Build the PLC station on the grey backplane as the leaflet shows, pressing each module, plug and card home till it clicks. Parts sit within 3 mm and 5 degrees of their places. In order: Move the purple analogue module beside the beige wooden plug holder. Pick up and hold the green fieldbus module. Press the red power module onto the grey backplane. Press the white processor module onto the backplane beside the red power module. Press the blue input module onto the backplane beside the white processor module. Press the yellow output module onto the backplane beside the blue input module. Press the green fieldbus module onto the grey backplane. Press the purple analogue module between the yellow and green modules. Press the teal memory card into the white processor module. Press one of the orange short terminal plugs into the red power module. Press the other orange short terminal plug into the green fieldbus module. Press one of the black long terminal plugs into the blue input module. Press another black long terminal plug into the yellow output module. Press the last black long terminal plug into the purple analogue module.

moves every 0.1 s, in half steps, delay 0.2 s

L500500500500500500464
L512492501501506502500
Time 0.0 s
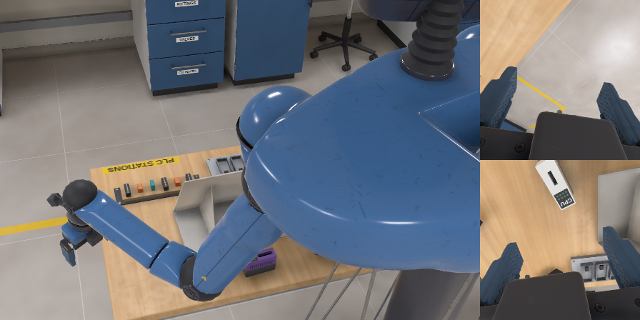C541 R600783562496598517405502468094e615749477 L420783487491597521432510427094e493742436

L527482508502516505500
L557488514502530504500
L586504521498546501500
L602516523496554500500
L605520526497558497500
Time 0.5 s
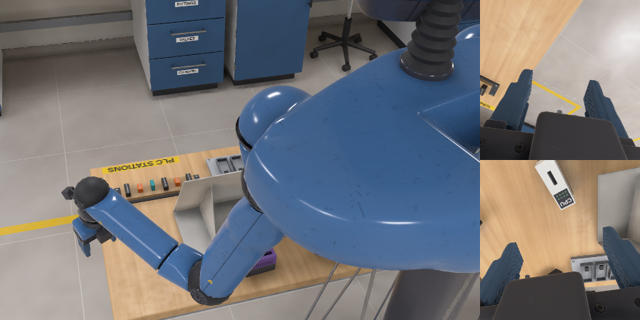C541 R600783562496598517405502468094e615749477 L432782490494597523417508445058e500745434

L605522526498558496500
L605522524498558496500
L606520523501558497500
L606520523503558497500
L607520525505558496500
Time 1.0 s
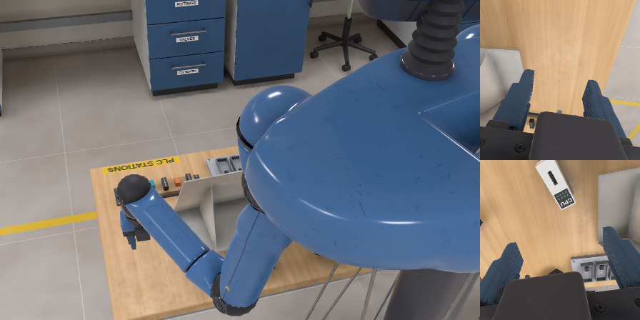C541 R600783562496599517405502468094e615749477 L462788497508598521400509497058e512748430

L607518525507558495500
L606518523508558494500
L605518526510556493500
L605520526511556495500
L605520526513556494500
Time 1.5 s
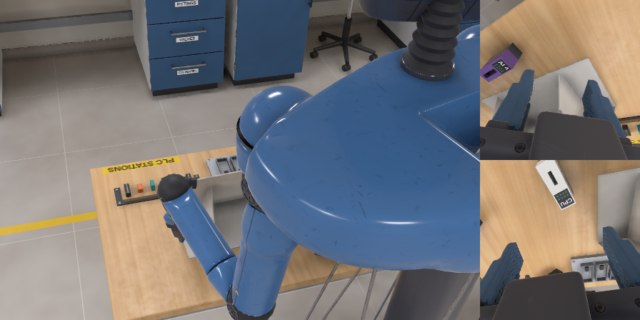C541 R600783562496598517405502468094e615749477 L491793504522596518414510550058e519749426

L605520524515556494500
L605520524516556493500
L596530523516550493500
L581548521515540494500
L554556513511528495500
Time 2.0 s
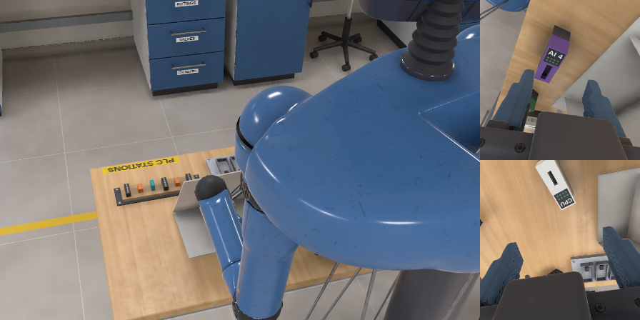C541 R600783562496598517405502468094e615749477 L520800510536592515452504588058e521749425

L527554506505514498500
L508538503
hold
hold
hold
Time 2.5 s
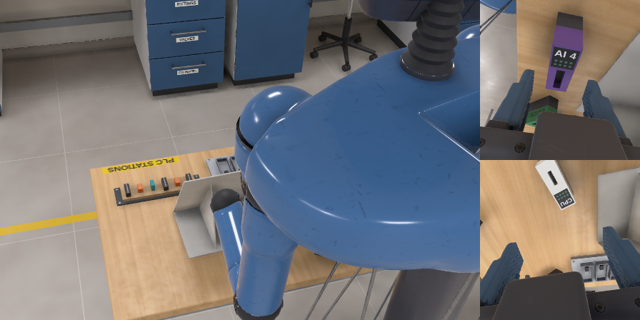C541 R600783562496598517405502468094e615749477 L528811512539591515465500593058e521749426

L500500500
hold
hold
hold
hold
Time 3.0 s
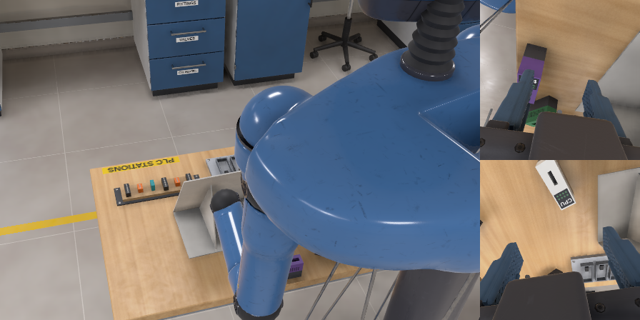C541 R600783562496598517405502468094e615749477 L528811512539591515464500593058e521749426

hold
L526500495500512500500
L555500491500524500500
L578500488500534500500
L589498485500540500500
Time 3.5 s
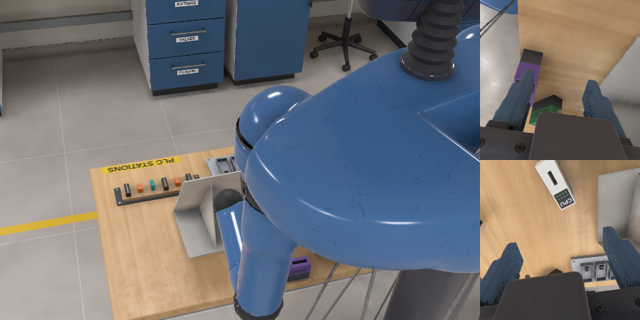C541 R600783562496598517405502468094e615749477 L533811512540591511473500596058e522749426

L578498488500536500500
L558498492501526497500
L531500495501514497500
L507500497
hold
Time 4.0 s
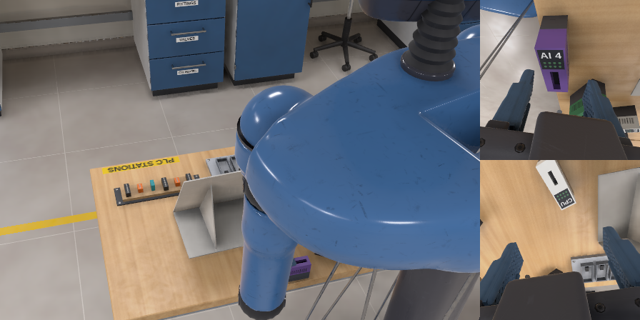C541 R600783562496598517405502468094e615749477 L551811509542591500500500600058e523748429

hold
L501502497500486500500
L502506495498474501500
L505518491497466499500
L508528494499466498500
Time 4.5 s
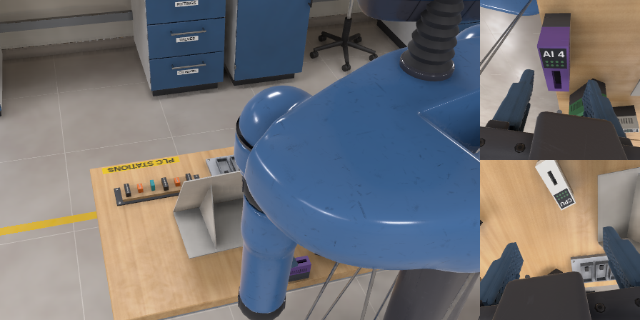C541 R600783562496599517405502468094e615749477 L551812508542591504490500600058e523749427

L512536497500478500500
L513536501
L510524502
hold
hold
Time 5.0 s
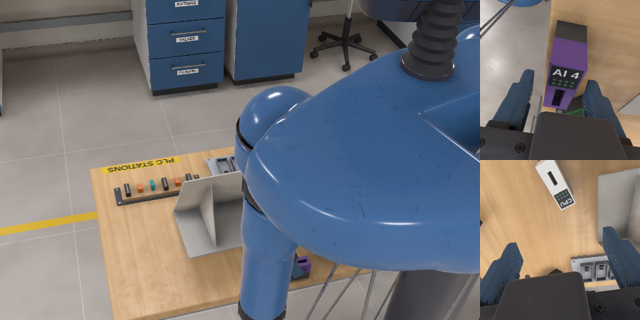C541 R600783562496598517405502468094e615749477 L554820507541591510474501597058e523749424

L499498498502500499460
L499500498502500499460
L500500500500500500460
hold
hold
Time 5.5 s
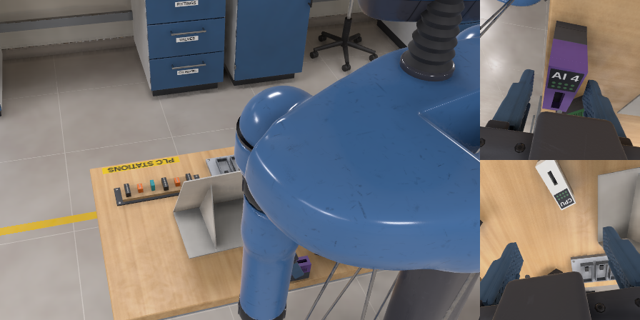C541 R600783562496598517405502468094e615749477 L554820507541590511474500597058e523749424

L500500500500500500460
L499500498500500500466
hold
hold
hold
hold
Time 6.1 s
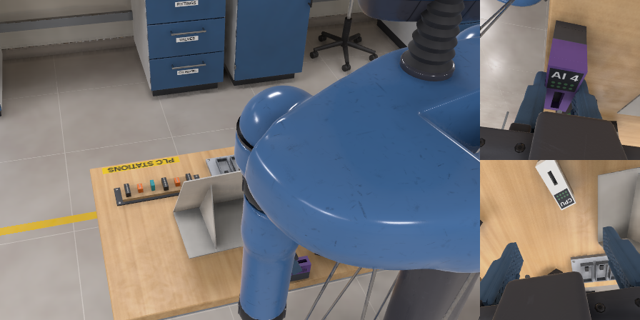C541 R600783562496598517405502468094e615749477 L554820507541590511474501597032e523749424

hold
R500504489503482497464 L498472501
R500508480505464496500 L490448502500498500500
R499510472506452493500 L460448509499492503500
R498512470508444492500 L428462514497486503500
R495514469509440490500 L408478514497482503500
R495516469509436490500 L397494508495480504500
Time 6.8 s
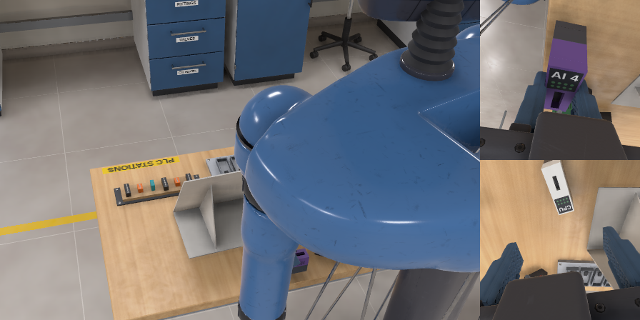C541 R599785557495598519419507442094e617749469 L548811509540591512470501595032e523749423

R495516469509434490500 L392500497495478504500
R496516471508436488500 L394500488498478505500
R496514471508436488500 L395500476498478505500
R495514469508434488500 L397500469496476506500
R494516472508434488500 L398502466496476506500
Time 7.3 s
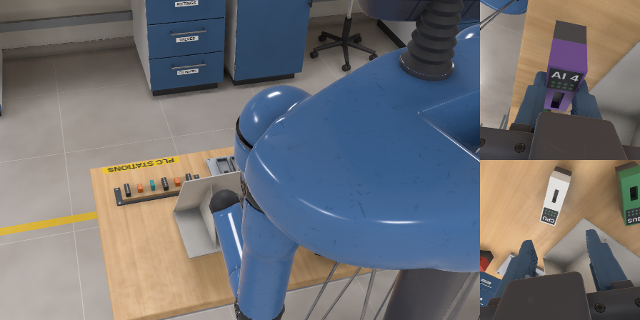C541 R598790549492597523468520407058e619748458 L519809508534593516451502587032e522749422

R495516474509436490500 L398502466498476505500
R494516476509436490500 L399500468499476503500
R494516476508436488500 L397500469499476503500
R492516477508436488500 L395500474498474505500
R493516479510436487500 L396502482498472505500
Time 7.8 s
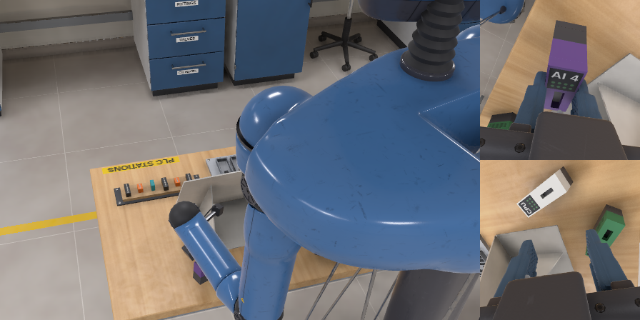C541 R597794542488596525531527409058e621746449 L491809499527594522433502574032e521749422

R493516479510434487500 L396502502500466504500
R491516480508434488500 L399502523502460504500
R492516482509436490500 L409500547502458504500
R491516484509436490500 L422500567503456503500
R491516484509436490500 L440500583504456500500
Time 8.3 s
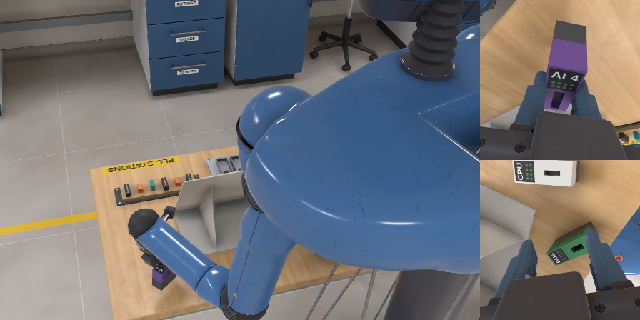C541 R594798536484596524581527448058e623744444 L463810500516594528413500549032e511748430

R491516484509436490500 L455500592506456499500
R491516484509436492500 L462500598507458501500
R490514487509436492500 L467500598509460500500
R489514490511436491500 L470502596510462498500
R489516490510434493500 L473508588510464498500
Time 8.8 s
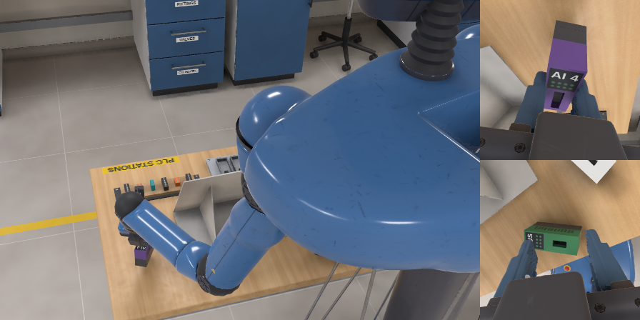C541 R592803532479595521598520507058e624743442 L448811523503593537401499510032e499742445

R489516490510436493500 L481522561506476499500
R488514492511436495500 L491534530503488501500
R488516492511436495500 L498524510
R488514492512436497500
R488514492512440497500
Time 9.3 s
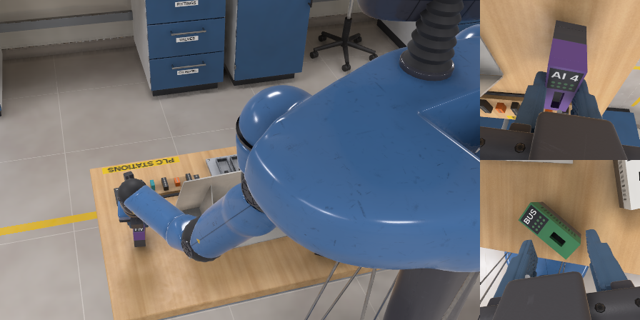C541 R588808529473595516576510565058e624744443 L443817540495591541401500487032e493735457

R489512496511446500500
R490510498509452500500
R492508497508462499500
R495506498504478500500
L500498500502500499500
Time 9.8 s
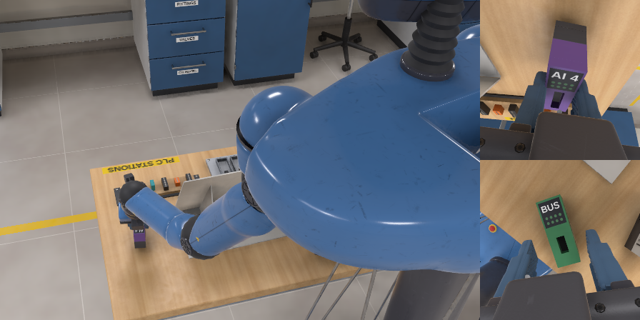C541 R585811528468594510533501594058e623744445 L443817540495591541401500487032e493735457

R500498500500500500500
hold
L500500500
L500506500
L500510500
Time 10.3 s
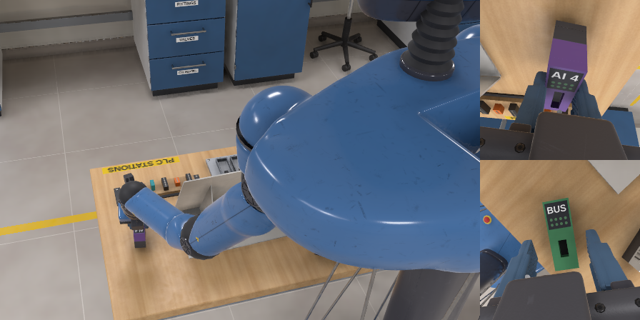C541 R585812528467594509527500596058e623745446 L443817540495591542401500487032e493735457

L500512500
L500510500
L502506499
R502500499 L500504500500500500520
hold
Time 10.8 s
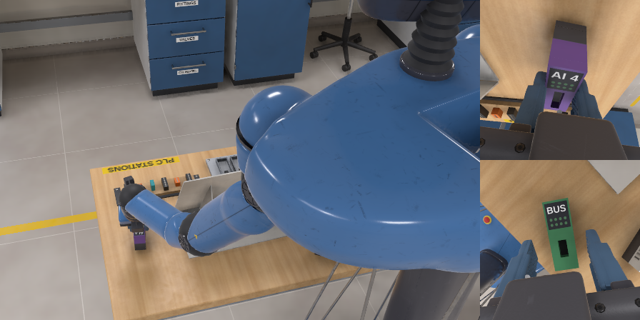C541 R585812528467594509528500596058e623745446 L443820540495591542401501487032e492734458

hold
hold
hold
hold
hold
hold
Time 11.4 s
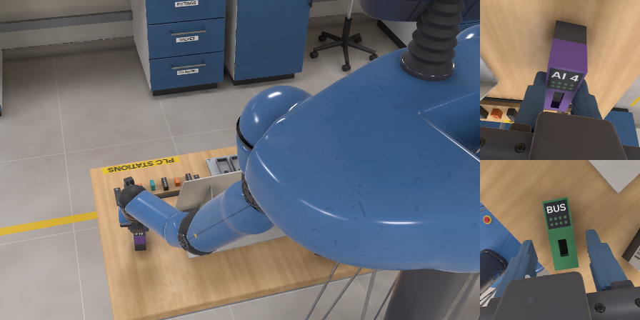C541 R585812528467594509528500596058e623745446 L443820540495591542401501487037e491734458

hold
hold
R495518502
R491536504
R489540505
R491536504
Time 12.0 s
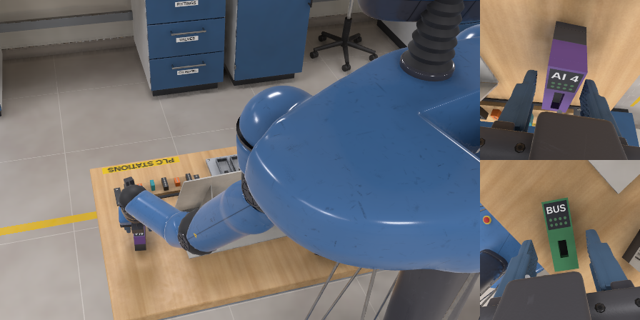C541 R584814528467594509528500596058e623745447 L443820540495591542401501487052e491734459

R495520502
hold
hold
R501500497500502500460
R499500498500502500460
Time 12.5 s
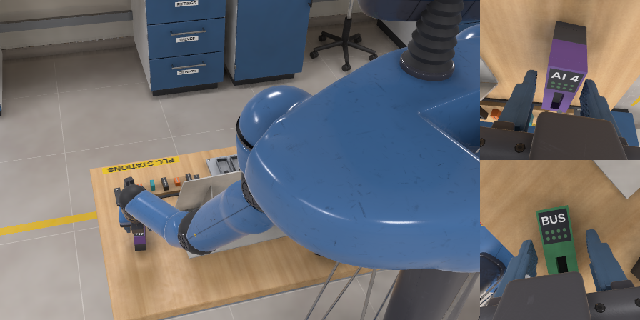C541 R582821529467594509528500596058e623746449 L443820540495591542401501487052e491734459

R500500500500500500460
R501500502500498500460
R500500500500500500460
hold
hold
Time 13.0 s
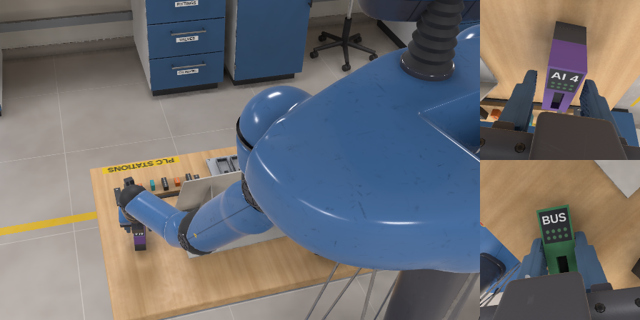C541 R582821529467594509528500596032e623745449 L443820540495591542401501487052e491734459

hold
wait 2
R500492500 L500468500
R503480501 L500440496499502503500
R509458511501508497500 L503442481498516510500
R519440522500518496500 L503456466495530518520
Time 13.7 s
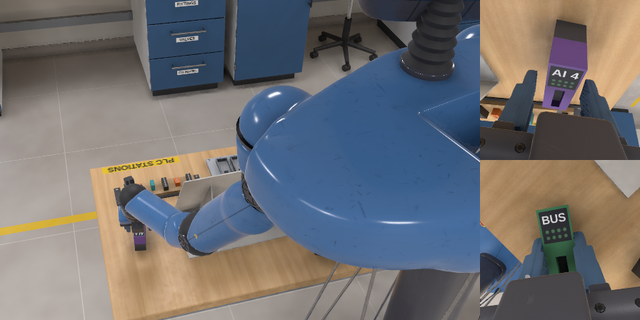C541 R582820529467594509528500596032e623745448 L443816540495591542401500487052e494736455

R528430538500530496500 L500472450492544526500
R538426551502540495500 L499484439490554531500
R543424558504544494500 L502490436489558533500
R543426558504544494500 L503490437488558532500
R543426558505546496500 L500490436487556530500
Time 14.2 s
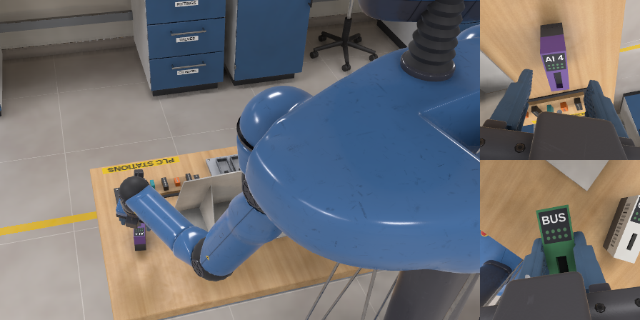C541 R590802539475595518552497585032e620746450 L443806528490592539406479525072e502743443

R543424558507546497500 L500490436485556531500
R543424558510544498500 L500490436483558531500
R543424558509544500500 L500488436484558529500
R542426556510544502500 L500488436482558530500
R540430552512540501500 L500490436482558530500
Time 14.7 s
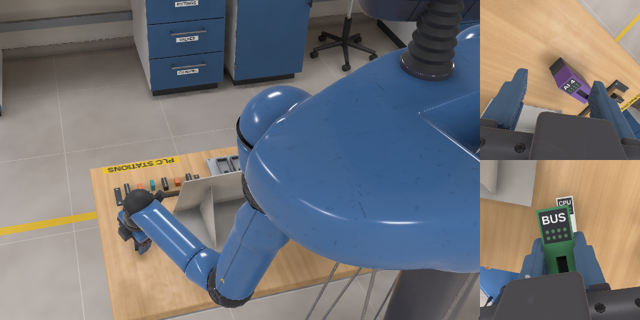C541 R602781554488594532583491555032e617748461 L444803510482592534443462573072e510747432

R532444543510532502500 L503490437482558528500
R522460530507522501500 L500488436479556527500
R513478514504512500500 L500488436477556528500
L500488436476558526500
L500488436476558526500
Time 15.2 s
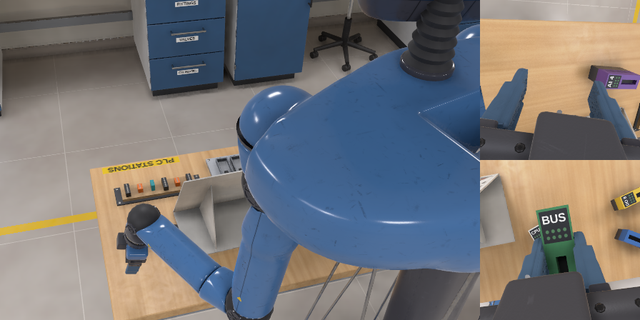C541 R610766566498591542596490527032e616749470 L444800493475592529501470595072e520749422

L501488438476556526500
L501490438476556524500
L500490441475552522500
L501492452479542518500
L501494467485530511500
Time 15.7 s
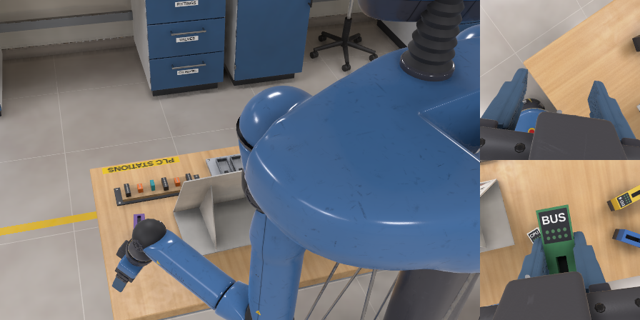C541 R610766566498591542596490526032e616749470 L444797475467591524556498583072e530749414

L499496483492516506500
hold
L500500500
L501500502500500500500
hold
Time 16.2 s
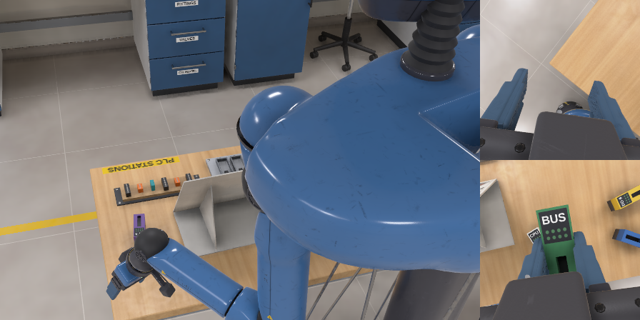C541 R610766566498591542596490526032e616749470 L444796469465591522570510571072e532748413

B500502499
B499505497
L499500498 B499509495
B498512492
B498516490
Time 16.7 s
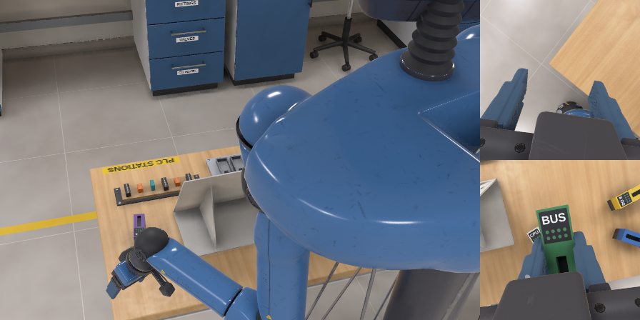C541 R610766565498591542596490526032e615749469 L444795469465591522571510570072e530748412

B497519488
B497523486
B496526484
B496529483
B496531481
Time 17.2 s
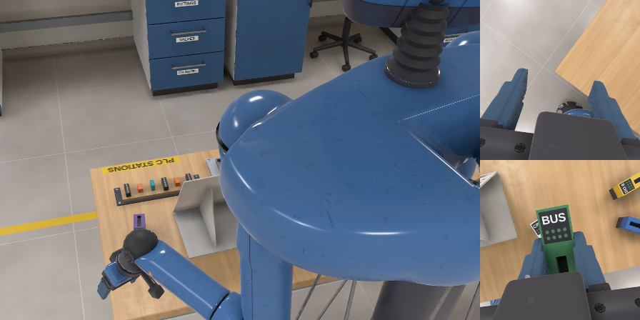C541 R608766557500591542597490522032e608749460 L437795469466591524574510567072e521748407

B496534479
B495538477
B494541475
B494543473
B495545472
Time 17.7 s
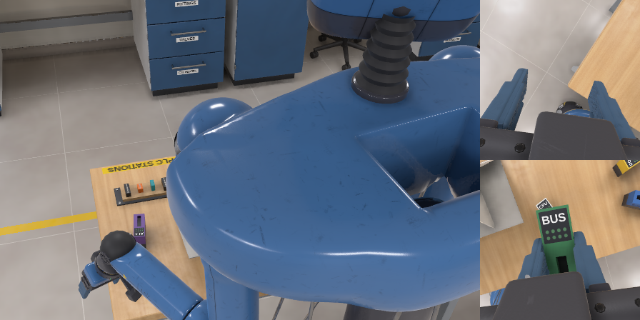C541 R603766543503591542599490514032e594749445 L426795469468591527579510561072e503748400

B495547471
B494549470
B493550469
B493552468
B494554467
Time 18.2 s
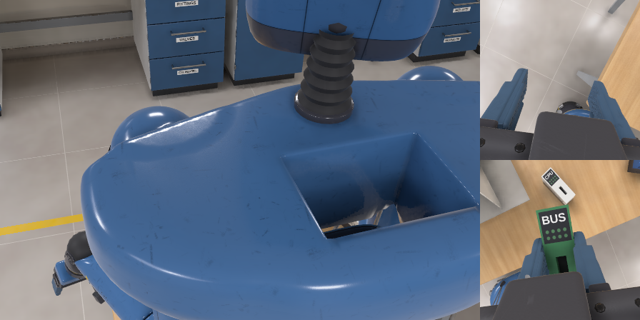C541 R594766524508591541599490502032e574749428 L410796470471591530585510551072e478748394

B494554467
B493555467
B493556466
B493556465
B493556465
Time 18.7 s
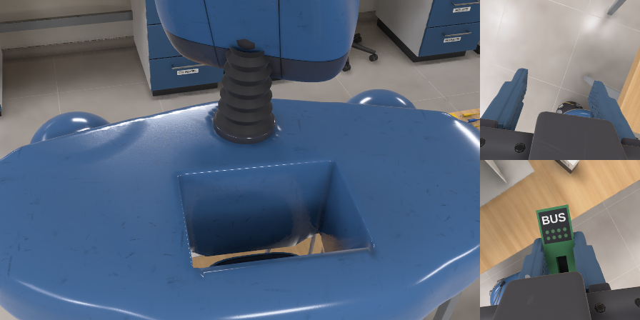C541 R581766504513591540599490490032e549749411 L391796474475591534591510540072e450748389

B493557465
B494556466
B494555466
B493555467
R501500502 B493554467
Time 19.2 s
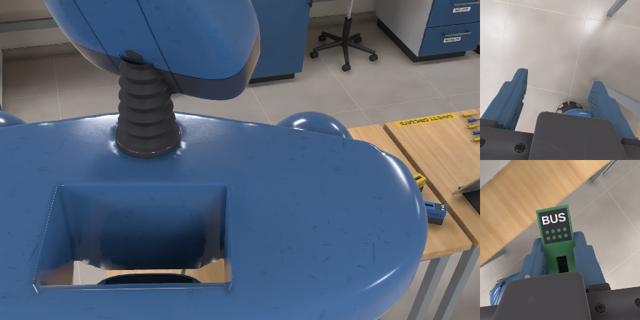C541 R566766485519591538597490476032e521749397 L373795480480591537596510527072e420748389

B494552468
B494551469
B493549470
B494548470
B495545472
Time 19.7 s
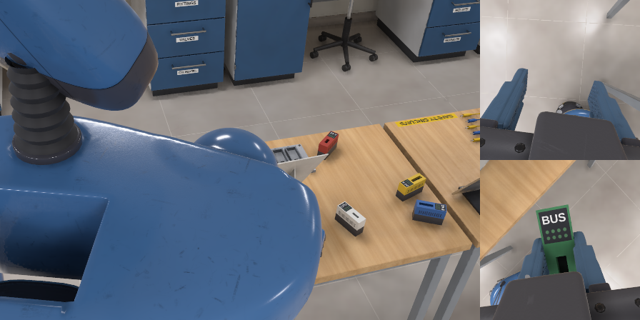C541 R549766469523591535593490465032e494749388 L357796489485591539598510515072e392748392

B495543473
B494541475
B495539476
B495535478
B496532480
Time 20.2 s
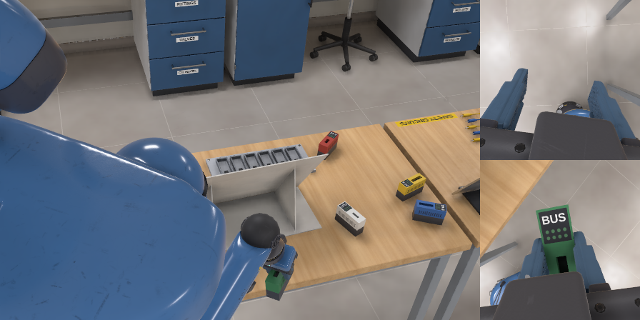C541 R533766458527591533589490455032e471749382 L345796497489591540599510505072e370748397

B496530482
B496527484
B496523486
B497520488
B498517490
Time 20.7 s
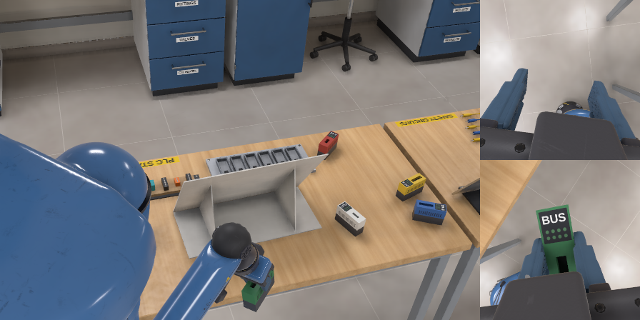C541 R522766451529591531585490449032e455749380 L337796504492591541599510498072e356748402

B499513492
B499509494
B499506496
hold
B500502499
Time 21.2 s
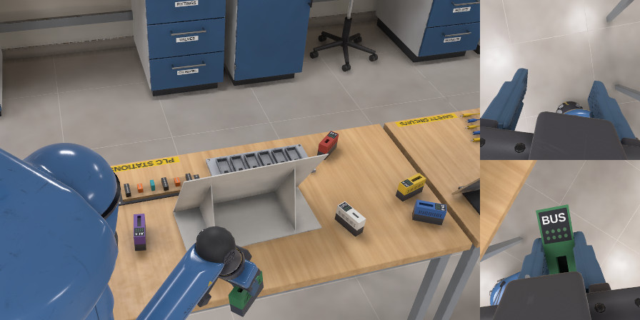C541 R516766448530591530584490446032e449749380 L333796507493591541599510495072e350748404

B502504497
B504509495
B505512494
B507516492
B509519489
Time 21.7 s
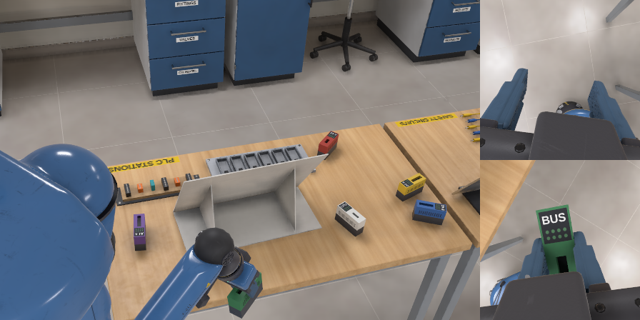C541 R516766448530591529583490445032e446749381 L333795509493591542599510493072e347748407

B510523487
B511526485
B513529484
B515532482
B516536480
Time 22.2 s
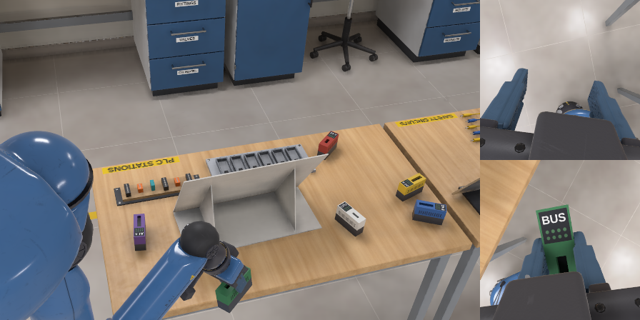C541 R508766451532591528580490441032e435749388 L329795521496591542599510489072e338748419

B518539478
B519541477
B520544475
B521547474
B523550472
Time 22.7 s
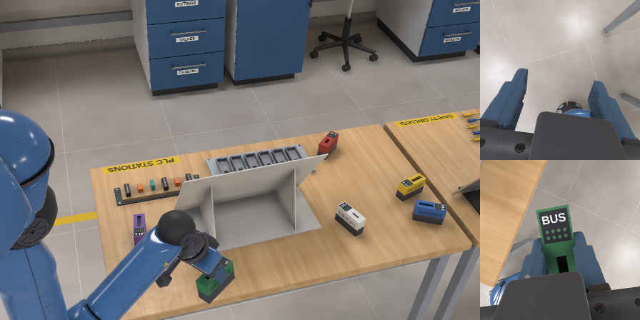C541 R497766458534591525575490435032e418749402 L324796542499591542598510480072e324748441

B524552471
B525554470
B526556468
B527558467
B528559466
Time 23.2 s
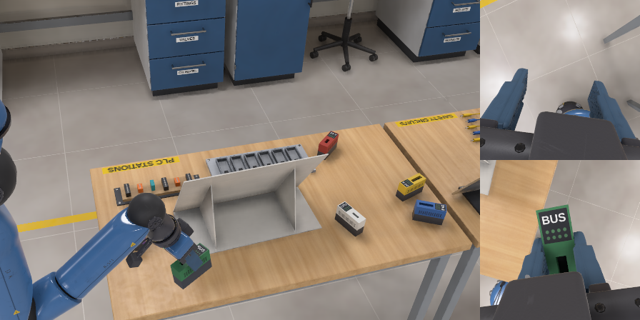C541 R482766468537591521567490427032e398749421 L320796571504591542595510470072e309748471

B529561466
B530563465
B530564464
B530564463
B531565463
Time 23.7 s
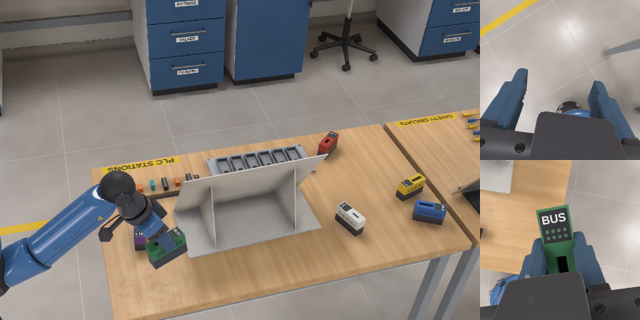C541 R467766481539591516557490418032e377749447 L320795606509591541590510457072e295748509

B531566463
B532567462
B532567462
B532567462
B531567462
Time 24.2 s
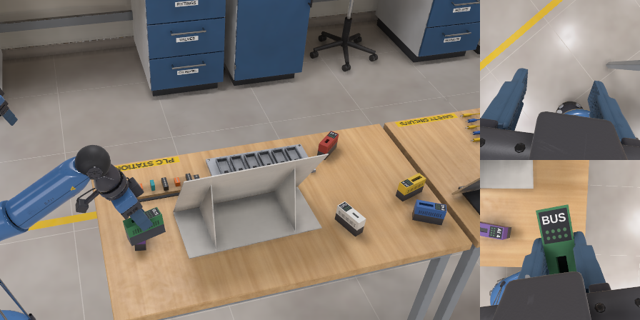C541 R453766499541591510544490411032e358749478 L325795643515591539583510445072e287748551

B531567462
B531567462
B531565463
B531564464
B530564464
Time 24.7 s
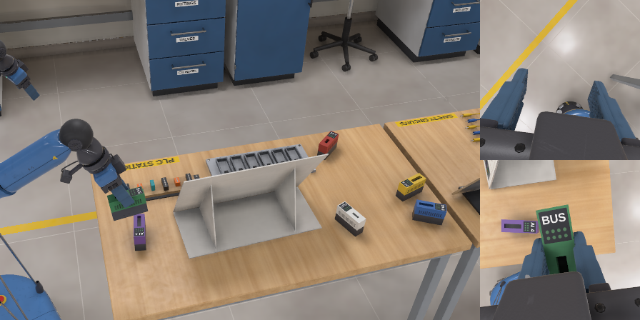C541 R440766518542591504531490405032e344749511 L336796680521591536574510433072e284748594

B529563464
B529561466
B528559467
B527558467
B526556468
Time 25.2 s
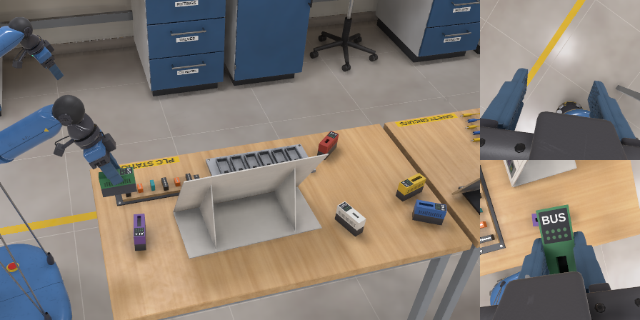C541 R432766538542591498518490402032e336749544 L350796712526591533564510424072e287748634

B525554470
B523551471
B523549472
B522547474
B520544476
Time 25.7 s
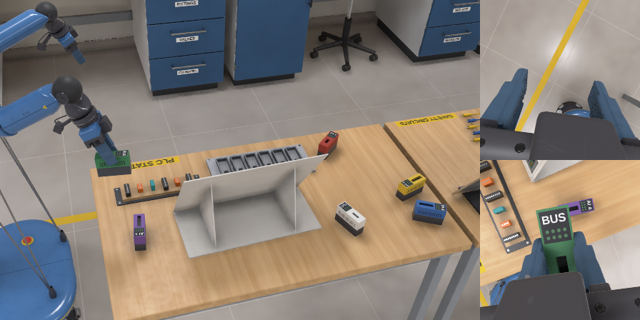C541 R427766556542591493506490401032e332749573 L367796738529591530554510417072e294748667

B518541477
B517538478
B516535480
B515532482
B513529484
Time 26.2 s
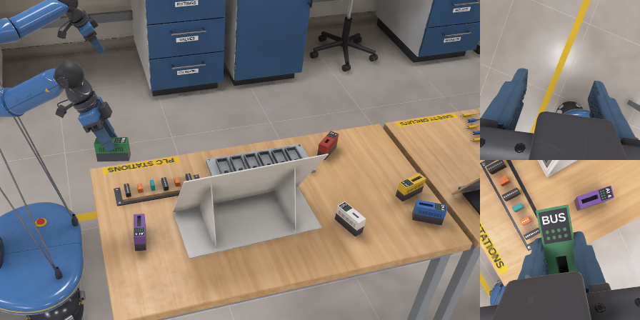C541 R424766570541591489497490401032e331749594 L381796757532591527546510412072e302748692

B511526485
B510523487
B509519489
B507515492
B505512494
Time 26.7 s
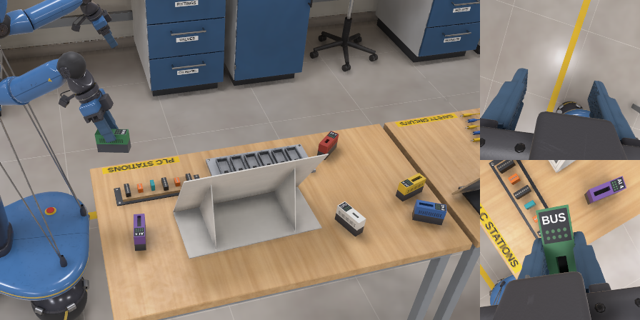C541 R424766579540591487491490401032e332749608 L391796768533591525541510409072e308748706

B503508495
B502505497
hold
B502502498
B504503495
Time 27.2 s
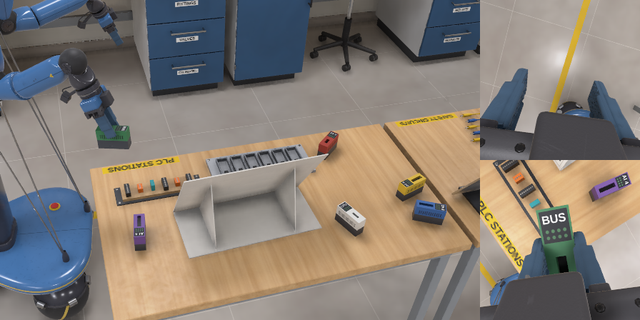C541 R423766582540591486489490401032e332749612 L395796772534591524540510409072e310748711

B507506492
B509508489
B512510486
B514513484
B516515481
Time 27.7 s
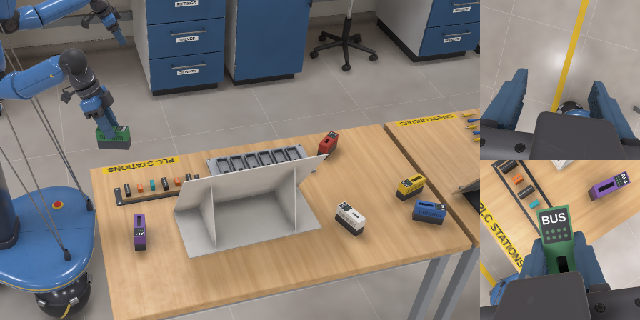C541 R424766581540591485486490401032e334749615 L401795772535591524537510408072e315748715

B518516478
B521518475
B523520473
B525522471
B528524468
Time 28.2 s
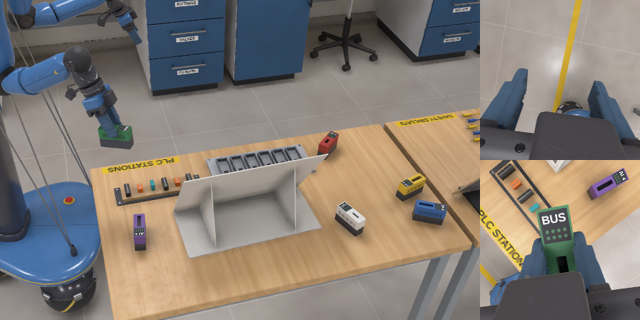C541 R425766582538591482478490403032e339749623 L418795774537591521529510405072e329748725

B530525465
B531526464
B533528462
B535530460
B536531458
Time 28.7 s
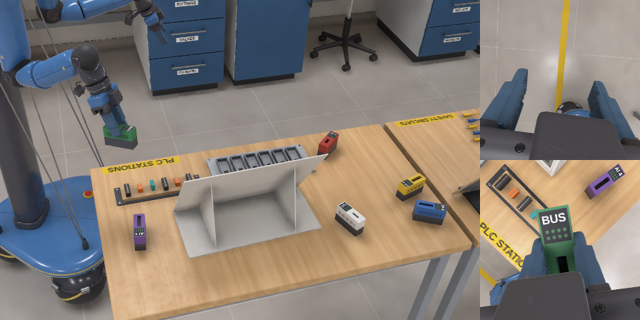C541 R429766583536591477466490407032e349749636 L447796774539591516516510402072e353748737

B537532456
B539532454
B540533453
B541535452
B542536451
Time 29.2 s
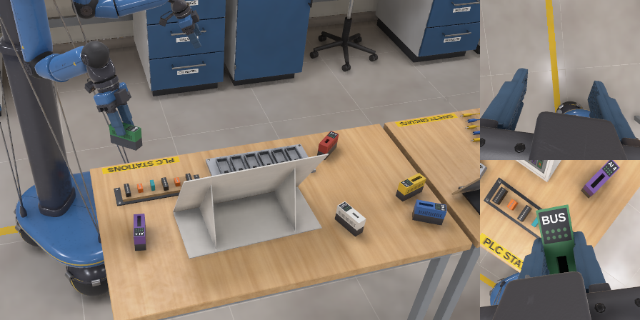C541 R433766583531591471450490414032e363749649 L483796769541591509499510400072e384748748

B543536451
B544536450
B545537449
B545537448
B545537448
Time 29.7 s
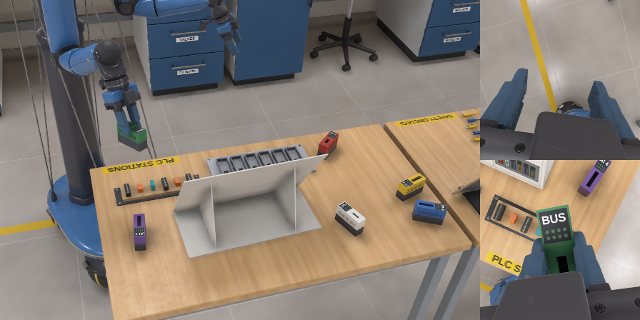C541 R437766583525591466435490425032e382749661 L522796756542591501480510402072e422748754

B544537448
B544537448
B545537449
B545537449
B544537449
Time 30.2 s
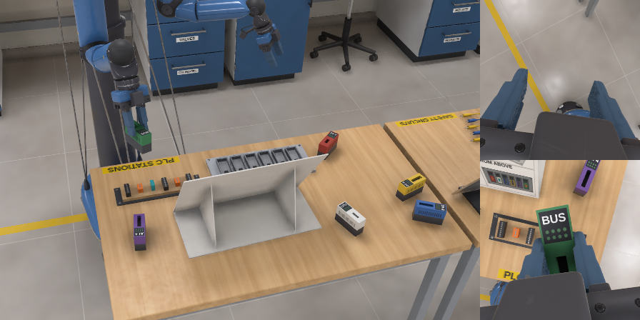C541 R442766581518591462421490440032e403749669 L560796734541591492461510408072e461748752

B542536451
B542535452
B541534452
B540534453
B539533455
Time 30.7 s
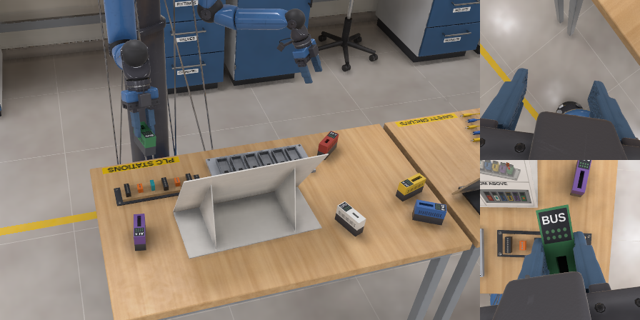C541 R446766579510591459411490456032e425749672 L591796706539591485444510417072e498748743

B538532456
B536530458
B534529460
B533528462
B531527463
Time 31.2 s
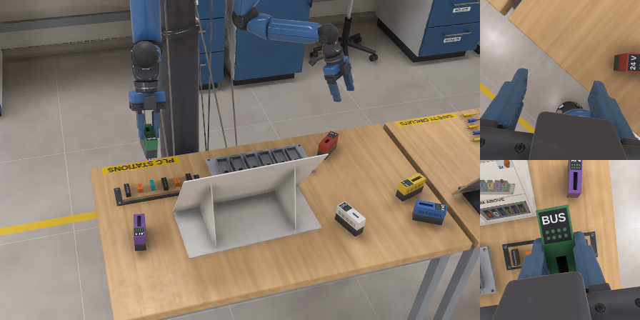C541 R450766577503591458405490472032e443749672 L614796677536591478431510428072e527748730

B529525466
B527524468
B525522470
B523520473
B521518476
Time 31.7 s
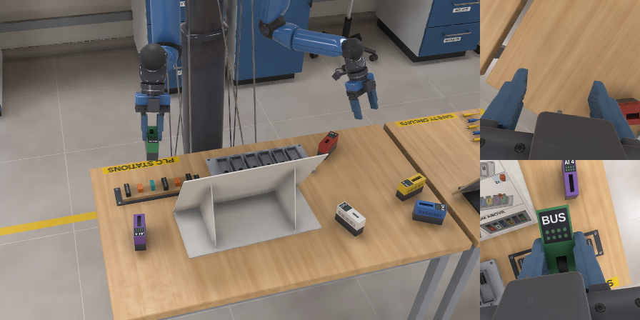C541 R452766574497591458402490485032e458749670 L628796652532591474422510438072e549748716

B519516478
B516514481
B514512484
B511510486
B509508489
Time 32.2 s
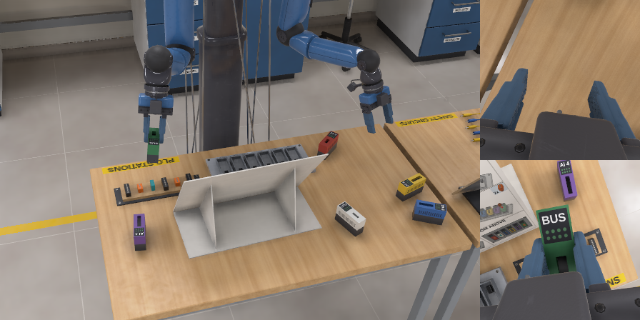C541 R453766572494591458401490493032e467749667 L635796634530591471417510445072e561748706

B506506492
B504504495
hold
hold
hold
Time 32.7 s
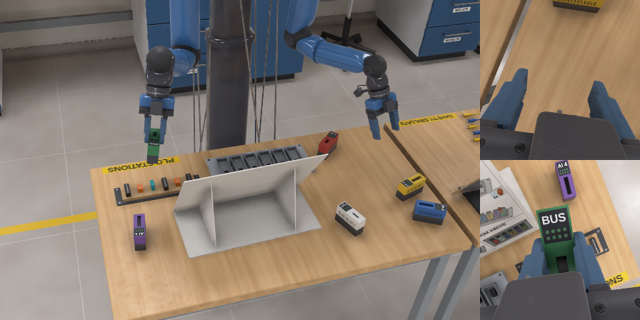C541 R453766572492591459401490497032e470749667 L637796628529591470415510448072e565748703

L487504506499486507486
L476510510496470515500
L465514515494456520500
L458518519494446522500
L452520521495442524500
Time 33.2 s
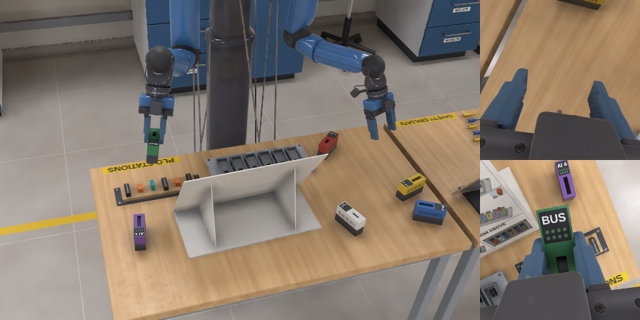C541 R453766572492591459401490497032e470749667 L633797629527592472424502435063e563748705

L450520520495440524500
L450518520495440524500
L452518521497440523500
L454520520499438522500
L452520521500438520500
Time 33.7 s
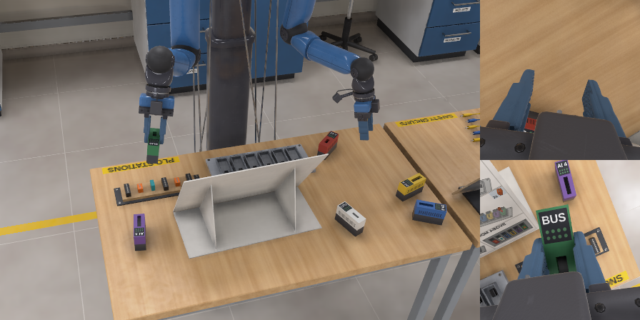C541 R453766572492591458401490497032e470749667 L620802635519596481472487405058e561747710

L451520522502438519500
L452518519502438519500
L452518521503436516500
L452518521505436515500
L452518519506438515500
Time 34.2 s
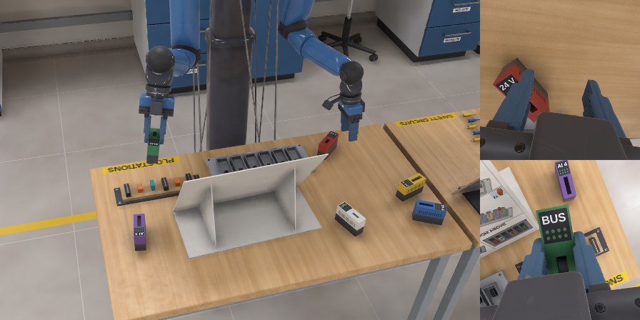C541 R453766572492591459401490497032e470749667 L607808641509599491533488407058e561746715

L453518518506440513500
L463514516506452508500
L475510513505466507500
L487504506502482504500
hold
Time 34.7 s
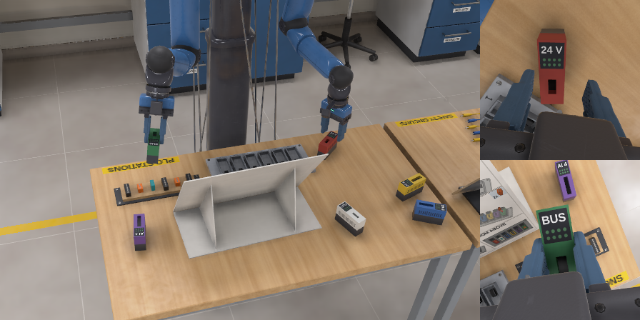C541 R453766572492591459401490497032e470749667 L595812646502600499577498436058e562745719

hold
hold
hold
L503520501500496500500
L503540503501492502500
L503542503501492502500
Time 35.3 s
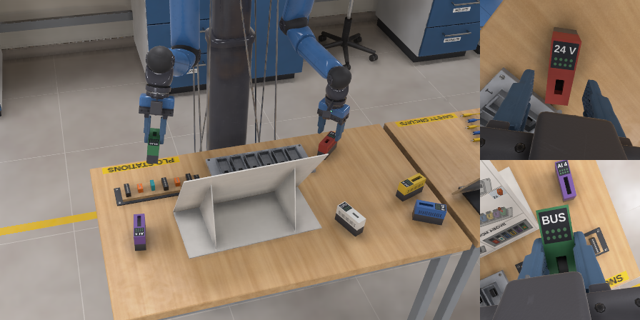C541 R453766572492591459401490497032e470749667 L594815646500600500581499441058e562745719

L501536502
L501522502
hold
hold
L498498501500500500460
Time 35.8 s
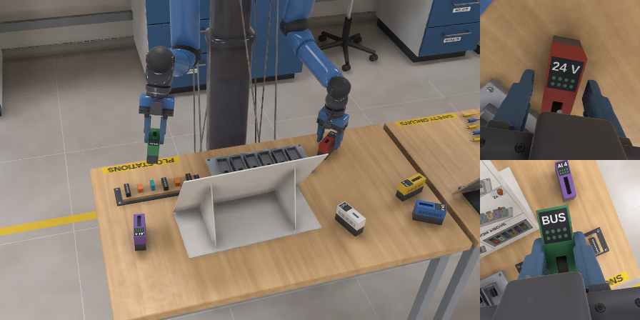C541 R453766572492591459401490497032e470749667 L595822646500600500583500444058e562746717

L498498501500500500460
L500500500500500500460
hold
hold
L500498500500500500460
L500498500500500500468
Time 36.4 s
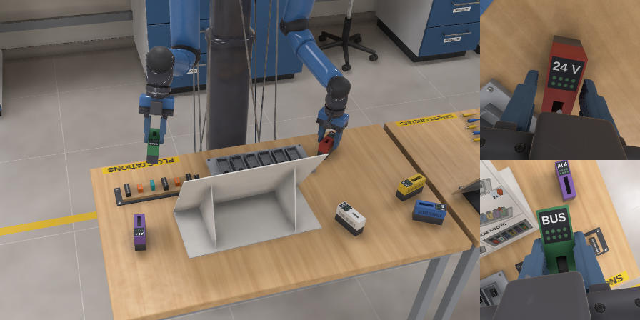C541 R453766572492591459401490497032e470749667 L595822646500600500583500444035e562746717

hold
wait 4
L500492500
L498482501500504500500
L492472497496518502500
L483466490491534504500
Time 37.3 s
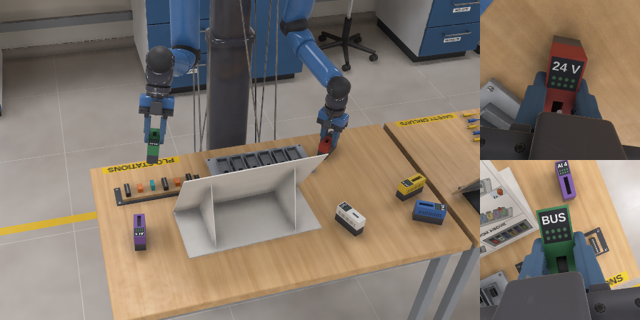C541 R453766572492591459401490497032e470749667 L595821646500600500583500444032e562746717

L475472489492548501500
L473484488497560497500
L470490487498564496500
L471490484498562496500
L472490486498562496500
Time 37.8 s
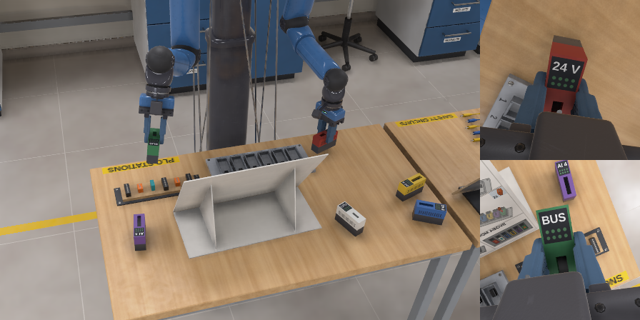C541 R453766572492591458401490497032e470749667 L589815644499600496552497414032e564745721

L472490486498562496500
L470488487498564496500
L470488487498564496500
L472490486498562496500
L472490486498562496500
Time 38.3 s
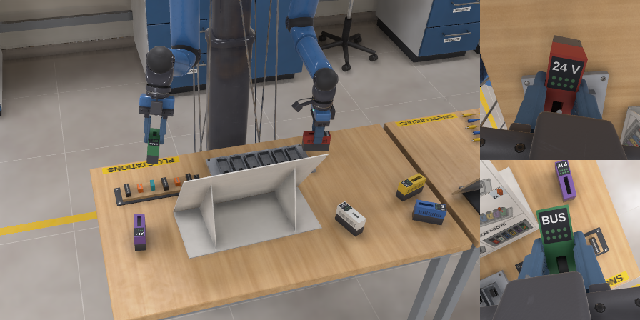C541 R453766572492591459401490497032e470749667 L581812640500600495493495400032e569745721

L472490486500562496500
L471490484500562496500
L470490487500564496500
L471490489499564494500
L472490486499562494500
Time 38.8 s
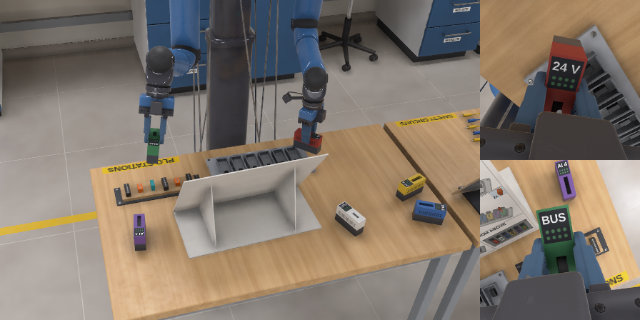C541 R453766572492591459401490497032e470749667 L573810635501600494437496422032e573746719

L472492486501560497500
L476506491509550500500
L481520497514536502500
L490524498510520502500
L498524501
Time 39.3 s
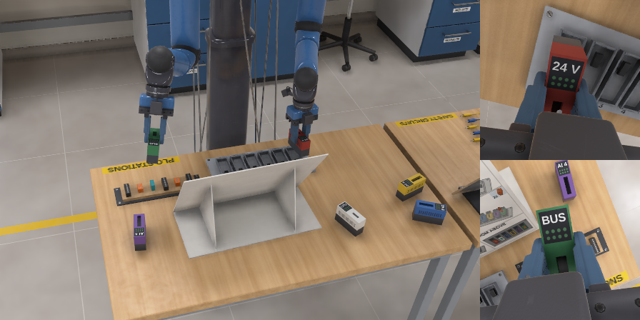C541 R453766572492591458401490497032e470749667 L565810632501600497406500466032e575747712

L501514502
hold
hold
hold
L500504500
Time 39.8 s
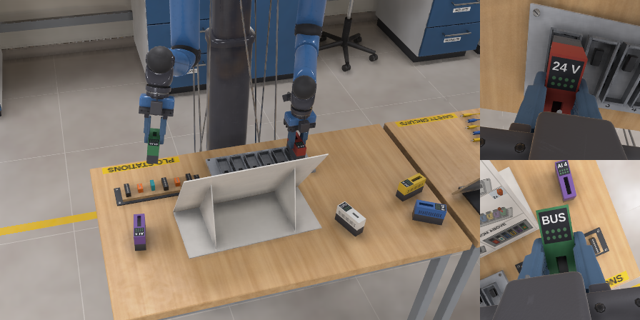C541 R453766572492591458401490497032e470749667 L565814632500600500404500472032e574748711

L500510500502500499500
L500512500
L500512500
L501516502
L500518500
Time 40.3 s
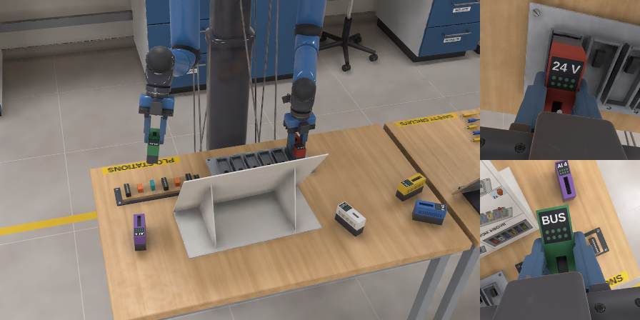C541 R453766572492591459401490497032e470749667 L565816632501600501404501472032e574748711

L498518501
L498520501
L501524502
L500522500
L501514502
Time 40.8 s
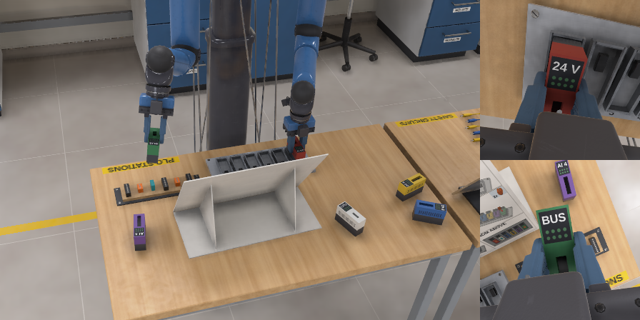C541 R453766572492591458401490497032e470749667 L565819632501600500404501471032e574748710

L499508503
L498500501
L498496501
L498494501
hold
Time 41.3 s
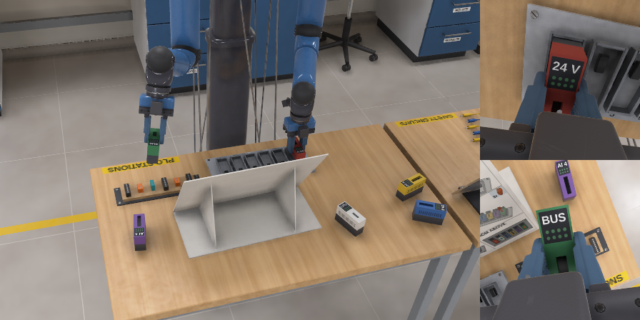C541 R453766572492591459401490497032e470749667 L565819632501600500404501472032e574748711

hold
hold
L498498501
L498502501500500500510
L498504501
hold
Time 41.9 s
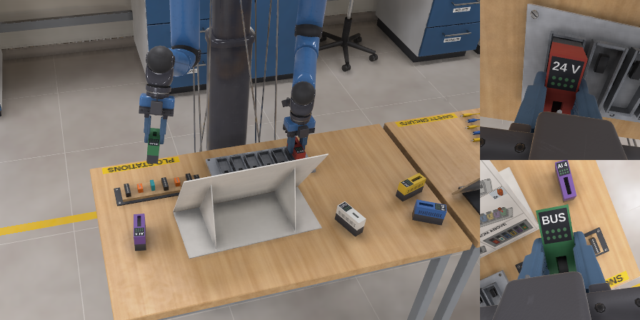C541 R453766572492591458401490497032e470749667 L565819632501600500404501472032e574748710

hold
hold
hold
hold
hold
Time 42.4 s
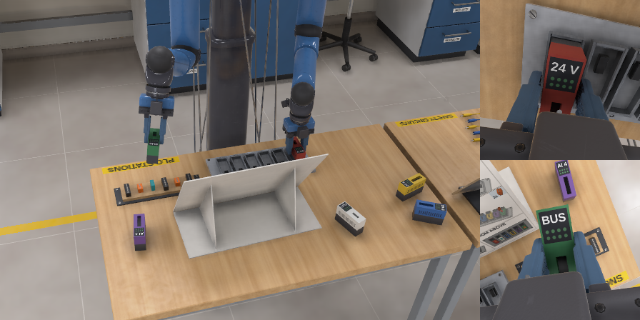C541 R453766572492591459401490497032e470749667 L565820632501600500404501472042e574748710

hold
L501484502
L501466497498502501500
L506446484486510498500
L513432470473522494516
L519436454479542496500
L526446440491558500500
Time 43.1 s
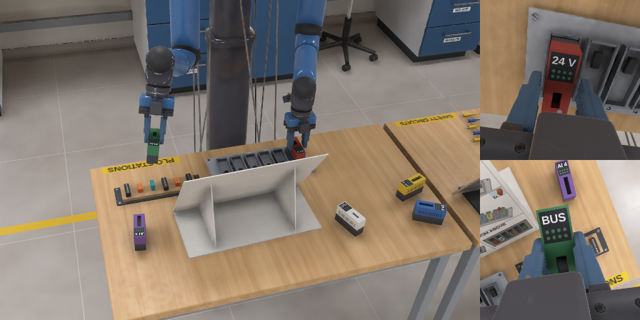C541 R453766572492591459401490497032e470749667 L566811630502600493403500477042e575747714

L529452432496564502500
L528456431498566501500
L527458433498566501500
L527458438496562502500
L522466451496550500500
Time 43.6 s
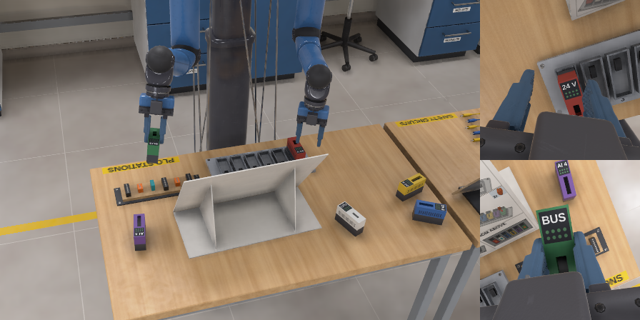C541 R453766572492591459401490497032e470749667 L573797613494599485406499533058e572749699

L516476467496536500500
L508486483498520501500
hold
hold
hold
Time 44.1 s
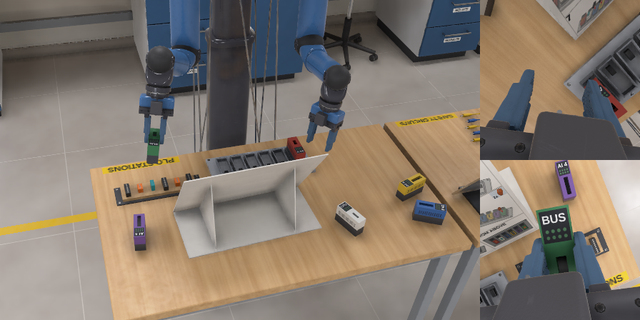C541 R453766572492591458401490497032e470749667 L577790603488598486423500564058e573749689

B497500500
B488500500
B481500500
B484500500
L497494508497500499500
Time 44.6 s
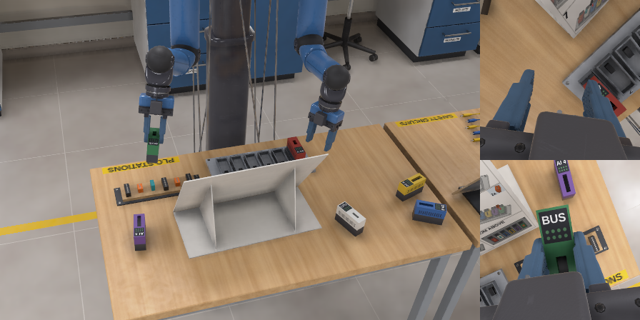C541 R452766575492591459401490496032e468749671 L576790607488598486423499563058e572749693

hold
hold
hold
hold
hold
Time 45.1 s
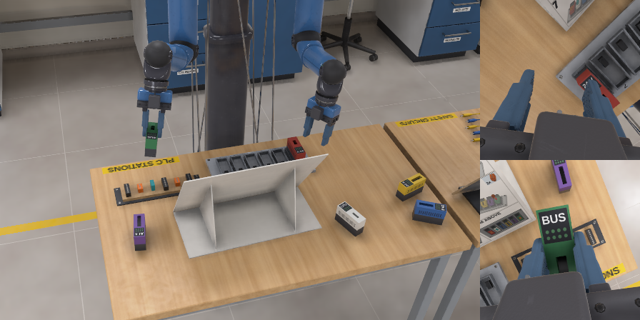C541 R451766577492591459401490497032e468749673 L575790608488598486423500563058e571749695

hold
hold
hold
hold
R502504495 L500506496
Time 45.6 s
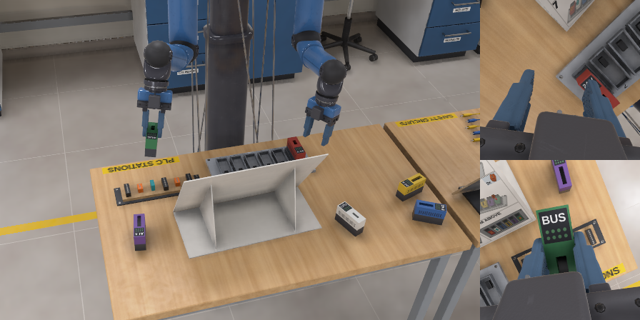C541 R451766579492591458401490497032e468749673 L575789610488598485423501563058e571749695

R500512500e500514500 L500514500e500514500
R500526504e500530500 L499526503e500530500
R500540504e501540502 L500538504e500540500
R501550502e500540504 L501550502e501542502
R500548500e502542504 L502550499e501542502
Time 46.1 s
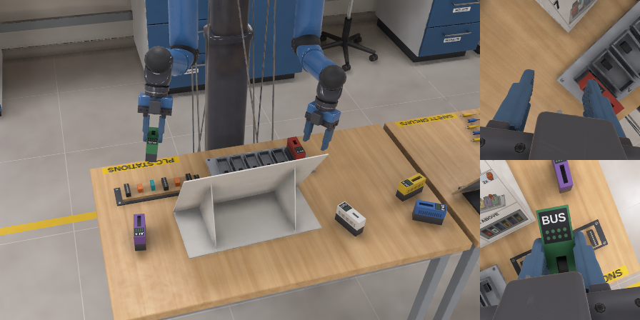C541 R451772578492591458401490497032e468754673 L575796609488598485423500563058e571754695

R499542498e500542500 L501544497e500542500
R499540498e499542498 L499540498e500542500
R500538500e499542498 L500538500e500542500
R501538502e500542500 L501538502e500542500
R501536502e499542498 L501538502e500542500
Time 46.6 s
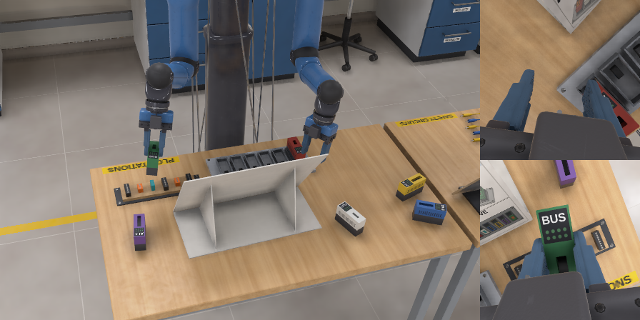C541 R451785578492591459401490497032e468766673 L575809609488598485423500563058e571766695

R500528500e499542494 L498528501e501542497
R500512500e499526494 L500514500e501524497
hold
L500500500
hold
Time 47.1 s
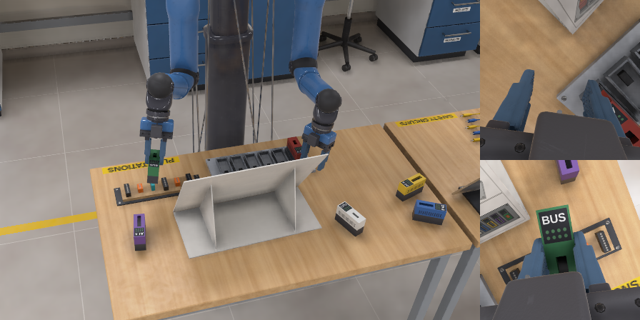C541 R451791578492591459401490497032e468774672 L575815609488598485423500563058e571774695

hold
L509488485493514494500
L516474467486528489500
L522462451481542482500
L529452441477552477500
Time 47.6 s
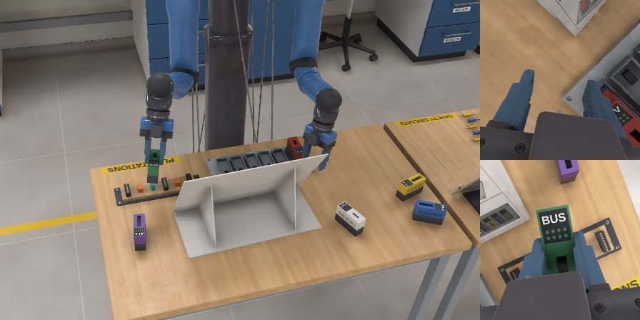C541 R451791578492591458401490497032e468774673 L577812606491598481430507571058e572774693

L532446438480556474500
L533446435483556472500
L532446433487556471500
L531446436490558472500
L531446436497560473500
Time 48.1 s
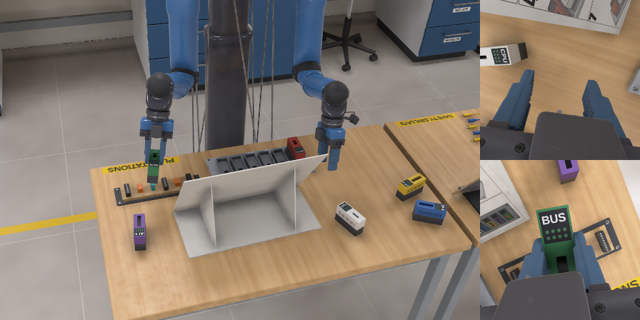C541 R451791578492591458401490497032e468774673 L585798588501594467480532592058e574772681

L532446438503558472500
L531446441511558475500
L530450443520558480500
L527454447527556486500
L525460452531556491500
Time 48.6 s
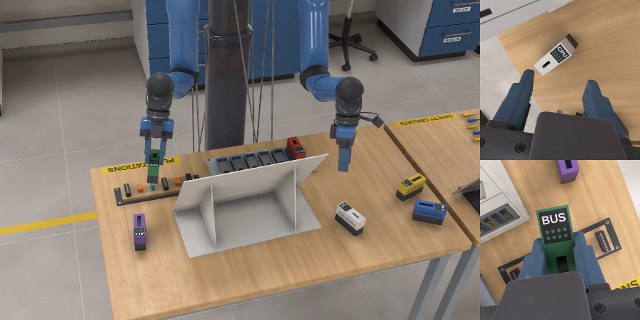C541 R451791578492591458401490497032e468774673 L594783571504596472540524588058e579763657

L526480454531556497500
L525504456530552500500
L518540470522536499500
L508570483511520500500
L502586495503510501500
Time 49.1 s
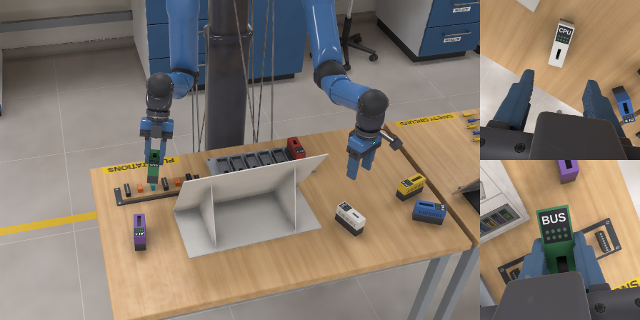C541 R451791578492591459401490497032e468774673 L601782559500600499578501563058e584745635

L500586500
L499588503
L498586501
L500572500
L500552500
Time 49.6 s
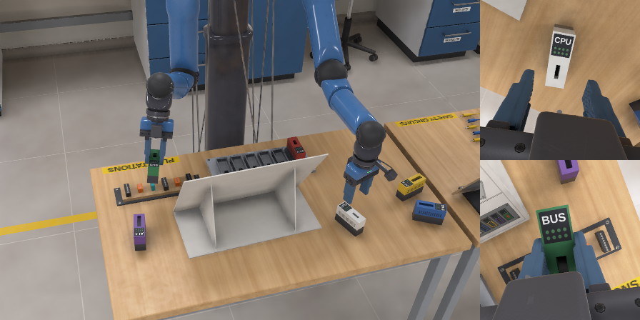C541 R451791578492591458401490497032e468774673 L601806558500600501580500559058e584745636

L500528500
hold
hold
hold
hold
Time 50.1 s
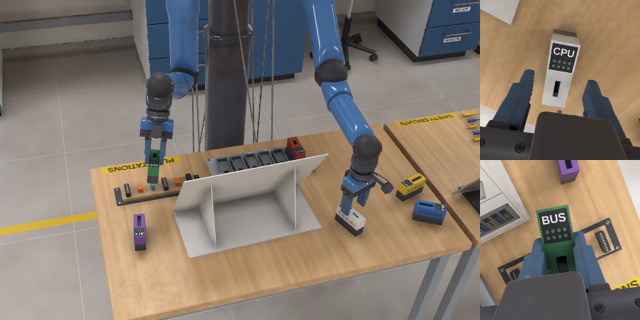C541 R451791578492591459401490497032e468774673 L601813558500600500580500560058e584745636

L500520500
L498540501
L498542501
L499536498
L500520500
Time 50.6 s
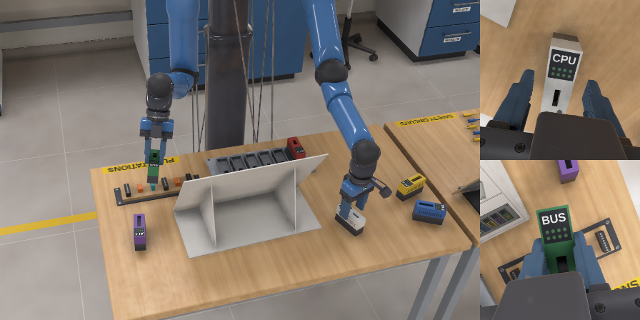C541 R451791578492591459401490497032e468774673 L601820558500600500580500560058e585744635

hold
L501500502500498500500
L500500500500498500460
L500500500500500500460
L500498500500500500460
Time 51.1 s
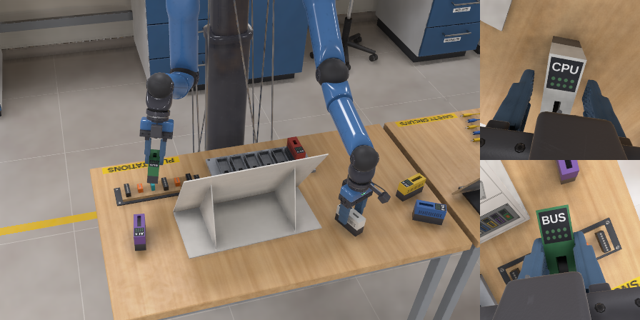C541 R451791578492591459401490497032e468774673 L601822558500600500580500560058e585743633

L500498500
L500500500500500500460
L500500500500500500461
hold
hold
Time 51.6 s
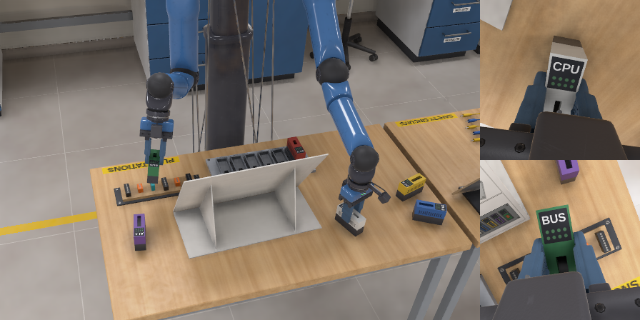C541 R451791578492591459401490497032e468774673 L601822558500600500580500560032e585742633

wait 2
R500494500 L499494503
R500484500e500484500 L499484503e499488503
R500474500e501472502 L500474500e500470500
R499474503e501470502 L500472500e501468497
R499484503e501484502 L501484502e500486500
hold
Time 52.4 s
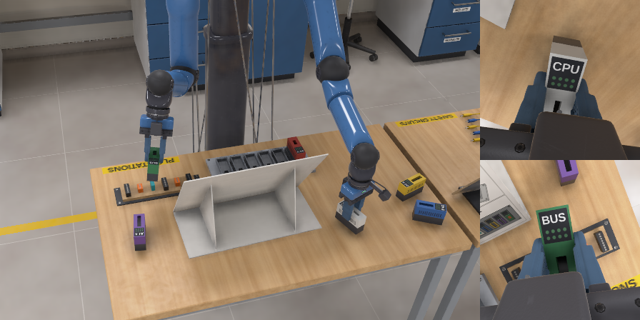C541 R451787578492591458401490497032e468769672 L601819558500600500580500560032e585738633

hold
hold
hold
L498490501
R501498502 L498480501497500499500
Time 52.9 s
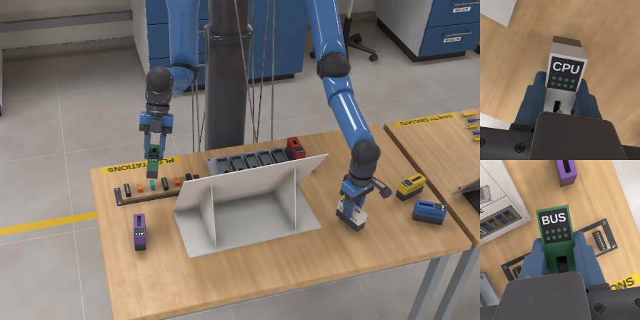C541 R451786578492591459401490497032e468769672 L601818558500600500580500560032e585738633

L500470500488498497500
L501464502476496495500
L501460506472496495500
L500458524472484497500
L497460547474470501500
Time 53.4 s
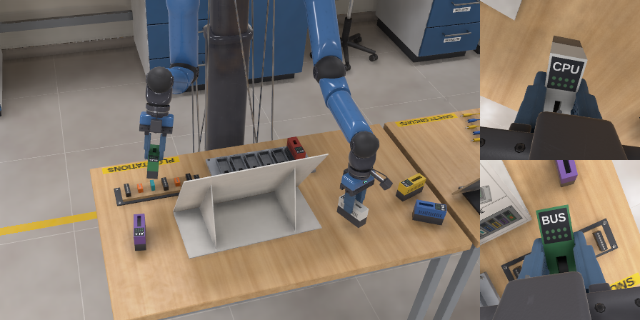C541 R451786578492591459401490497032e468769672 L601811558503599488579506561032e582749645

L493466569478460505500
L492476586484452509500
L491488598493446514500
L491492603494444516500
L491492603494442516500
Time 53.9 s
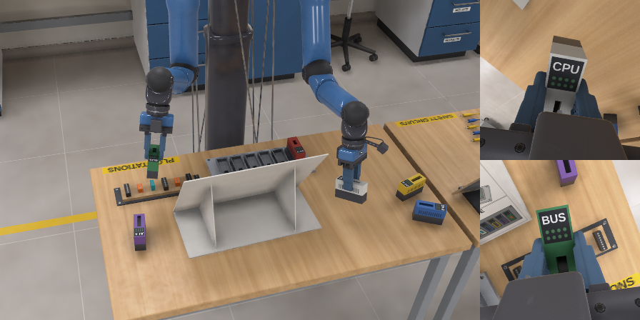C541 R451786578492591459401490497032e468769672 L599802575507595470553522582032e577764671

L491492603495442518500
L487490600495440519500
L481490596495440519500
L477492587494440520500
L471492574494440522500
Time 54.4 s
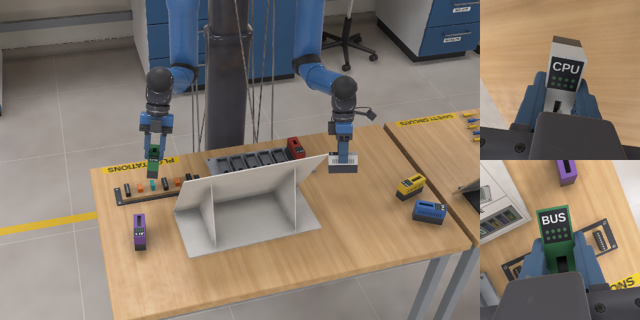C541 R451786578492591459401490497032e468769672 L596799603509594468498532595032e571769697

L465492564497440523500
L460490553497440523500
L456490544498440525500
L450492535499440527500
L446492526499440527500
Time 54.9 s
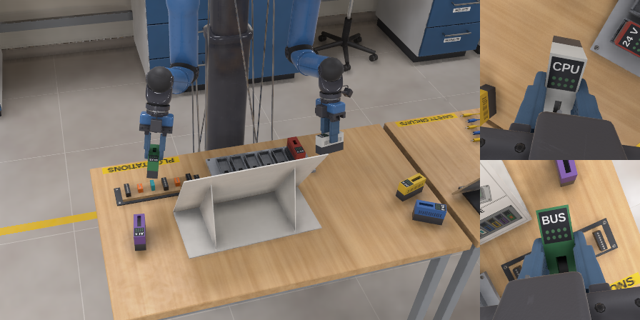C541 R451786578492591459401490497032e468769672 L586796621507595468440530575032e568768714

L441490515499442527500
L437490510501442526500
L435490507503440527500
L435496502505440526500
L435508502509442525500
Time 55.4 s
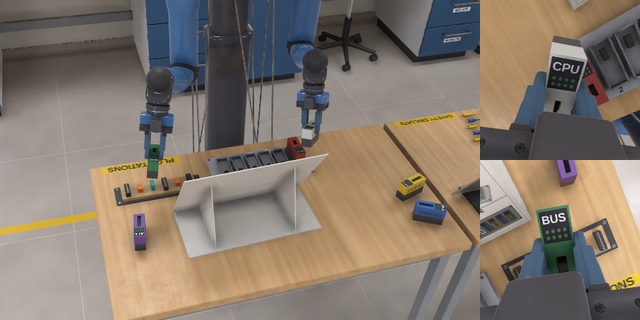C541 R451786578492591459401490497032e468769672 L570794627502595470405510528032e571768718

L439524505515446520500
L449548507527452512500
L464566507533464505500
L481570506530480498500
L494560507523492497500
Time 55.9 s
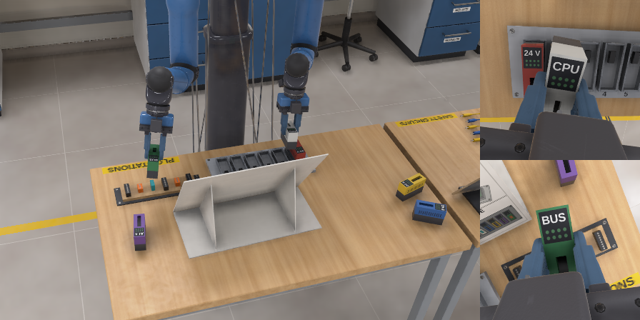C541 R451786578492591458401490497032e468769672 L554801628498599486403495478032e572769709

L500542504513498499500
L501524502
L501510502
hold
hold
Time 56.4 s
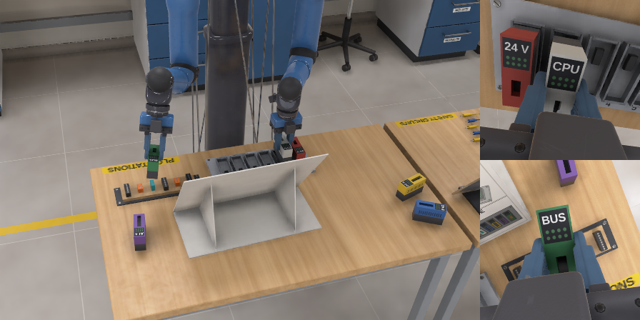C541 R451786578492591459401490497032e468769672 L553814629500600500404500472032e572769706

hold
L499502498
L499508498499500498500
L499512498
L500514500
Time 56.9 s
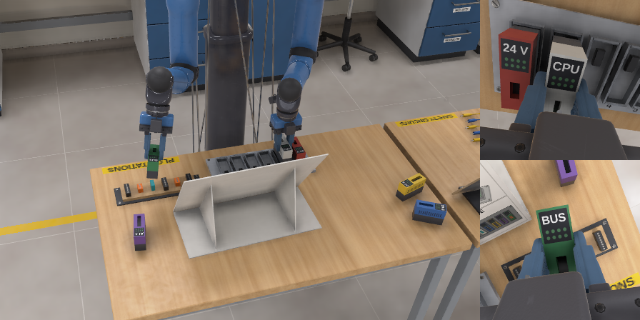C541 R451786578492591459401490497032e468769672 L553815629501600500404501472032e572769705

L501514502
L500516500
L500520500
L500520500
L500524500
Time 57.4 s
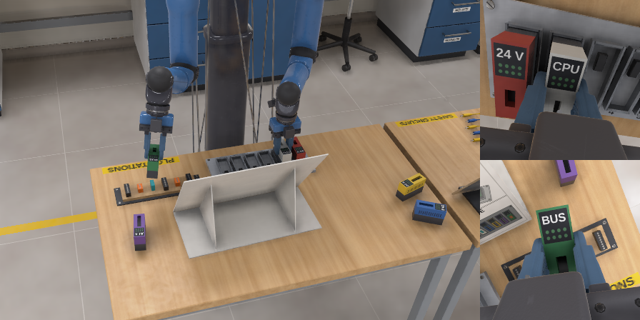C541 R451786578492591458401490497032e468769673 L553818629501600499404501472032e572769706

L500522500
L500514500
L500508500
L500500500
L500496500
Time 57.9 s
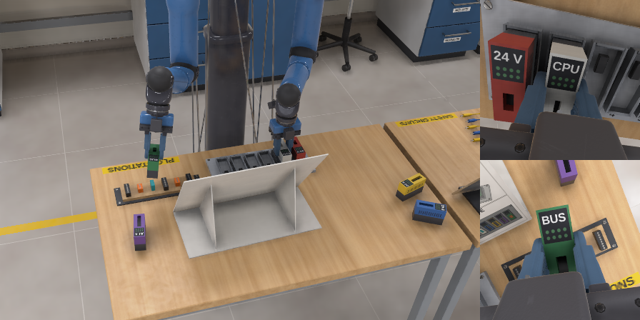C541 R451786578492591458401490497032e468769673 L553819629501600500404501472032e572769706

L500494500
hold
hold
L500498500
L500504500500500500510
hold
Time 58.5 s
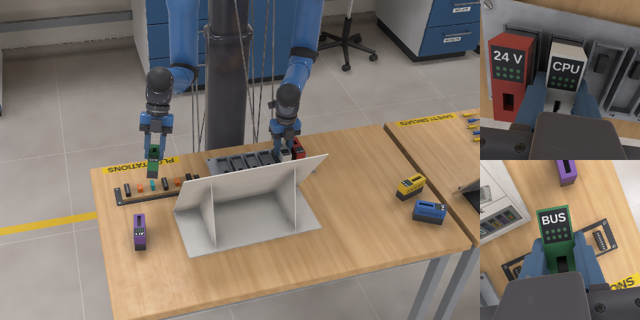C541 R451786578492591458401490497032e468769672 L553819629501600500404501472032e572769706

hold
hold
hold
hold
hold
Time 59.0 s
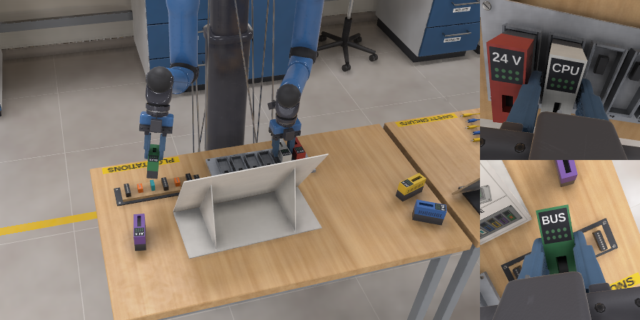C541 R451786578492591459401490497032e468769672 L553820629501600500404501472042e572769706

hold
L500484500
L502466499497500499500
L509446492482498495500
L522436481469494490516
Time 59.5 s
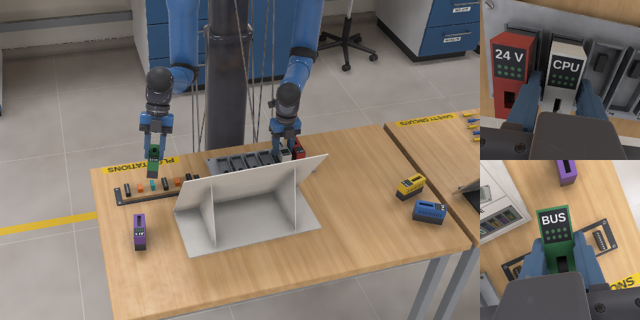C541 R451786578492591459401490497032e468769672 L553816629501600499404501472042e572769706

L549446467471488489500
L575464456481480491500
L588480448490476493500
L594492445498474495500
L595496447499474494500
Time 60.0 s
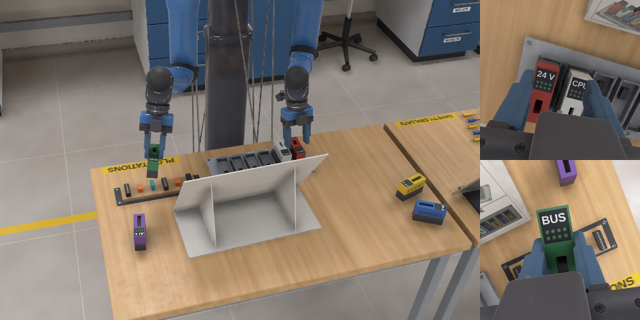C541 R451786578492591458401490497032e468769673 L568804619511597479409502458058e571769707

L594496450499474494500
L594496450498474495500
L594496450498474495500
L595496447498474495500
L595498447496474495500
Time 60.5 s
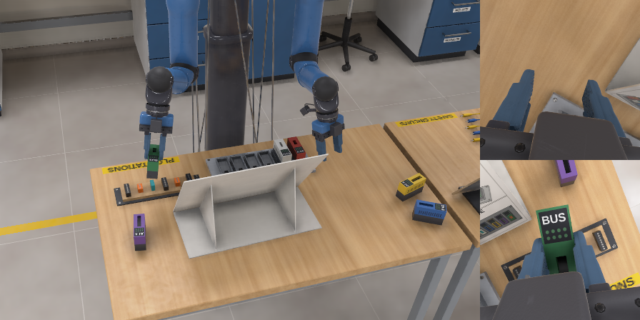C541 R451786578492591458401490497032e468769672 L594803605520596482422505437058e572769691

L595498447496474495500
L593496448496474495500
L593494448495474493500
L593496448495474493500
L593496448495474493500
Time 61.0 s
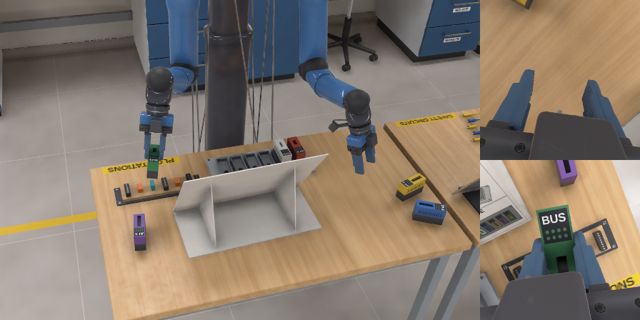C541 R451786578492591459401490497032e468769672 L620802590528595485440505420058e579764674

L594496450495476493500
L594496450493476494500
L593494448493474494500
L591494449493476494500
L585494454491478495500
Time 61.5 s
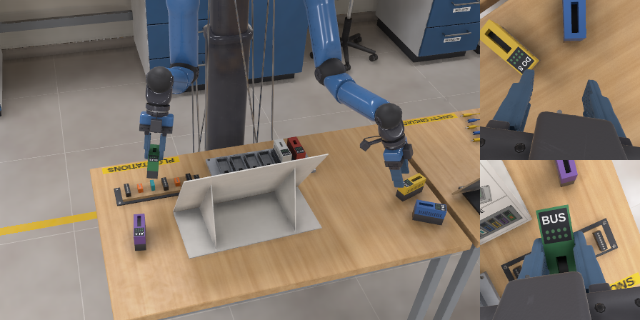C541 R451786578492591458401490497032e468769672 L646801576537592488462503408058e591754656

L569496463493482494500
L549496472496488495500
L527496486497494497500
L507498497
hold
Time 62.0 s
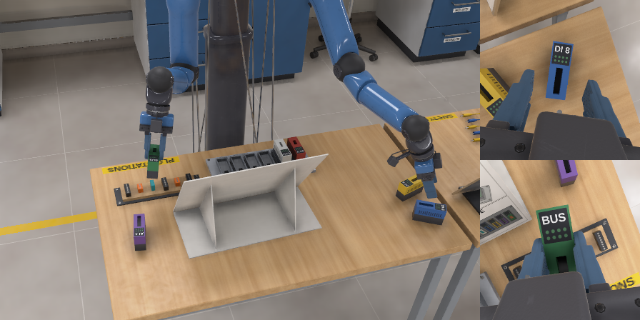C541 R451786578492591459401490497032e468769672 L662801567542590490475500403058e600743644

hold
R500500500
R500510500e500510500 L500510500e502508499
R500526500e500526500 L500526500e502524499
R501538502e500538500 L500538500e502536499
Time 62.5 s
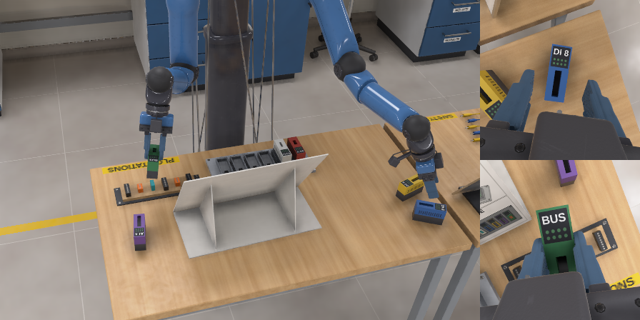C541 R451787578492591458401490497032e468770673 L662802568542590489475500403058e600744644

R500540500e500542500 L500540500e502540499
R500532500e499538498 L500532500e502536499
R500516500e499524498 L500518500e502522499
L500504500
hold
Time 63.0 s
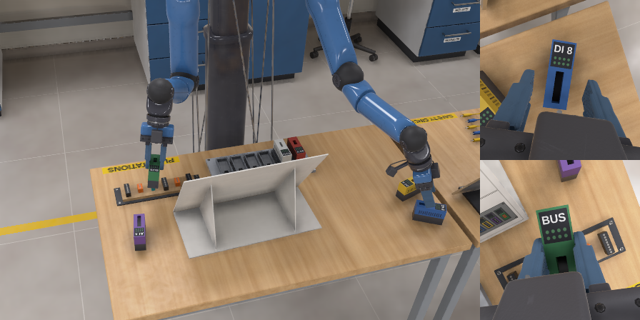C541 R451796578492591459401490497032e468779672 L662811567542590489475500403058e600753644

R499498503
hold
hold
L504516500501498502500
L510536498501496502500
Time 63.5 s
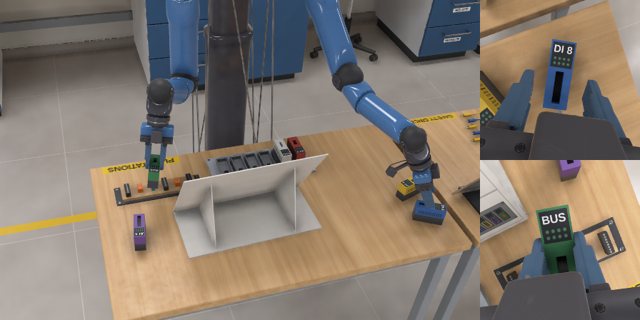C541 R451796578492591459401490497032e468779673 L662811567542590489475500403058e600753644

L514542496
L514540496
L510526498
hold
hold
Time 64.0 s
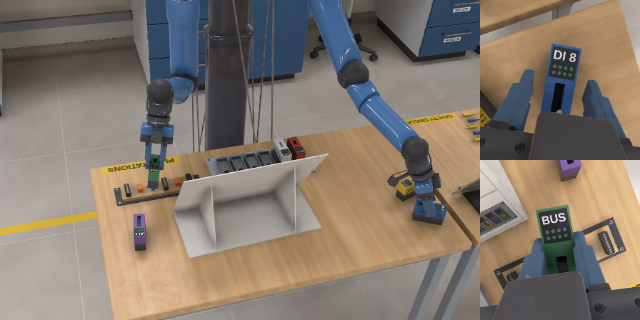C541 R451796578492591459401490497032e468779673 L665820566541591490477500403058e604747640

L501498502498498501460
L501500502500498500460
L500500500500500500460
hold
L500500500500500500460
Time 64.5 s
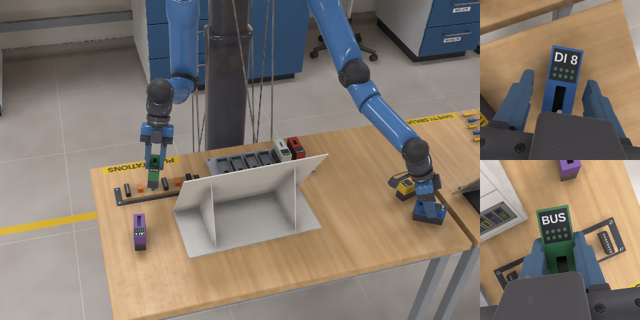C541 R451796578492591459401490497032e468779673 L665820567541590490478500402054e604747640

L499500503500500500461
hold
hold
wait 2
L500492500
L496482502
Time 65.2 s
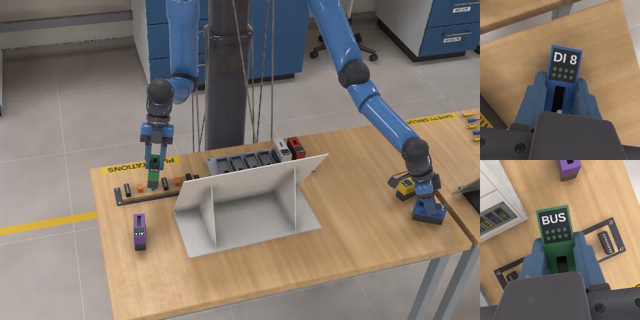C541 R451796578492591459401490497032e468779673 L665820567541591490478500403032e604748640

L478470510501506502500
L454462520501512502500
L428466534501518502500
L408476545503522503500
L403482547503522503500
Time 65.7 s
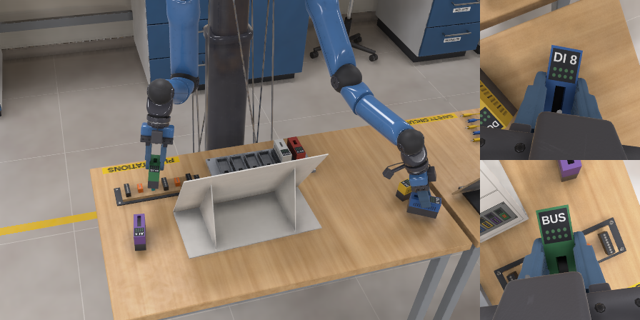C541 R451796578492591459401490497032e468779672 L656813571539591487469500405032e596759650

L402484545502524504500
L402486545502524504500
L402486545503524503500
L400484546503524503500
L400484546501524502500
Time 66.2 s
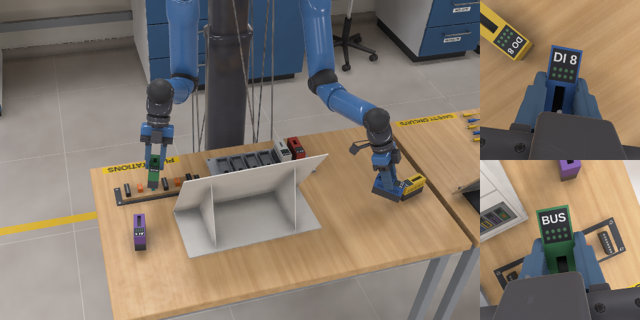C541 R451796578492591459401490497032e468779672 L629808584533592481449500414032e582772668

L400484546501524502500
L402484545501524502500
L402484545499524503500
L402484545499524503500
L401484544500524500500
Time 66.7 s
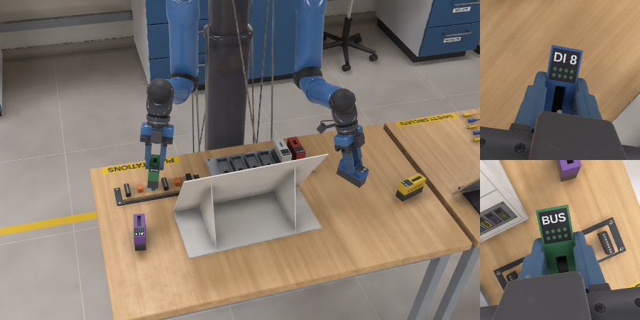C541 R451796578492591459401490497032e468779673 L601804596526593474431499428032e573778685

L399484544500524500500
L400482546498526501500
L402482545498526501500
L402484545497524499500
L400484546497524499500
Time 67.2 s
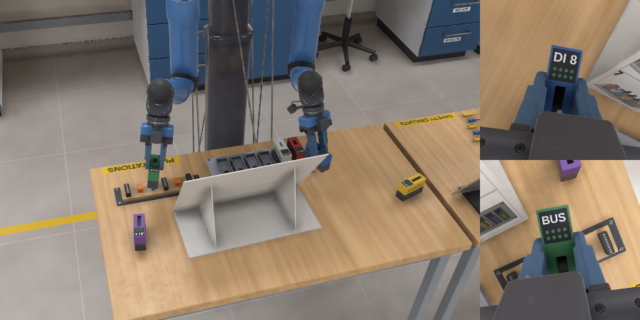C541 R451796578492591459401490497032e468779673 L574799609520592467416499446032e570779700

L399484544497524499500
L403490543497524499500
L411512541497522499500
L424538536498518501500
L451556522498512501500
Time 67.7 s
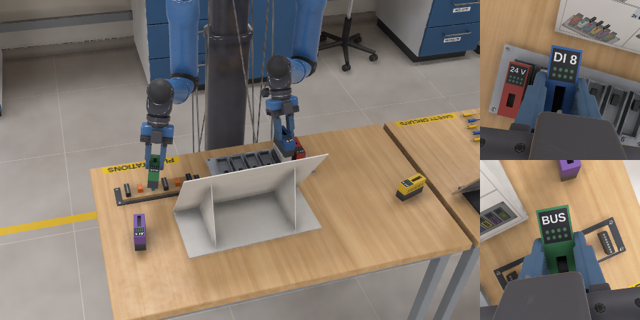C541 R451796578492591459401490497032e468779673 L548797621514591461406500466032e574779707

L476564510
L491552504500502500500
L496534502500502500500
L498516501
hold
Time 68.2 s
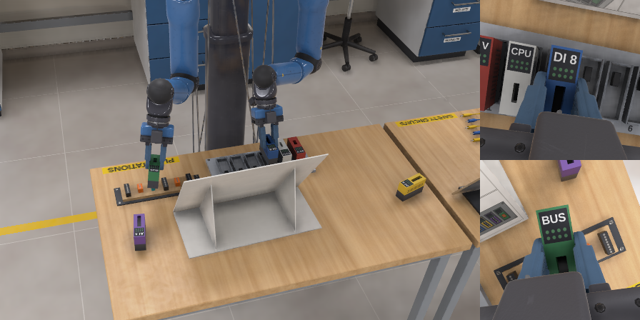C541 R451796578492591459401490497032e468779673 L541811624512591459404500471032e578778711

hold
L501504502
L503508501
L503512501
L501514502
L499516503
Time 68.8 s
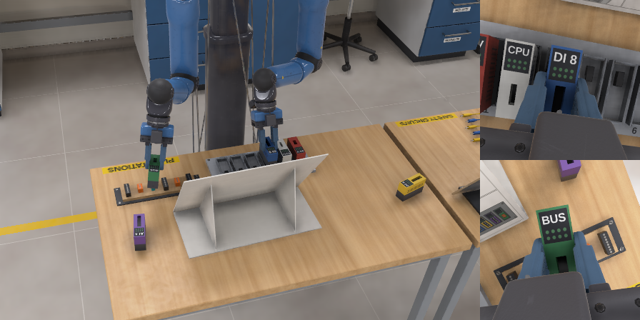C541 R451796578492591459401490497032e468779673 L541813624512591459404500471032e578778712

L498516501
L500518500
L499520498
L499524498
L501522497
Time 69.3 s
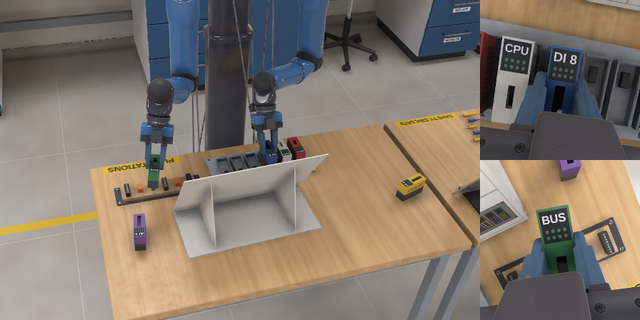C541 R451796578492591458401490497032e468779673 L541816624512590459404500471032e579778713

L499512498
L500506500500502500500
L500500500
L500494500
hold
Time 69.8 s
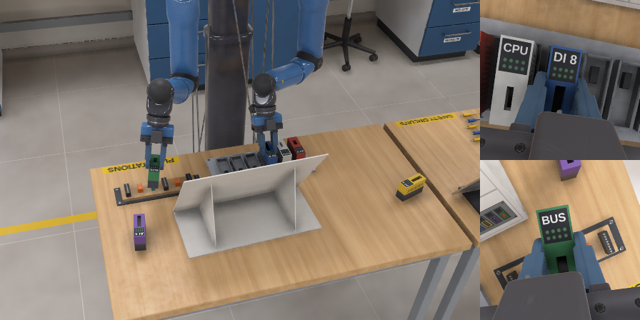C541 R451796578492591459401490497032e468779673 L541817624512590459404500471032e579778713

hold
L498498501
L498502501500502500510
L498504501
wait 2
L500502500
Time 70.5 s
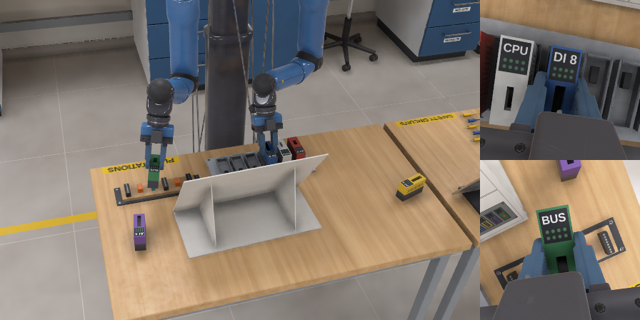C541 R451796578492591458401490497032e468779673 L541817624512590459404500472036e579778713

hold
hold
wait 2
L500484500
L502466499
L510448498502502499500
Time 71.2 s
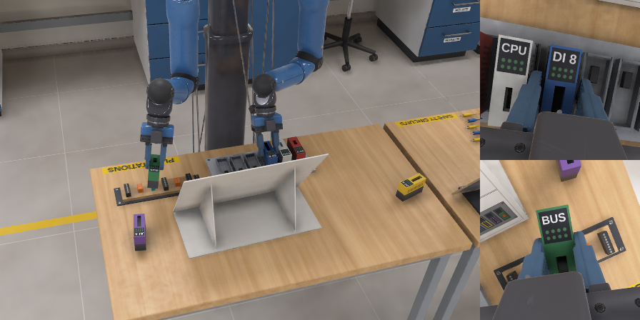C541 R451796578492591459401490497032e468779673 L541818624512590459404500472042e579778713

L524438496502506499516
L553450487505516498500
L581474480509524496500
L594492476509528496500
L599504476508530494500
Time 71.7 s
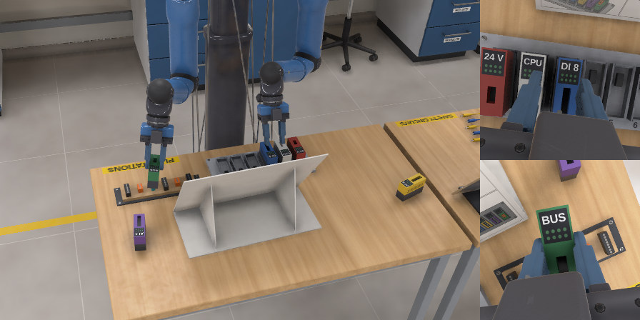C541 R451796578492591458401490497032e468779673 L550804622509592461402501481042e576778713

L601508475508530494500
L599508476508530494500
L598508474508530494500
L601510475507530497500
L601510475507530497500
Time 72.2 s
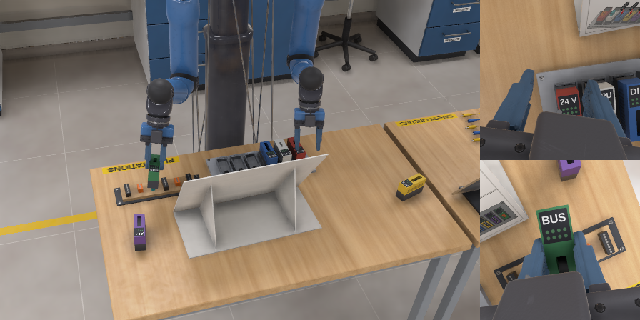C541 R451796578492591458401490497032e468779673 L577805616502594467401505510058e570779708

L601508475507530497500
L599508476507532497500
L599508476505532498500
L598508474505530498500
L598506474505530498500
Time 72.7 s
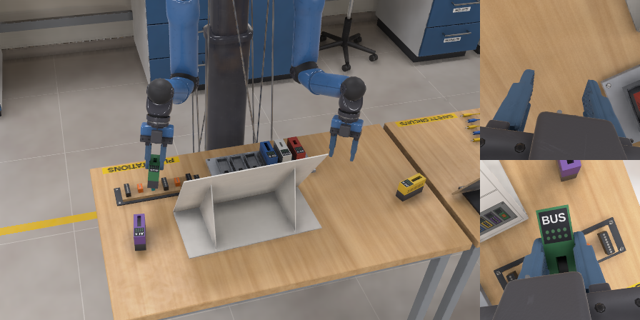C541 R451796578492591458401490497032e468779673 L604808609494596474408505540058e576778690

L599506476504532500500
L601506475504532500500
L599506476504530500500
L597506477503530501500
L595506478502530499500
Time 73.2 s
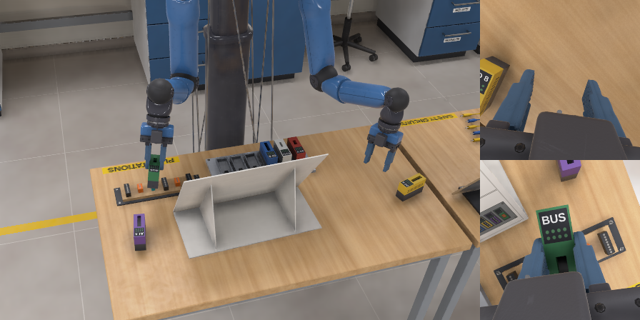C541 R451796578492591458401490497032e468779673 L632810602487597481425502566058e594771672

L591506478502528499500
L573504481501524502500
L553502487500516500500
L528500494499508498500
hold
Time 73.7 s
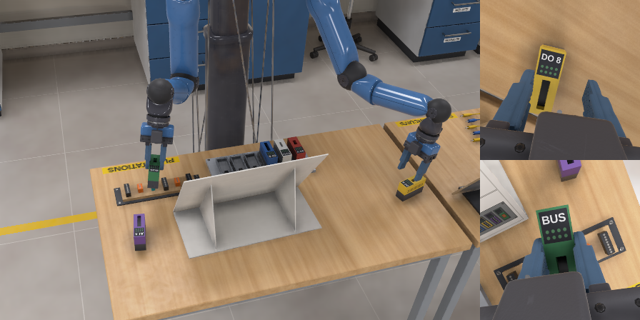C541 R451796578492591458401490497032e468779673 L655812596480597487444500583058e611758660

hold
hold
L497522497
L493542494502500499500
L493544494
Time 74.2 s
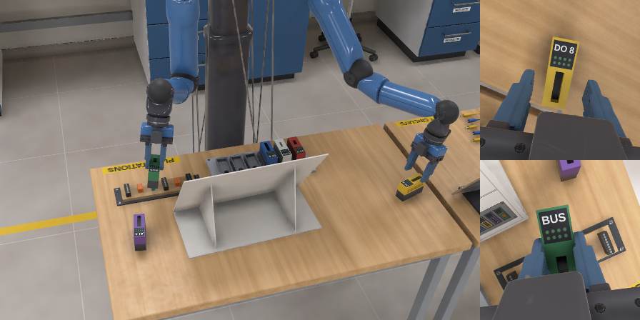C541 R451796578492591458401490497032e468779673 L657812596481597487446501584058e612758660

L494536496
L496520500
L498506501
hold
L500498500500500500460
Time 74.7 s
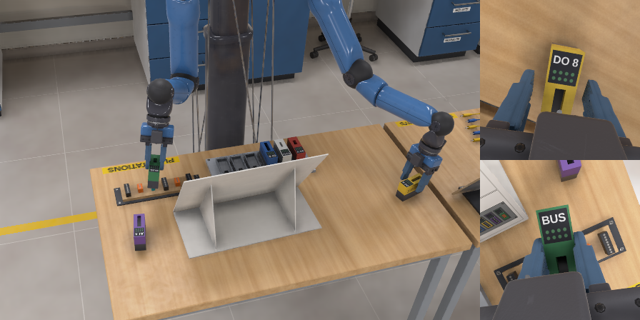C541 R451796578492591459401490497032e468779673 L656822595481598488446500584058e611758659

L500498500500500500460
L500500500500500500460
L500500500500500500460
L500498500500500500465
hold
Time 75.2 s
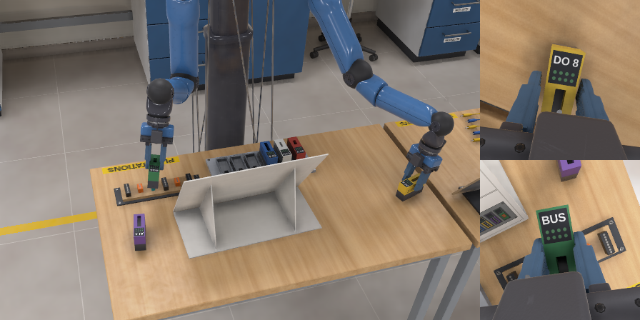C541 R451796578492591459401490497032e468779673 L656822595481598488446500584032e611758659

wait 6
L501498502
hold
hold
L498498501
hold
hold
L500490500
L496482502
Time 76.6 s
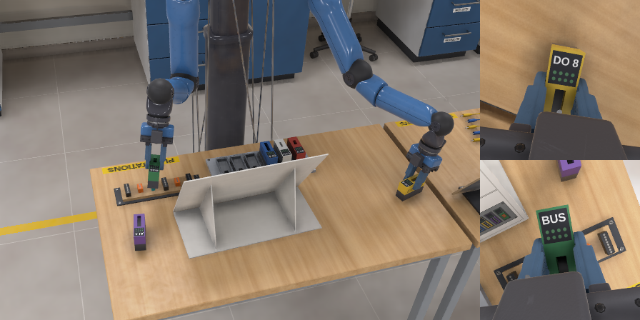C541 R451796578492591459401490497032e468779673 L656821595481598488446500584032e611758659

L477472502502494495500
L452466499507486490500
L424474496506478493500
L403486493502474499500
L395492494499472503500
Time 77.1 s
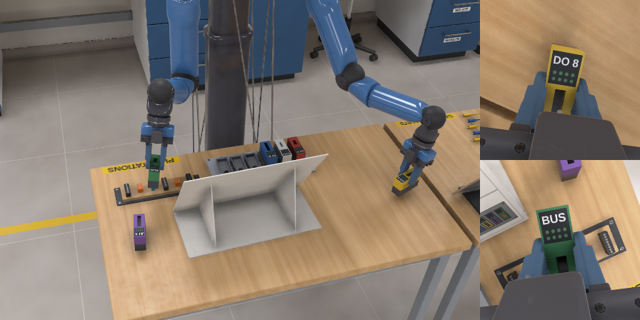C541 R451796578492591459401490497032e468779673 L646815594487599489437500578032e603764662

L395492494499470503500
L397492495499472503500
L402492495499474503500
L421494495499478503500
L444496496499484503500
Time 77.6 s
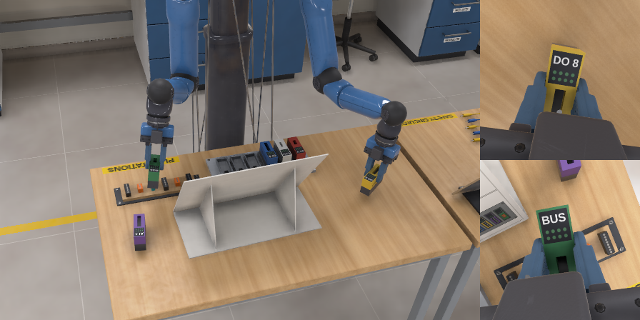C541 R451796578492591459401490497032e468779673 L617813593490598486419500558032e587772670

L471498498501492502500
hold
hold
hold
B499500500
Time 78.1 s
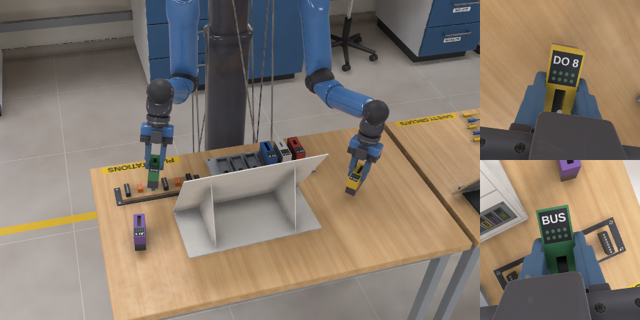C541 R451796578492591459401490497032e468779673 L610812592490598485415499552032e584773672

B492503500
B481509500
B469515500
B459519500
B455521500
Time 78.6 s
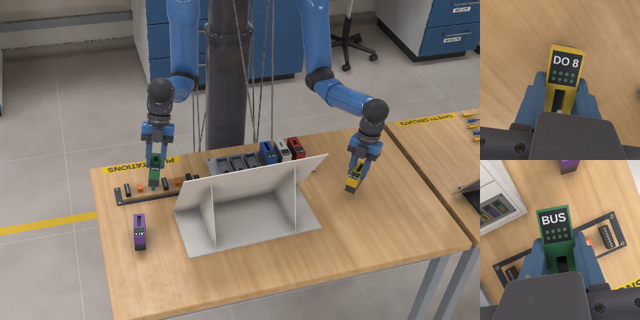C541 R452797585492591459401490496032e469779681 L610813599490599486415499552032e585773680

L501494506 B455522500
B460519500
L499502494500500500500 B470514500
B483508500
hold
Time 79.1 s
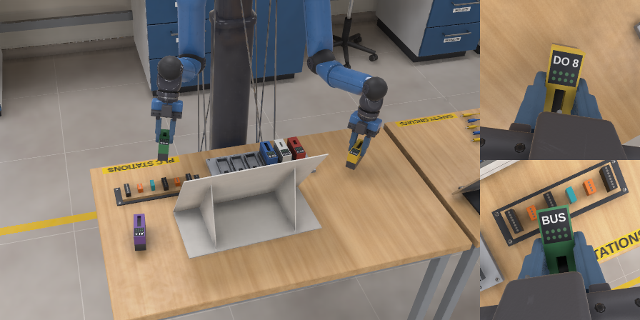C541 R456795612492590458401490497032e473779706 L615812626490598484415500552032e588773705

hold
hold
hold
hold
hold
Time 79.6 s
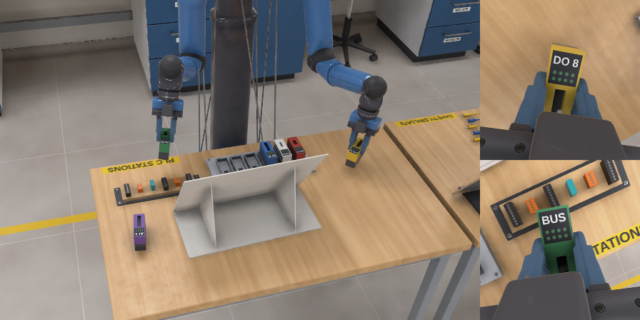C541 R456796612492591459401490497032e473779707 L615813626490598485415499552032e589773706

hold
hold
hold
L493478499500498500500
L481456502500494500500
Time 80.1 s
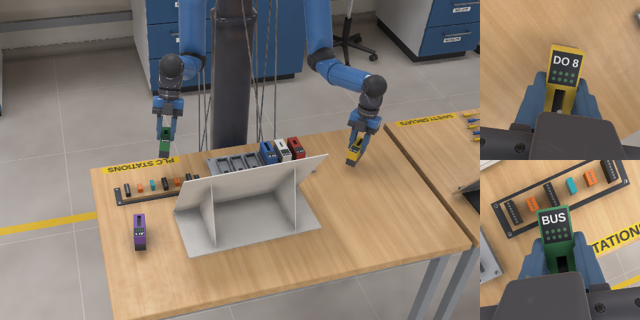C541 R456796612492591459401490497032e473779707 L615812627490598485415499552032e589773706

L452454499500486500500
L422466497500480500500
L408480495502476499500
L403486493502472499500
L401488493500472500500
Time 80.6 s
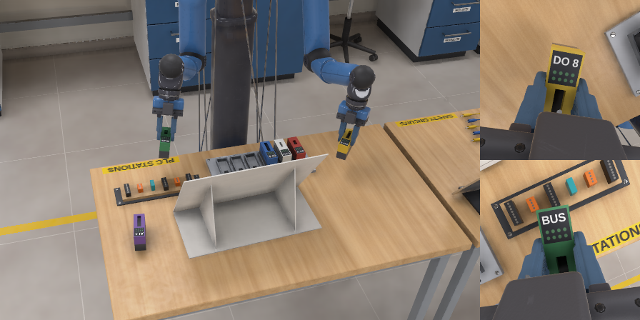C541 R456796613492591458401490497032e473779707 L599803626493598484408500539032e583774707

L402488495498474501500
L404488494498474501500
L401488493498472501500
L401486493498472501500
L403486493498472501500
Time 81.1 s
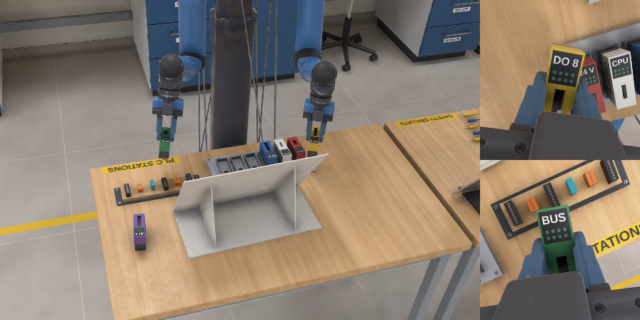C541 R456796612492591459401490497032e473779707 L572800624499598482401501513032e575775707

L404488494498474501500
L402488495498474501500
L402490495496472502500
L406498495496474502500
L417520495498478501500
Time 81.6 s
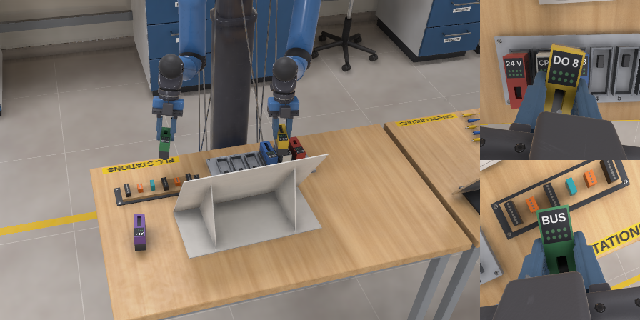C541 R456796612492591459401490497032e473779707 L544797622504598480401501486032e565772703

L432542495498482501500
L458556499498488501500
L480560500499494503500
L496548500
L503530501
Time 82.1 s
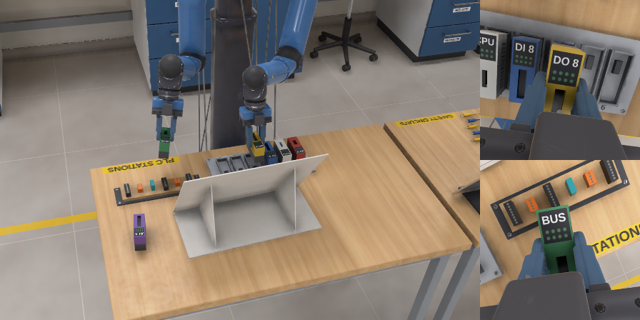C541 R456796612492591459401490497032e473779707 L529809621507598480404501472032e559771702

L503514501
hold
hold
hold
L501502502497500499500
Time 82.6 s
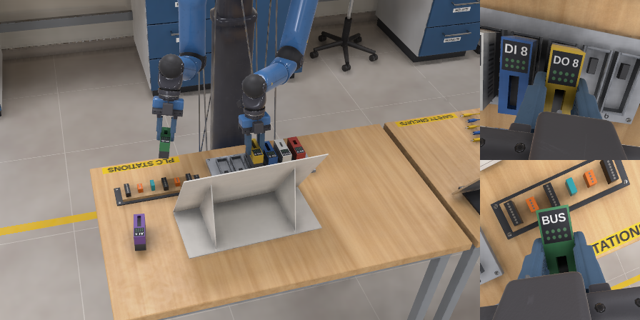C541 R456796612492591459401490497032e473779707 L529813621506598479404500472032e560772703

L502506504
L502510504
L501514502
L500516500
L500516500
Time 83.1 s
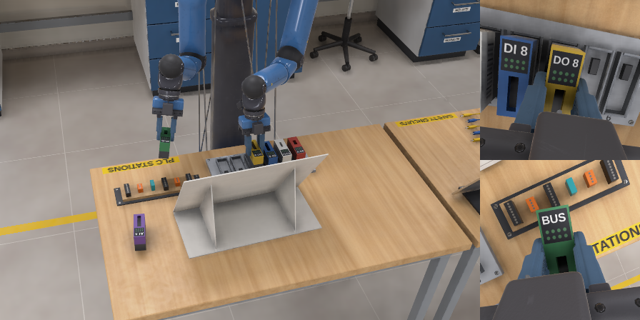C541 R456796612492591459401490497032e473779707 L529816621506597478404500472032e560772704

L500520500
L500522500
L500524500
L500524500
L500514500
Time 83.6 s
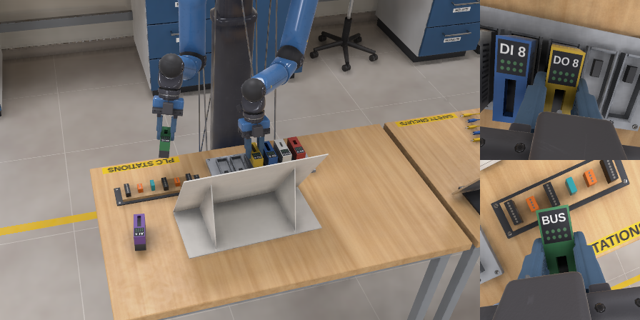C541 R456796613492591458401490497032e473779707 L529818621507597478404500471032e560772705

L500508500
L500500500
L500494500
hold
hold
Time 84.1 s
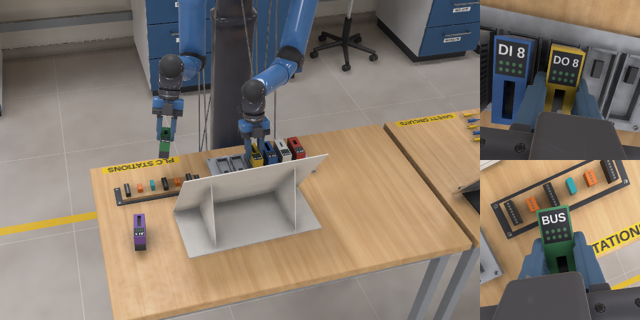C541 R456796612492591459401490497032e473779707 L529819621507597478404500471032e560773705

hold
L498498501
L498504501500500500510
hold
hold
hold
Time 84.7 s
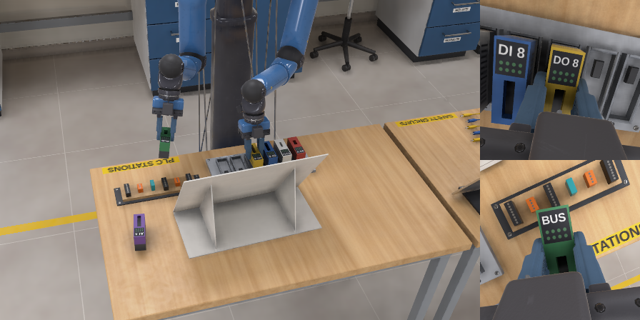C541 R456796612492591458401490497032e473779707 L529819621507597478404500471032e560772705

hold
hold
hold
hold
hold
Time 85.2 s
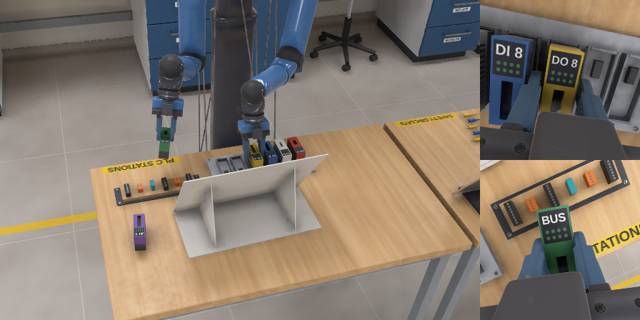C541 R456796612492591459401490497032e473779707 L529819621507597478404500472042e560772705

L503502501
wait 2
L500498500
hold
R504500500 L500496500
R527504501502496499500 L500484500
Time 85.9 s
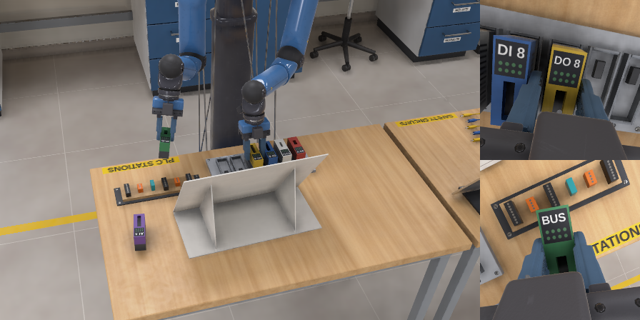C541 R456796612492591458401490497032e473779707 L529819621507597478404500471042e561773705

R554510503504492498500 L501468502
R580514504505488496500 L509448505
R600518504506486493500 L522438510500498500530
R608520503506484493500 L548446520499496498500
R608520503506482493500 L575464532498496496500
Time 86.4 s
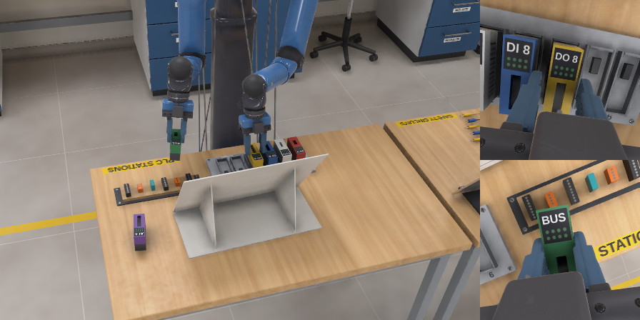C541 R470799613497592461401492490032e472779708 L530810622507597478404500471042e561772705

R609520504506482493500 L591480538498494495500
R606520503506484493500 L596492539498492495500
R585528504506488493500 L597498541498494495500
R558536503504492494500 L597500541498494495500
R529534500 L595498541498492495500
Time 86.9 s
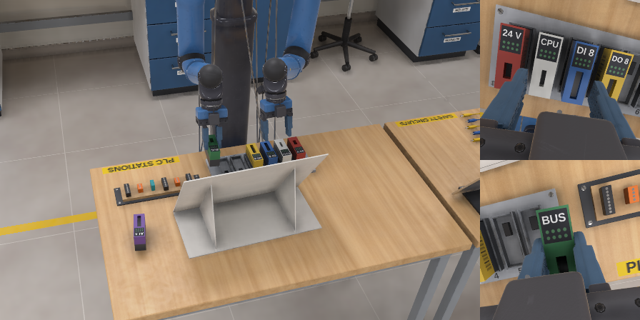C541 R499805614507594466403498475032e472779704 L552803631511597476406502466072e570777717

R509526500499498498500 L595498541497494493500
R501514502 L597498541497494493500
L596498539496492495500
L596498539496492495500
L595498541498494495500
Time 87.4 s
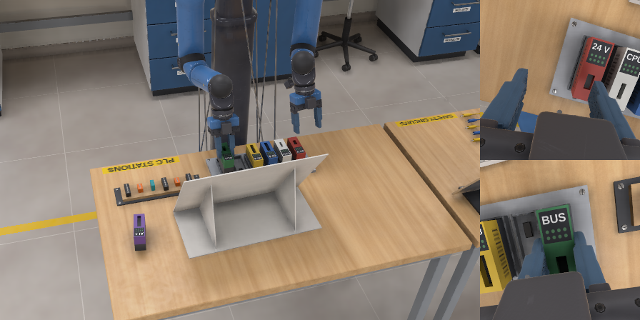C541 R505812614510594468404501472032e472779705 L579803642517595474408505461072e575779732

L595496541497494493500
L596496539497494493500
L596498539496494495500
L597498541496492495500
R500500500 L597496541495492493500
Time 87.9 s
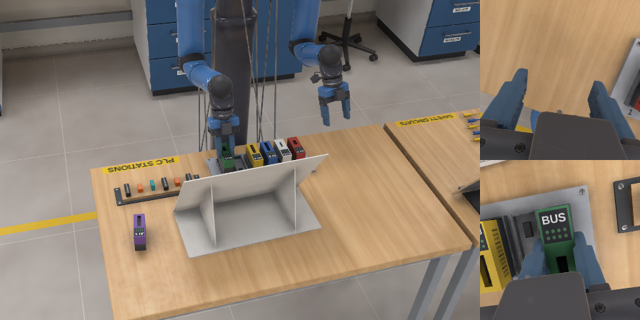C541 R505812614510594468404501472032e472779705 L605802654522593472411507455072e574779741

L596498539497494493500
L593498538498494495500
L590498537498494495500
L572498529498494495500
L551498521
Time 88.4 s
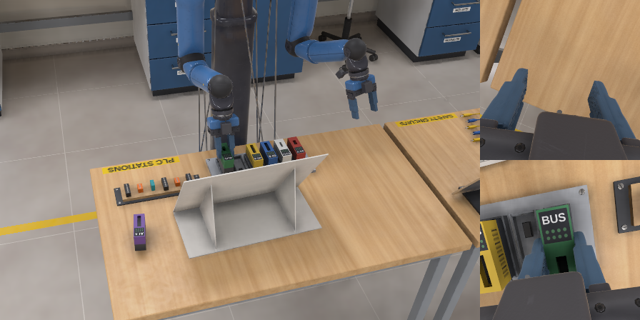C541 R505812614510594467404500472032e472779705 L631801665527591470414509450072e571779741

L529498511499498498500
hold
hold
hold
hold
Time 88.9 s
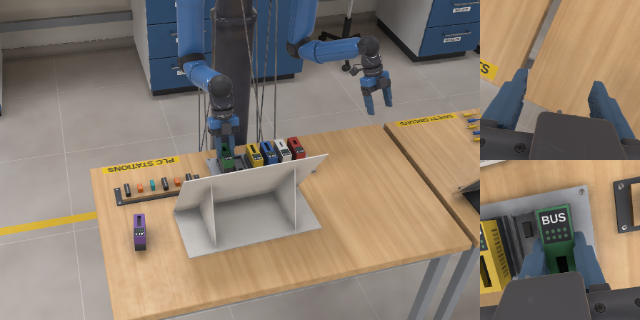C541 R505812614510594467404500472032e472779705 L641801669529591469415510448072e572779739

hold
hold
L499500498
hold
L500500500
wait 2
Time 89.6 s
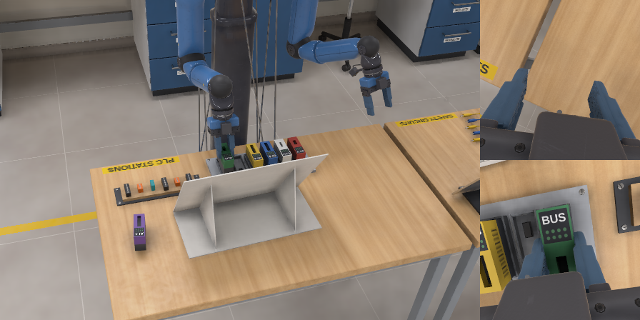C541 R505812614510594468404500472032e472779705 L640801668530591470415510448072e572779739

R501502502
R501506502
R501510502
R500514500
R500516500
R498518501
R498520501501500502500
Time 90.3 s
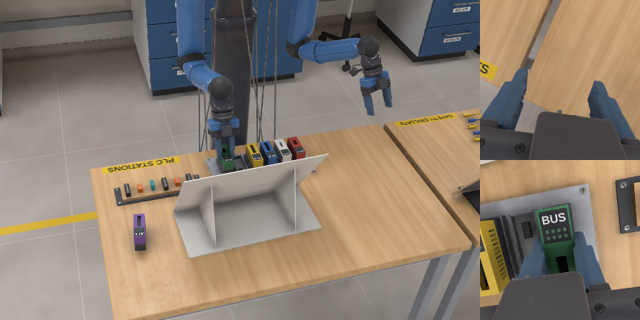C541 R505815614510594467404501472032e472779706 L640801668530591470415510448072e572779739

R500522500
R499524498
R499524498
R497514499
R498506501
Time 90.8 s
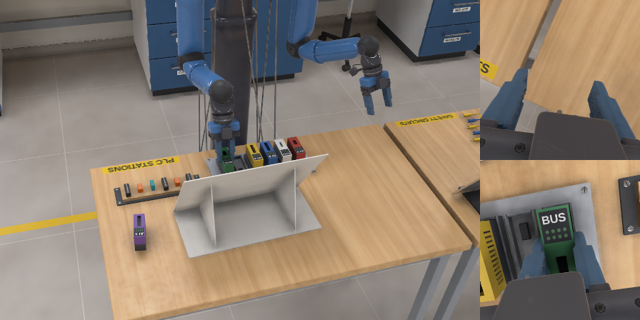C541 R505818614510594467404500472032e472779706 L640801669530590469415510448072e572779739

R498500501
R498494501
hold
hold
R498498501
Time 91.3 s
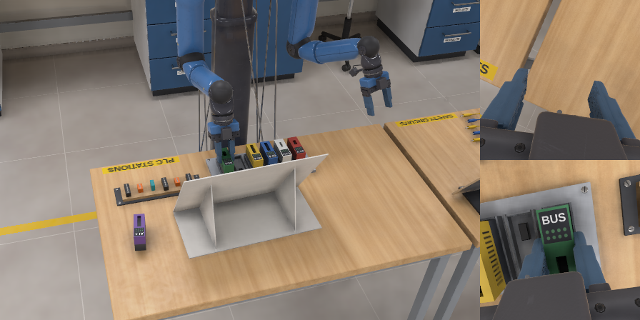C541 R505818614510594467404500472032e471779707 L641801668530591470415510448072e572779739

R498502501501500502510
R498504501
hold
hold
R500502500500500500500
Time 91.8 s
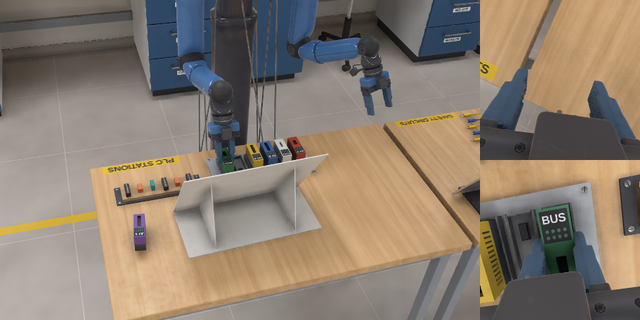C541 R505818614510594467404500472037e472779706 L641801668530591469415510448072e572779739

hold
hold
hold
hold
R500484500
R499466498
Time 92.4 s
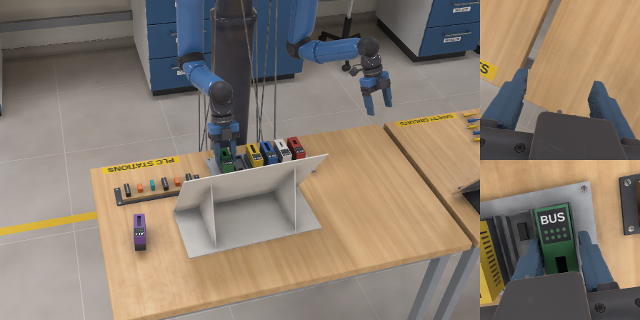C541 R505818614509594467404500472042e472779706 L640801668530591470415510448072e572779739

R492446492
R483436481500502500516
R465448456498502501500
R445468435497504499500
R434484424497506499500
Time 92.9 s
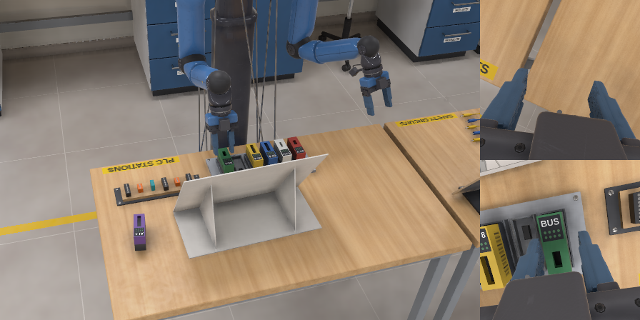C541 R501805609509594467404500472042e474779700 L641801668530591469415510448072e572779739

R432496421498506501500
R431500419496504502500
R431500419496504500500
R432500421496506500500
R432500421496506500500
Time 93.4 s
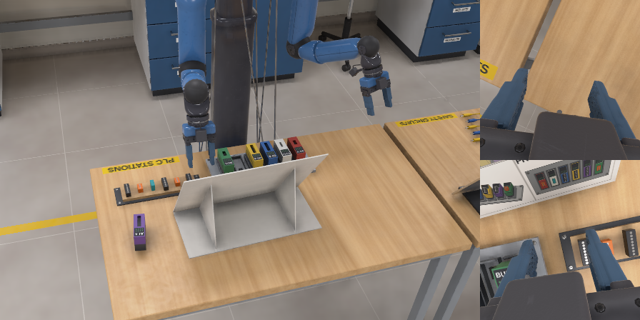C541 R482803587509593464403500477058e473777683 L640801668530591470415510448072e572779739

R432500421496506500500
R431500419496506500500
R431500419496506500500
R432500421496506500500
R434500420496504500500
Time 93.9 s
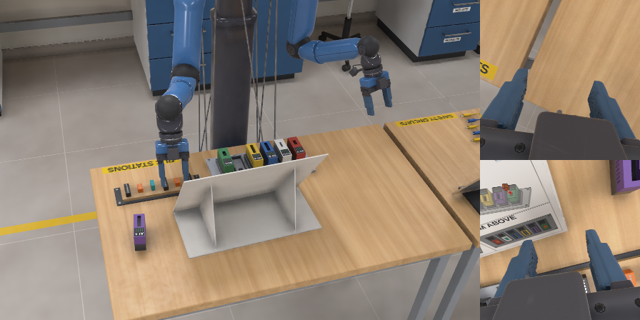C541 R463803565507592461402500482058e468770665 L640801668530591469415510448072e572779739

R434502420496504500500
R436510423496506500500
R442518432496506500500
R463530455
R484538479
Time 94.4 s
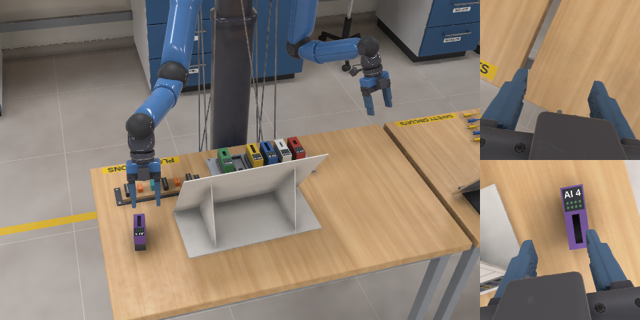C541 R445806543506590457401501487058e459757646 L640801668530591470415510448072e572779739

R498526495
R500508500
hold
hold
R502518495
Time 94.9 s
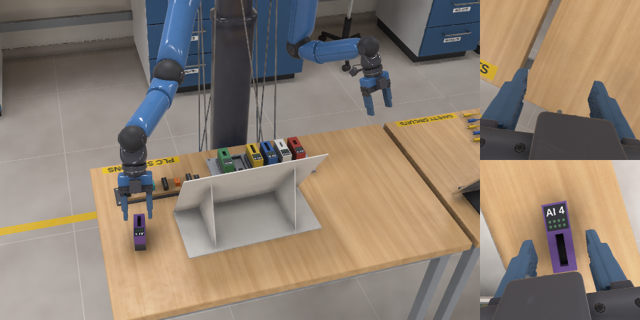C541 R443811541506590457401500487058e458755644 L640801668530591470415510448072e572779739

R503536488498500501500
R504540485
R503534488
R501518493
R500506500
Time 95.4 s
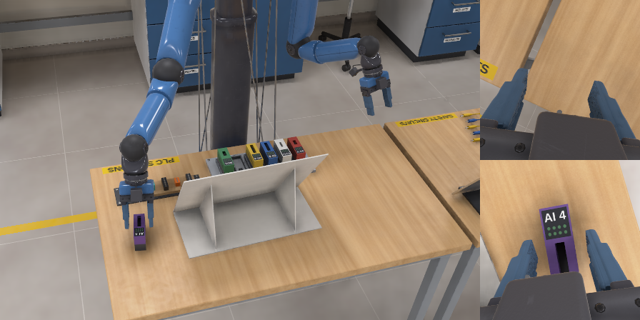C541 R443819538506590456401500487058e458751640 L640801668530591470415510448072e572779739

hold
R499498503500500500460
R500498500500500500460
R500500500500500500460
hold
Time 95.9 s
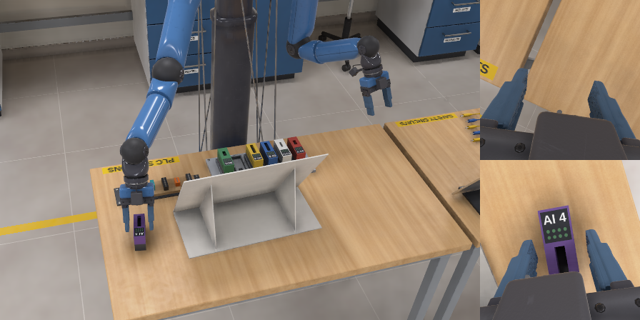C541 R443820538506590456401500487058e458751640 L640801668530591470415510448072e572779739

R500500500500500500460
R500498500500500500462
hold
hold
hold
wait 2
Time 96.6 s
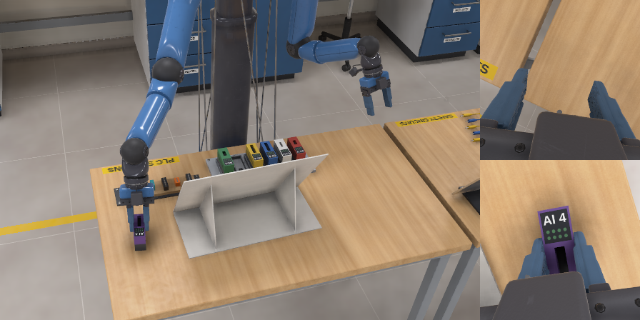C541 R443820538506590456401500487032e458751640 L640801668530591470415510448072e572779739

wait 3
R500490500
R500480504
R493468523502500504500
R485460546503500507500
R479462571506498508500
R476472589507498510500
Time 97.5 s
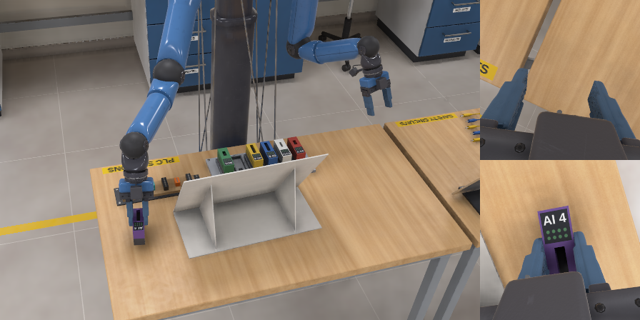C541 R442814542503590457401497487032e458756646 L640801668530591470415510448072e572779739

R483476599507498512500
R491476603509496511500
R505476601508496509500
R522478595506496508500
R541480589504496505500
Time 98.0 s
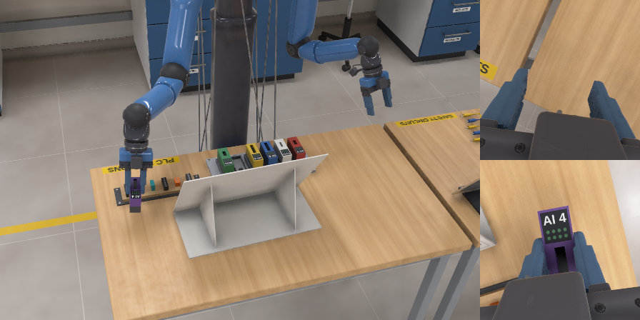C541 R438806569495593463402488484032e462770666 L640801668530591470415510448072e572779739

R558480582503496501500
R573482571501496497500
R583486560500494496500
R590488550498494495500
R594488544498496495500
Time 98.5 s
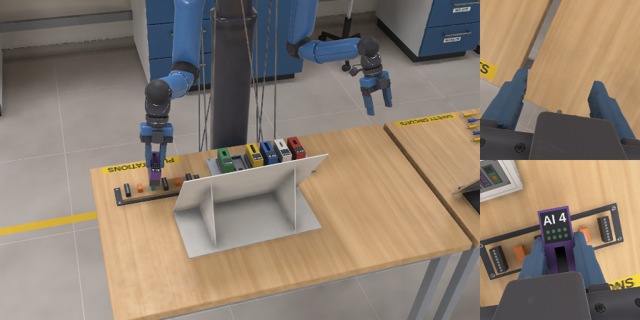C541 R455801590496593464403488480032e469777684 L640801668530591470415510448072e572779739

R596490543498496495500
R597490542497496493500
R598488540496496491500
R598488540497496493500
R597488541497494493500
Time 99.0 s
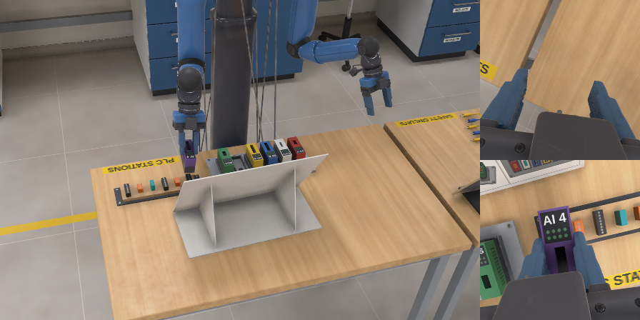C541 R481798602502592461403492477032e473779696 L640801668530591470415510448072e572779739

R597490541497494493500
R597492541497496493500
R594498539497496493500
R583520535497496493500
R569544528497496493500
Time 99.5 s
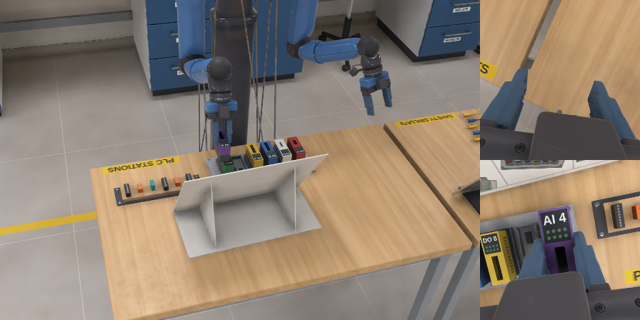C541 R507796613508590458404496474032e473779703 L640801668530591470415510448072e572779739

R543558518
R522560510
R509550505
R503532501
R500516500
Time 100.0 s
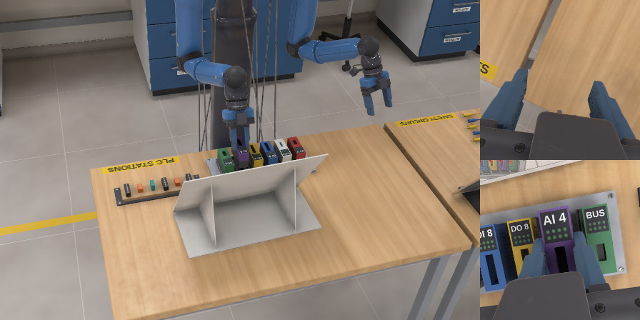C541 R517810617512589457404499472032e470779708 L640801668530591470415510448072e572779739

hold
hold
hold
R501502502501498497500
R501508502
R498512501
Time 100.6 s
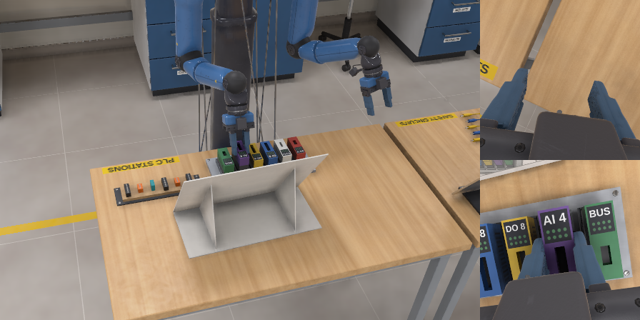C541 R517812617512589457404499472032e470779709 L640801668530591470415510448072e572779739

R500512500
R500514500
R501518502
R500520500
R500522500
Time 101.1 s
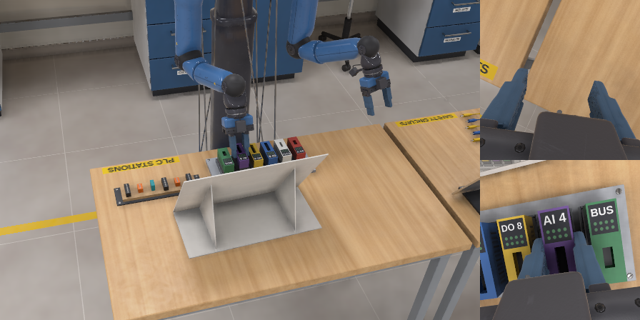C541 R517815617513589457404500471032e469779710 L640801668530591469415510448072e572779739

R502524499
R501524497
R502514499
R500508500
R501500502
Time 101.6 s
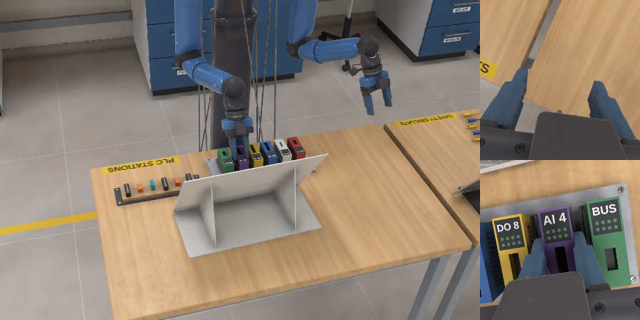C541 R517817617513589457404500471032e469779709 L640801669530590469415510448072e572779739

R501496502
R501494502
hold
hold
R501498502
R501502502500500500510
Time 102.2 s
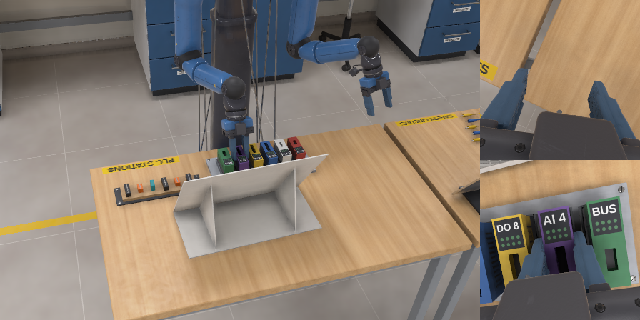C541 R517817617513589457404500471032e469779710 L640801668530591470415510448072e572779739

R501504502
hold
hold
hold
hold
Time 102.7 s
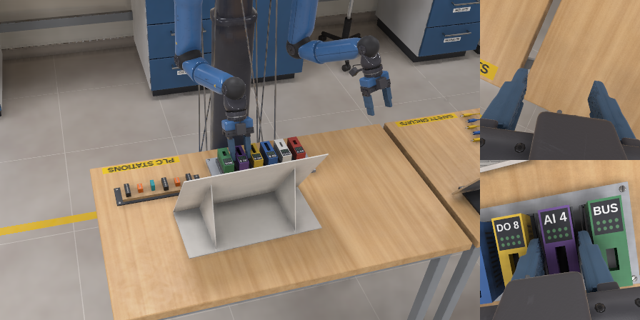C541 R517818617513589457404500471042e469779710 L640801668530591470415510448072e572779739

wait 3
R498502501
hold
R500500500
hold
R500496500
R500484500
R497468499
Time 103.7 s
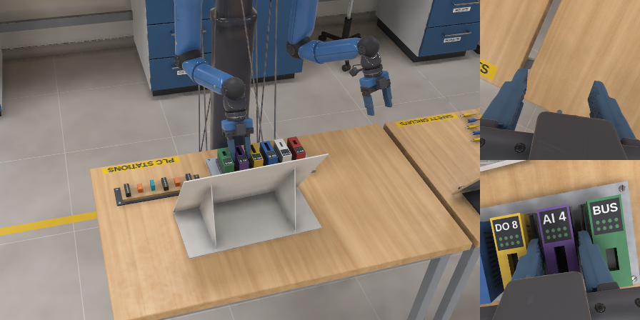C541 R517818617513589457404500471042e469779710 L640801668530591470415510448072e572779739

R489448496
R476440491502500499484
R446458482
R418482473
R406502469501500502500
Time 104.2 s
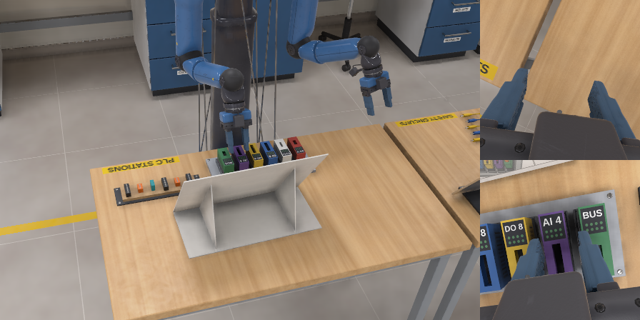C541 R513806616514589458404501471040e470779708 L641801668530591470415510448072e572779739

R405514468
R405520468503502501500
R403520468
R402518467501500502500
R404518466
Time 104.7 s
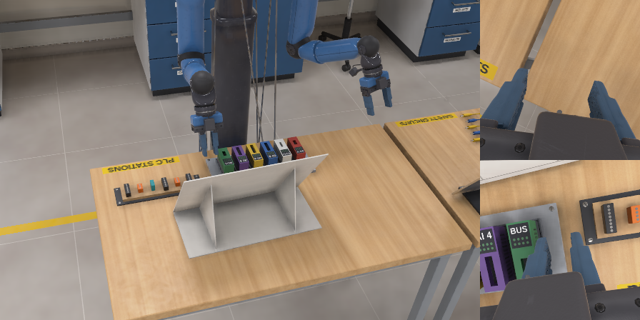C541 R487808607513590459404501471026e472779707 L640801668530591469415510448072e572779739

R405520468
R403520468501502502500
R405518468
R410516470501500502500
R430512474503500501500
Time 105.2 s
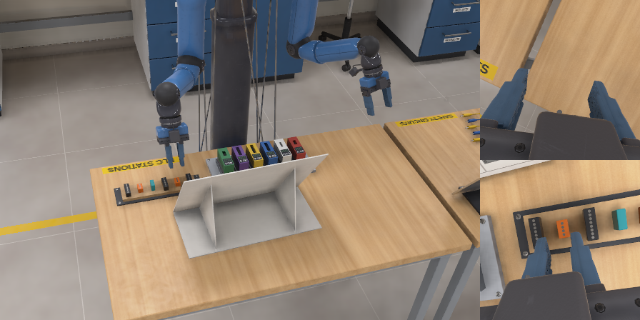C541 R460814598513591460404501471026e470779696 L640801668530591469415510448072e572779739

R451508482
R474504492
hold
hold
hold
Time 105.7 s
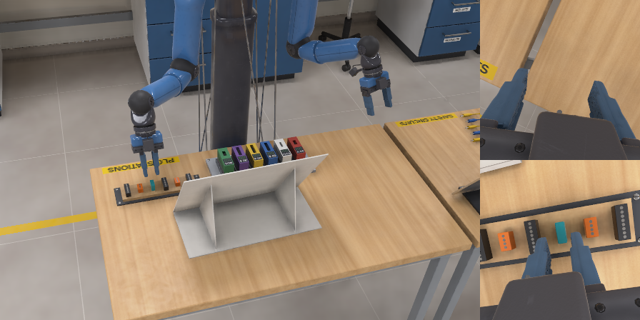C541 R446816593513591461404501471026e467778689 L640801668530591470415510448072e572779739

R500500500
hold
R500512496
R502530490
R504540485499500503500
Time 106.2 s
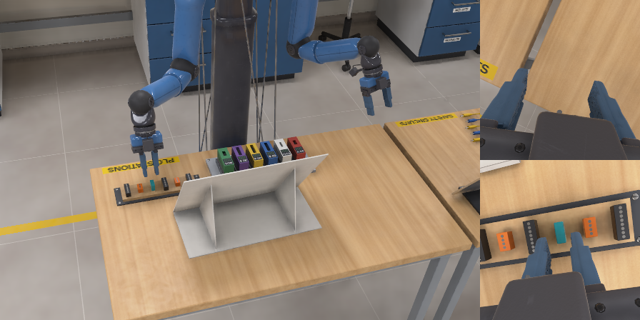C541 R446817593512591461404501472026e467778689 L640801668530591470415510448072e572779739

R504540485
R503528488
R502512495
hold
hold
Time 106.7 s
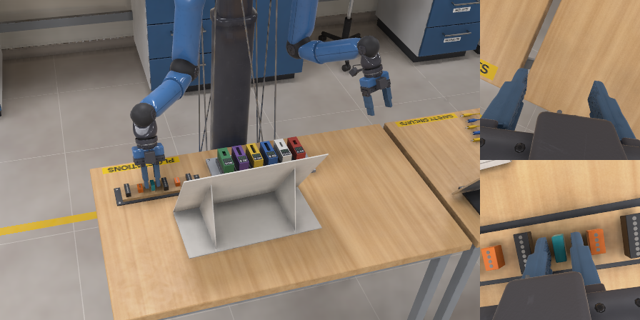C541 R447826589511591460404500472026e467777688 L640801668530591470415510448072e572779739

R500498500500500500474
hold
R500500500
hold
hold
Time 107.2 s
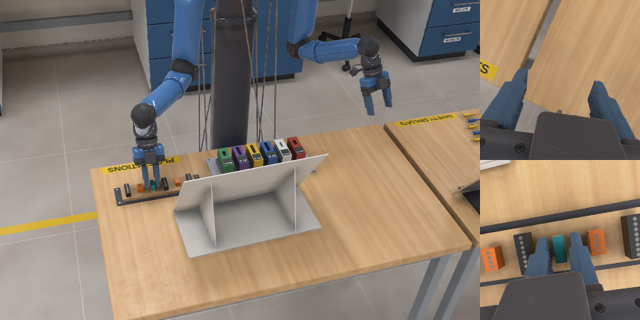C541 R447826589511591460404500472012e467777688 L640801668530591470415510448072e572779739

hold
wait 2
R500488500
R501474502
R508450503
R522436510
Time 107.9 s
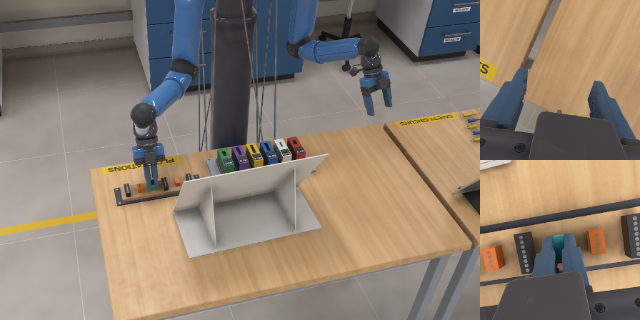C541 R447824589511591460404500472011e467777688 L640801668530591470415510448072e572779739

R551442521
R577458532
R592474536
R598484538
R598488540
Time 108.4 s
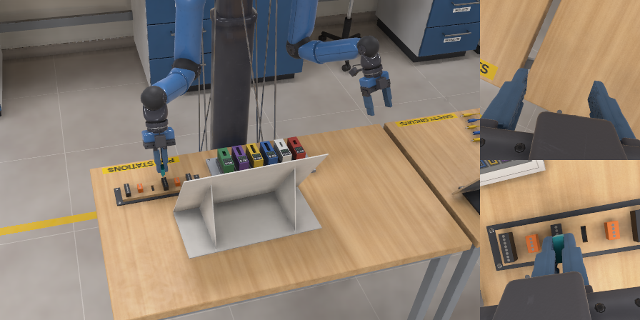C541 R460810595511591460404499472011e471779695 L640801668530591470415510448072e572779739

R598490540
R598490540
R597490541
R597492541
R598490538501500497500
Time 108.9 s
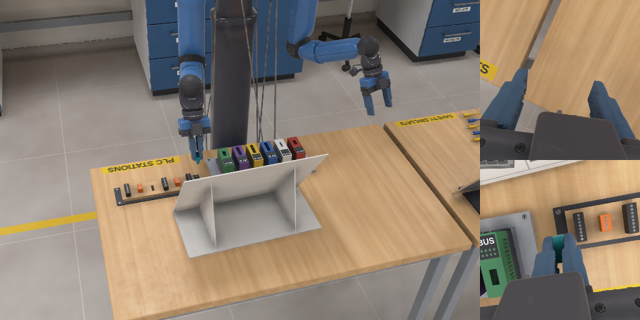C541 R488807606511591460404499472011e472779705 L640801668530591470415510448072e572779739

R598490538
R598490540
R600490539
R600490539
R598490538
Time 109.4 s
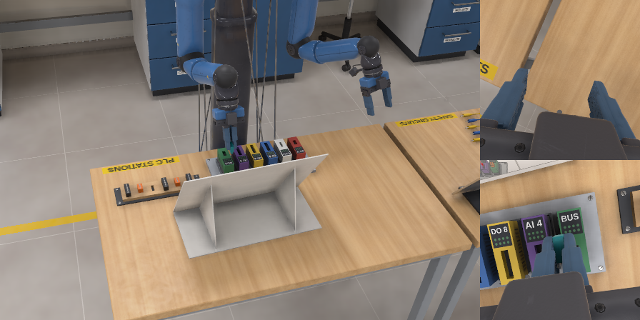C541 R515804617511591460404500472011e472779705 L640801668530591470415510448072e572779739

R598490538
R598490540
R596492539
R579506531
R555520521
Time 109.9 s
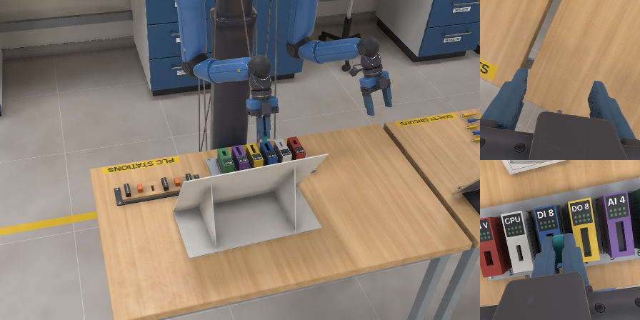C541 R542801628511591460404500472011e480779698 L640801668530591470415510448072e572779739

R526526510
R506524504
R500520500
R499512498
R500506500
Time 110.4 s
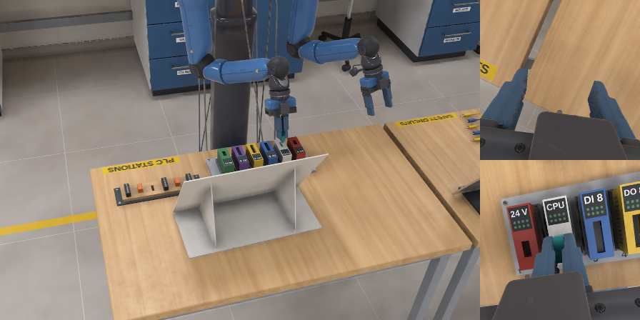C541 R552807632512591461404500472011e482778698 L640801668530591470415510448072e572779739

hold
hold
hold
hold
R500502500
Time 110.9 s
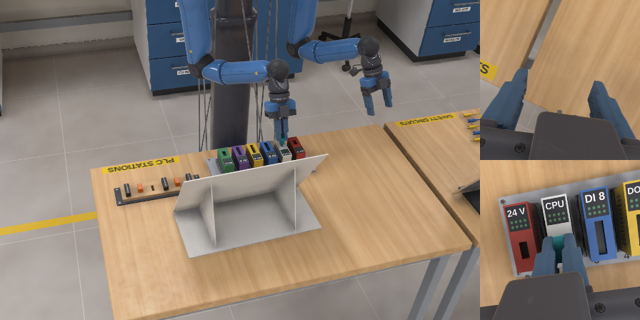C541 R552808632512591461404500472011e481778698 L640801668530591470415510448072e572779739

R500506500498500501500
R500510500
R500512500
R498512501
R498516501
R500522500
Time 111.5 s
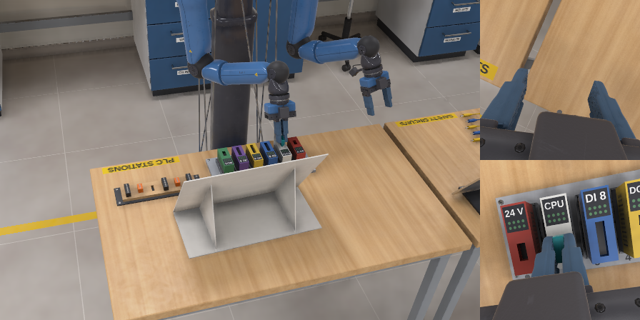C541 R552810632512591459404500472011e481778698 L640801668530591469415510448072e572779739

hold
hold
R497508499
R498502501
R498498501
R498496501
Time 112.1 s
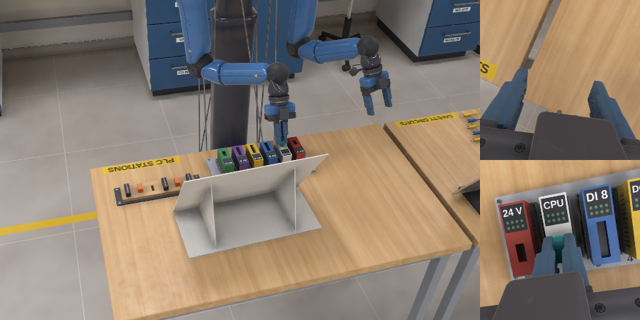C541 R552811632512591460404500472011e481779698 L640801668530591470415510448072e572779739

R498494501
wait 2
R498498501
R498502501500500500511
R498504501
L498500501
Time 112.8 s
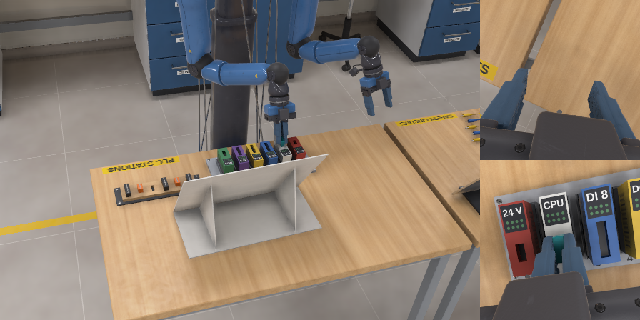C541 R552811632512591460404500472011e481778698 L641801668530591470415510448072e572779739

hold
hold
hold
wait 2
R500488500
R500474500
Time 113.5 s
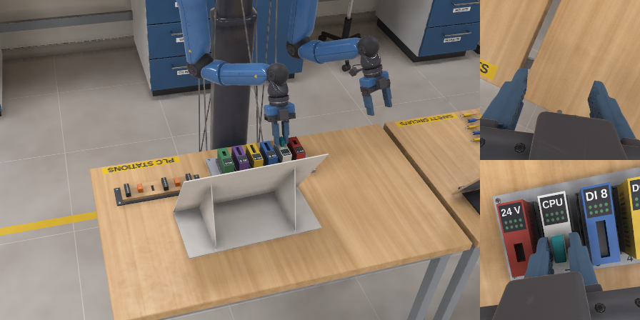C541 R552812632512591460404500472022e480779699 L640801668530591470415510448072e572779739

R495452498
R484436494500500500508
R457442482
R429462472
R414490468
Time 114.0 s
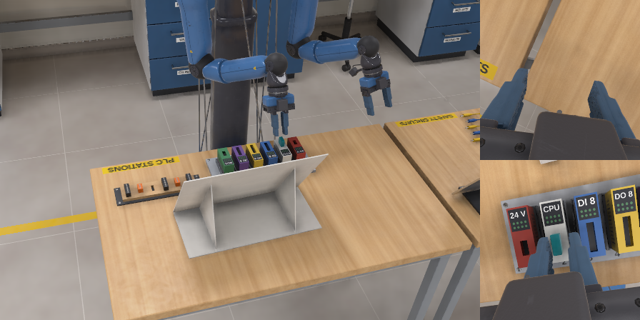C541 R547799630512591460404500472022e481778697 L640801668530591470415510448072e572779739

R408512464
R408522464
R409522466
R409522466
R408524464
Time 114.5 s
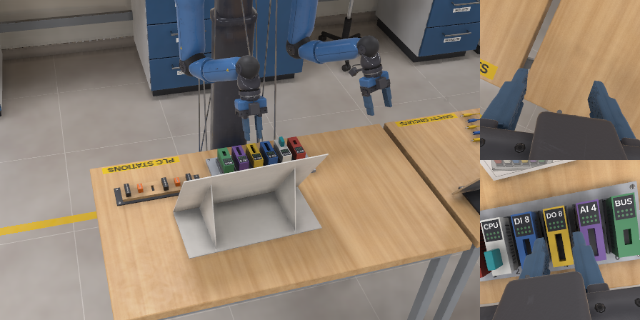C541 R522801621512591461404501472030e472779704 L640801668530591469415510448072e572779739

R408524464
R409522466
R408522464
R408524464
R408524464
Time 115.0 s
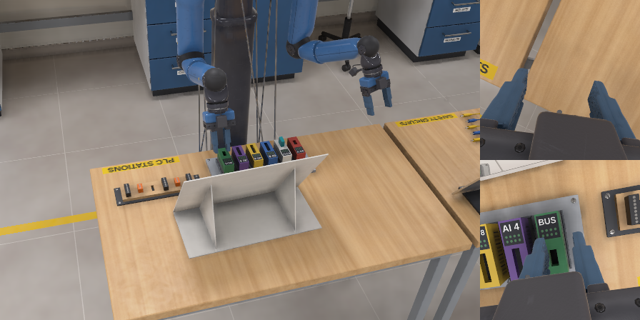C541 R496808611512591460404501471030e471779708 L640801668530591469415510448072e572779739

R410522463
R410522465
R416520467
R431516473
R453512482
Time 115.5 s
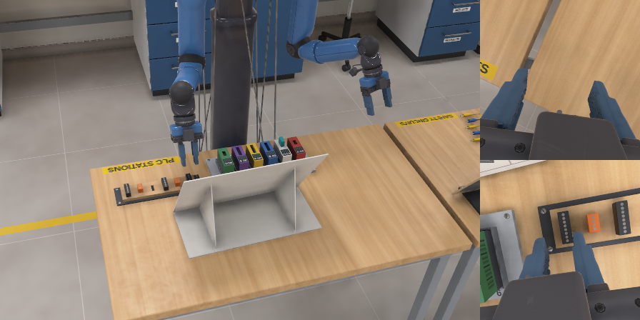C541 R472814601512591460404500471030e472779702 L640801668530591469415510448072e572779739

R476506491
R492500497
hold
hold
hold
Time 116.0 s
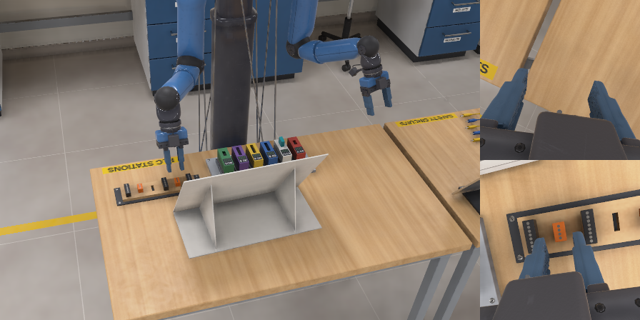C541 R465816599512591460404500472030e472779699 L640801668530591470415510448072e572779739

hold
R503520492
R506540484
R506544484
R505538487
R503522492
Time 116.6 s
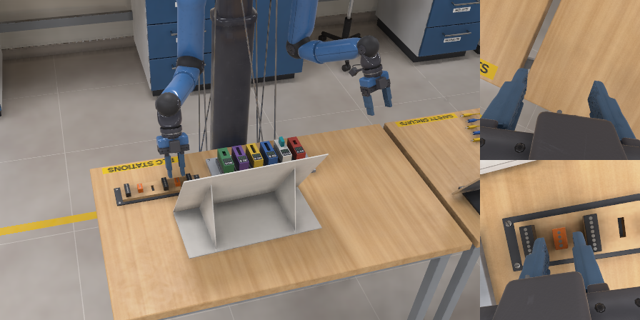C541 R466823596512591460404500472030e471779698 L640801668530591470415510448072e572779739

hold
hold
R499500503499502498470
hold
R500500500500500500500
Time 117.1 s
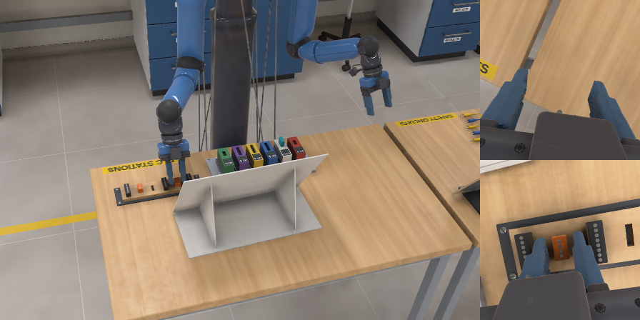C541 R466826595512591460404500472030e471779697 L640801668530591470415510448072e572779739

hold
hold
hold
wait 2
R500488500
R500472500
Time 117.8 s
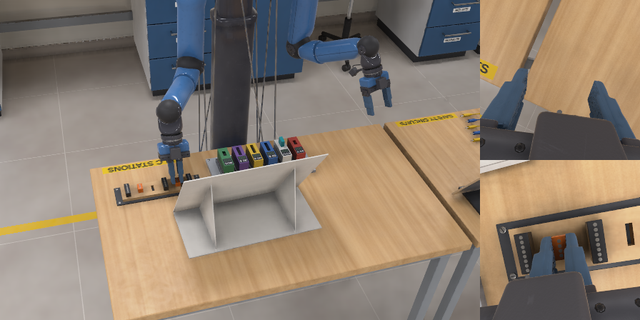C541 R466826595512591460404500472015e471779697 L640801668530591470415510448072e572779739

R508452503
R521436508
R546440519
R570454530
R588468536
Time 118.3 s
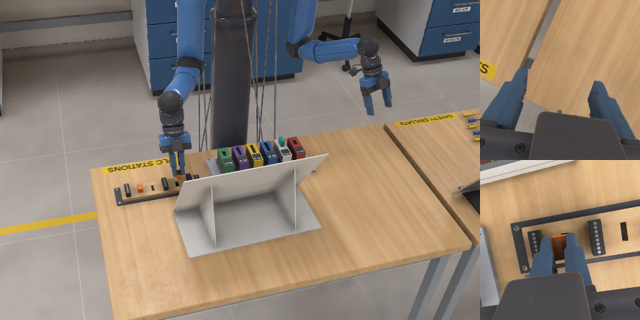C541 R470814596512591460404500473015e472779698 L640801668530591470415510448072e572779739

R592480536
R593486538
R593486538
R594486539
R593486538
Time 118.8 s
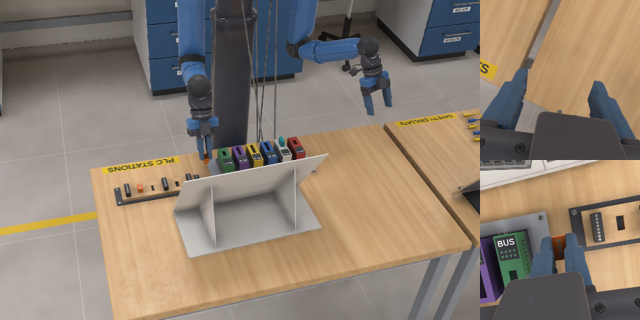C541 R494807607511591460404500473015e472779705 L640801668530591470415510448072e572779739

R593486538
R595484537
R595484537
R595486537
R593486538
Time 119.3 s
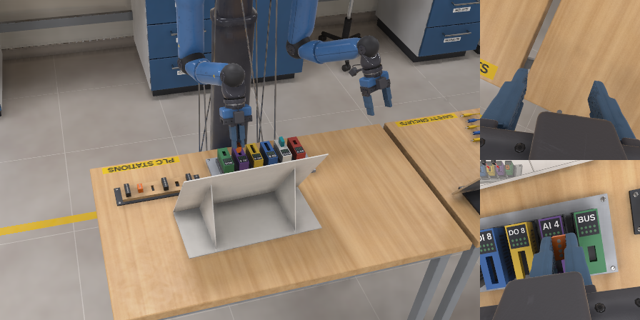C541 R520803617511591459404500473015e473779703 L640801668530591470415510448072e572779739

R593486538
R596486539
R594486539
R593488538
R588494536
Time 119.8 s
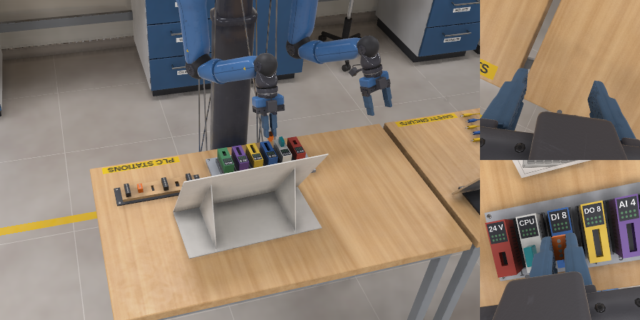C541 R546799628511591460404500473015e483778696 L640801668530591470415510448072e572779739

R564518526
R537542514
R516542506
R503530503
R498518501
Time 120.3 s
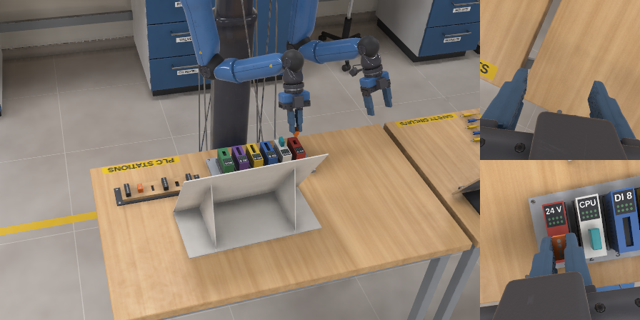C541 R564803635511591460404500473015e491777694 L640801668530591470415510448072e572779739

R498512501
R500506500
hold
hold
R498502501
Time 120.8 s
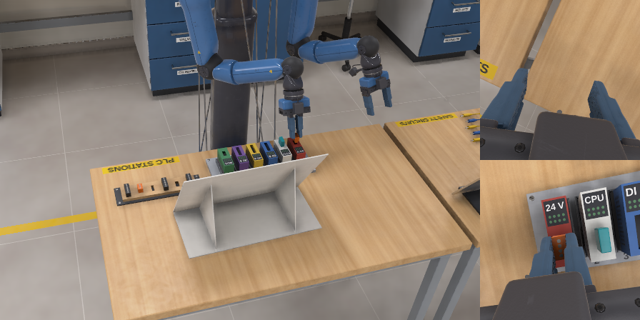C541 R564808635512591460404500472015e489777695 L640801668530591470415510448072e572779739

R499506503
R499510503
R498510501
R500510500
R500512500
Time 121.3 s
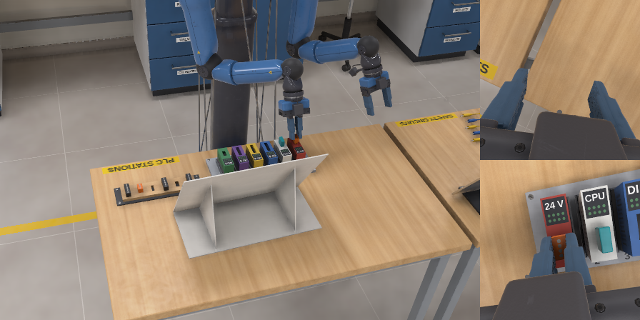C541 R564809636512591460404500472015e489777695 L640801668530591470415510448072e572779739

R499518498
R499524498
R499522498
hold
R499506498
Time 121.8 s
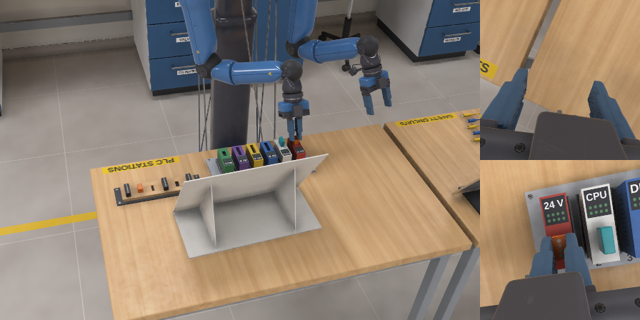C541 R564811636512591459404501472015e488777696 L640801669530590469415510448072e572779739

R499502498
R497498499
R497494499
hold
hold
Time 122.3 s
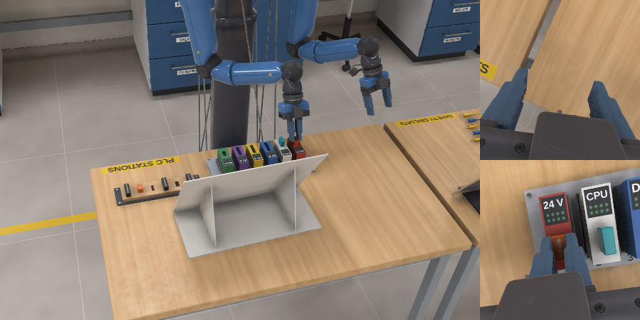C541 R564811636512591460404501472015e488777696 L640801668530591470415510448072e572779739

hold
R500498500
R500502500498500501511
hold
hold
hold
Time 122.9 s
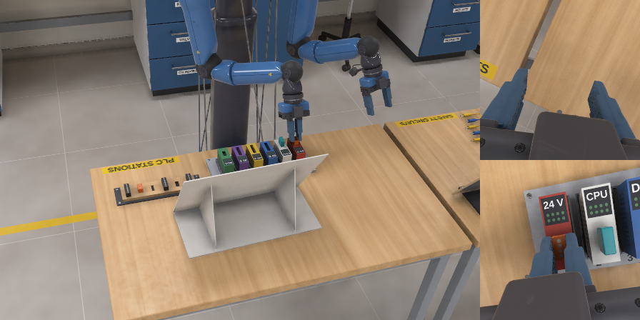C541 R564811636512591460404500472015e488777696 L640801668530591469415510448072e572779739

hold
hold
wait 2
R500488500
R497474499
R482458495
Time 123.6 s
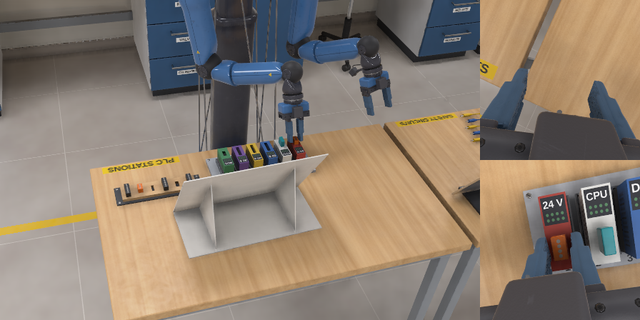C541 R564811636512591460404500472026e488777696 L640801668530591470415510448072e572779739

R464450488500500500504
R438468477
R412494469
R401506465
R401508463
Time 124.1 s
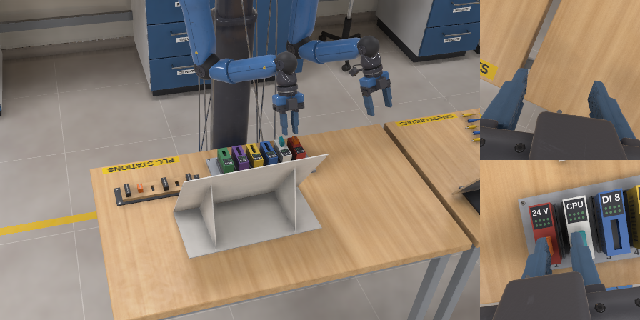C541 R553802632512591460404500472030e482778697 L640801668530591469415510448072e572779739

R401508465
R402508467
R402508467
R401508465
R401508465
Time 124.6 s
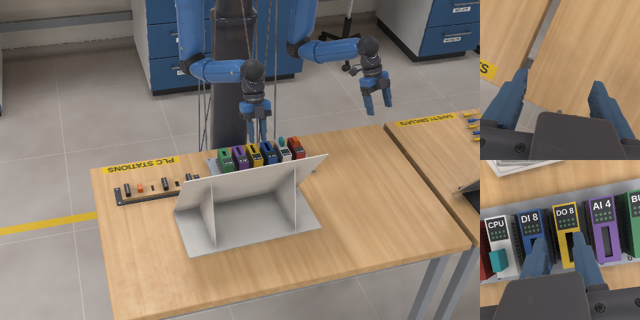C541 R526804622512591460404501472030e472779705 L640801668530591469415510448072e572779739

R401508465501500502500
R401508463
R401508465
R401508465
R401508465
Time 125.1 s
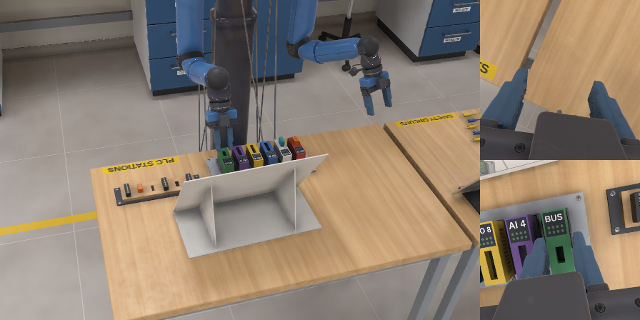C541 R498807612512591461404501472030e471779708 L640801668530591469415510448072e572779739

R403508464
R402508462
R401508463
R401508465
R401508465
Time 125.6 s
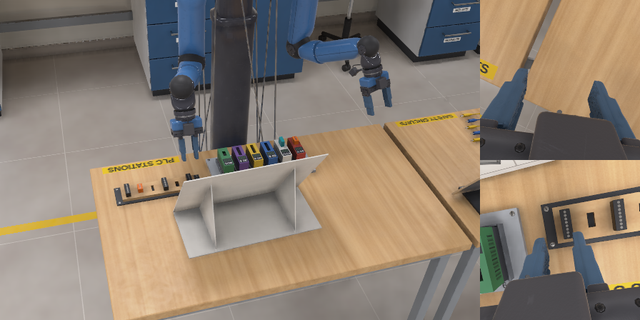C541 R471809602512591460404501472030e472779700 L640801668530591469415510448072e572779739

R401508465
R404508466
R409508468
R435518476
R464528488
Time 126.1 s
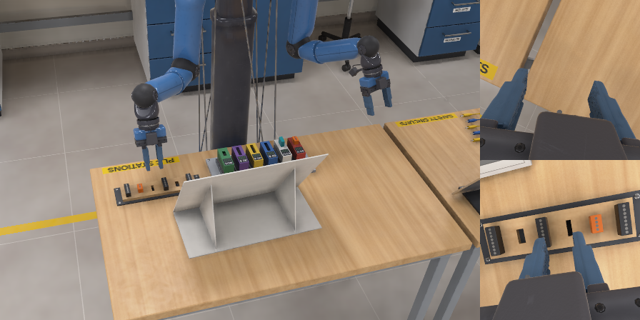C541 R444812593512591460404501472030e465777686 L640801668530591469415510448072e572779739

R487520495
R497504499501500502500
hold
hold
R503520492
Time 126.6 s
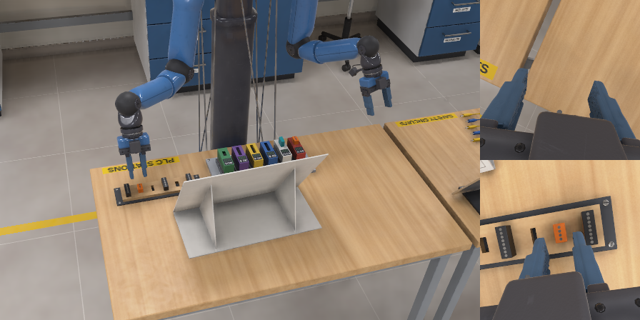C541 R436816590512591461404500472030e463776684 L640801668530591470415510448072e572779739

R504540485
R504544485
R503538488500502500500
R504522494
R502506499500500500500
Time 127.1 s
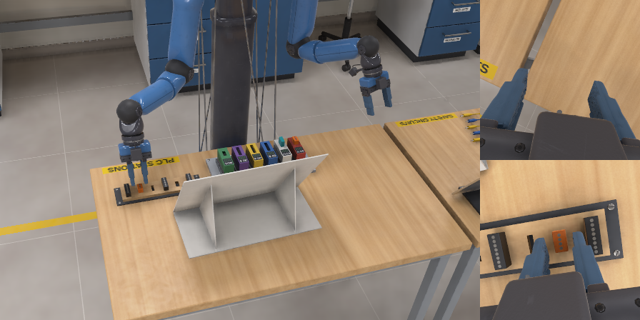C541 R437824587512591461404500472030e463776683 L640801668530591470415510448072e572779739

hold
R498500501500500500470
hold
hold
R500498500
hold
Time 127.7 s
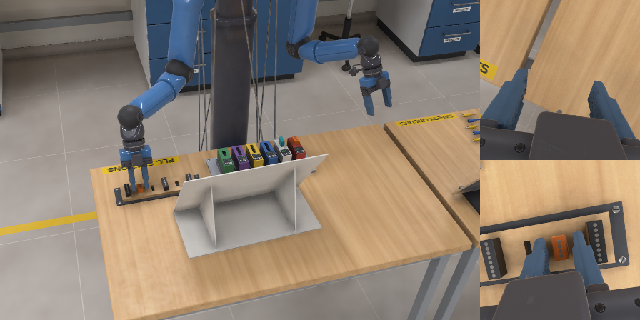C541 R437826587512591461404500472029e463776683 L640801668530591470415510448072e572779739

hold
hold
hold
R500488500
R503476501
R519464509
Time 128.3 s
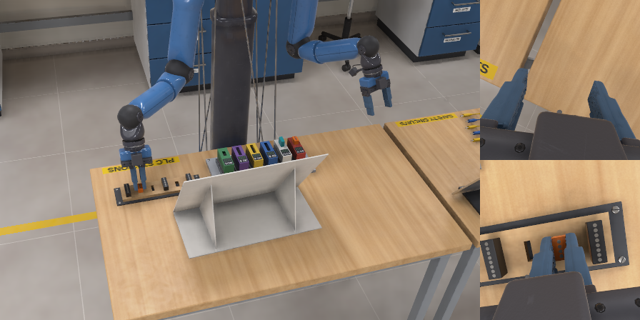C541 R437824587511591461404500472015e463776683 L640801668530591470415510448072e572779739

R539458518
R560464528
R577472536
R586474541
R588474540
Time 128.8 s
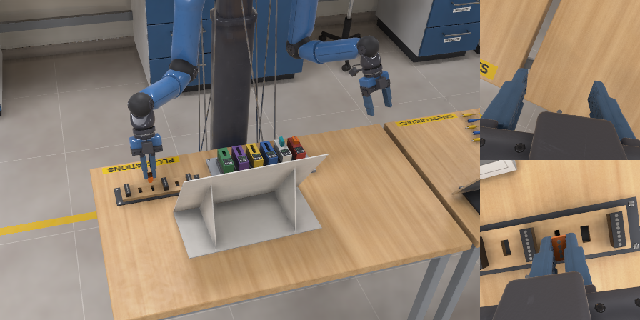C541 R450815592511591461404500472015e468778690 L640801668530591470415510448072e572779739

R588476540
R585478539
R585476539
R586476541
R585476539
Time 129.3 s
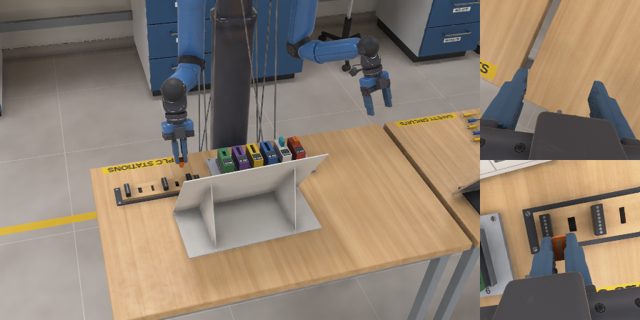C541 R474808604511591461404500472015e472779703 L640801668530591470415510448072e572779739

R585476539
R586476541
R582478538
R568496529
R546514521
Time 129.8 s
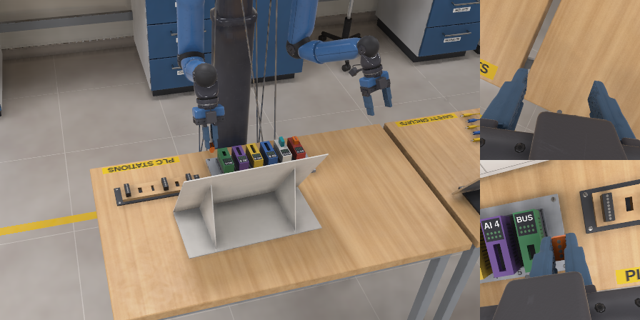C541 R498802615511591461404500472015e471779709 L640801668530591470415510448072e572779739

R525522511
R508524503
R500520500
R500512500
R500504500
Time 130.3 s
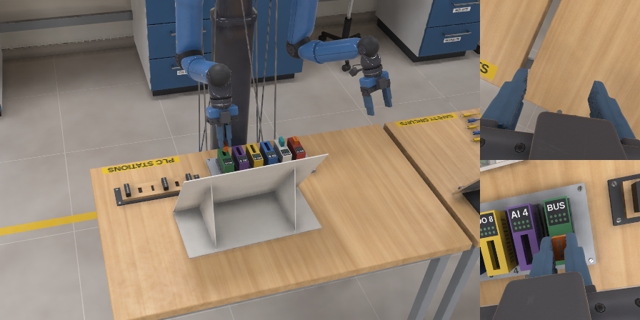C541 R504807618511591461404500472015e470779711 L640801668530591470415510448072e572779739

hold
hold
R498504501
R498510501
R499510503
R501510502
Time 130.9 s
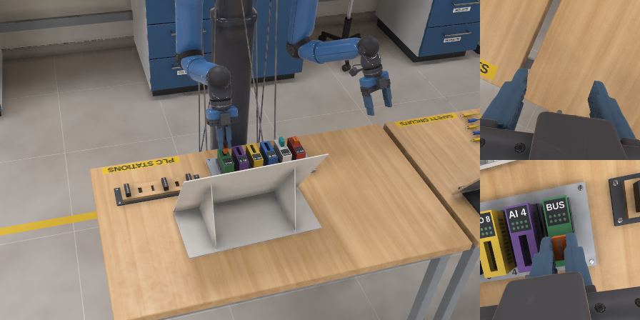C541 R504808618511591461404500472015e469779712 L640801668530591470415510448072e572779739

R500510500
R500512500502500499500
R500518500
R499522498
R499520498
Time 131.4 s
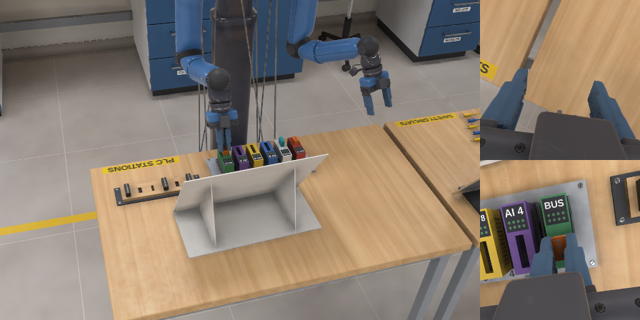C541 R504810618512591461404501472015e469778713 L640801669530590469415510448072e572779739

hold
R500506500
R500502500
R500498500
R498496501
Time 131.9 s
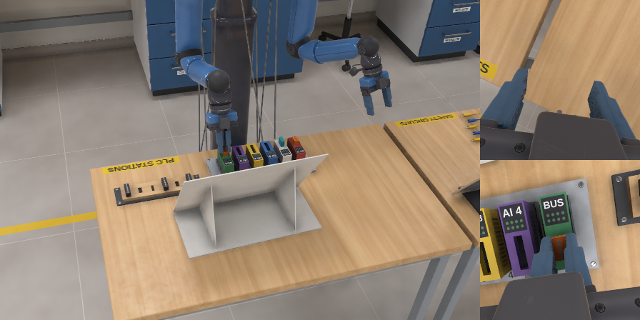C541 R504811618512591461404501472015e469779713 L640801668530591470415510448072e572779739

R498494501
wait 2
R500500500
R500502500498500501511
R498504501
hold
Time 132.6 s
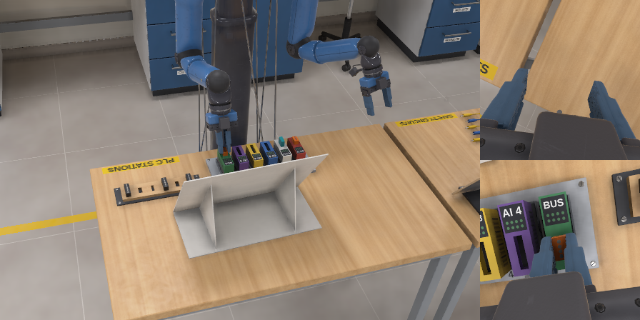C541 R504811618512592462404501472015e469779713 L640801668530591469415510448072e572779739

hold
hold
hold
hold
hold
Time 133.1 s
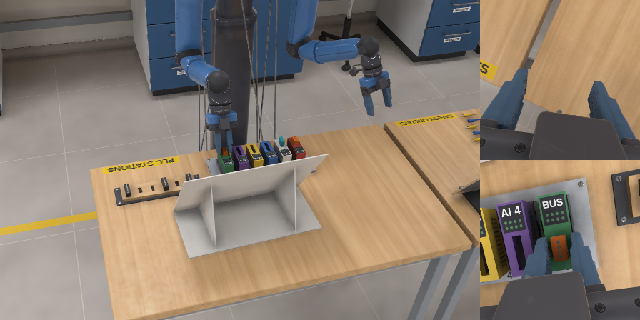C541 R504812618512591461404500472026e469779713 L640801668530591470415510448072e572779739

R503488501
R500474500
R488462492
R474458485500500500504
R453482473
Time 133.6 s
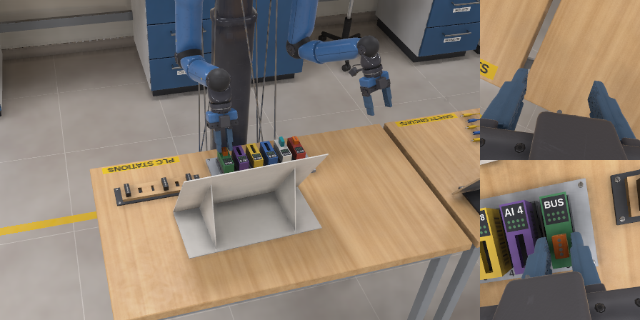C541 R503808618512591461404500472026e470779711 L640801668530591470415510448072e572779739

R432510460
R424524457502500499500
R424526457
R427526458
R434528464
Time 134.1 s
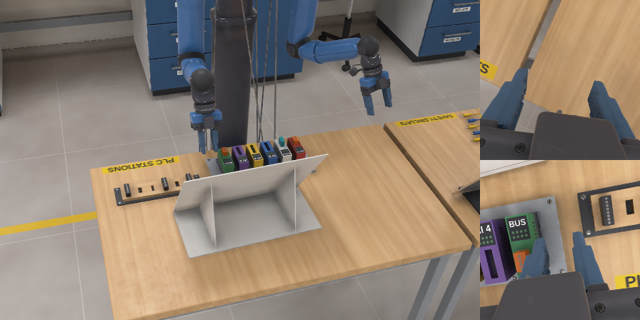C541 R487808609513592462404502472030e472779705 L640801668530591469415510448072e572779739

R455532476
R477532488
R491518495
hold
hold
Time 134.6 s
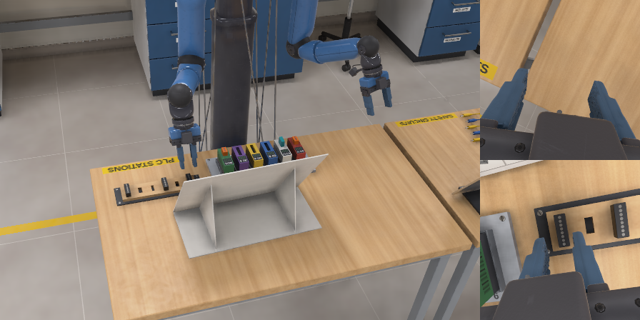C541 R475816601512592462404501472030e472779702 L640801668530591470415510448072e572779739

hold
hold
R504520494
R505540487
R504544485499500503500
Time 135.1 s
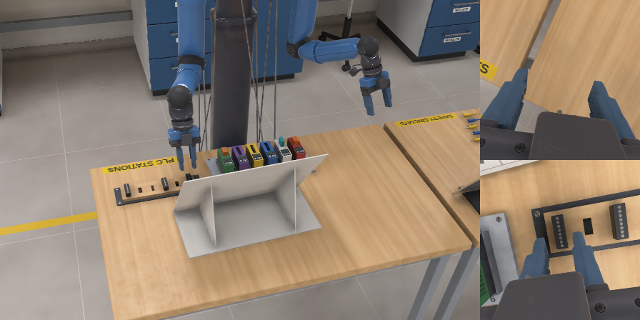C541 R475818601512592462404501472030e472779702 L640801668530591470415510448072e572779739

R505538487
R503522492
hold
hold
R501500502500500500470
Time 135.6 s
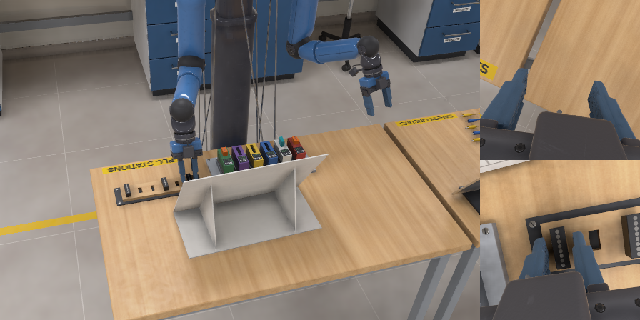C541 R476826598511592461404500472030e472779700 L640801668530591470415510448072e572779739

hold
hold
hold
hold
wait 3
R500488500
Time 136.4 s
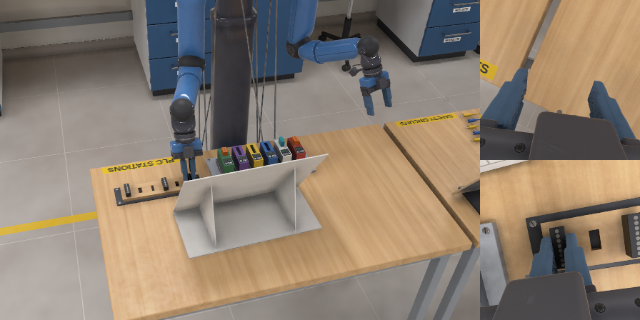C541 R476826598511592462404500472015e472779700 L640801668530591470415510448072e572779739

R500472500
R501450502
R508430503
R527418512
R547420523
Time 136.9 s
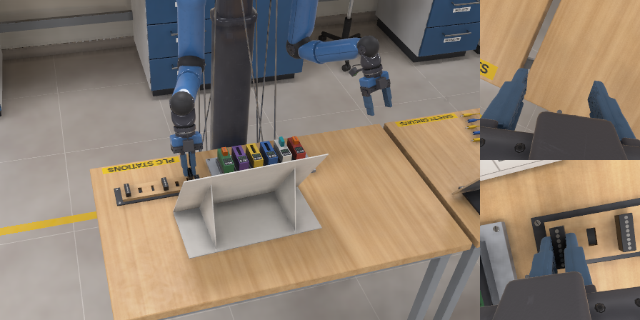C541 R477815598511592461404500472015e472779699 L640801668530591470415510448072e572779739

R569444533
R586468541
R594484544
R594494546
R594498546
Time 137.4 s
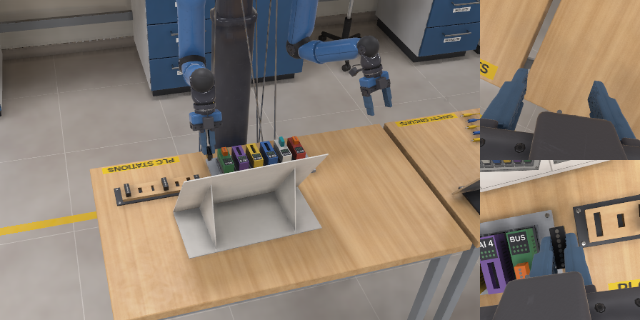C541 R496802608510592461404499472015e473779702 L640801668530591470415510448072e572779739

R596498545
R596498545
R594496546
R594498546
R593500542
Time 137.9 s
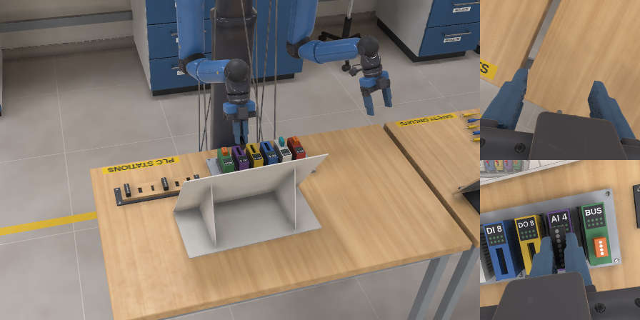C541 R522801620510592461404499472015e473779703 L640801668530591470415510448072e572779739

R574512535
R553526525502498499500
R527528512
R508524503
R501520502
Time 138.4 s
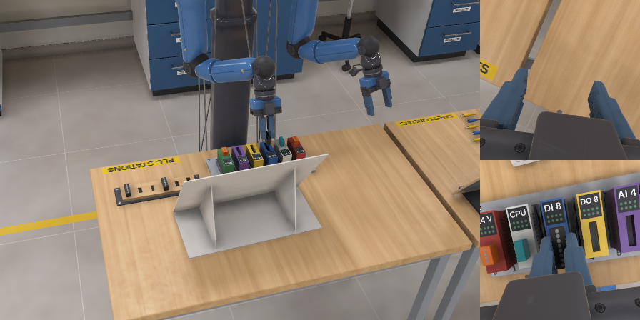C541 R540805629511592462404499472015e477779700 L640801668530591470415510448072e572779739

R498512501
R500506500
hold
hold
hold
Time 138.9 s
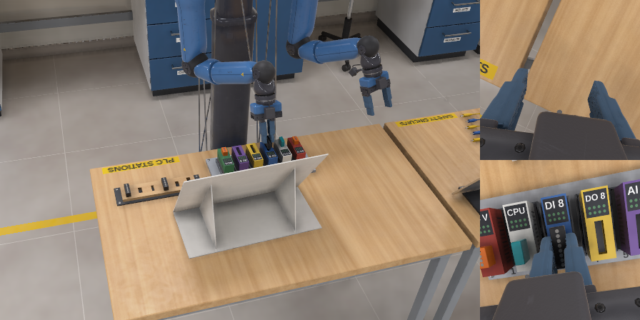C541 R540808629511592462404500472015e476779701 L640801668530591470415510448072e572779739

R498500501499500498500
R498504501
R501508502
R501510502
R500510500
R500514500
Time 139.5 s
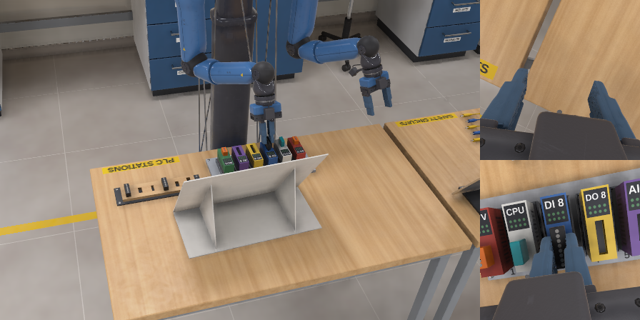C541 R540809629512592462404500472015e475779702 L640801668530591470415510448072e572779739

R500518500
R500522500
R500520500
hold
R500508500
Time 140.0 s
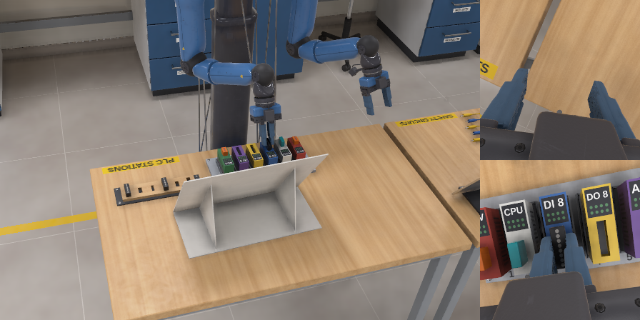C541 R540811629512591461404500472015e475779702 L640801669530590469415510448072e572779739

R498502501
R498498501
R500496500
hold
hold
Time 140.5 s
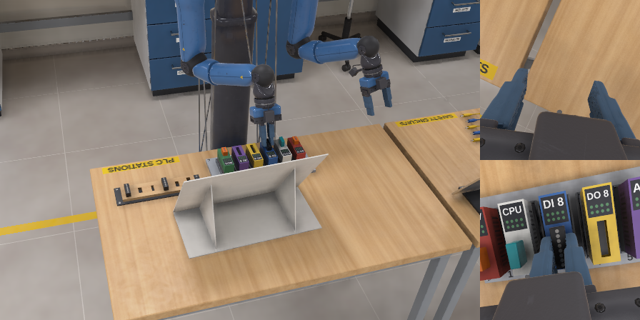C541 R540812629512592462404501472015e475779702 L640801668530591470415510448072e572779739

R501500502
R501502502500500500511
R500504500
hold
hold
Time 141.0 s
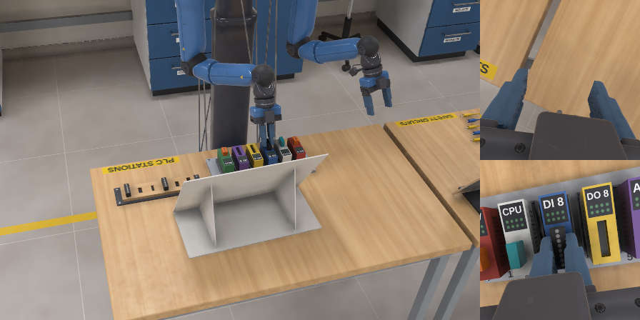C541 R540812629512592462404500472023e475779702 L640801668530591470415510448072e572779739

hold
hold
R499488503
R496474500
R483458492
R463450486500500500504
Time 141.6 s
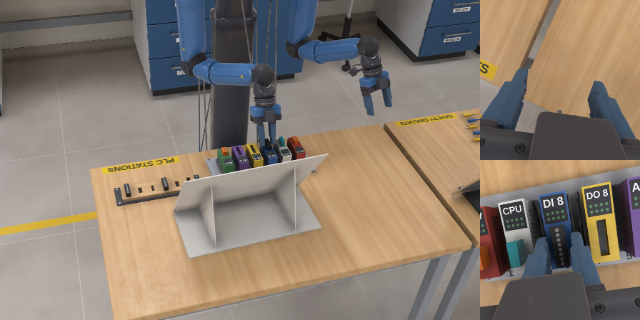C541 R540809629512592462404500472026e475779702 L640801668530591470415510448072e572779739

R432468475
R408494464
R399506459
R397508460
R397508460
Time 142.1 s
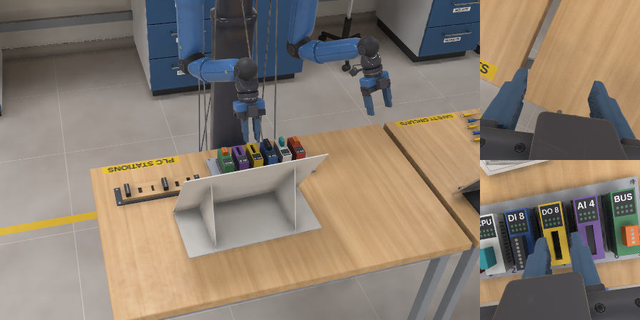C541 R520803621512592462404501471026e472779705 L640801668530591469415510448072e572779739

R400508461
R399508459
R397510460
R397510460
R399508459
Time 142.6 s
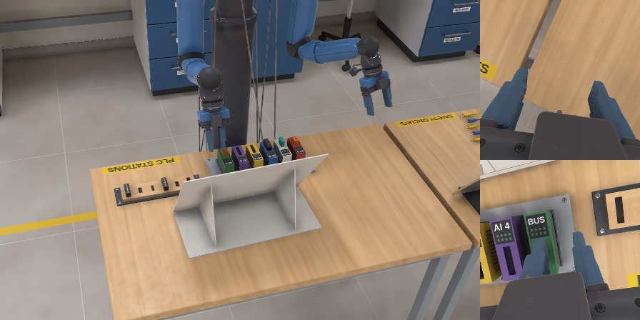C541 R492805610513592462404501471030e472779707 L640801668530591469415510448072e572779739

R398508457
R396510458499502503500
R402516460
R412524464
R440536478
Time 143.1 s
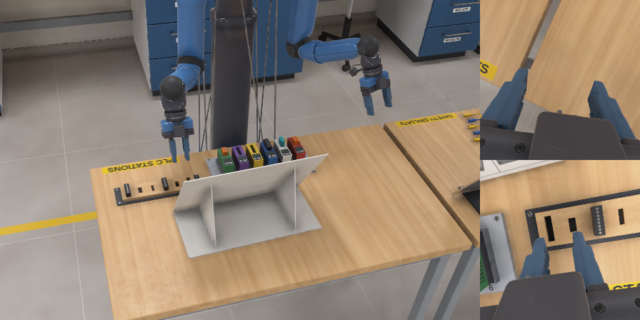C541 R464808599512592461404501472030e471779697 L640801668530591469415510448072e572779739

R472542491
R492528497
hold
R500500500
hold
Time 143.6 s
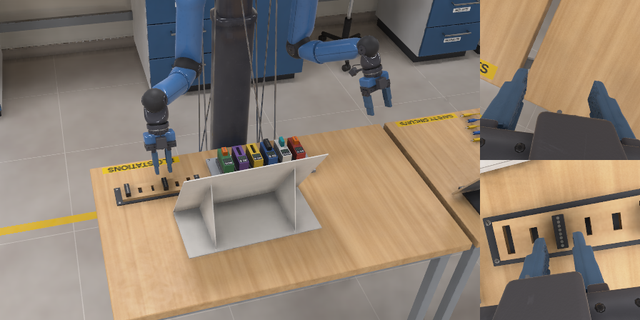C541 R456816596511592461404500472030e470778694 L640801668530591470415510448072e572779739

R499504498
R503520492
R504538485
R504542483
R502536486
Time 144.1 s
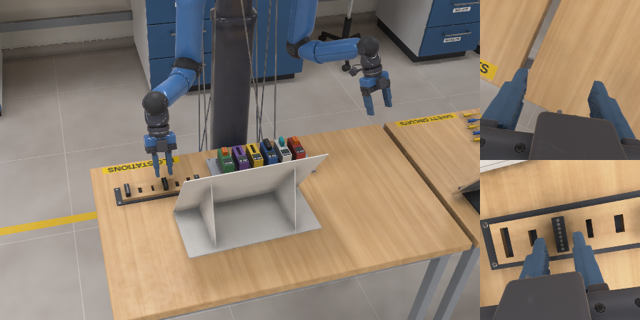C541 R456821594511592462404500472030e470778693 L640801668530591470415510448072e572779739

R503522492
hold
hold
R499498503500500500470
hold
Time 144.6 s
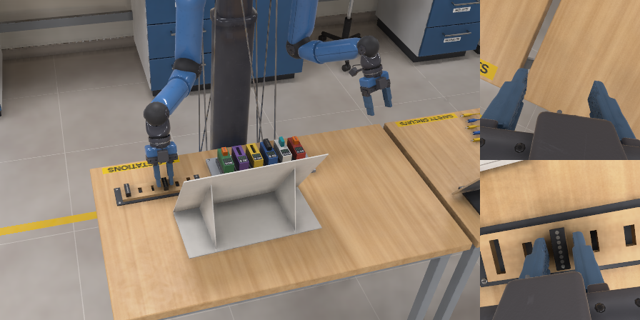C541 R457826592511592461404500472030e469778692 L640801668530591470415510448072e572779739

R500500500
hold
hold
hold
hold
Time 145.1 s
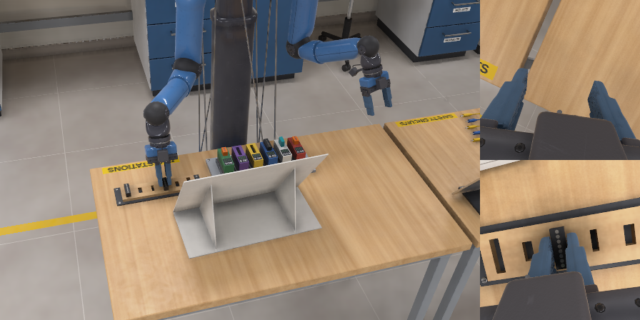C541 R457826592511592461404500472015e469778692 L640801668530591470415510448072e572779739

hold
R500488500
R501472502
R506454504
R517440508
R540438517
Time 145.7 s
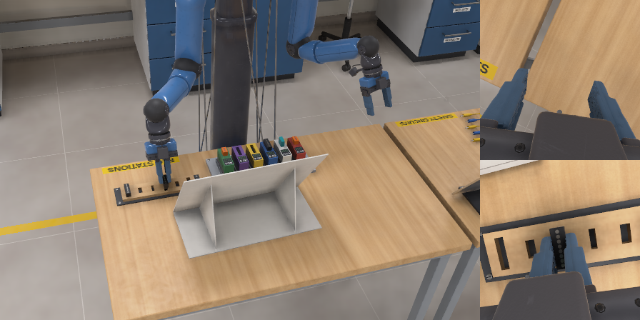C541 R457820593511592461404500472015e470778692 L640801668530591470415510448072e572779739

R565448528
R580464537
R586476541
R588480540
R587482538
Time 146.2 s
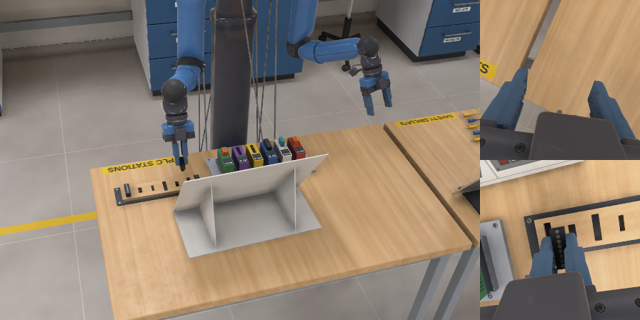C541 R475807601511592461404499472015e472779699 L640801668530591470415510448072e572779739

R588482540
R588482540
R588482540499498498500
R588480540
R588482540
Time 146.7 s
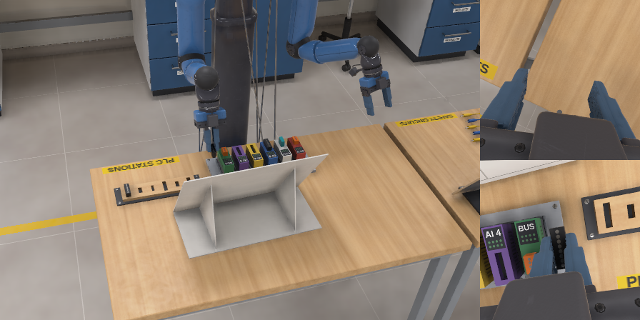C541 R499802612511591461404499472015e472779706 L640801668530591470415510448072e572779739

R589482539
R588486540
R583494535
R561516525
R535538515
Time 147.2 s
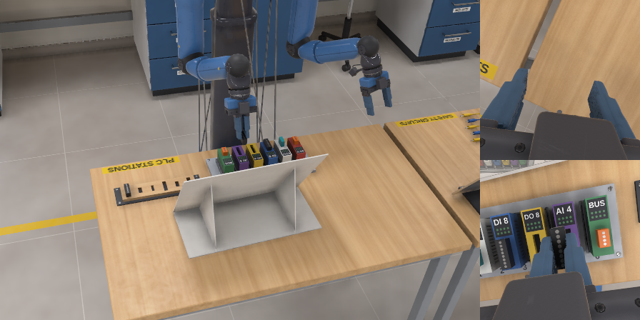C541 R523798623511591461404500472015e473779704 L640801668530591470415510448072e572779739

R514542507501500497500
R503530503
R500518500
R500512500
hold
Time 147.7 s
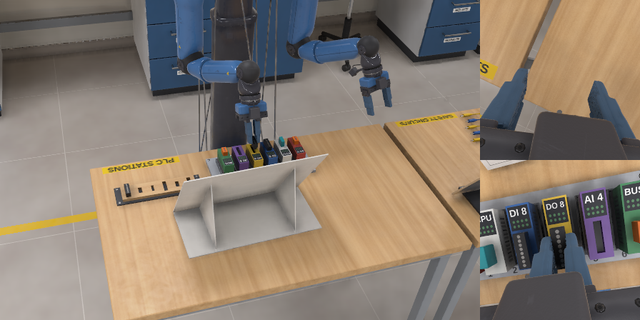C541 R528807625512591461404501472015e471779705 L640801668530591470415510448072e572779739

hold
hold
R500504500
R500508500501500502500
R498510501
R500508500
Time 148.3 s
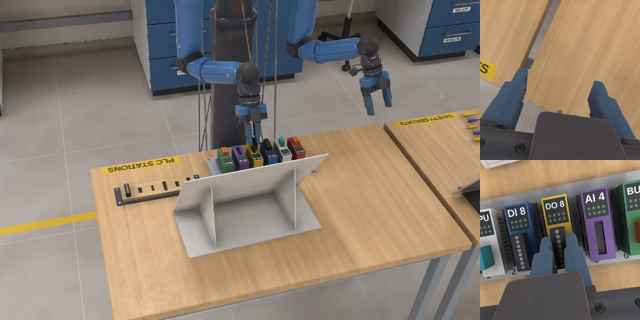C541 R528808625512591461404501472015e471779705 L640801668530591470415510448072e572779739

R500510500
R500514500
R500518500
R500522500
R500520500
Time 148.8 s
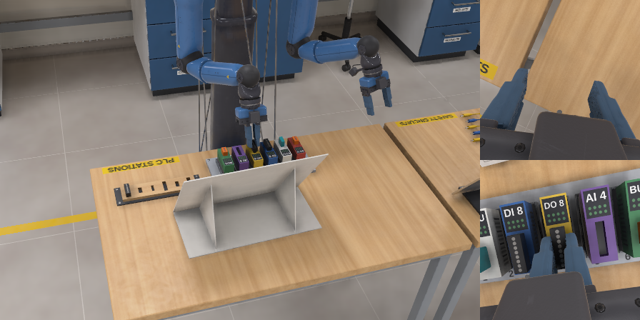C541 R528810625512591461404500472015e471779706 L640801669530590469415510448072e572779739

hold
R498508501
R498502501
R498498501
R498496501
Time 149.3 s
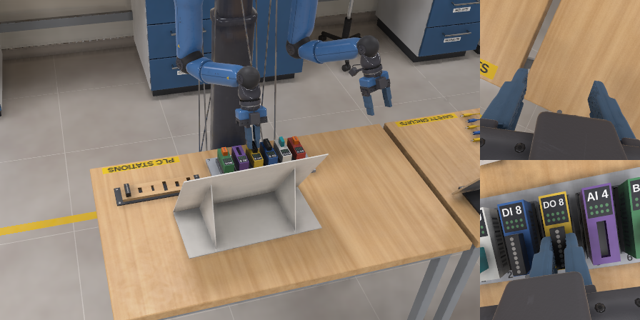C541 R528812625512591461404500472015e471779706 L640801668530591470415510448072e572779739

hold
hold
R498500501
R498502501500500500511
R498504501
hold
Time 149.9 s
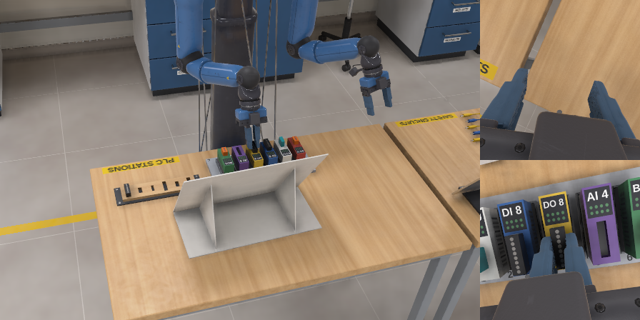C541 R528812625512591461404500472015e471779706 L640801668530591469415510448072e572779739

hold
hold
hold
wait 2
R500488500
R497474499
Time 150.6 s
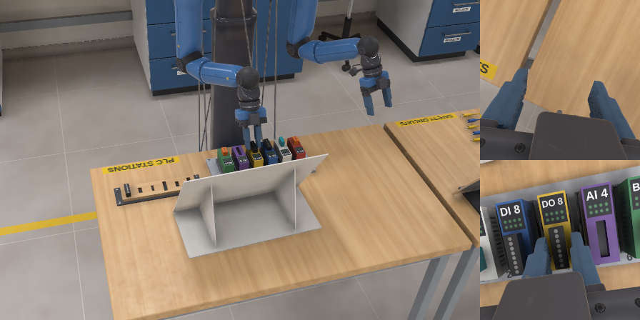C541 R528812625512592462404500472026e470779706 L640801668530591470415510448072e572779739

R486458493
R468452488500500500504
R440470478
R416494469
R406506465
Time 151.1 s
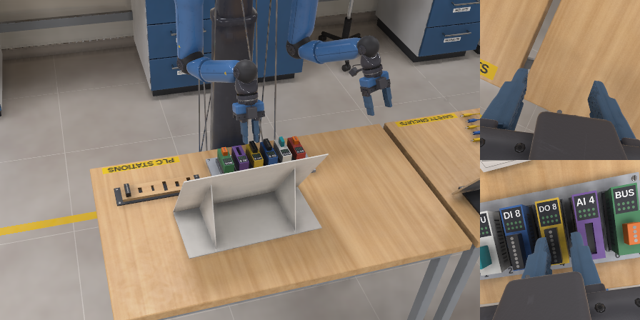C541 R523803623512592462404501471027e471779706 L640801668530591470415510448072e572779739

R406508465
R406510465
R405510463
R405510463
R404510466
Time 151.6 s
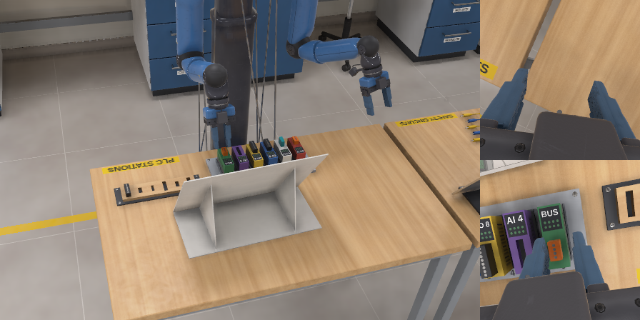C541 R497805613512592462404501471030e472779708 L640801668530591469415510448072e572779739

R403510464
R405510463
R406510465
R406510465
R405510463
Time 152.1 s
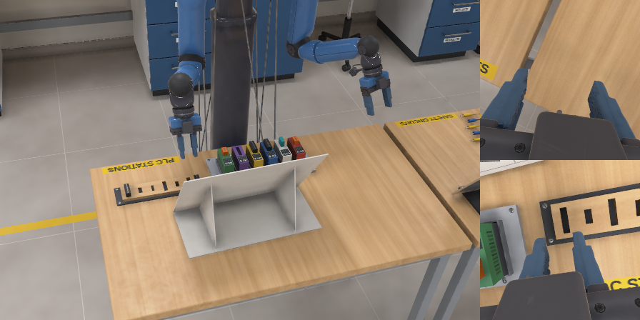C541 R470808603512592462404501471030e472779700 L640801668530591469415510448072e572779739

R405510463498500501500
R406510465
R406508465
R406508465
R414512468
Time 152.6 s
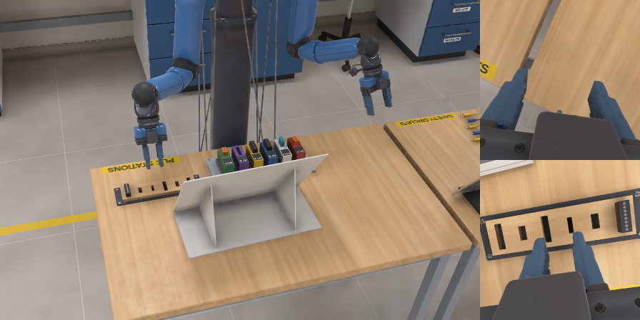C541 R444811594513591461404501471030e465777686 L640801668530591469415510448072e572779739

R439520476
R467526489
R488518497
hold
R500500500
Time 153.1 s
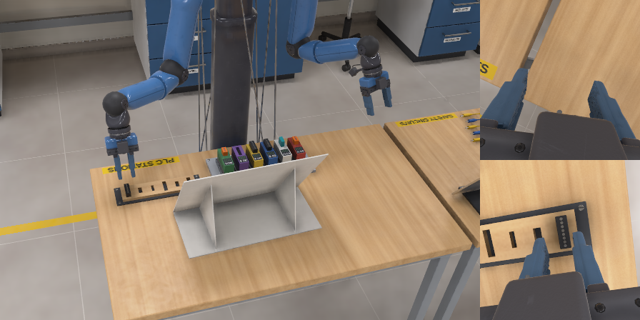C541 R427816587513591461404501471030e458774679 L640801668530591470415510448072e572779739

R500500500
R500504500
R503520492500502500500
R505538487
R504542485
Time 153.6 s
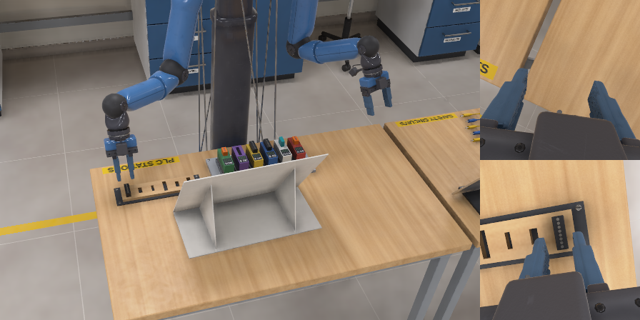C541 R427817587512591461404500472030e459774679 L640801668530591470415510448072e572779739

R503536488
R503520492
R501506497
hold
R500498500498500501470
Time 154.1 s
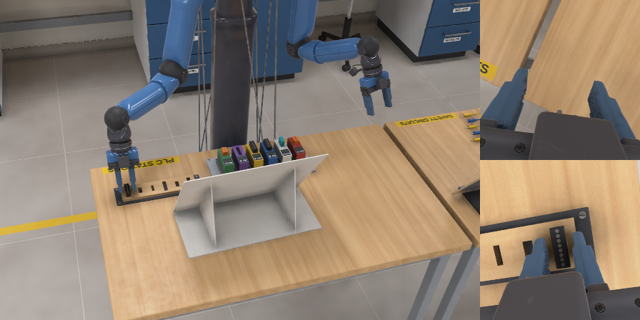C541 R428826584512591461404500472030e458774677 L640801668530591470415510448072e572779739

hold
hold
hold
hold
hold
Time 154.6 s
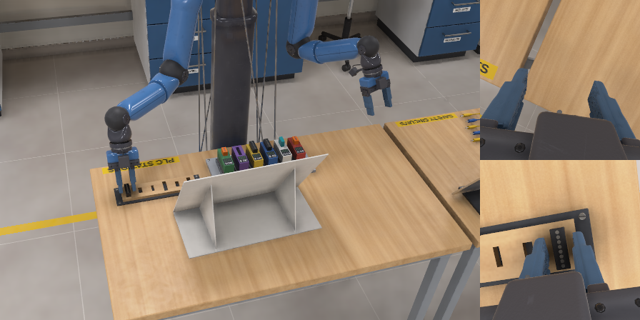C541 R428826584511591460404500472026e459774678 L640801668530591470415510448072e572779739

hold
hold
R500488500
R503474501
R519464509
R540460517
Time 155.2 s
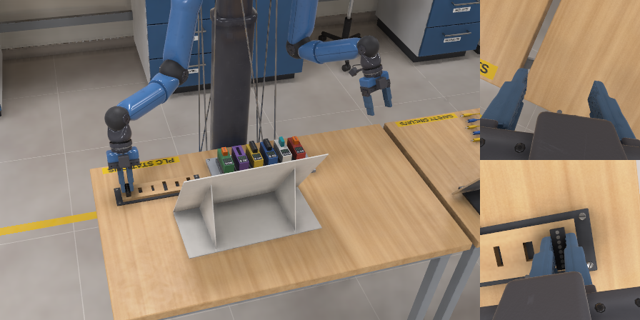C541 R428824584511591460404500472015e459774678 L640801668530591470415510448072e572779739

R565464528
R583472534
R589478537
R591478538
R590478537
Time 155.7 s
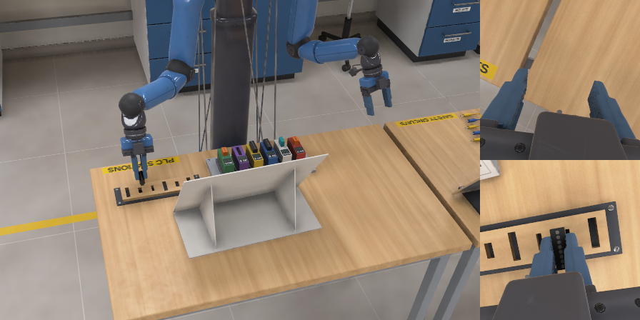C541 R444815590511591460404499472015e467778688 L640801668530591470415510448072e572779739

R590478537
R591476538
R589476539
R589478537
R590478537
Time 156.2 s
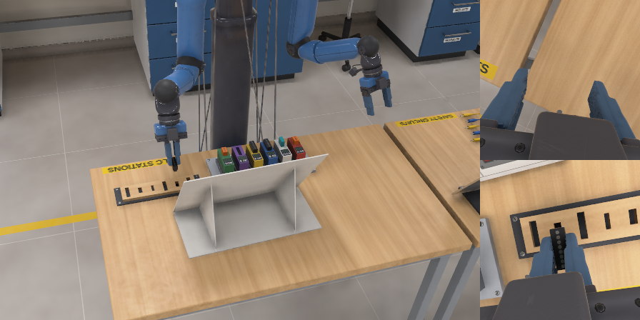C541 R469808601511591460404499472015e472779701 L640801668530591470415510448072e572779739

R590478537
R590478537
R591478538
R591478538
R589480537
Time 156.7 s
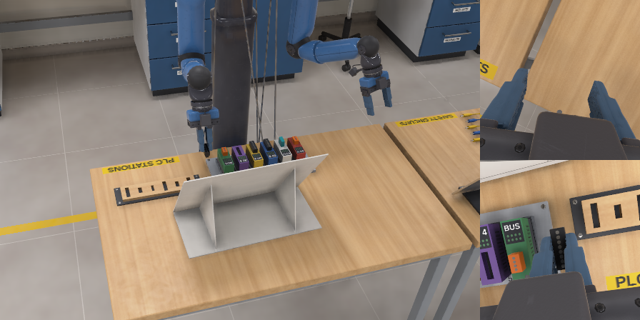C541 R494802612511591460404499472015e472779708 L640801668530591470415510448072e572779739

R585486535
R563514525
R539538514
R518540505
R505530502
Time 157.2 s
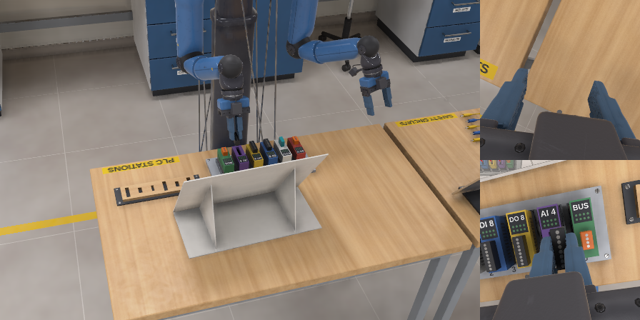C541 R515801621511591460404499472015e470779707 L640801668530591470415510448072e572779739

R498520501
R498512501
hold
R500502500
hold
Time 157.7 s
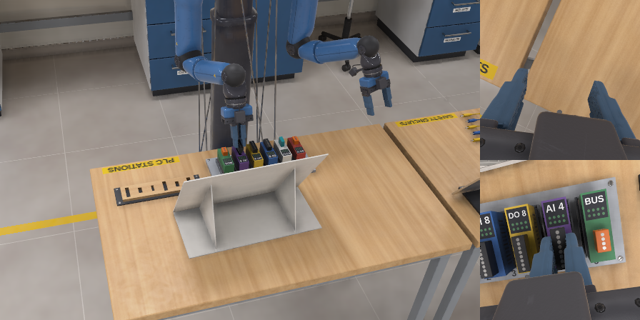C541 R516808621512591460404500472015e469779709 L640801668530591470415510448072e572779739

hold
R500502500
R499504503500498500500
R499508503
R500510500
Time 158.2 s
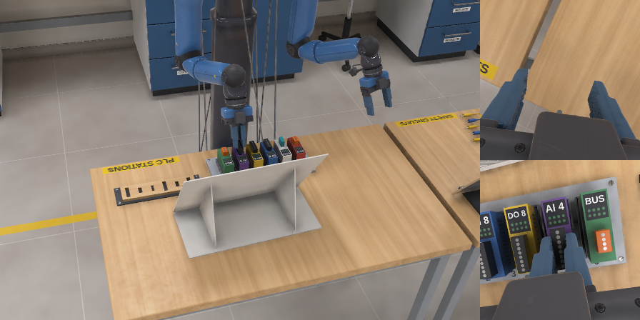C541 R516808621512591460404500472015e469779709 L640801668530591470415510448072e572779739

R500512500
R501514502
R500520500
R499524498
hold
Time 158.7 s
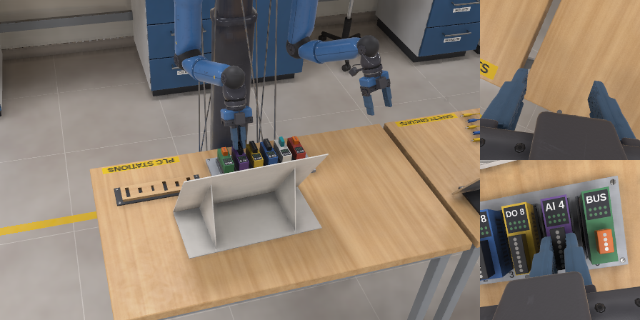C541 R516810621512591459404500471015e468779710 L640801669530590469415510448072e572779739

hold
R500508500
R500502500
R500498500
R500496500
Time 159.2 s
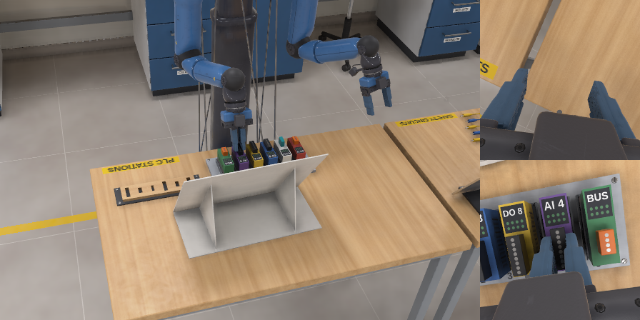C541 R516811621512591460404500471015e468779710 L640801669530591469415510448072e572779739

hold
R500494500
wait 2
R500498500
R500502500500500500511
hold
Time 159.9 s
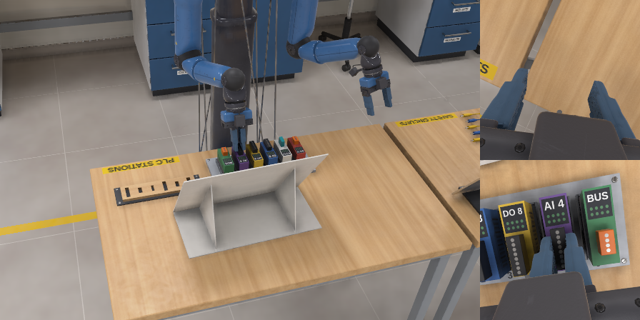C541 R516811621512591461404500471015e469779710 L640801668530591470415510448072e572779739

hold
hold
hold
hold
hold
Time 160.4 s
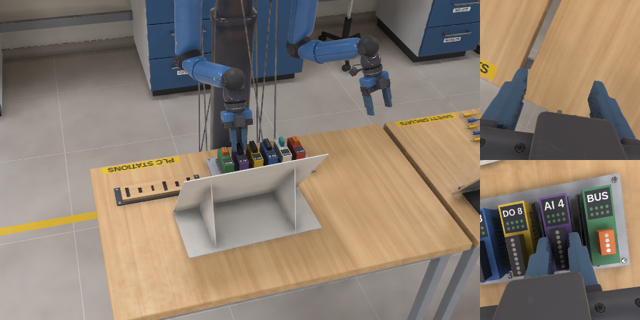C541 R516812621512591461404500471026e469779710 L640801668530591470415510448072e572779739

hold
R498490501
R498476501
R488456503
R475440509500500500540
R460430513500500500540
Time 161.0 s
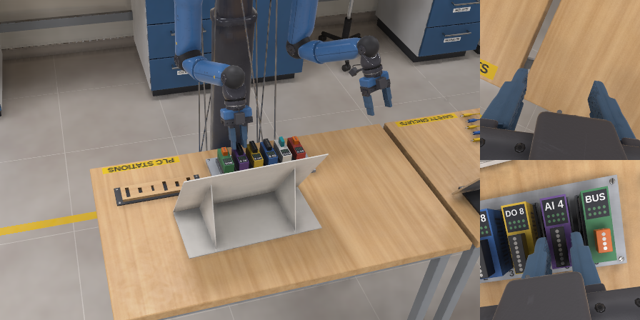C541 R515806622512591461404500471026e469779710 L640801668530591470415510448072e572779739

R449432514500500500540
R455446511500500500540
R467462510500500500531
R483480505
hold
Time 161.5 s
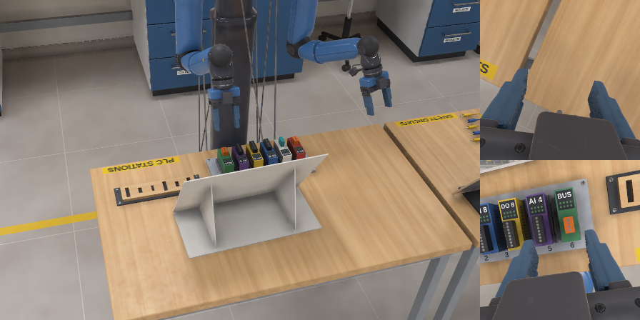C541 R504790625513591460404501471066e470779711 L640801668530591469415510448072e572779739

hold
hold
hold
hold
hold
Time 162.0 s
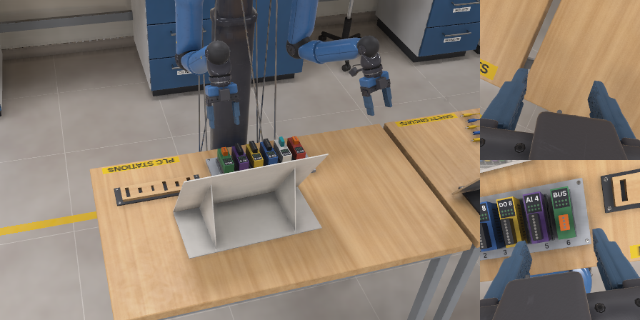C541 R503790625512591460404500471072e470779711 L640801668530591470415510448072e572779739

hold
hold
hold
hold
hold
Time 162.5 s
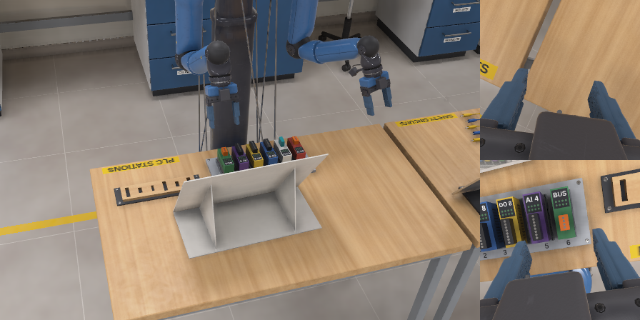C541 R503790625512591460404500471072e470779711 L640801668530591470415510448072e572779739

done
